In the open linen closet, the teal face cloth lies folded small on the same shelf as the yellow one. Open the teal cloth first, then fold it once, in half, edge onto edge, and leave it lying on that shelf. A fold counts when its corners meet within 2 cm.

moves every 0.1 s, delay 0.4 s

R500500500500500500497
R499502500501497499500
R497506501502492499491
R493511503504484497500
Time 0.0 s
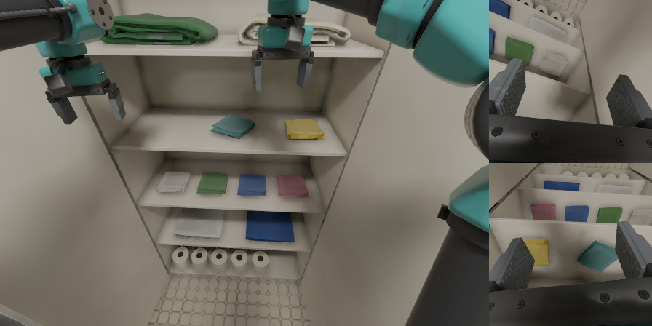C538 R517534362500600500402500480094 L413549353500600500402500480094

R489516504506476496487
R485522505508469494500
R484527506510463493483
R481529507510460493500
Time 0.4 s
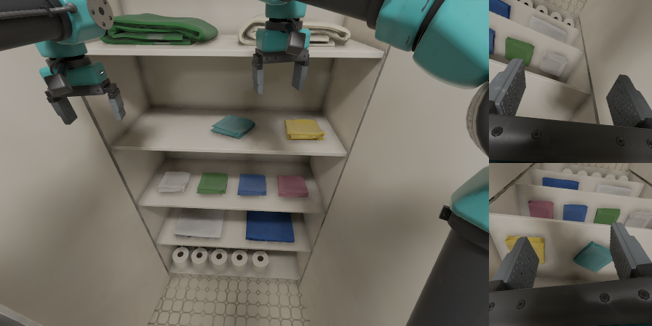C538 R516535362501600502404502472082 L413549353500600500402500480094

R481528507510459493486
R480528507510459492500
R481527507510460491495
R481525508510460488500
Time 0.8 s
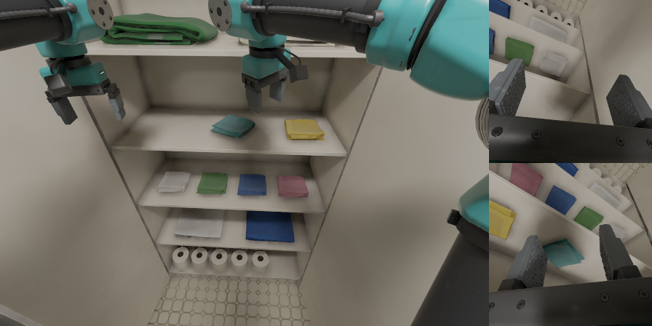C538 R509546364506598517430516430057 L413549353500600500402500480094

R481523509510462485500
R481522510510463481500
R482520511510464479500
R482518511510465478500
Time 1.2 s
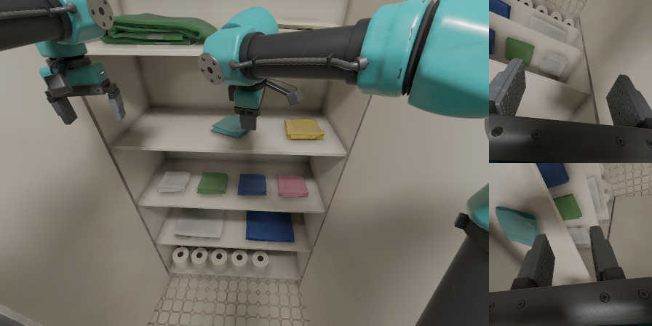C538 R501558368503594534486534407043 L413549353500600500402500480094

R482518511510465477500
R481518513510466478500
R481517516509468479500
R483514523508473481500
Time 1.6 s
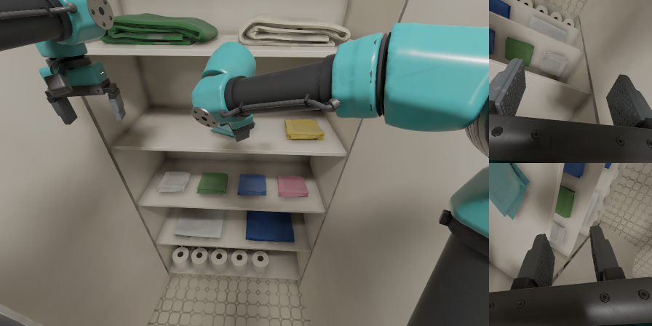C538 R492567372505586550547542423043 L413549353500600500402500480094

R484512533507478485500
R486510543505484489500
R488507552504490492500
R488505557503494493500
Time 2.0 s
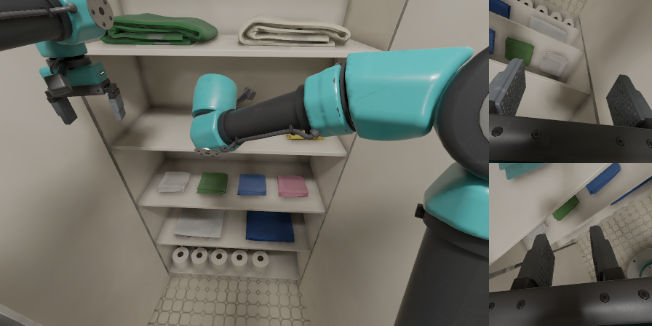C538 R484575378503576565589527463043 L413549353500600500402500480094

R488504560503495494500
R489504560502495495500
R490504560502495495500
R489504556503495495500
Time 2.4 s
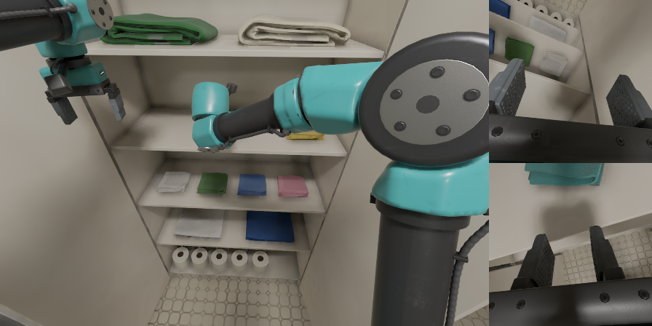C538 R478579398501571570598514485043 L413549353500600500402500480094

R491503549503496496500
R493502537502497497500
R496501526501498498500
R498499515
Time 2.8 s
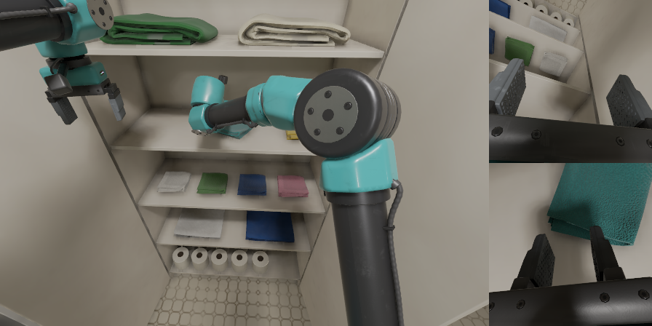C538 R472581423501569572600505494043 L413549353500600500402500480094

R499499505501500500500
hold
hold
R501501500500501500500
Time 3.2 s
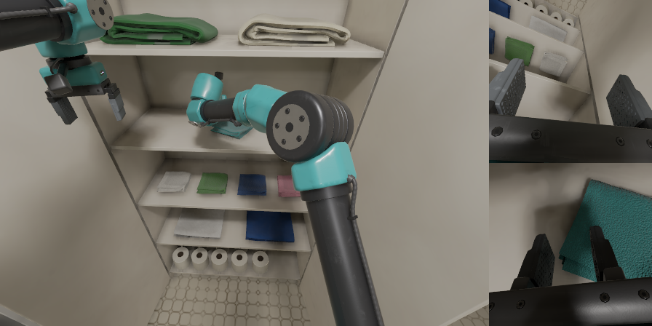C538 R469582438501568574600500499043 L413549353500600500402500480094

R502504501500502500500
R504508501500503500500
R507513501500504500500
R509516502500505500500
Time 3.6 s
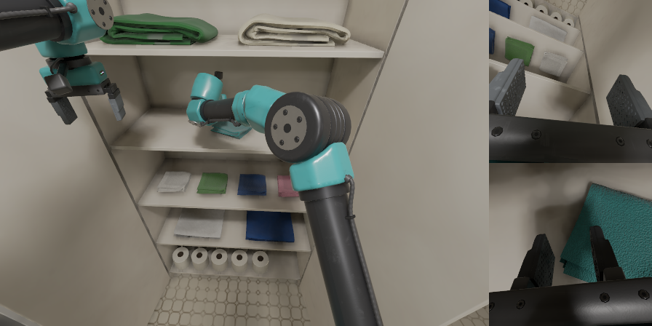C538 R469582438501567574600500499043 L413549353500600500402500480094

R508514502500504500500
R506510501500503500500
hold
R501501500
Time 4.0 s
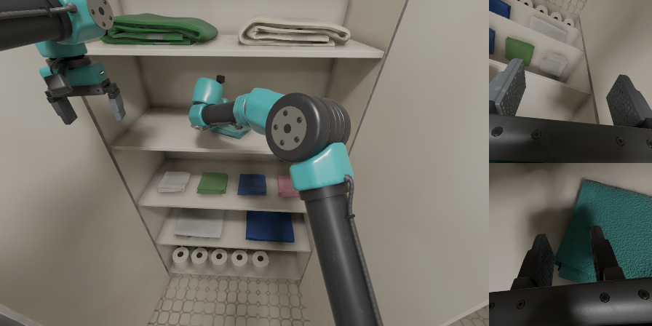C538 R471586439505567574600500494043 L413549353500600500402500480094

R500500500
hold
hold
R500502500
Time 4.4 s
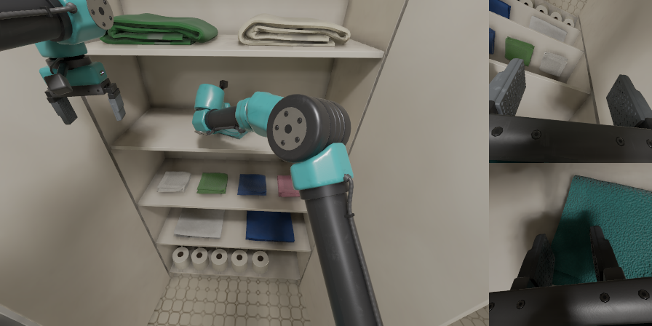C538 R473589439507567574600500490043 L413549353500600500402500480094

R500504500
R500505500
R500505500
R500505500
R500505500
R500504500
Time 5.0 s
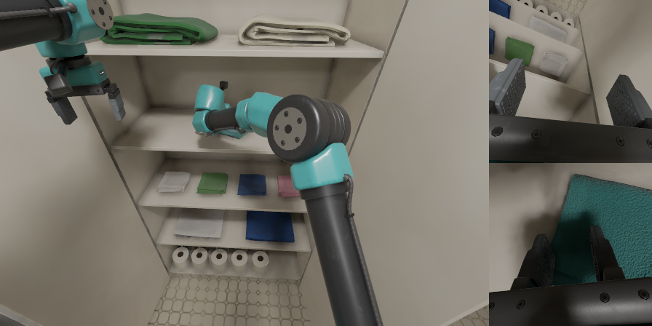C538 R473590439507567574600500490043 L413549353500600500402500480094

R500504500
R500505500
R500505500
R500499500
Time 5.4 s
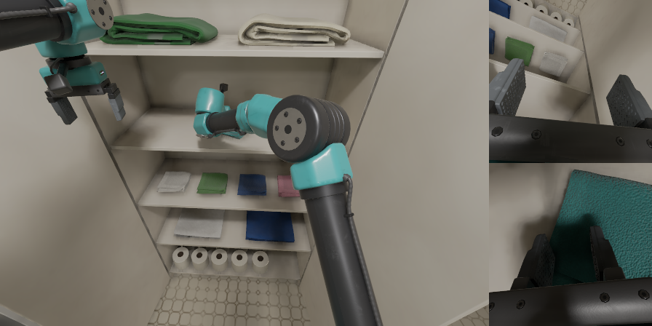C538 R473593439507567574600500490043 L413549353500600500402500480094

hold
hold
hold
hold
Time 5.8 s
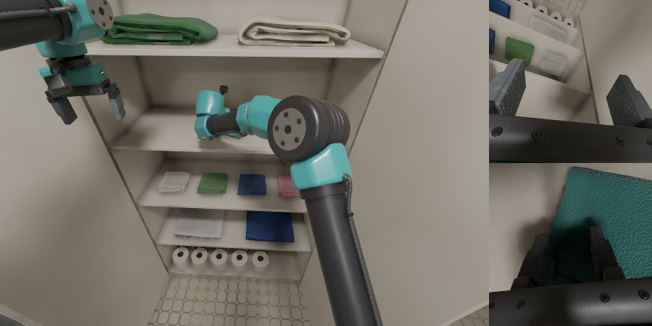C538 R473594439507567574600500490043 L413549353500600500402500480094

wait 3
R501501500500500500493
hold
R502501500500500500490
R502501500
R503501500500500500492
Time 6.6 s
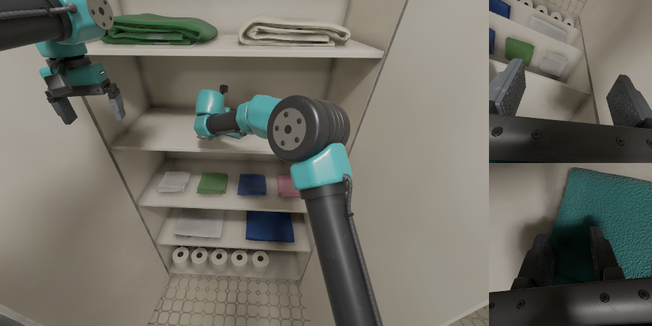C538 R473593439507567574600500490043 L413549353500600500402500480094

hold
R502501500500500500493
R503502500
R503501500500500500494
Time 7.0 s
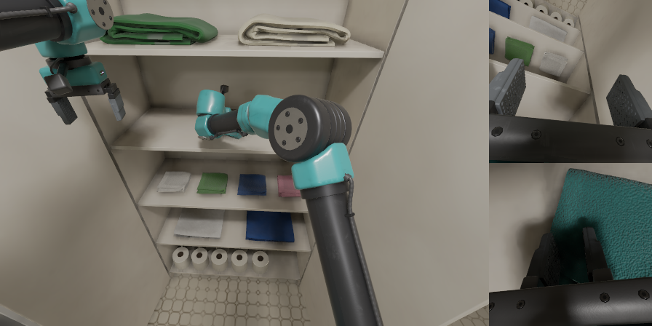C538 R474594439507567574600500490029 L413549353500600500402500480094

R502501500
R502501500499500500495
R503501500
hold
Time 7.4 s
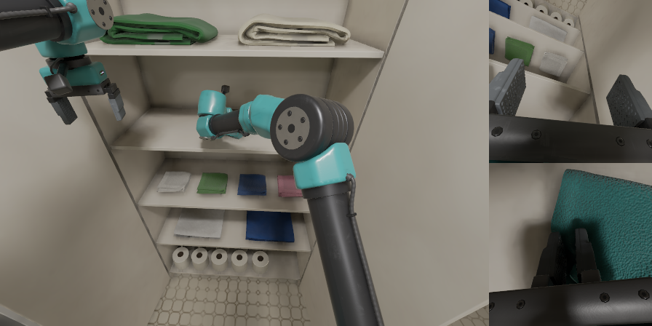C538 R475594439507567574600500490015 L413549353500600500402500480094

R501501500
hold
hold
L500500500500501500497
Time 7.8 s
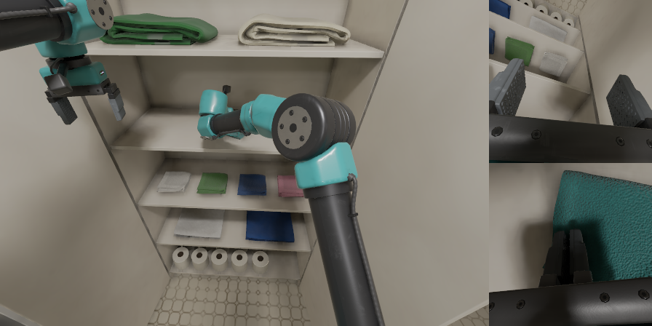C538 R476594439507567574600500490004 L413549353500600500402500480094

R500498499 L500502500501505501500
R500493498 L501505501502511502492
R501488495500501500500 L502508501504520503500
R502485492 L502511501506529505488
R504482485501501500500 L503513501508536506500
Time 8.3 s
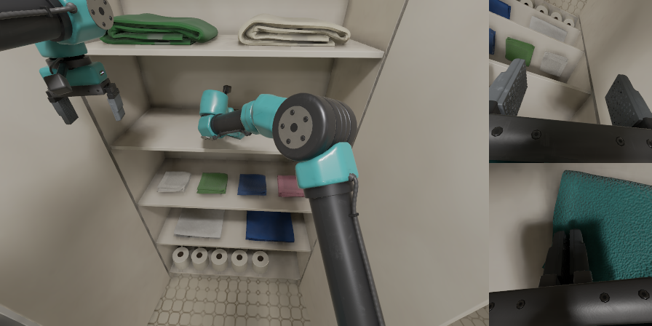C538 R476594439507567574600500490004 L413550353500600500402500481091

R506481478 L504515502508541507485
R508480470500502500500 L504516502508543508500
R511480464500503500500 L504516502509544508486
R513481458500504500500 L505516502509544507500
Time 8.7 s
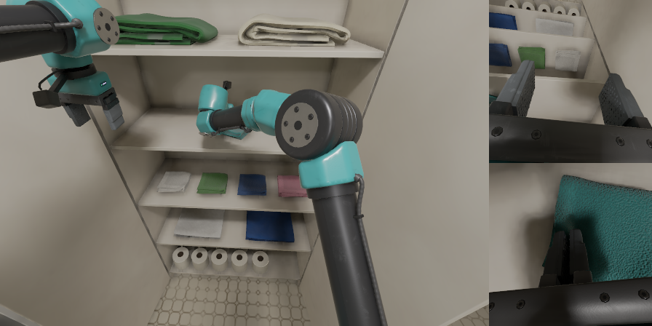C538 R477588436508567574599500489004 L414554354496600508402494516071

R514483454499505500500 L505516502509544508491
R514483454499507500500 L505515502509543511500
R514480455499509500500 L505514502509542513500
R513478458498511500500 L505513502509541516500
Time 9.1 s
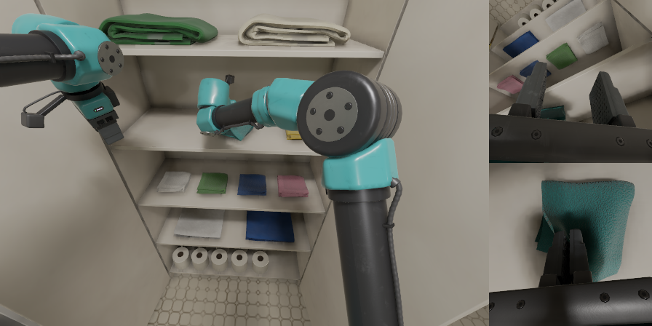C538 R482580422511566574599500486004 L416561355495597524433479571048

R512474459498513500500 L504511502509540519500
R511471462498515501500 L504510502510539520500
R509469464498517501500 L505510502511539521500
R507466467498520501500 L505510502511539521500
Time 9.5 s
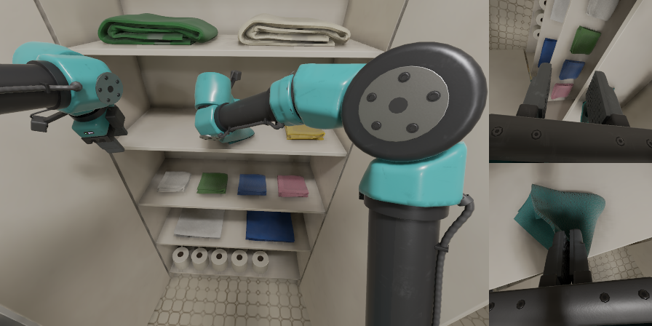C538 R488572403518567572597500475004 L418567356499592539493461592042

R507466471499522500500 L506511502511539521500
R506467474499522500500 L508510501511537520500
R504467477499523500500 L513510501510534520500
R502469482498523501500 L524512500509530518500
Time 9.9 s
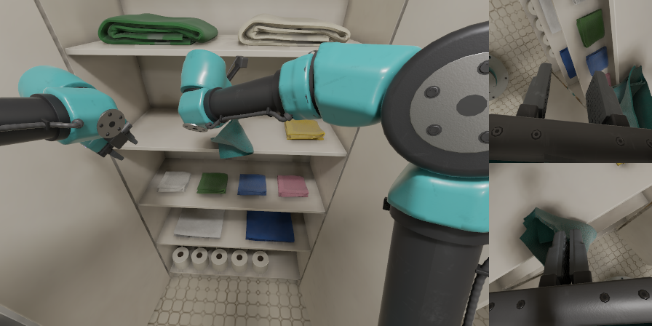C538 R493559386533569565589501454004 L420572357499585553557457570042

R501473485499521501500 L535513499508526516500
R500479489499517500500 L544513499507519513500
R500483492499514500500 L550513499506514510500
R500488495500510500500 L551512499505512508500
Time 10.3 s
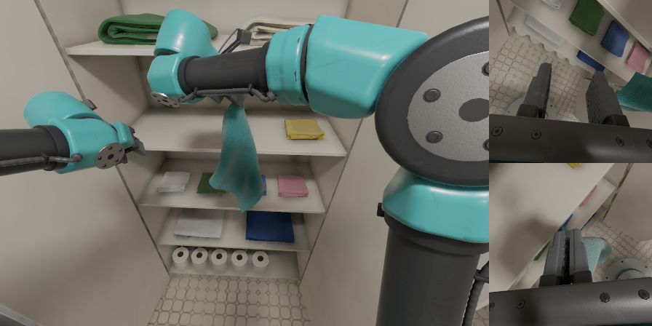C538 R495544375552570550569501428004 L425577357506576564594474522042

R500492496500507500500 L547511498504510507500
R500496498 L536509499503507505500
R500498499500502500500 L524505500503504503500
L512503500502502502500
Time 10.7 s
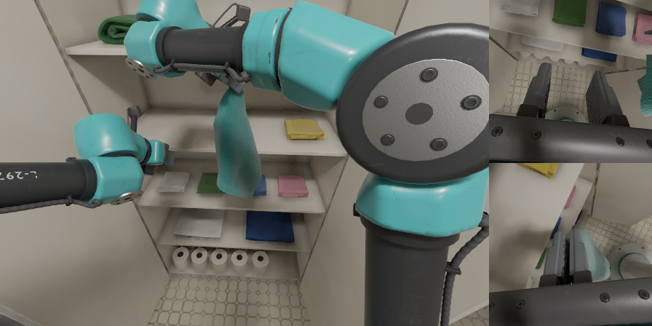C538 R496535371561571536550500413004 L445582357511572569599492493042

hold
hold
hold
hold
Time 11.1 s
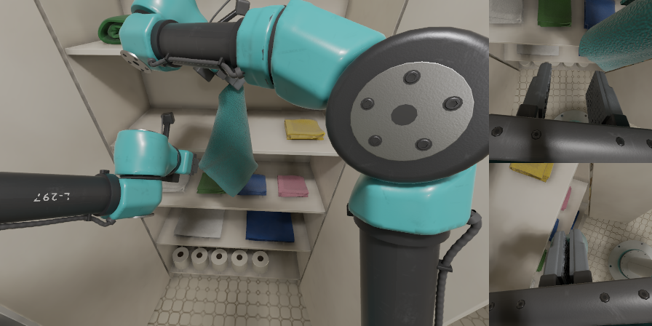C538 R495534370563571532545500411004 L459586356512569571599500483042

hold
hold
hold
hold
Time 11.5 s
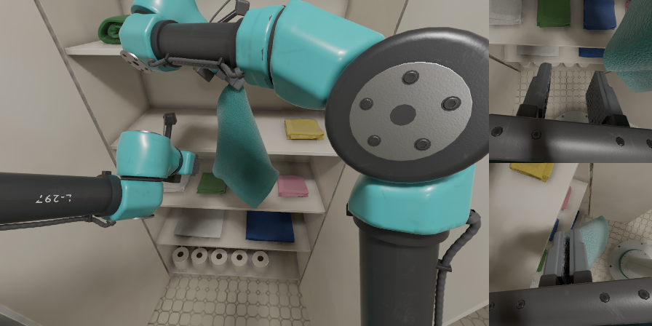C538 R495534370563571532545500411004 L459586356512569571599500483042

hold
hold
hold
hold
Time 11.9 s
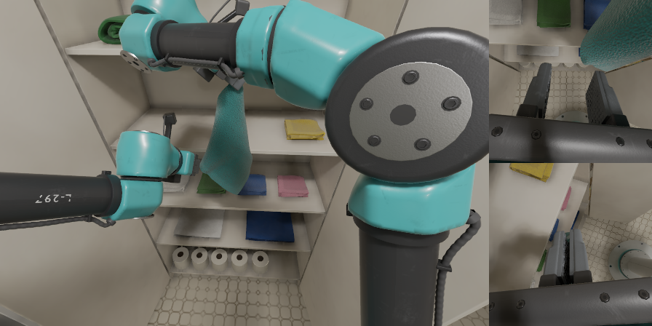C538 R495534370563571532545500411004 L459586356512569571599500483042

hold
hold
hold
hold
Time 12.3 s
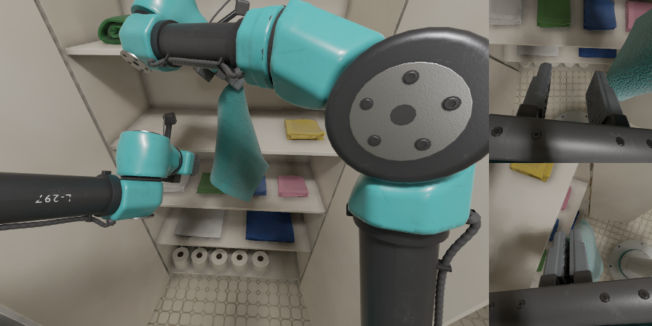C538 R495534370563571532545500411004 L459586356512569571599500483042

hold
hold
hold
hold
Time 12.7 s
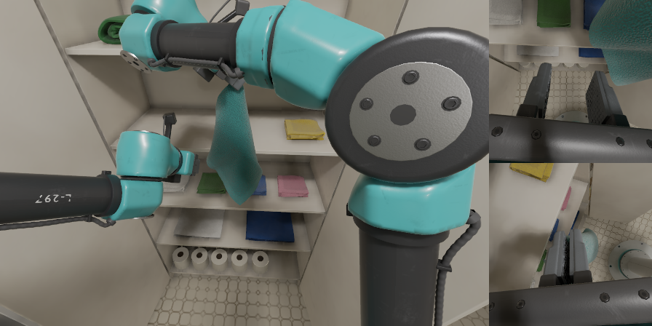C538 R495534370563571532545500411004 L459586356512569571599500483042

hold
hold
hold
hold
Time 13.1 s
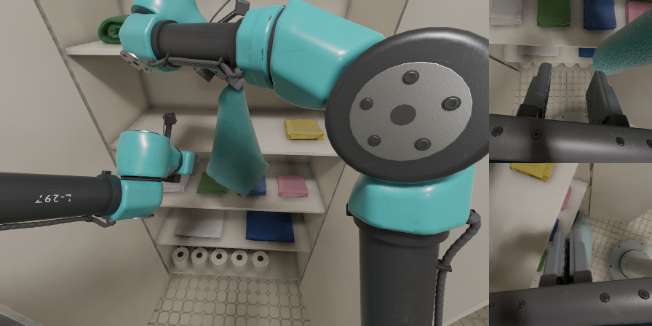C538 R495534370563571532545500411004 L459586356512569571599500483042

hold
hold
hold
hold
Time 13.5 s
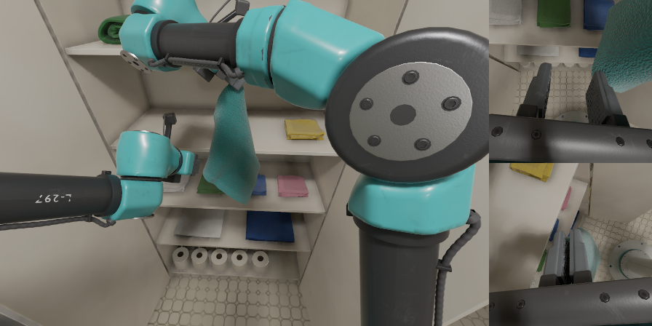C538 R495534370563571532545500411004 L459586356512569571599500483042

hold
hold
hold
hold
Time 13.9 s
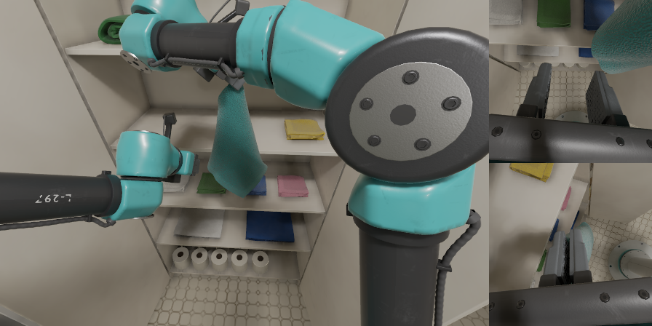C538 R495534370563571532545500411004 L459586356512569571599500483042

hold
hold
hold
hold
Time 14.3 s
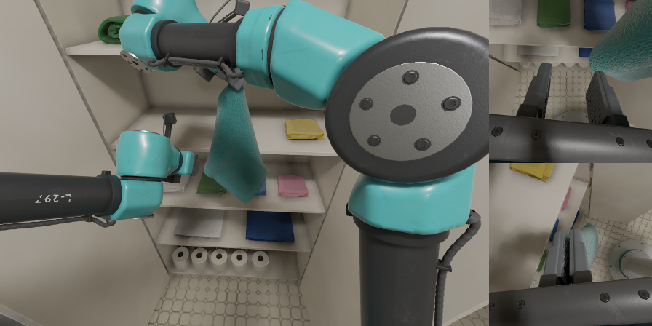C538 R495534370563571532545500411004 L459586356512569571599500483042

hold
hold
hold
hold
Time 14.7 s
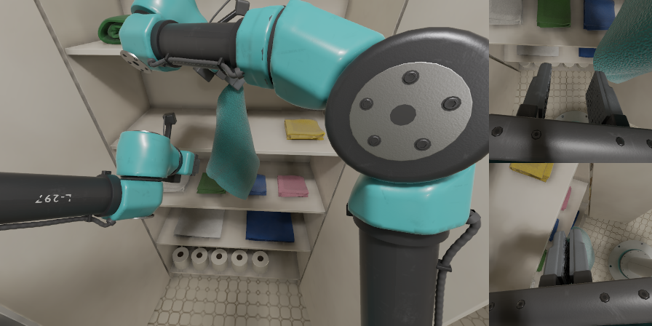C538 R495534370563571532545500411004 L459586356512569571599500483042

hold
hold
hold
hold
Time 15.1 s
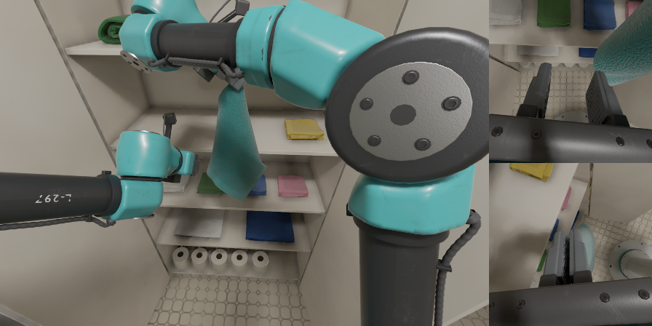C538 R495534370563571532545500411004 L459586356512569571599500483042

hold
hold
hold
hold
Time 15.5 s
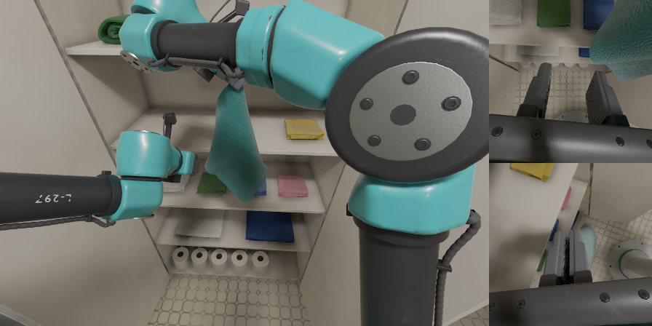C538 R495534370563571532545500411004 L459586356512569571599500483042

hold
hold
hold
hold
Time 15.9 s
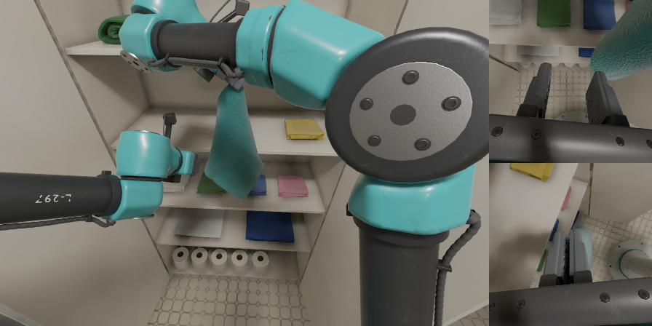C538 R495534370563571532545500411004 L459586356512569571599500483042

hold
hold
hold
hold
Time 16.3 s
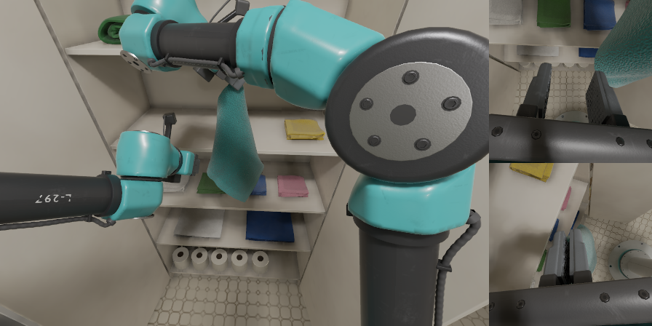C538 R495534370563571532545500411004 L459586356512569571599500483042

hold
hold
hold
hold
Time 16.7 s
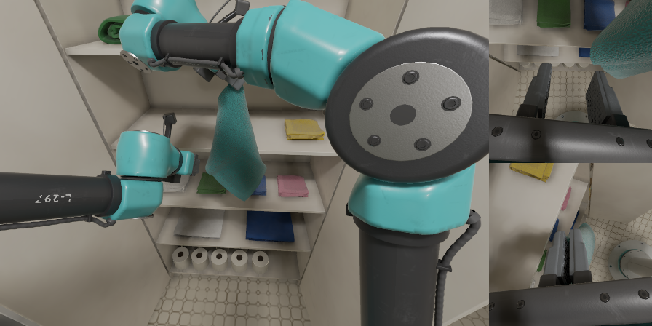C538 R495534370563571532545500411004 L459586356512569571599500483042

hold
hold
hold
hold
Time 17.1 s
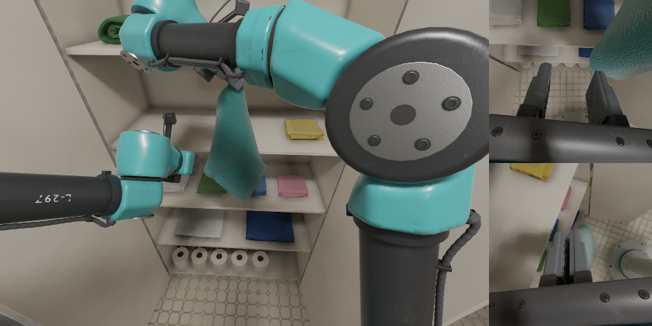C538 R495534370563571532545500411004 L459586356512569571599500483042

hold
hold
hold
hold
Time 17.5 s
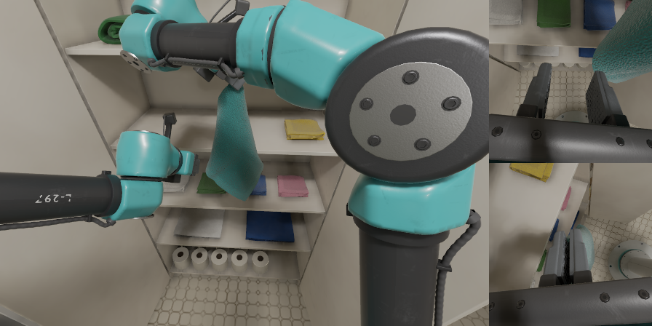C538 R495534370563571532545500411004 L459586356512569571599500483042

hold
hold
hold
hold
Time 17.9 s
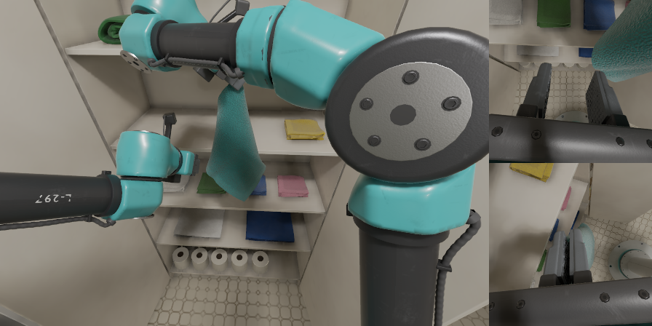C538 R495534370563571532545500411004 L459586356512569571599500483042

hold
hold
hold
hold
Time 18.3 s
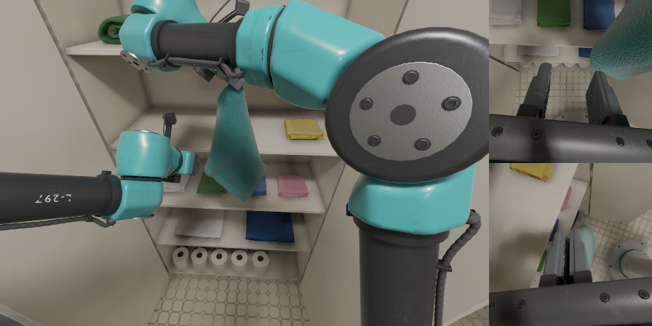C538 R495534370563571532545500411004 L459586356512569571599500483042

hold
hold
hold
hold
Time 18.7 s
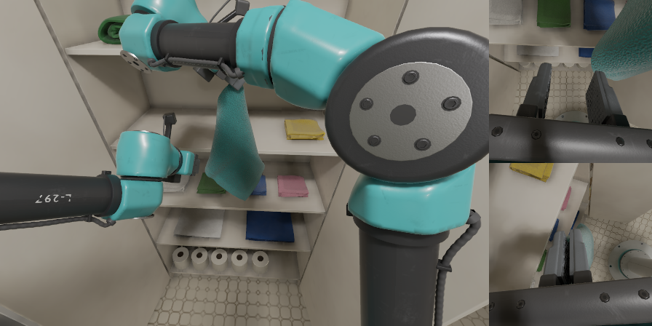C538 R495534370563571532545500411004 L459586356512569571599500483042

hold
hold
hold
hold
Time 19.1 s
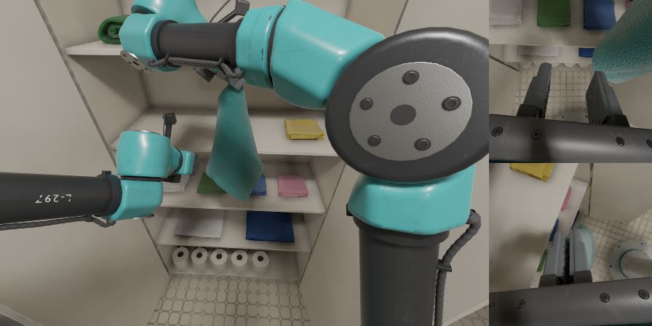C538 R495534370563571532545500411004 L459586356512569571599500483042

hold
hold
hold
hold
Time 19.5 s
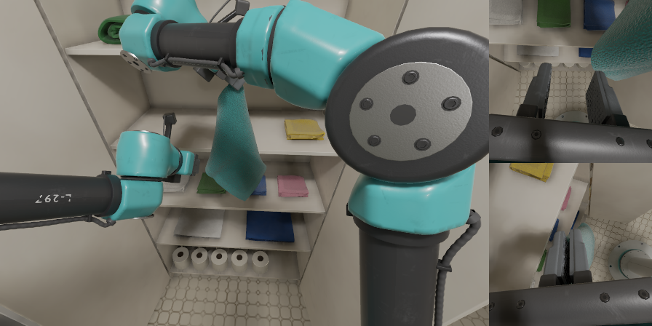C538 R495534370563571532545500411004 L459586356512569571599500483042

hold
hold
hold
hold
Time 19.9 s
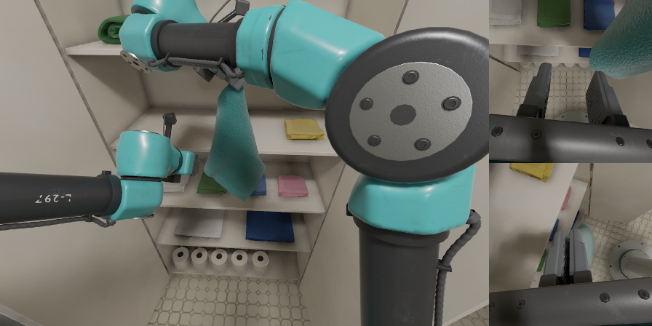C538 R495534370563571532545500411004 L459586356512569571599500483042

hold
hold
hold
hold
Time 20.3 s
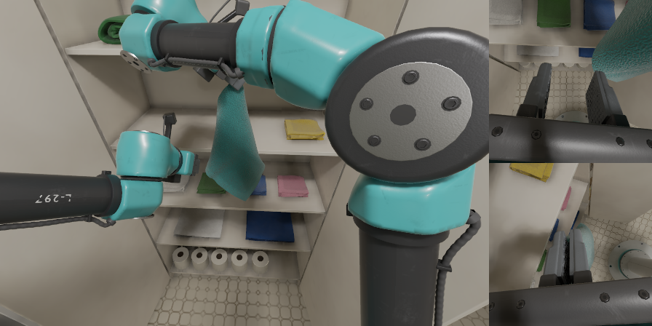C538 R495534370563571532545500411004 L459586356512569571599500483042

hold
hold
hold
hold
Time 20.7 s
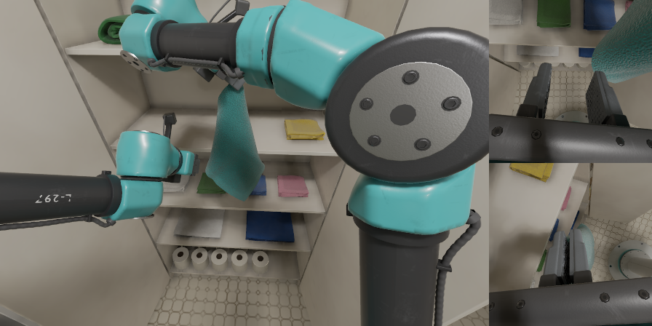C538 R495534370563571532545500411004 L459586356512569571599500483042

hold
hold
hold
hold
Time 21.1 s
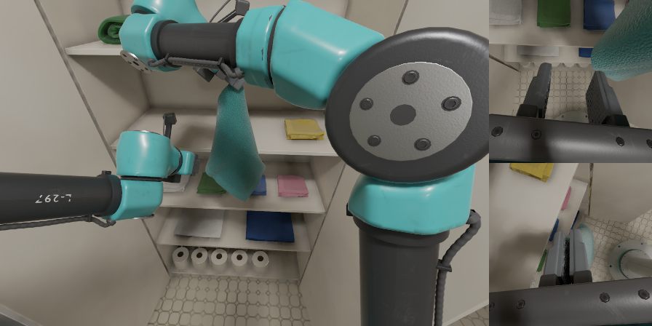C538 R495534370563571532545500411004 L459586356512569571599500483042

hold
hold
hold
R500499500500497500500
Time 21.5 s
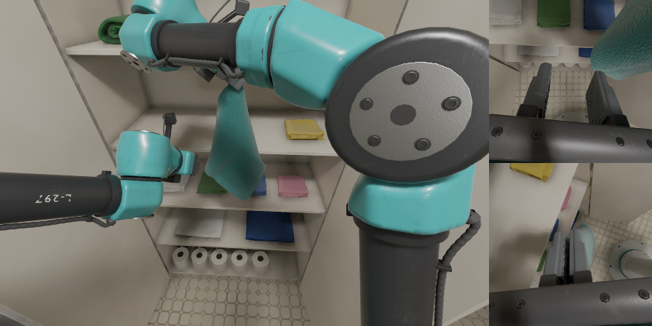C538 R495534370563571532545500411004 L459586356512569571599500483042

R500499501500494500500
R500500501500489500500
R499500502500484500500
R499500502500478500500
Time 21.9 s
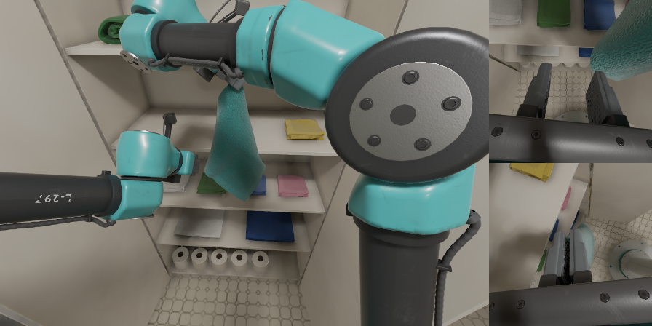C538 R495534370563571533546500411004 L459586356512569571599500483042

R498500503500473500500
R498500502500471500500
R497499502500470500500
R497499502500469501500
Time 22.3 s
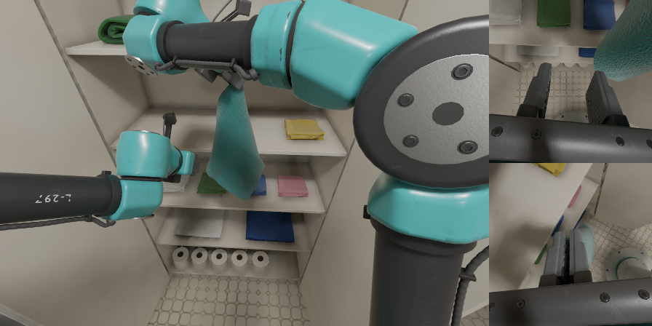C538 R495534371555571544563500422004 L459586356512569571599500483042

R497500502500469501500
R497500501500469500500
R497500500500469500500
R497500500500471501500
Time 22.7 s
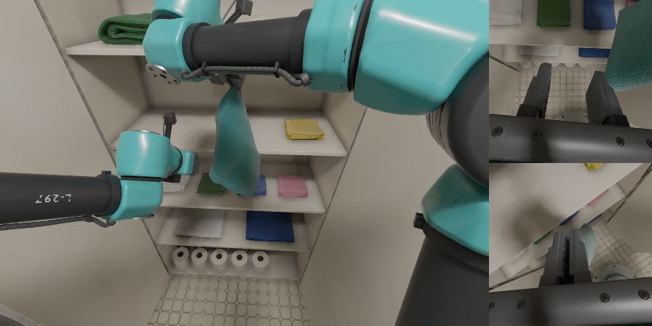C538 R494534372531571564590500456004 L459586356512569571599500483042

R497500499500472501500
R497499499500476500500
R498499499501480500500
R498500500500486500500
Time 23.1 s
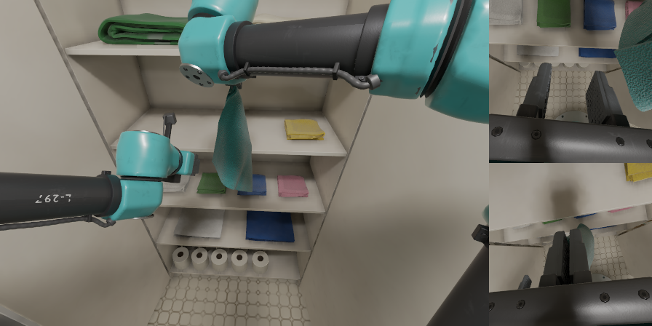C538 R492534372500571571600500501004 L459586356512569571599500483042

R500500499500491500500
hold
hold
R499500500499499500500
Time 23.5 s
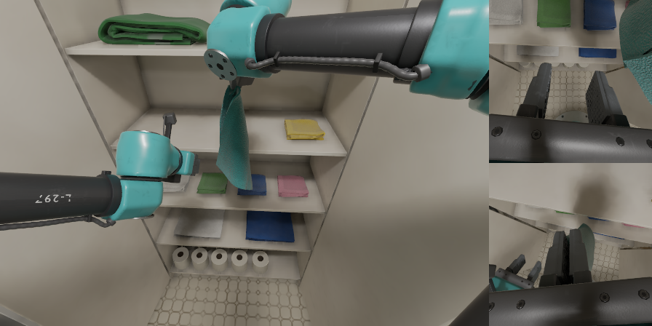C538 R491534372476570567594500534004 L459586356512569571599500483042

hold
R500500501500500500500
hold
R500500500
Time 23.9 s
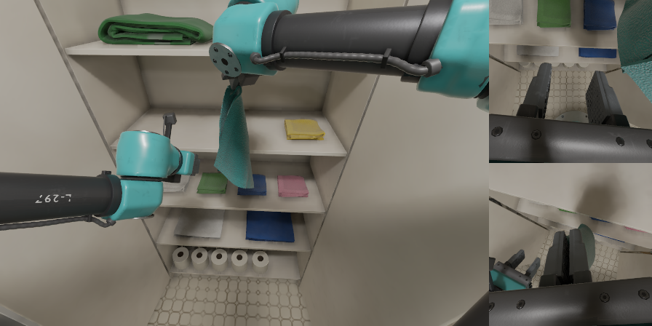C538 R491534372473570566592500539004 L459586356512569571599500483042

hold
hold
hold
hold
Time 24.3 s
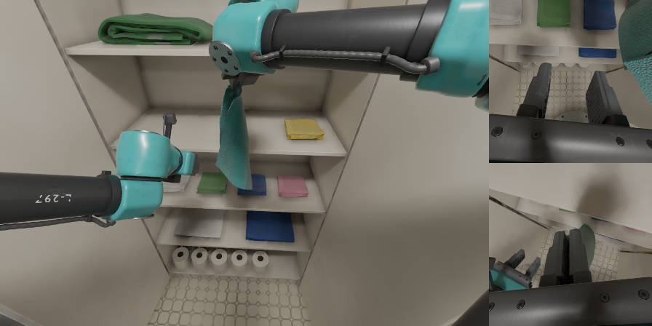C538 R491534372472570565592500539004 L459586356512569571599500483042

hold
hold
hold
hold
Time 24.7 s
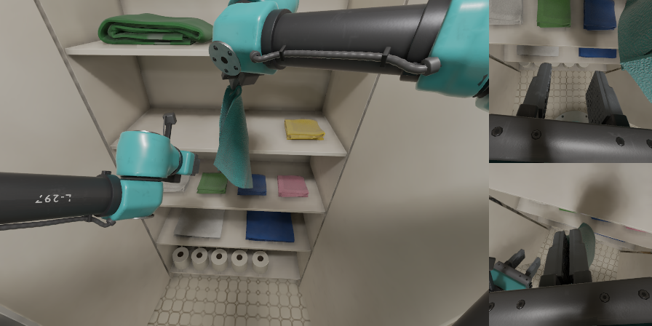C538 R491534372472570565592500539004 L459586356512569571599500483042

hold
hold
hold
hold
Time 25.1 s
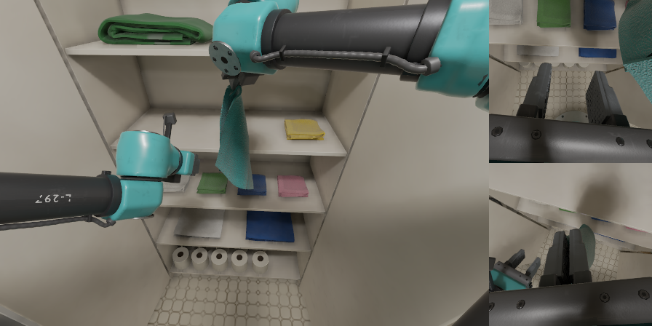C538 R491534372472570565592500539004 L459586356512569571599500483042

hold
hold
hold
hold
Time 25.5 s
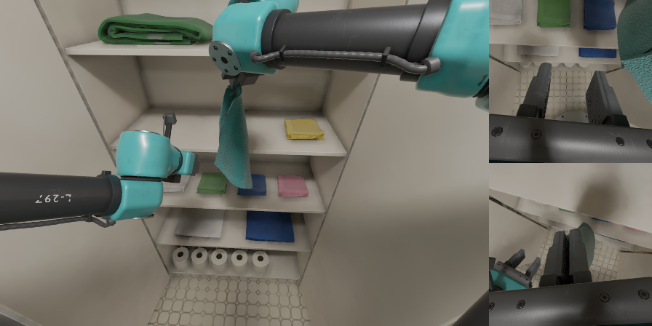C538 R491534372472570565592500539004 L459586356512569571599500483042

hold
L500500502497498499497
L500501503494495498500
L501503504491492497500
L500503504488490496500
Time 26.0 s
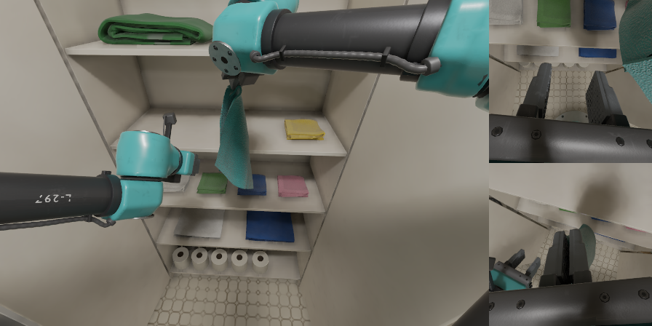C538 R491534372472570565592500539004 L459586356512569571599500483042

L501504505485487495500
L501504506482484494500
L502506507480482493497
L503505507478482493500
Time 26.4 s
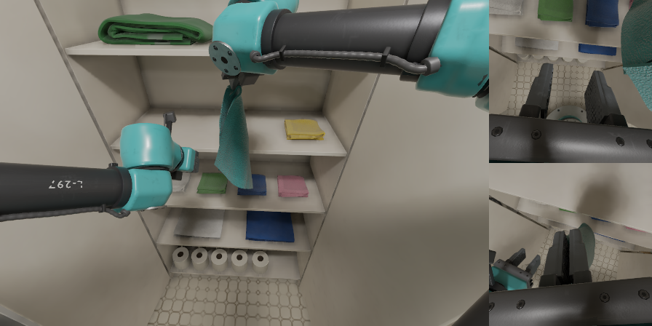C538 R491534372473570565592500539004 L459586358509574566599496490039

L503505508477481493500
L503505508477481492500
L503504507478480492497
L505504507478480492500
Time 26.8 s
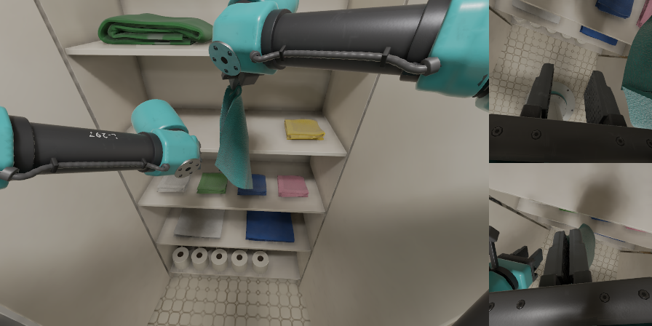C538 R491534372473570565592500539004 L459588360504588547598487514036

L507504506478481491500
L511504505479482489500
L516503503482482488500
L519502501485484488500
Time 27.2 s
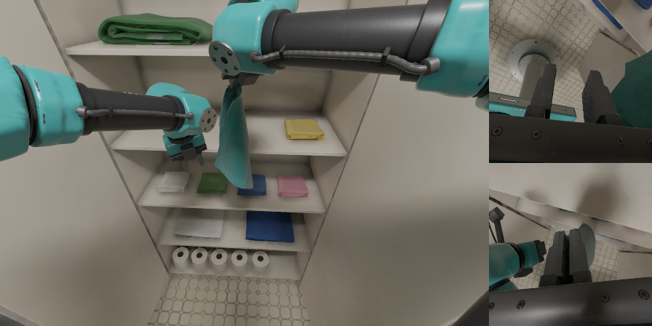C538 R491534372473570565592500539004 L460590364507598517588486546033

L518502500489487489497
L514502500493490492500
L509501499496494495500
hold
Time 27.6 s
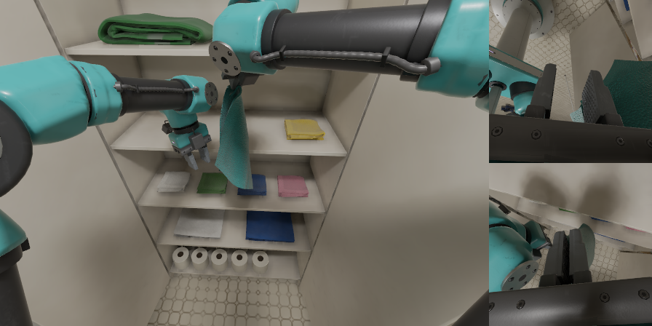C538 R491534372473570565592500539004 L466591366522597490569492572033

hold
hold
hold
hold
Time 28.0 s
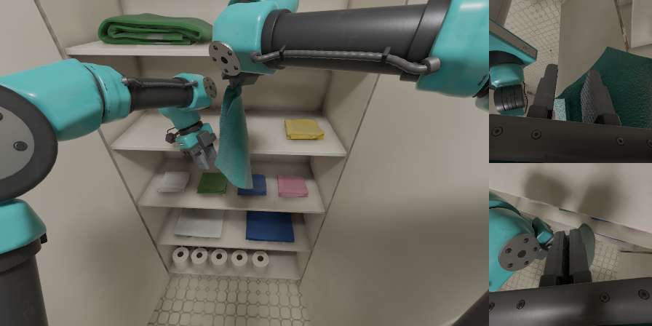C538 R491534372472570565592500539004 L472592366536592483556493583030

L502500498
L504501496
L507501493
L509501492
L510501491
L510501491
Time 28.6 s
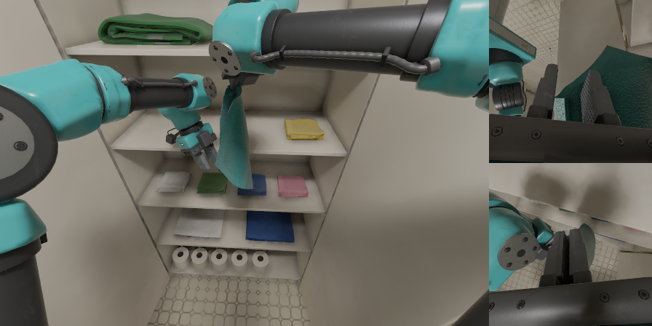C538 R491534372472570565592500539004 L472592365537591483555493583030

L508501492
L506501495
L503500497
hold
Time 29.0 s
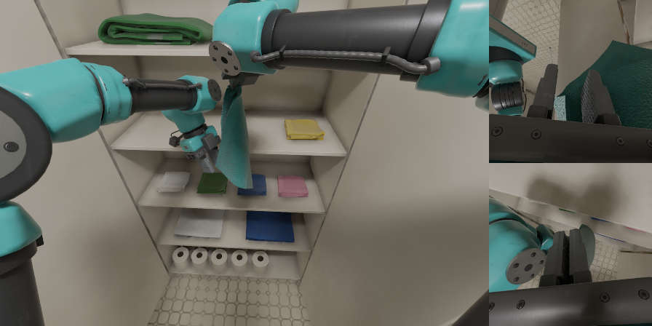C538 R491534372472570565592500539004 L476592362537591483555493583030

hold
hold
hold
hold
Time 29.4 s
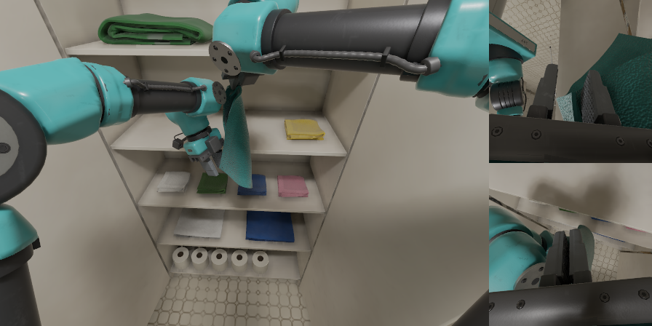C538 R491534372472570565592500539004 L479593360537591483556493583030

hold
hold
hold
hold
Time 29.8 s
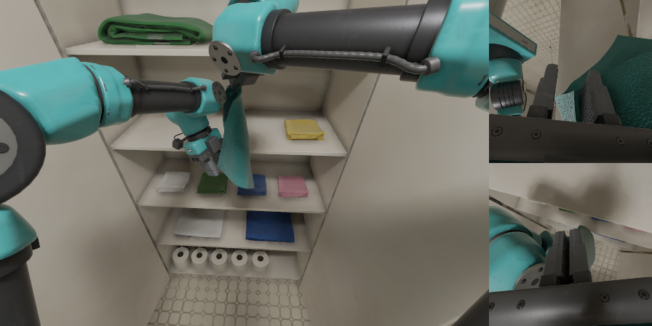C538 R491534372472570565592500539004 L478593360537591483556493583030

hold
hold
hold
hold
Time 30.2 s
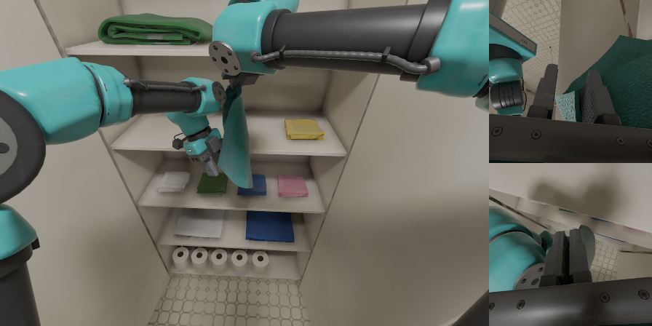C538 R491534372472570565592500539004 L478593360537591483556493583030

hold
hold
hold
hold
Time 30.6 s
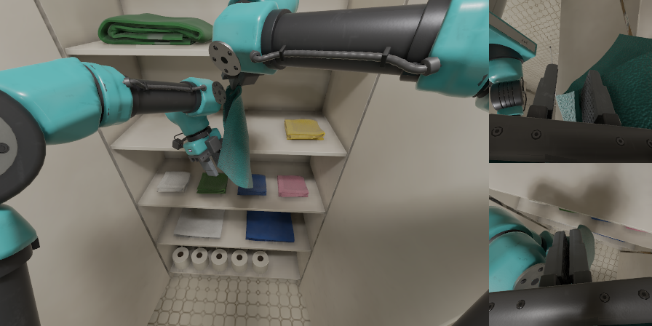C538 R491534372472570565592500539004 L478593360537591483556493583030

hold
hold
hold
hold
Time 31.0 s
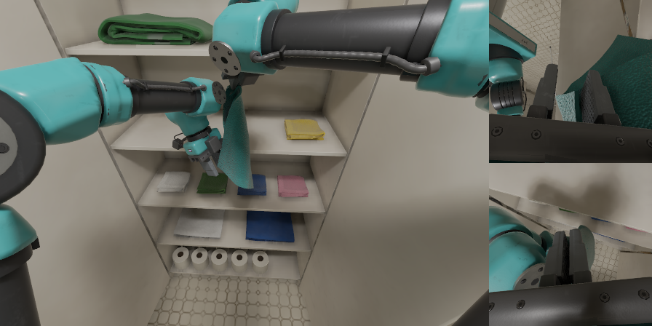C538 R491534372472570565592500539004 L478593360537591483556493583030

hold
hold
L500500500500500500490
hold
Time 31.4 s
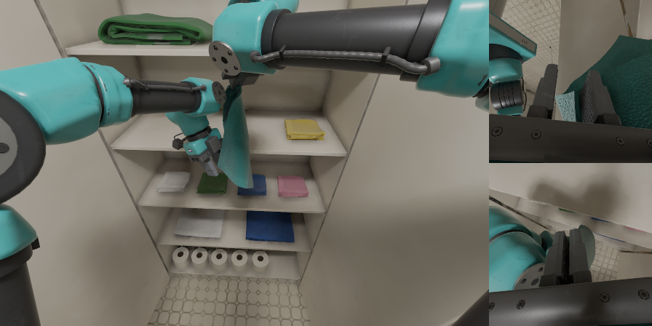C538 R491534372472570565592500539004 L478593360537591483556493583030

L501500500
hold
hold
L500500500500500499490
hold
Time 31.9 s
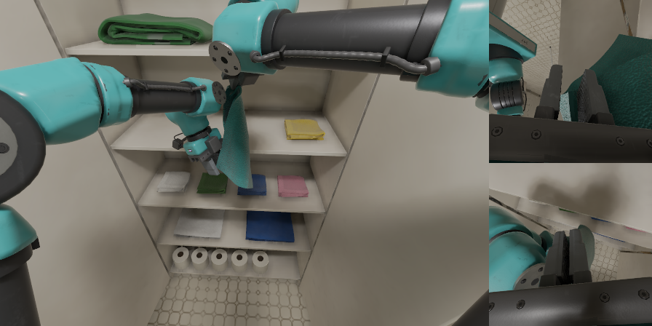C538 R491534372472570565592500539004 L478593360537591483555493583020

L500500499
L501500499
L501500500500500501495
L501500500500500501495
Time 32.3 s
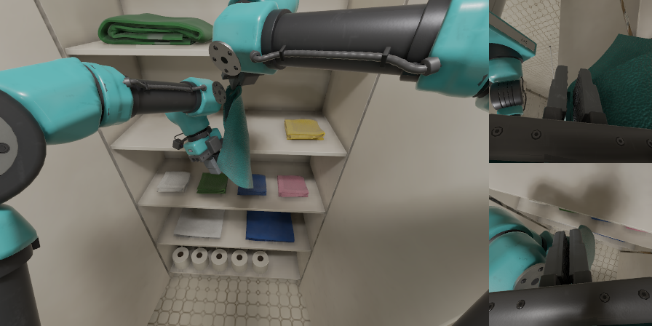C538 R491534372472570565592500539004 L479593360538591483555492583009

hold
hold
hold
hold
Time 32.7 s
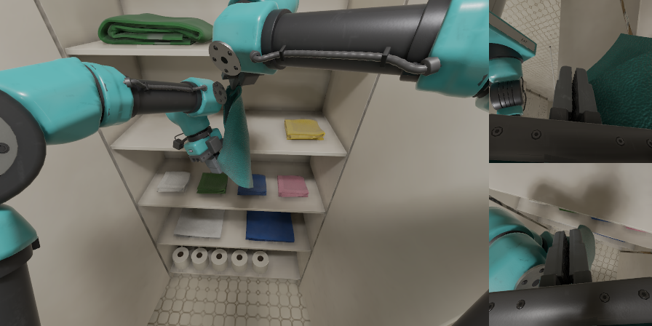C538 R491534372472570565592500539004 L479593359537591483555493583003

hold
hold
hold
hold
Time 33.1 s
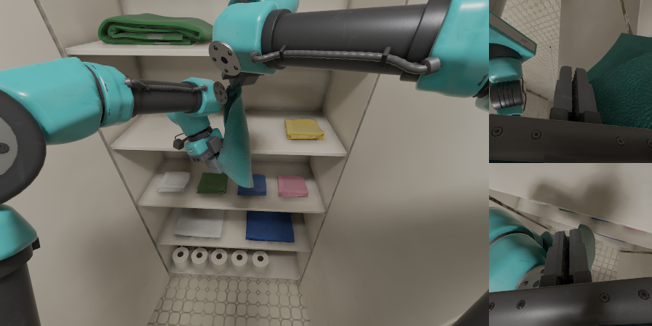C538 R491534372472570565592500539004 L479593359537591483556493583003

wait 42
R504504501500502500500 L496499501502503501500
R508509502499506500500 L492498503506507504500
R513517504498511500500 L486496506511513508500
R518523506498516499500 L481494509514518510500
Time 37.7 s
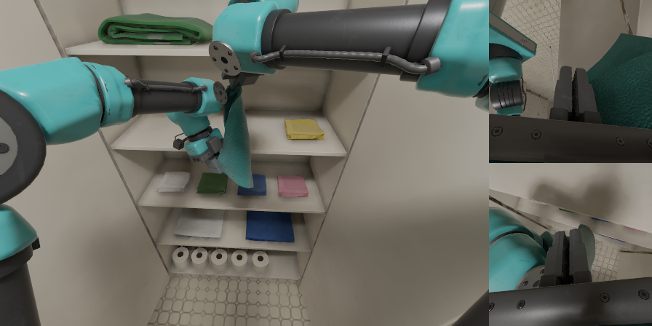C538 R491534372472570565592500539004 L479593359537591483556493583003

R522527506498518499500 L478492511516521512500
R523528506498519500500 L478492511518522513500
R521528507498520500500 L482492511519521512500
R517528507497519500500 L486493512520520511500
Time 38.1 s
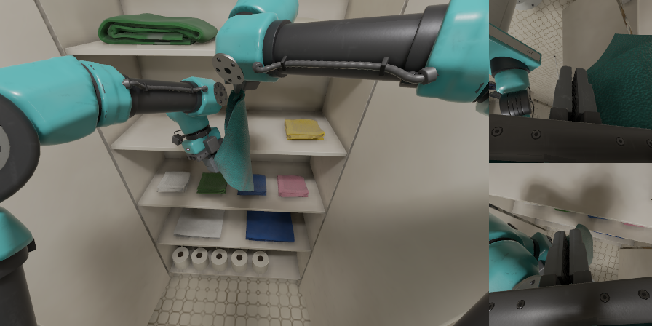C538 R494538373478571567595501530004 L476592361530595488565490575003

R513528507496519500500 L492494512521518509500
R509528507496519501500 L497494512522517507500
R506529507496519501500 L501494512522516506500
R506529507496518501500 L503494511522516505500
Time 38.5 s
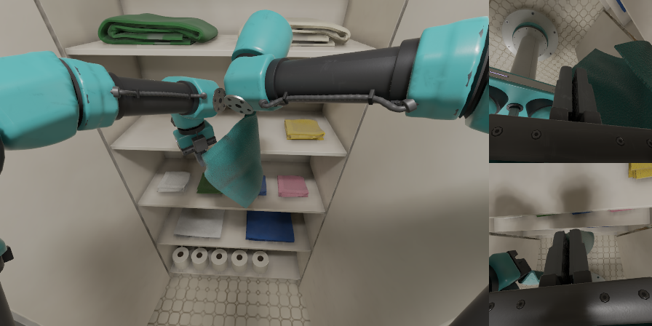C538 R504550376498574568600501503004 L466588365511599506587487548003

R505529507496518501500 L503494511523516505500
R505528507496518501500 L503494511522515505500
R505524506497516501500 L504494509519513504500
R504521505498513501500 L503495508517511503500
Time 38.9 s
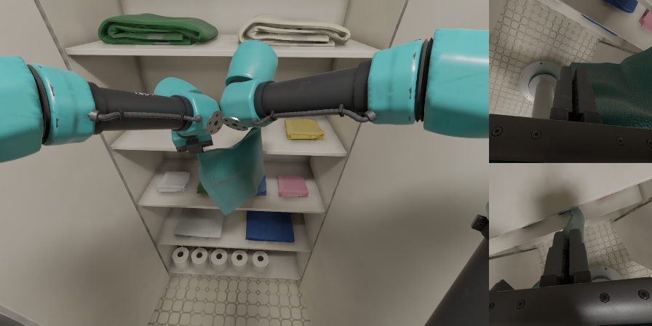C538 R508562379515577561597501474004 L464586371504593536597488520003

R503517503498511501500 L502495506514510503500
R502514503498509501500 L502497505511508502500
R502509502498507500500 L502498504508505501500
R501505501
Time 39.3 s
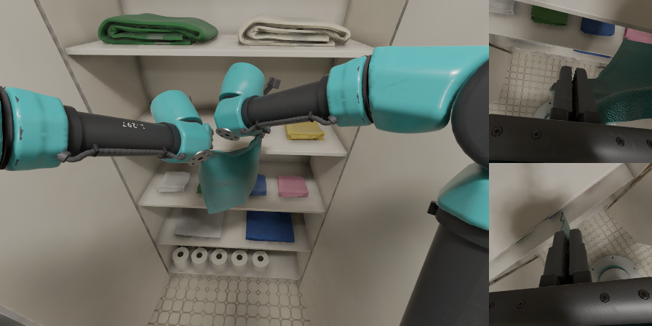C538 R511574382529581551587501450004 L466583375508578562600494494003

L500499500501501500500
hold
hold
hold
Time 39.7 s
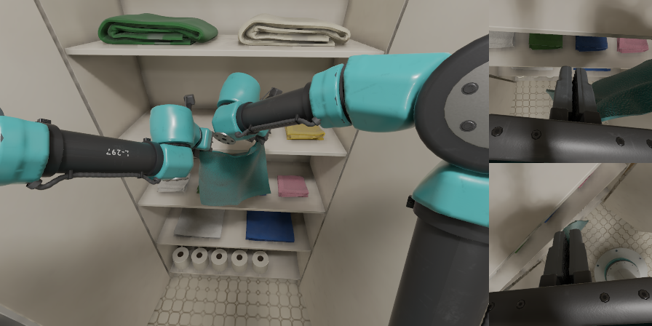C538 R512580383534583545579500439004 L467582377513567573598500482003

hold
hold
hold
hold
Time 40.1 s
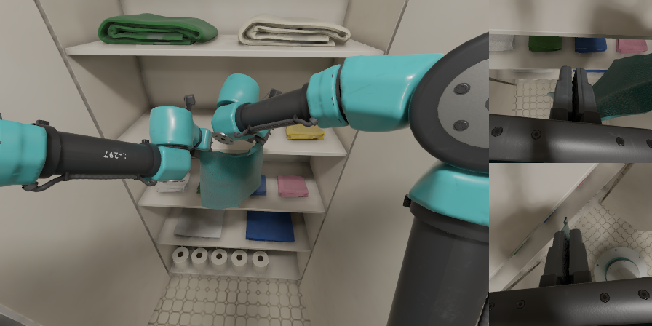C538 R512581383535583544579500438004 L467582377514567573598500481003

hold
hold
hold
hold
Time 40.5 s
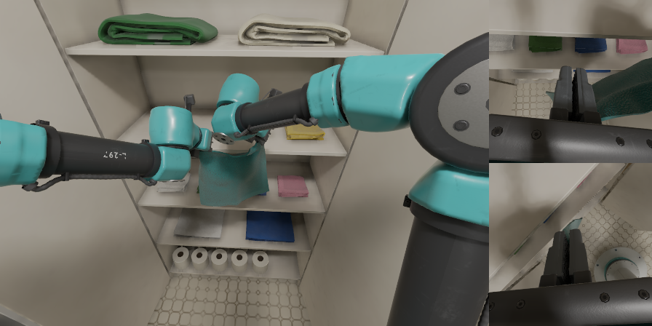C538 R512581383535583544579500438004 L467582377514567573598500482003

hold
hold
hold
hold
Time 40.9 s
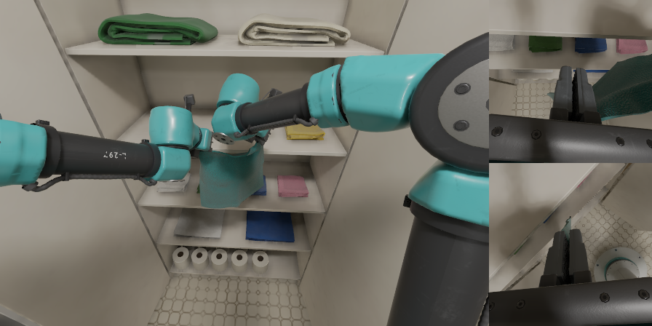C538 R512581383535583544579500438004 L467582377514567573598500482003

hold
hold
hold
hold
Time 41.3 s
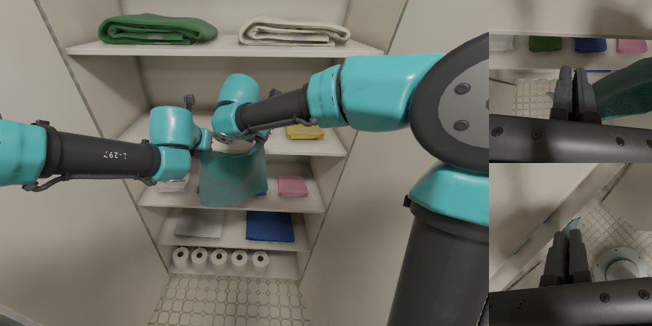C538 R512581383535583544579500438004 L467582377514567573598500482003

hold
hold
hold
hold
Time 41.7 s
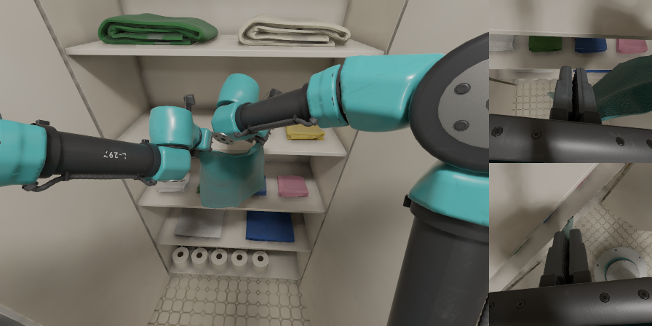C538 R512581383535583544579500438004 L467582377514567573598500482003

hold
hold
hold
hold
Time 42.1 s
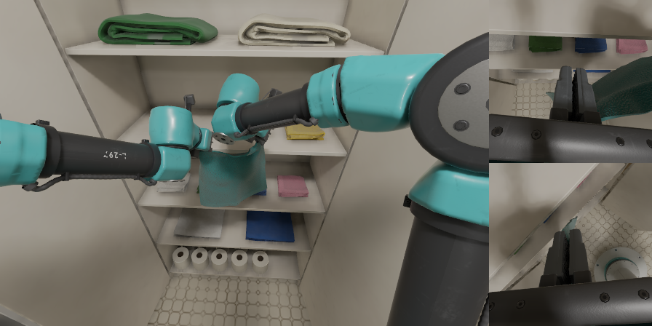C538 R512581383535583544579500438004 L467582377514567573598500482003

hold
hold
hold
hold
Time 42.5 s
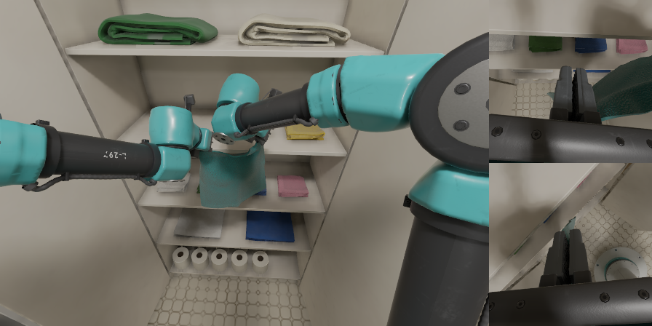C538 R512581383535583544579500438004 L467582377514567573598500482003

hold
hold
hold
R501500503502503504500 L499501505
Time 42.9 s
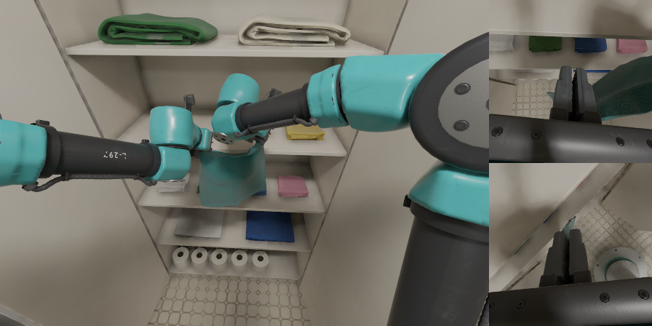C538 R512581383535583544579500438004 L467582377514567573598500482003

R502501507505507507500 L498501511
R504503513508511512500 L497501520501499500500
R506504518510515516500 L496501527502498500500
R508505523511518518500 L496502532502498500500
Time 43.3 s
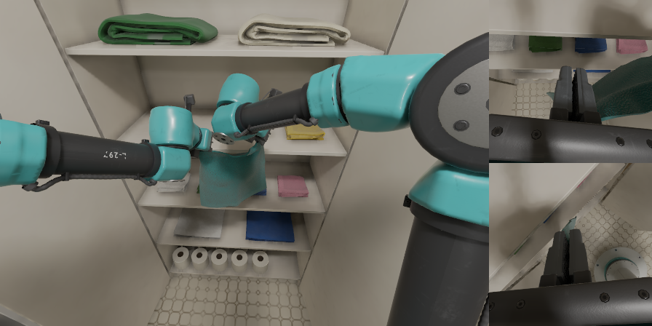C538 R512581383534583544579500438004 L467582378514567573598500482003

R506505526512518519500 L496502536502498500500
R506507533511518520500 L497503542501498500500
R507507539510517519500 L498503546501498500500
R506507544508514517500 L499504550501498500500
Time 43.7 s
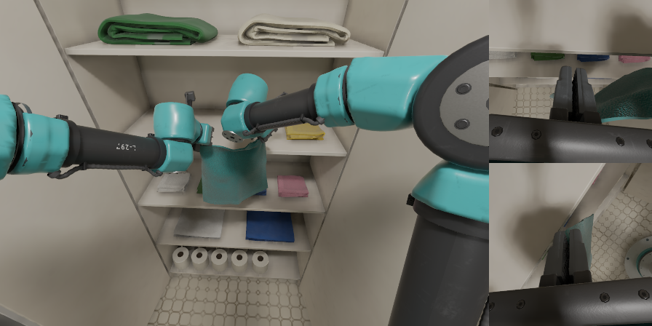C538 R514582390527583549563523426004 L465582387512565575599500483003

R505506545506511513500 L500504551500498500500
R504505547504507509500 L501505552
R503504548502504505500 L502505552
R503503548 L502504552501499500500
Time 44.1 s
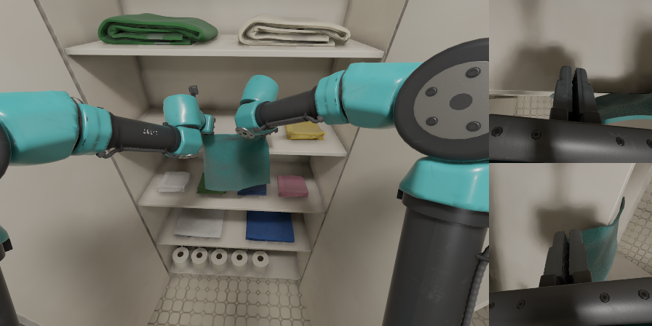C538 R516585405516582555532549419004 L464584406510564576599500486003

R503502547 L502504552
R503502546 L502504551
R502502545 L502504549
R502502542 L502505545501500500500
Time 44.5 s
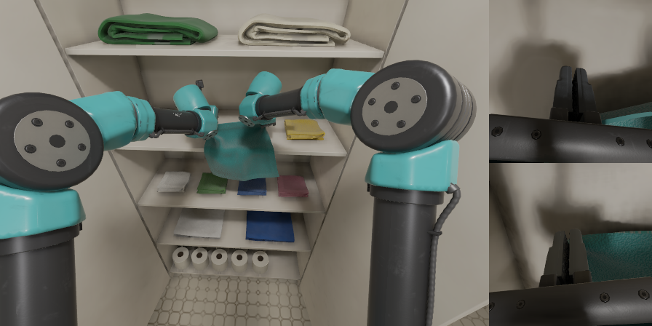C538 R518587426512581557518555418004 L464586429509565576599500488003

R502501538 L502505541503500500500
R501500534 L501504538506500500503
R502501531 L500504533509500499500
R503500524501500500510 L498502524510499499510
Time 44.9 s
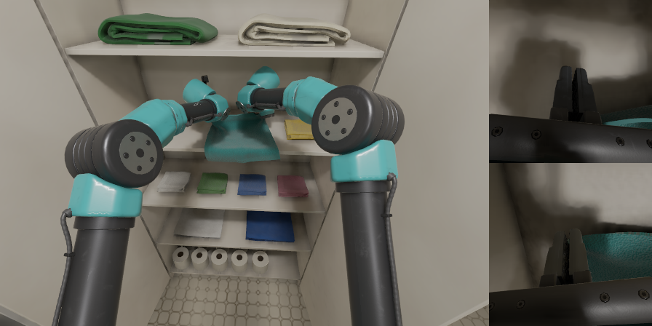C538 R518588446512581557518555418004 L465588450509564576599500488003

R503500515 L496501516508499499500
R503498508501501500518 L495499509505500499513
R502499505 L494500506503500500500
R503499504500500500516 L493499504503499500516
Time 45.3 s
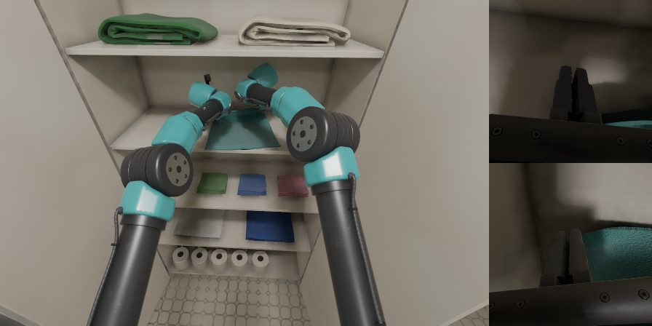C538 R519588460512581557518555418004 L464590465510557582599500488008

R503499504 L493500504
R504499503500500500510 L491499504502499500511
R507497503 L487499505504499499500
R510495502501498498500 L482496504504499499500
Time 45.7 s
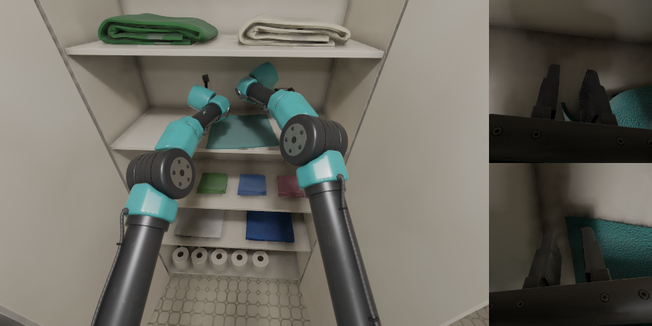C538 R520588464512581558517556419030 L462590469509551586599500489030

R511493498502493496500 L478492501502499500500
R512491491503488492500 L477486494500498500500
R510491482504483488500 L480484484496498500500
R506492475504480485500 L488485475493498501500
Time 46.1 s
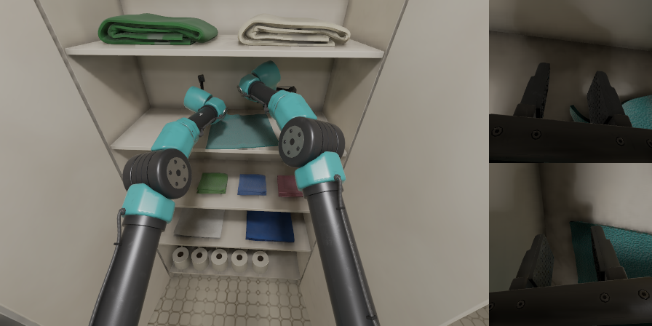C538 R523587465512581558518556419045 L457590471508547588600500491045

R502494469503480485500 L495489468494499501500
R499498466502481485503 L500494463494499501503
R497499461501480484500 L504497456494499500500
R496500456500479482500 L508500450495499500500
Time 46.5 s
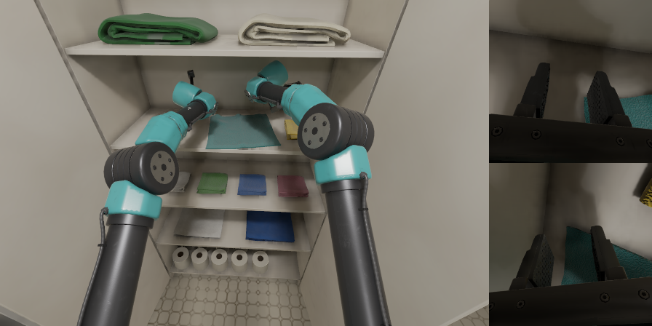C538 R527583460511576564542555428045 L448584467506549587600500493045

R495499451500478480500 L509500444495499500500
R495500448500477479500 L510501440494499500500
R494501448500477479500 L509501441494500500500
R494500450501477480503 L509501443494500500500
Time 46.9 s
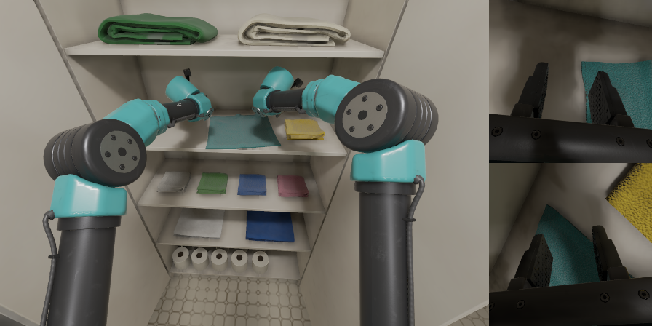C538 R527582444509571570573543447048 L449582449504556582600500495048

R495500457500480483500 L508501451494499500500
R497500468500486488500 L506501464
R498501483500492493500 L503502480497500500500
R500501494 L502501492
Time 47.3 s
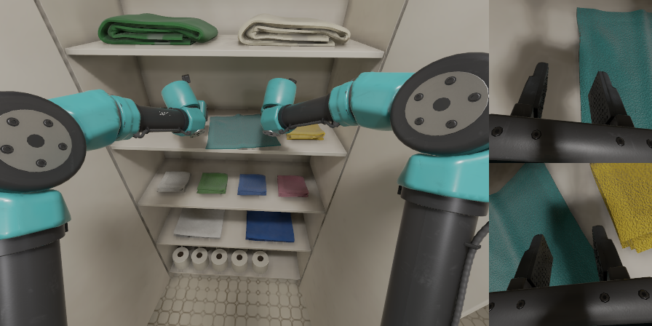C538 R525582422506568573596516478048 L454581424503563578600500496048

R500501499499499499500
hold
hold
hold
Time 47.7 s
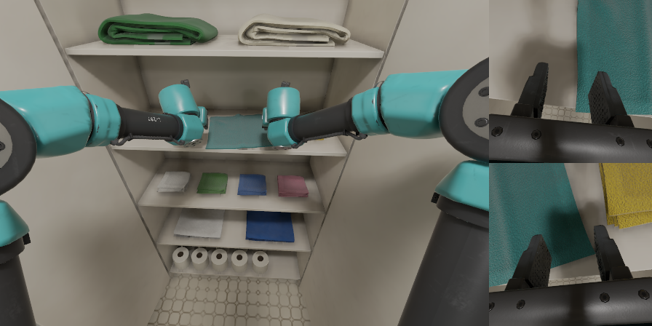C538 R524582410503566575600500496051 L456582410503567575600500497048

R502504503501499501495 L503504500501498499497
R504510505501497502487 L507510499501496498500
R506516508502494504500 L511516498501494497490
R507519510502493504493 L513520496502493496488
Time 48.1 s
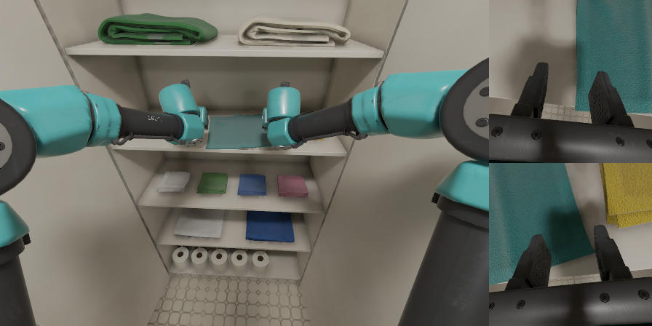C538 R524582410503567574600500497051 L456582410503567574600500497048

R506518508502494504500 L512518497502494497500
R504513505501495503500 L509512498502496497500
R503506502 L506506499501498498500
hold
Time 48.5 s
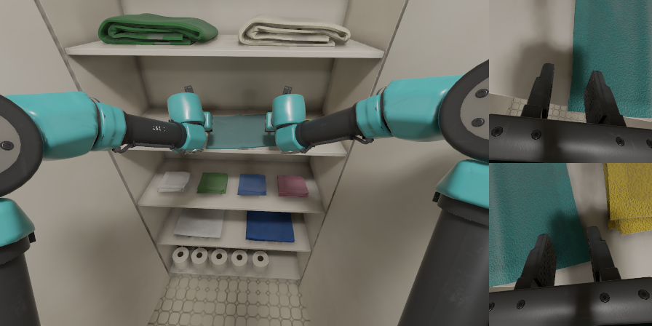C538 R526587412495565576600504503034 L460587410499566575600496504033

R500500500
hold
L500500500
R500502500 L500502500
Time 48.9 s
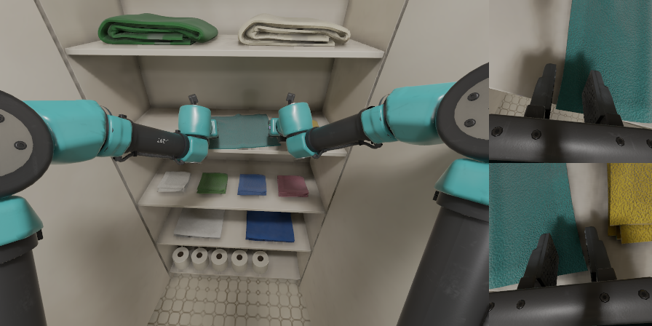C538 R527592414489564576599507508033 L463591409497564577599493509033

R500504500 L500504500
R500505500 L500505500
R500505500 L500505500
R500505501 L500505500
R500505501 L500505500
R500504500 L500505500
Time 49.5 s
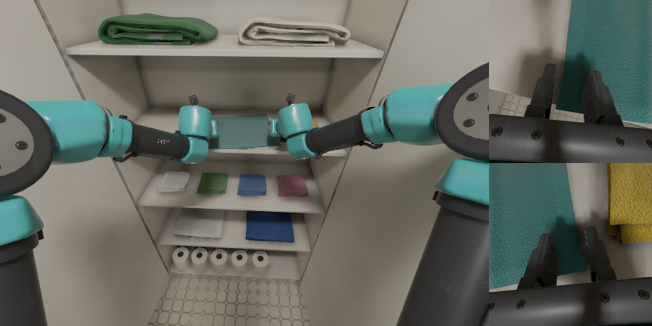C538 R527593414489564576599507508033 L463592409497564577599493509033

R500504500 L500505500
R500505500 L499505500
R500505500 L499504500
L500502500
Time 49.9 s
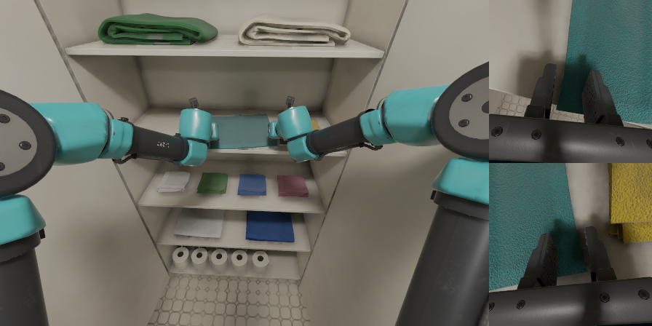C538 R527595414489564576599507508033 L463594409497564577599493509033

R500501500
L500500500
hold
hold
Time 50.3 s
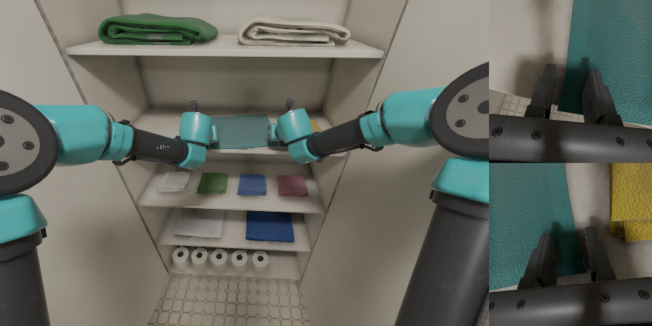C538 R527597414489564576599507508033 L463596409498564577599493509033

L500502500
L500504500
L500505500
L500505500
R500500500 L500500500
hold
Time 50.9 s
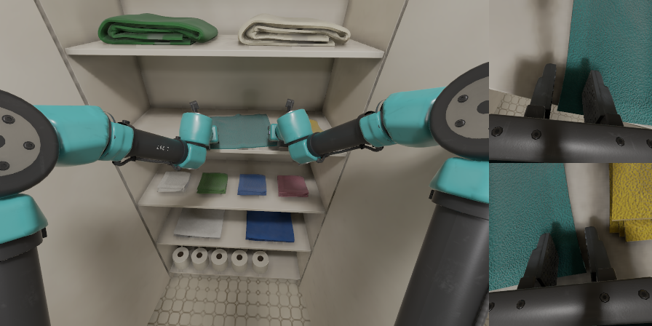C538 R527597414489564576599507508033 L463597409498564577599493509033

hold
hold
hold
hold
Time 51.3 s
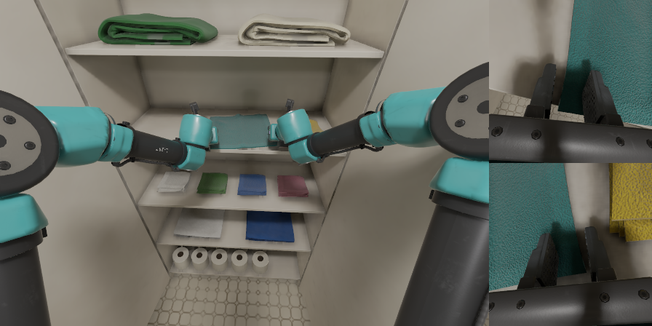C538 R527597414489564576599507508033 L463597409498564577599493509033

hold
R500501500
R500501500500500500493 L500501500500500500493
R499501500 L502501500
R498501500500500500491 L503501501500500500488
R497501500 L503501501
R497501500500500500493 L502501500500500500493
R497502500 L503501500
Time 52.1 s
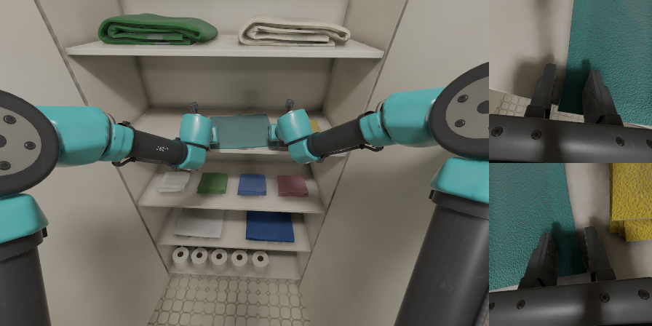C538 R527597414489564576599507508029 L463597409498564577599493509032

R497502500500500500493 L503501501500500501494
R496501500 L503501501
R496502500499500500495 L503502501500500500495
R497502500 L503502501
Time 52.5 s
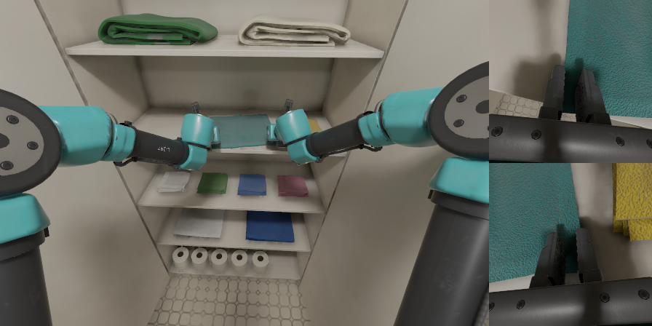C538 R526597414489564576599507508015 L464597409498564577599493509015

R498502500 L503502500
hold
hold
R499501501500500500490
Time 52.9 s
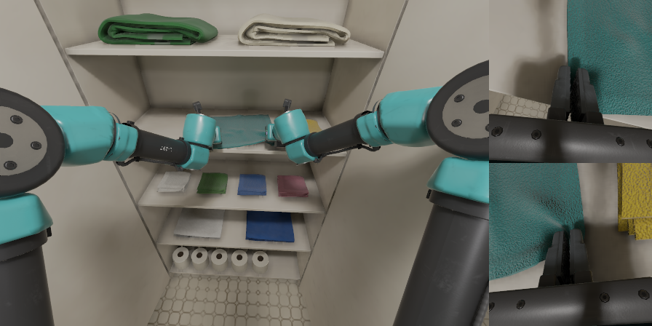C538 R525597414489564576599507508004 L465597409497564577599493509004

L500502500499500500490
R500499499500500499500 L500499499
R500495498500500498500 L500495498499500502500
R499487494500500497500 L500488494499500503500
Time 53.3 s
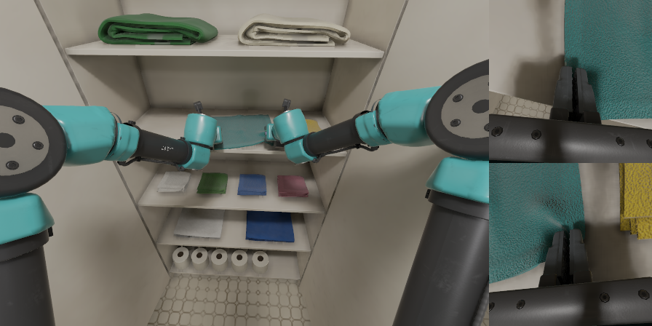C538 R524597414489564576599507508004 L466597409498564577599493509003

R498479489501501497500 L499480489500500504500
R496472480501502497500 L496472482500501504500
R495468473500502497500 L495468477499502503500
R494466466500503497500 L493465472499502502500
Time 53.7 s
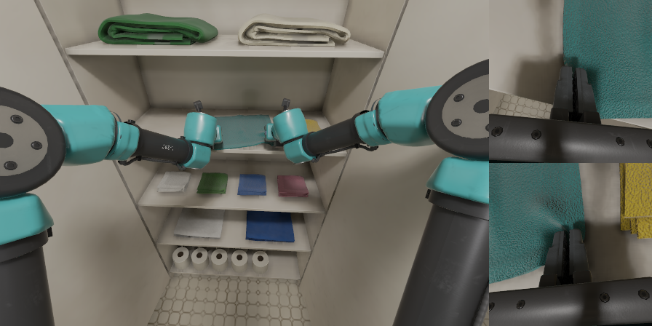C538 R524596413490564576599506509004 L466596409497564576599494509003

R493466461499504498500 L493465468499503501500
R492465459499504499500 L492465466499503501500
R492464459499503500500 L492465466499503500500
R493464460499503500500 L493464466499503500500
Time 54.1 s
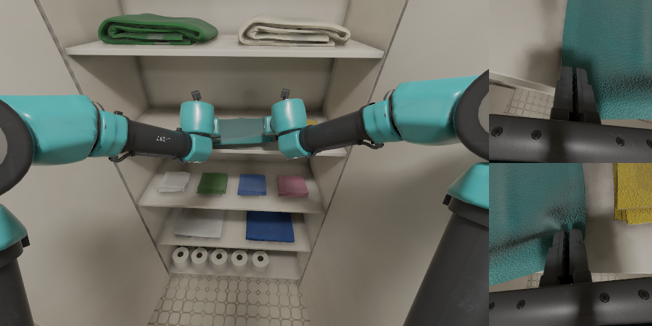C538 R523584406494564577600501507004 L465585401495565576600499507003

R493464461498503500500 L494463466498503500500
R493465463498503500500 L494465468498503500500
R494470467498503500500 L494470472498502500500
R496477475 L496477479499502501500
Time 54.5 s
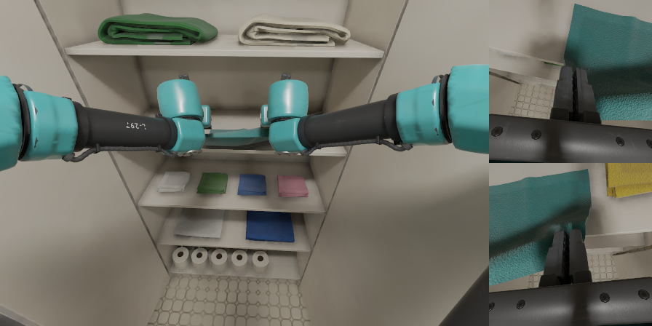C538 R519569388498565576600500502004 L462569387498565576600500503003

R498485484499502500500 L498485486
R499491492 L499492493499501500500
L499497497
hold
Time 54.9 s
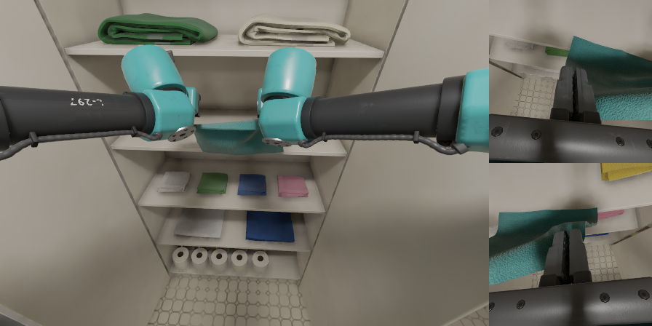C538 R517554372501566575600500498004 L459554373501567574600500499003

hold
hold
hold
R500500500
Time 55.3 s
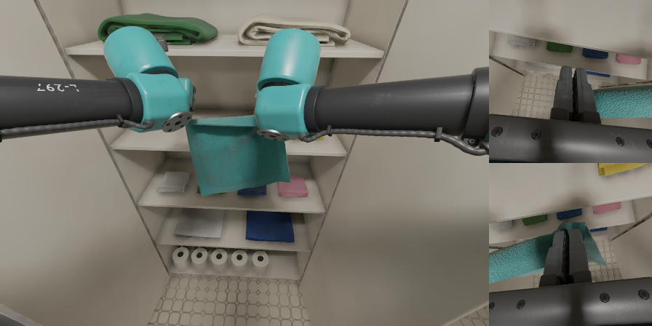C538 R516550367503567574600500497004 L459550369502568574600500497003

hold
hold
hold
hold
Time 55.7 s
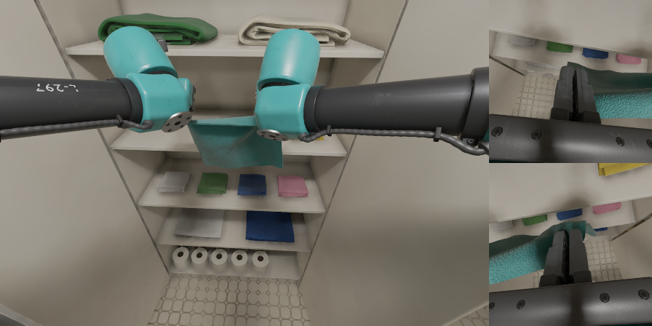C538 R516550367502567574600500497004 L459550369502568574600500497003

hold
hold
hold
hold
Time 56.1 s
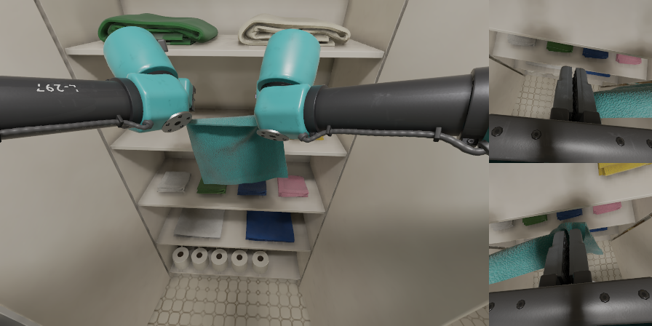C538 R516550367502567574600500497004 L459550369502568574600500497003

hold
hold
hold
hold
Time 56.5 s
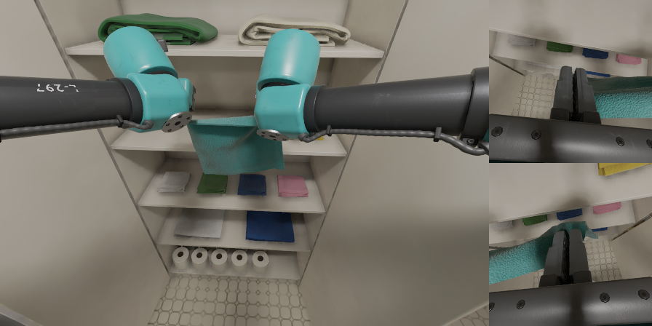C538 R516550367502567574600500497004 L459550369502568574600500497003

hold
hold
hold
hold
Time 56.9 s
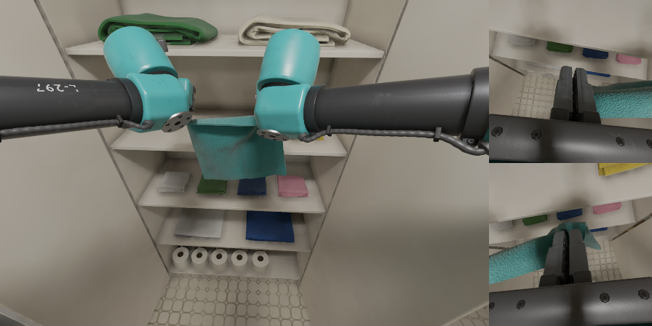C538 R516550367502567574600500497004 L459550369502568574600500497003

hold
hold
hold
hold
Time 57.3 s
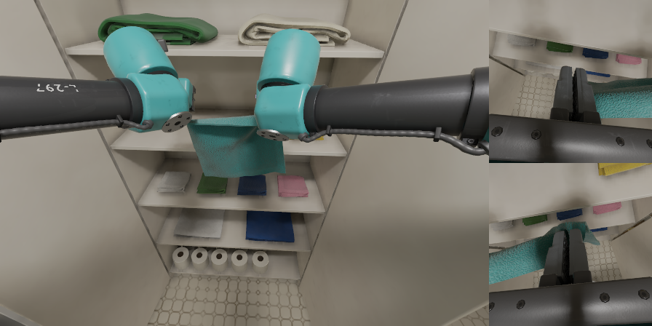C538 R516550367502567574600500497004 L459550369502568574600500497003

hold
hold
hold
hold
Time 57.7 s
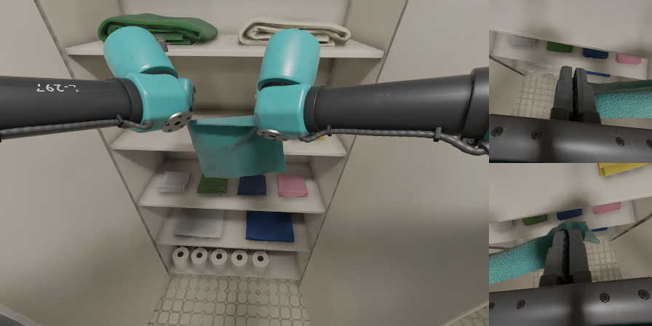C538 R516550367502567574600500497004 L459550369502568574600500497003

hold
hold
hold
hold
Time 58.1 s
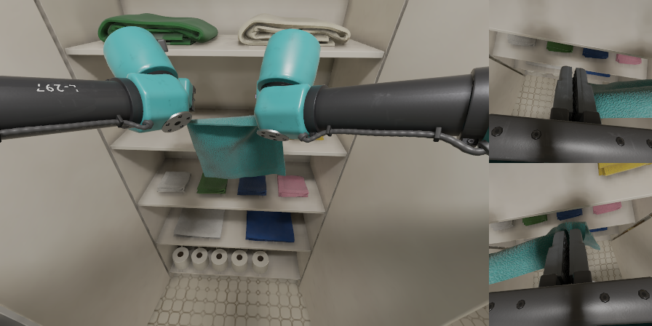C538 R516550367502567574600500497004 L459550369502568574600500497003

hold
hold
hold
hold
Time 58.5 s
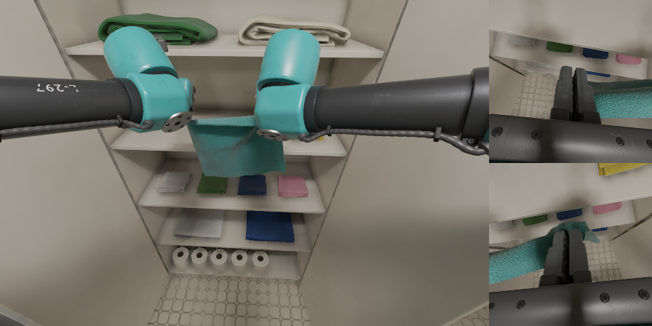C538 R516550367502567574600500497004 L459550369502568574600500497003

hold
hold
R500501501 L500501501
R500505504 L500505504501500500500
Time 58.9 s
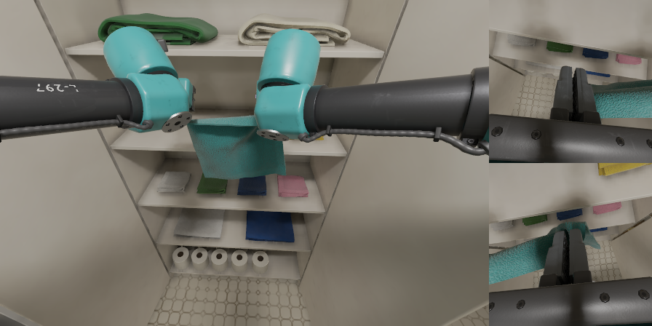C538 R516550367502567574600500497004 L459550369502568574600500497003

R500512509501500500500 L500511509
R501521516502500499500 L500521517
R502529523 L501530524502500500500
R502537532502501500500 L501537532
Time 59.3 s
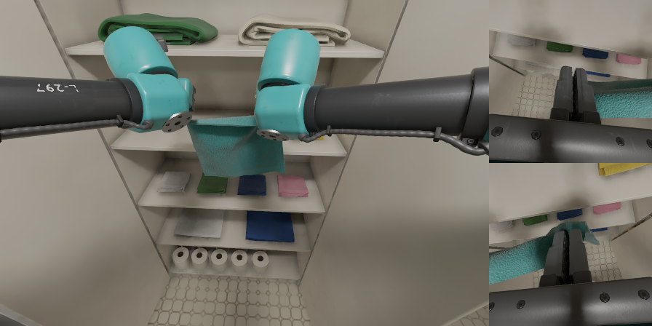C538 R516550367502567574600500497004 L459550369502568574600500497003

R502538537503501500500 L502539536502501500500
R503538542502500500500 L502537542503501500500
R503534545502500500500 L502534545503500500500
R503530549503500500500 L502531549502500500500
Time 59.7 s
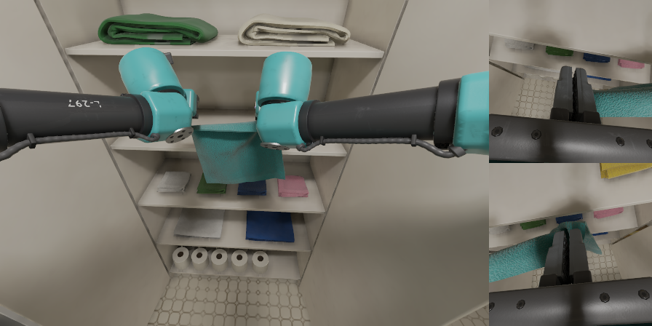C538 R516559374503566575600499497004 L459559376502566575600500498003

R502525550 L502525550502500500500
R503521553 L502521552502500500500
R503516554502500499500 L502517554
R503512556 L502512556
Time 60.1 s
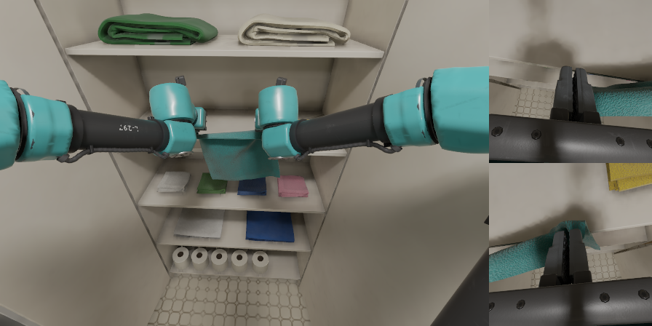C538 R517575392503564577600500496004 L459575394502564577600500497003

R503509558 L503508558
R503507558 L503507558
R504506557 L502506557
R503505554 L502505555502500501500
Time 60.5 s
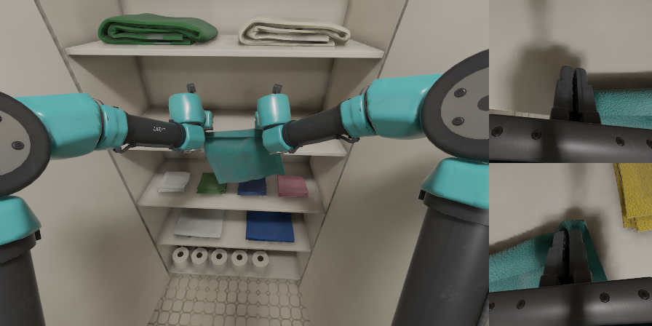C538 R518585414503562578600500497004 L460586416502563578600500497003

R503505552 L502505552
R502504546500501500500 L502504545503500500500
R502503539 L503502539504500500500
R501497526 L501497527
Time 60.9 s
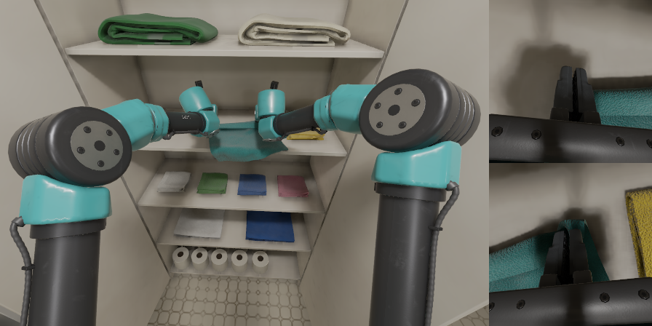C538 R519589439503562579600500497004 L460590441502563578600500497003

R501491511499500500500 L501492511
R499484492 L500485492498500500500
R498483478498501500500 L500484478494500500500
R498483465497501500500 L499483464494500500500
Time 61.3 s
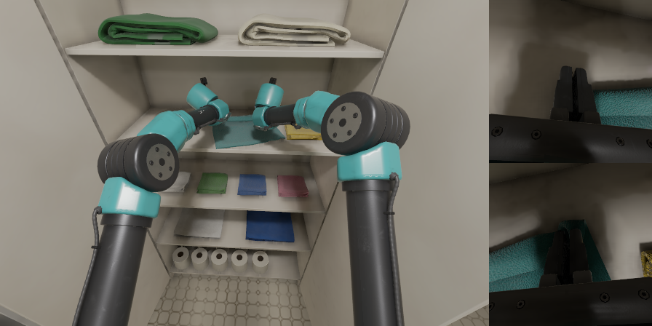C538 R520591459503562578600500497004 L461592461502560580600500497003

R498489456497500500500 L498488456494501501500
R498493451497500500500 L497493451496501501500
R498499450 L497499450497500500500
R498504453497500500500 L498503453497500500500
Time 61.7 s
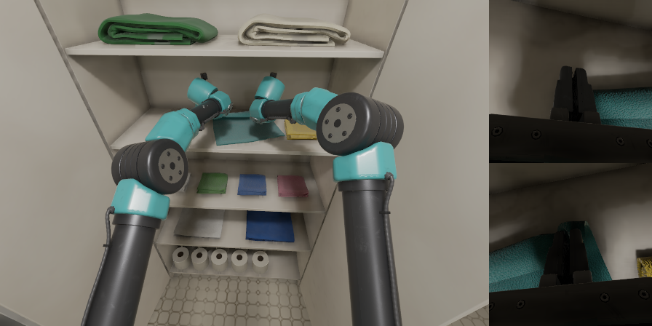C538 R519586458503563578600500497004 L461587460502562579600500498003

R498507456497500500500 L499506456497501500500
R498508464 L498508464497501500500
R499508470498501500500 L499508470498500500500
R499507479 L499507479498500500500
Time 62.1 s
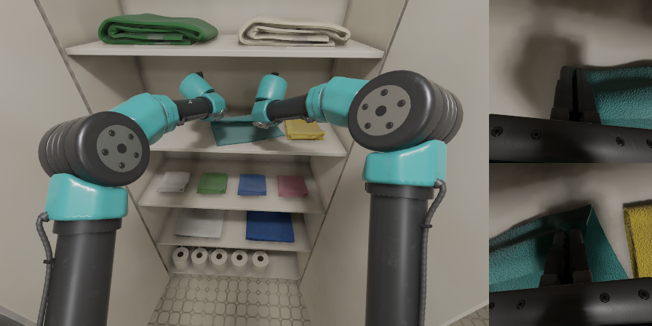C538 R519583438503566575600500496004 L460584439502566575600500497003

R499504486498500500500 L499504486
R500503493 L500503493
hold
hold
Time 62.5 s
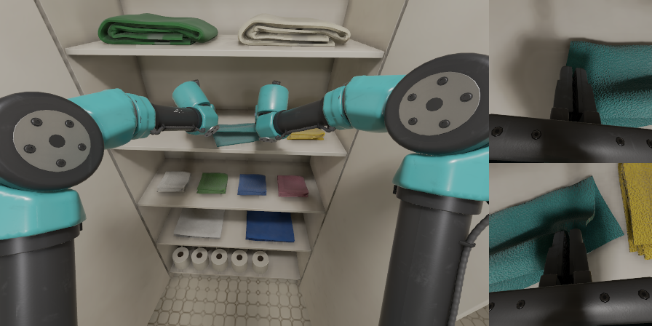C538 R518586421503568573600500496004 L460586423502569572600500497003

hold
hold
hold
hold
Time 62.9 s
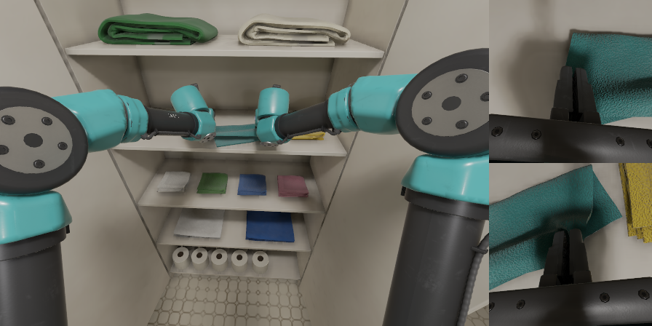C538 R518587417502570572600500497004 L460588419502570572600500497003

R501496503501499499500 L501498500500498500500
R504492506501497499500 L504495500500496500500
R507487510501494500500 L508493501501493500500
R509484514501492500500 L510492500502491501500
R511487517501491500500 L511493498502489501500
R511493519501491500500 L513495496501489500500
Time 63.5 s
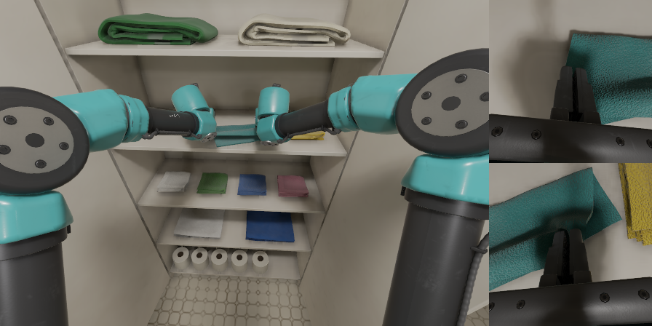C538 R518586418502569572600500498004 L460587419501570572600500499003

R510499521502492500500 L515499494501489500500
R509503520502493500500 L514503492501489500500
R509507516501493500500 L513505492501491500500
R507508511501494500500 L509506492501493501500
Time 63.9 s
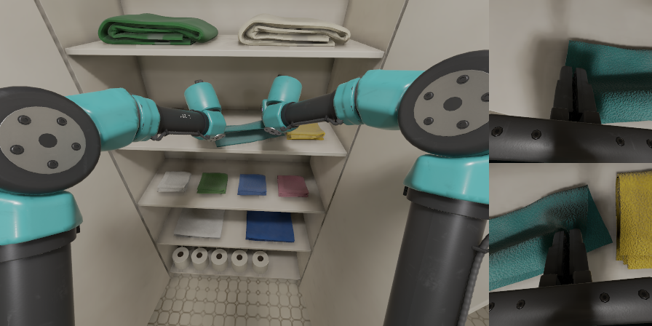C538 R523580425493568573599500510004 L465584419490568572599500513003

R506511504 L506507493501495501500
R504512498501498500500 L503509494
R503511495 L501510495500499500500
R502511494501499500500 L500508496500499500500
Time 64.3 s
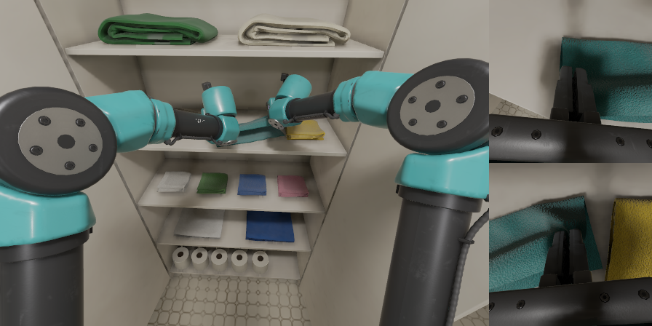C538 R526582432484567573598500521004 L471585416480567571596500527003

R501509495 L500506497500499500500
R501506497 L500504498
R501503498
R500501499
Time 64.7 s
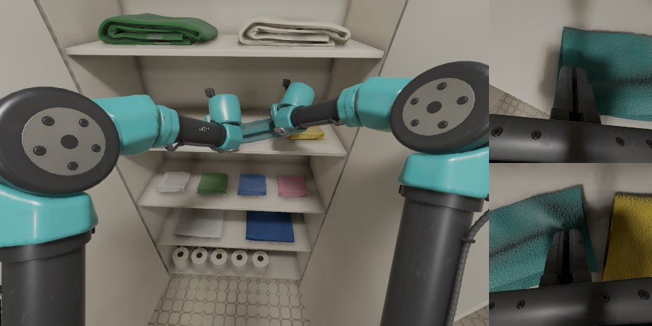C538 R528587432483566573597500523004 L472589413477566571595500531003

hold
hold
hold
hold
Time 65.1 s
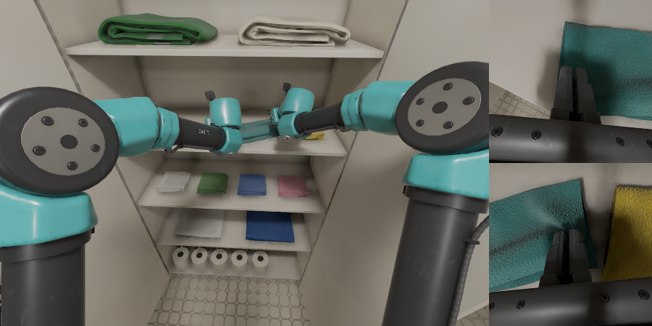C538 R528589430482566573597500524004 L472590412476566571595500531003

R501500499 L500501499
R501500498500499500509 L499501499501500500510
R501500497 L499502500501500500504
R501501497500500500510 L498502500500500500512
R502501498500500500509
R502500499500500500513 L498500499500500500520
R502500500 L498500499
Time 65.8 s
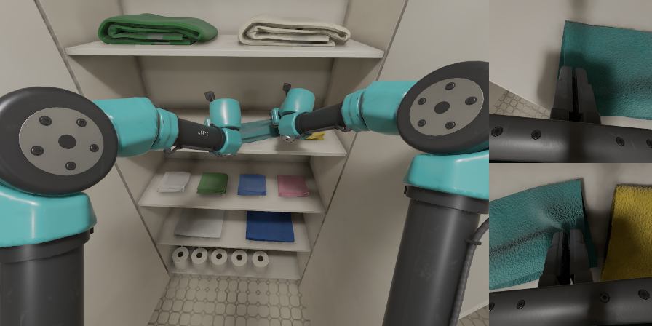C538 R528589430482566573597500525005 L472591412476566572595500531008

R502500501500500500525 L497500499500500500516
R503500501
R502500501500500500531 L498500500500500500510
R502500500 L498500499
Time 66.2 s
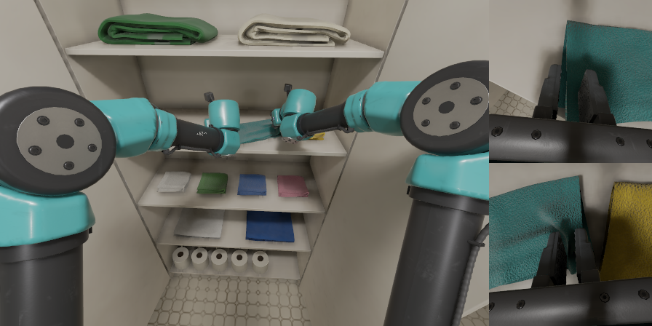C538 R529589429482565573597500524014 L471591412477566571595500531026

R501500500 L498500499
hold
hold
hold
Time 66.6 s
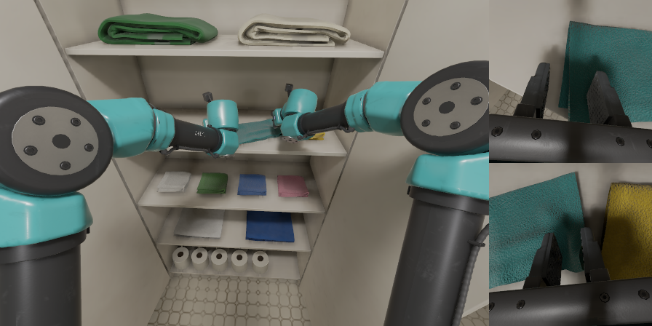C538 R530589429482566573597500524030 L470591412477566571595500531045

hold
R502497499 L499497499
R504493498 L497493497
R506489492500501500500 L494489492500501500500
R509487484500502500500 L490486487500502500500
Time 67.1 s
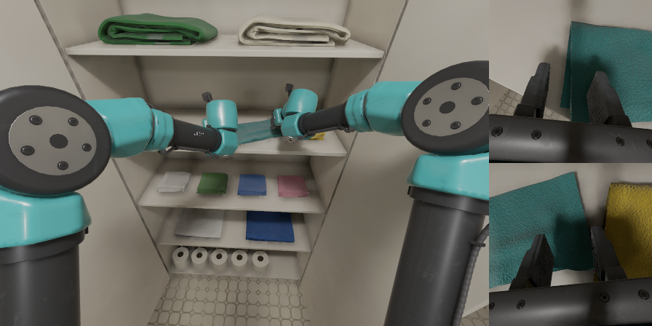C538 R530589429482565573597500524045 L470591411477566571595500531045

R513485473500504500500 L484484481500504500500
R515487464499505500500 L480486477499506500500
R515489457499506500500 L477488474499508500500
R516491452500507500500 L475490472499509500500
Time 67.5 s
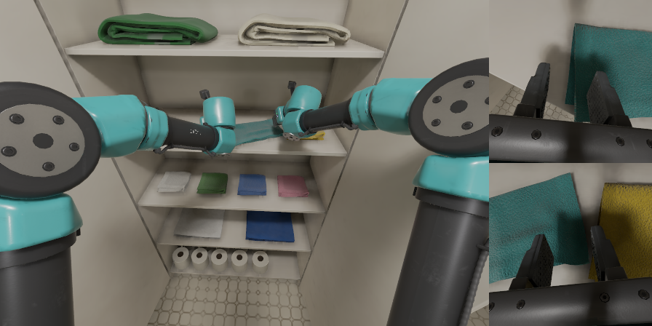C538 R532586427482565574597500523045 L468588409477566572595500530045

R517492449500507500500 L474490470500509500500
R517493450499507500500 L474491471499509500500
R516493449499507500500 L474491471499509500500
R516493450499507500500 L474491471499509500500
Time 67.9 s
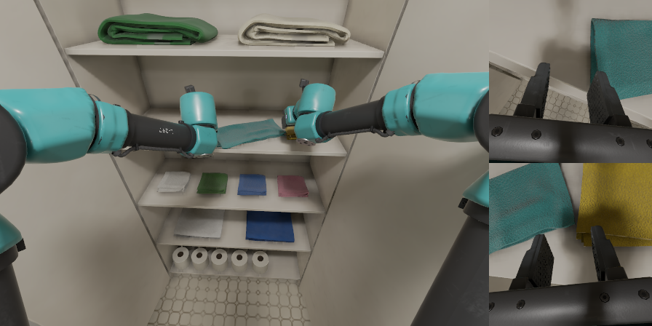C538 R539580410488566574599500515045 L459582398485566573598500520045

R515494456499506500500 L477492474499508500500
R512495462499506500500 L481493478499506500500
R509496473499504500500 L487495484500504500500
R506497482499503500500 L491497489500503500500
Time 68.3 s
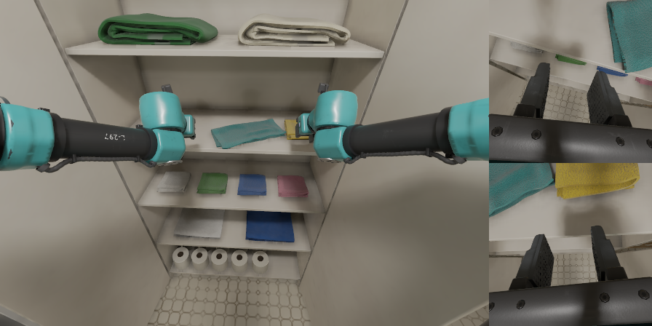C538 R547577388496566575600500505045 L448577385495567574600500507045

R503499492 L496499496
hold
hold
L500500500
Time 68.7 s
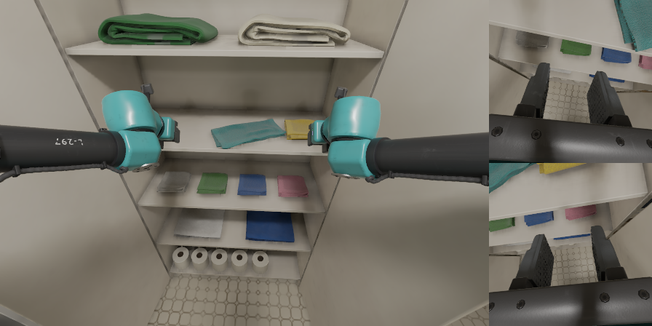C538 R552575373502566575600500497045 L441575376501567574600500498045

hold
L504501504500499500500
L509503510500498500500
L518506518500496500500
L525508524500495500503
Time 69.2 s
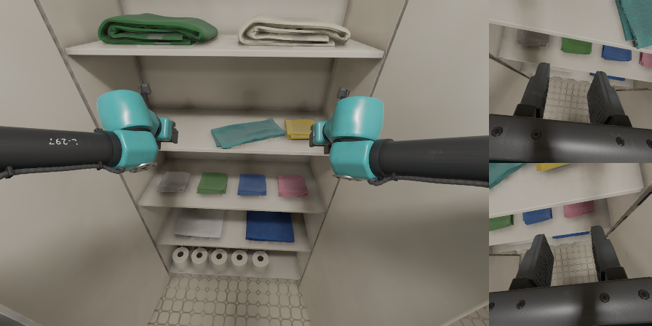C538 R552575372503567574600500496045 L440574376502567574600500497045

L532510531500494500500
L535511535500492500500
L537511537500492500500
L536511536501492500500
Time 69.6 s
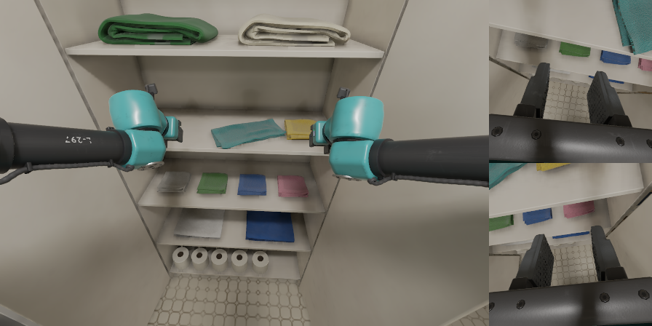C538 R552575372503567574600500496045 L444576380499567574600500501045

L534511532501493500500
L528508527500494500500
L520506520500496500500
L513504512501498500500
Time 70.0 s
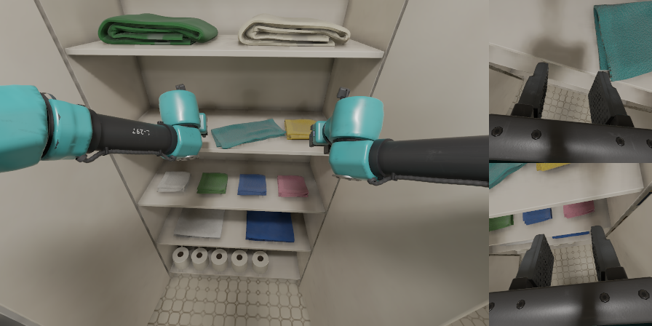C538 R552575372503567574600500496045 L459580395492568573599500511048

L506501506501499500500
hold
hold
hold
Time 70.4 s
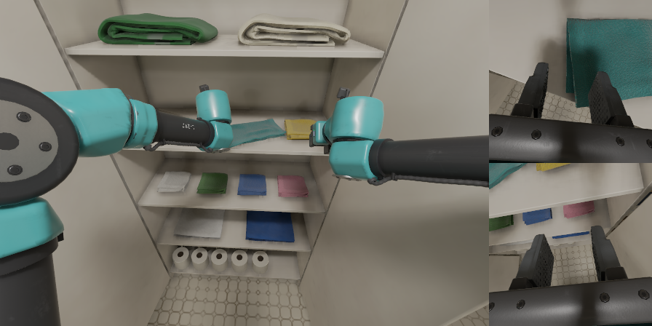C538 R552575372503567574600500496045 L471584407485568572598500520048

L501503499500500500497
L503507498499501499490
L505511497499502499500
L507513496500502498493
L508514496500502498500
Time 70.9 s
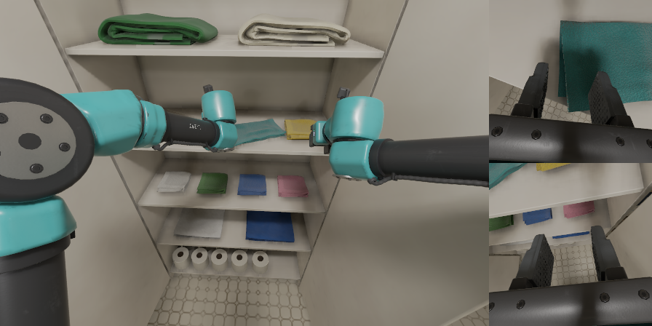C538 R552575372503567574600500496045 L472585409484567572598500521048

L507514496499502498496
L506512497499502499500
L505508498500502499500
L503505499
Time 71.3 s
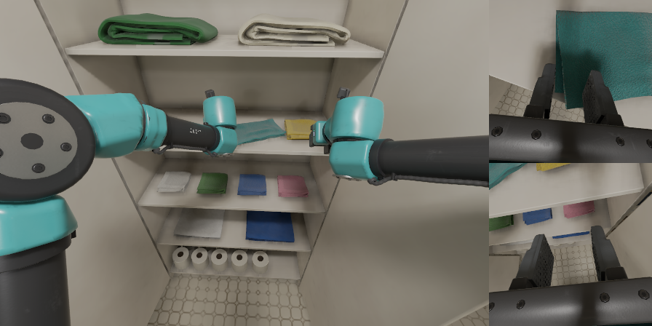C538 R552575372503567574600500496045 L475589407487568572598499519031

hold
hold
hold
L500501500
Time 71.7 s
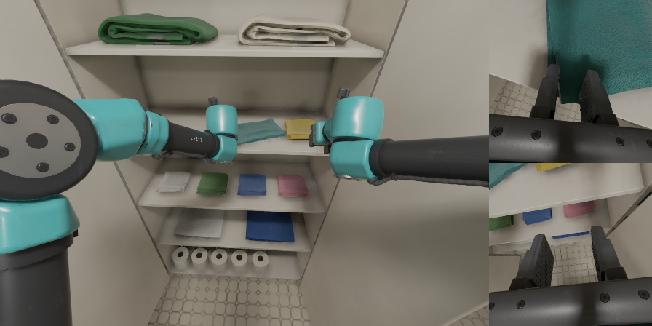C538 R552575372503567574600500496045 L477594406490569572599497516027

L500503500
L500504500
L500504500
L500505500
L500506500
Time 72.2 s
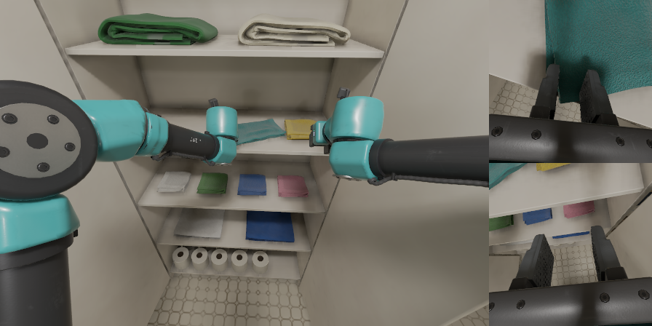C538 R552575372503567574600500496045 L477595406491568572599496516027

L500505500
L500505500
L500500500
hold
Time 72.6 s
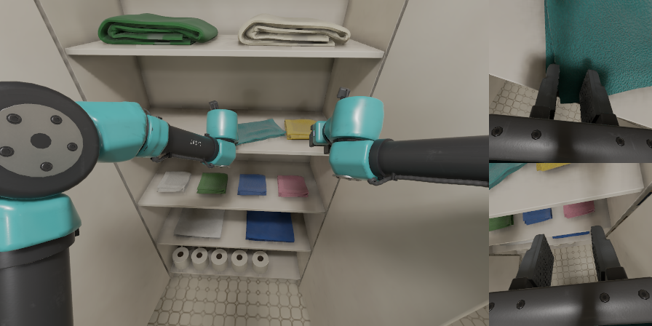C538 R552575372503567574600500496045 L477597406491568572599496516027

hold
hold
hold
hold
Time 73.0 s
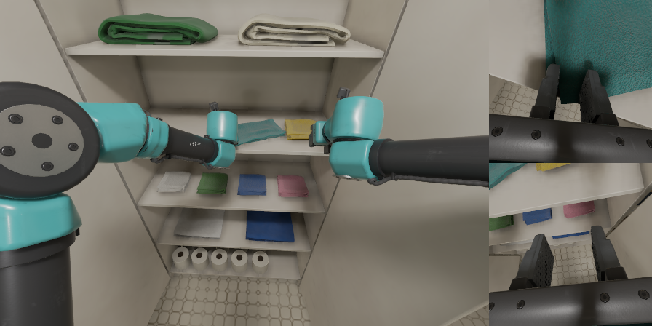C538 R552575372503567574600500496045 L478597406491568572599496516027

hold
hold
L500501500500500500495
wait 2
L500502500500500500497
hold
L500501501
L500501501499500500497
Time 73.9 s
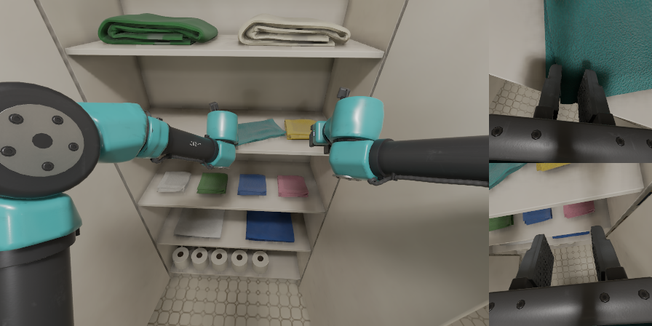C538 R552575372503567574600500496045 L478597406491568572599496516022

hold
L500501500500500501494
hold
L500502500500500500496
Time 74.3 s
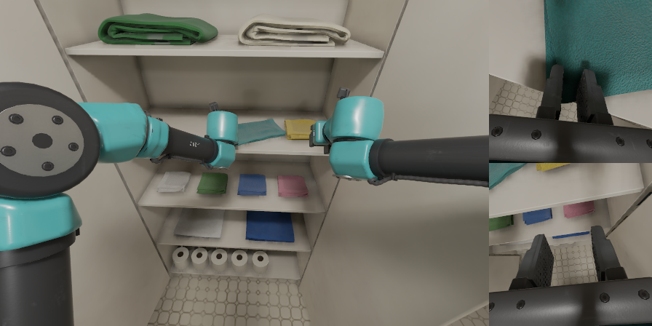C538 R552575372503567574600500496045 L478597406491568572599496516019

hold
L500501500500500500497
hold
hold
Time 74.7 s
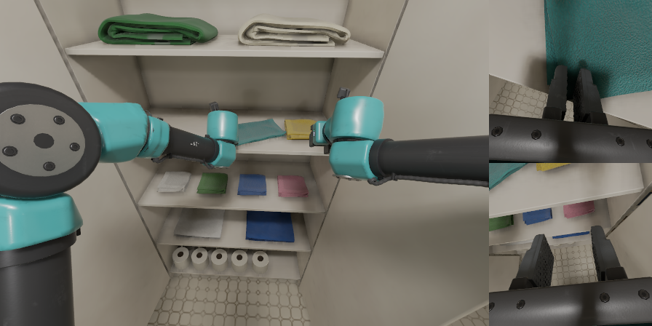C538 R552575372503567574600500496045 L477597406490569572599497516012

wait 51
L499496501500501501500
L498491502
L497485504500502502500
L495482506499503503500
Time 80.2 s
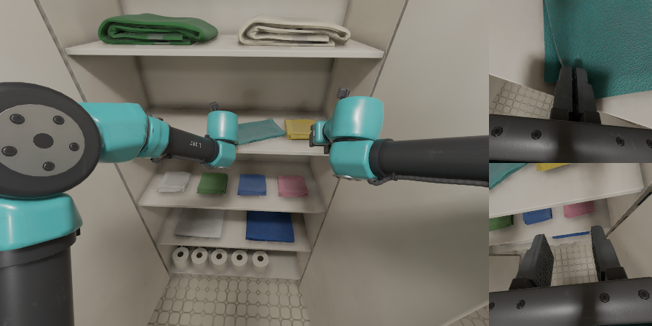C538 R552575372503567574600500496045 L478597406491568572599497516003

L491485509499504502500
L488492512500504501500
L488498511501504500500
L492502508500503500500
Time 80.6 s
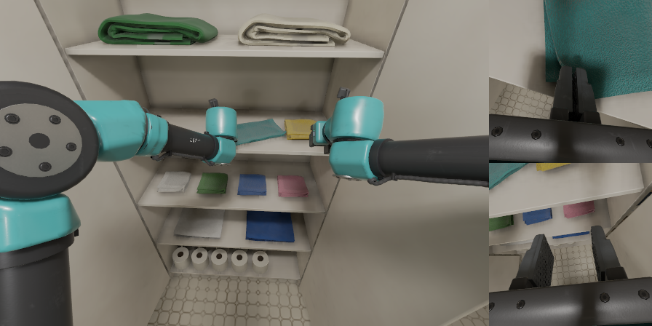C538 R552575372503567574600500496045 L477594407491568572599498514003

L496506502500502500500
L501509496500502500500
L501508494
L501506496
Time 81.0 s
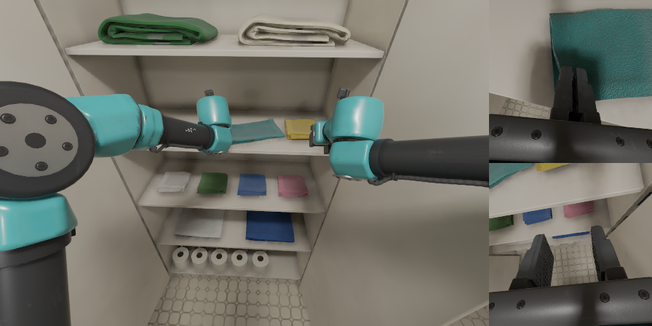C538 R552575372503567574600500496045 L472590411494568573600500509003

hold
hold
L500500500
hold
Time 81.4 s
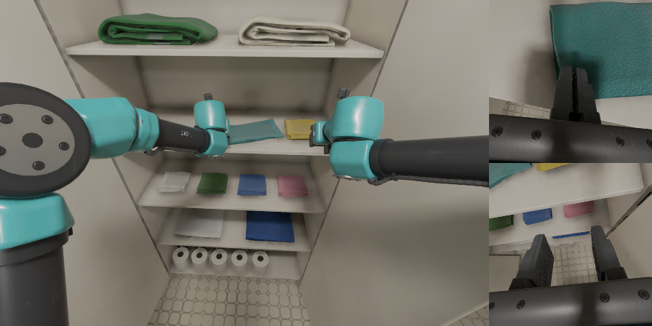C538 R552575372503567574600500496045 L472593411496569573600500506003

L500500500500500500504
hold
L500500500500500500507
hold
L500500500500500500507
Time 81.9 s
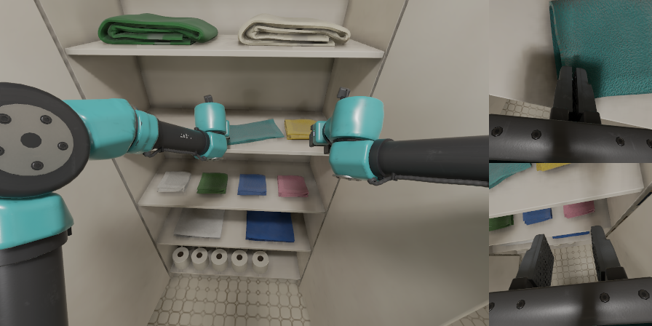C538 R552575372503567574600500496045 L472594410496569573600500506003

L499500500
L499500500500500500509
L498499500
L497499500500500500510
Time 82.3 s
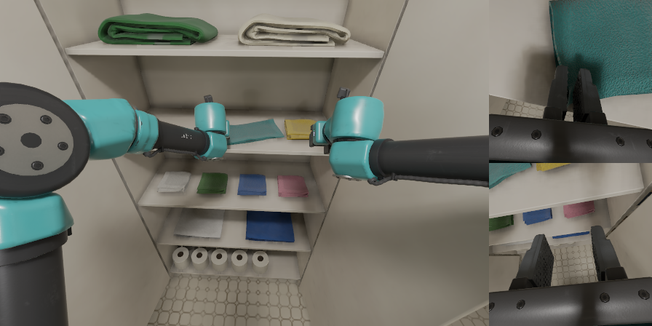C538 R552575372503567574600500496045 L472594410496569573600500506015

L496499500
L497499500500500500506
L497499500
L498499500
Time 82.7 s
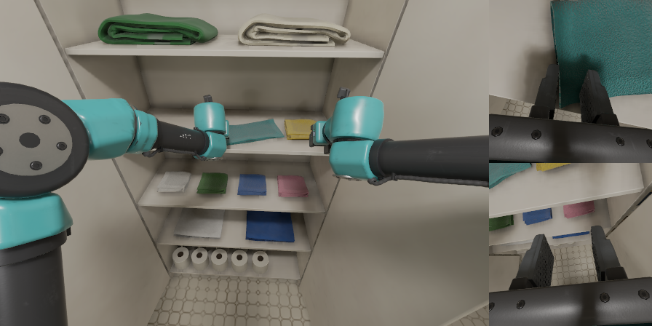C538 R552575372503567574600500496045 L471593410496569573600500506031

L499499500
hold
hold
L499497499
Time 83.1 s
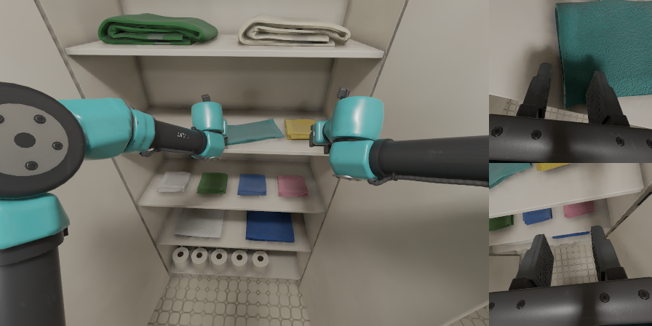C538 R552575372503567574600500496045 L470593410496569573600500506042

L498493498
L494488493500501500500
L489485487
L482482480500501500500
L477483474500502500500
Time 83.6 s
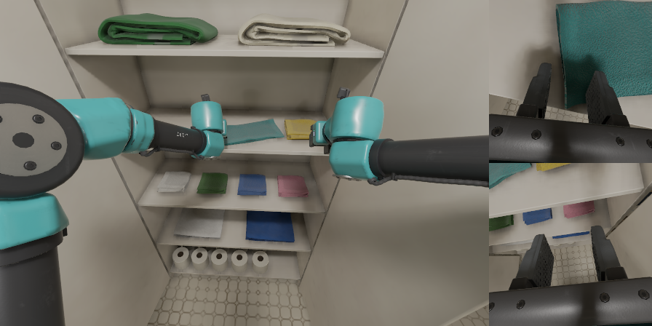C538 R552575372503567574600500496045 L469593410496569573600500506042

L471484468501503500500
L469486465501503500500
L467486463500503500500
L468487464500503500500
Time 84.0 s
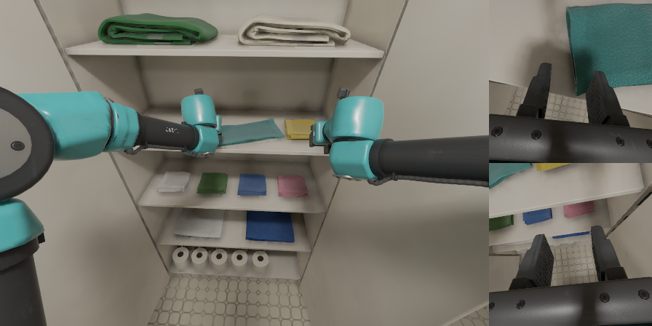C538 R552575372503567574600500496045 L465586405496568573600500505042

L471488467500502500500
L476490473500502500500
L483493481
L489496488
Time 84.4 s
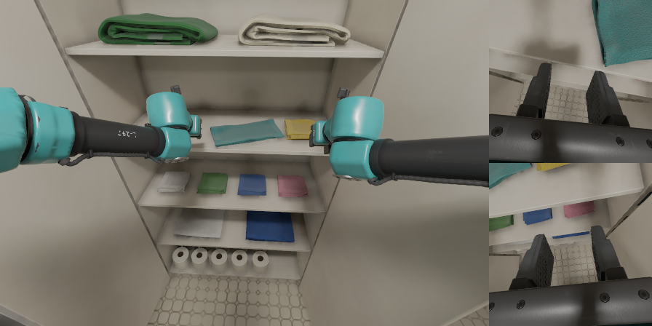C538 R552575372502567574600500496045 L452579390500568574600500500042

L495499494
hold
hold
hold
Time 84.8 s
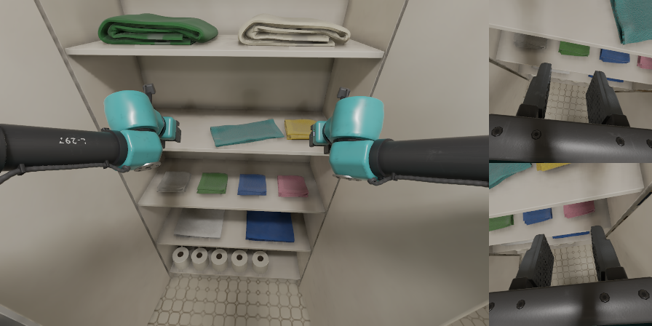C538 R552575372503567574600500496045 L442575377502567574600500497042

hold
hold
hold
hold
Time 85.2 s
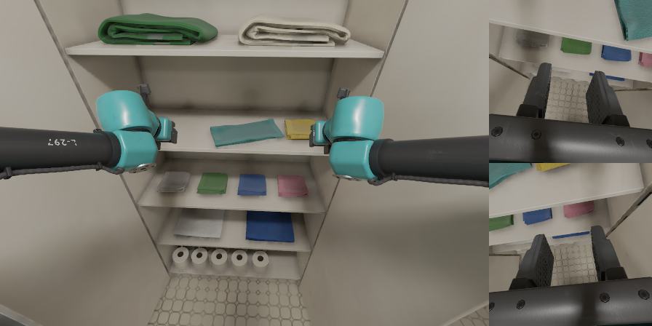C538 R552575372503567574600500496045 L440574376502567574600500497042

hold
hold
hold
hold
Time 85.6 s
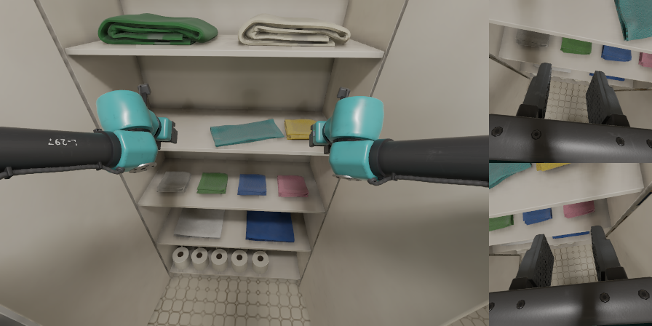C538 R552575372503567574600500496045 L440574376502567574600500497042

hold
hold
hold
hold
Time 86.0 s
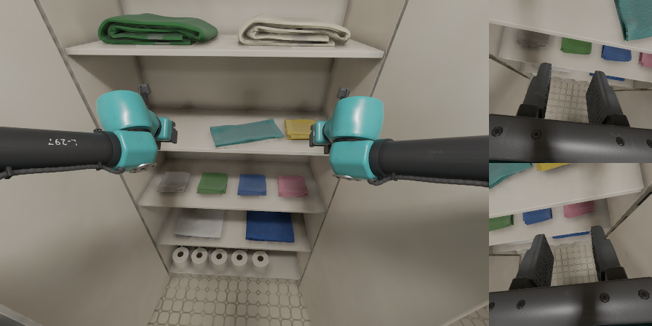C538 R552575372503567574600500496045 L440574376502567574600500497042

done
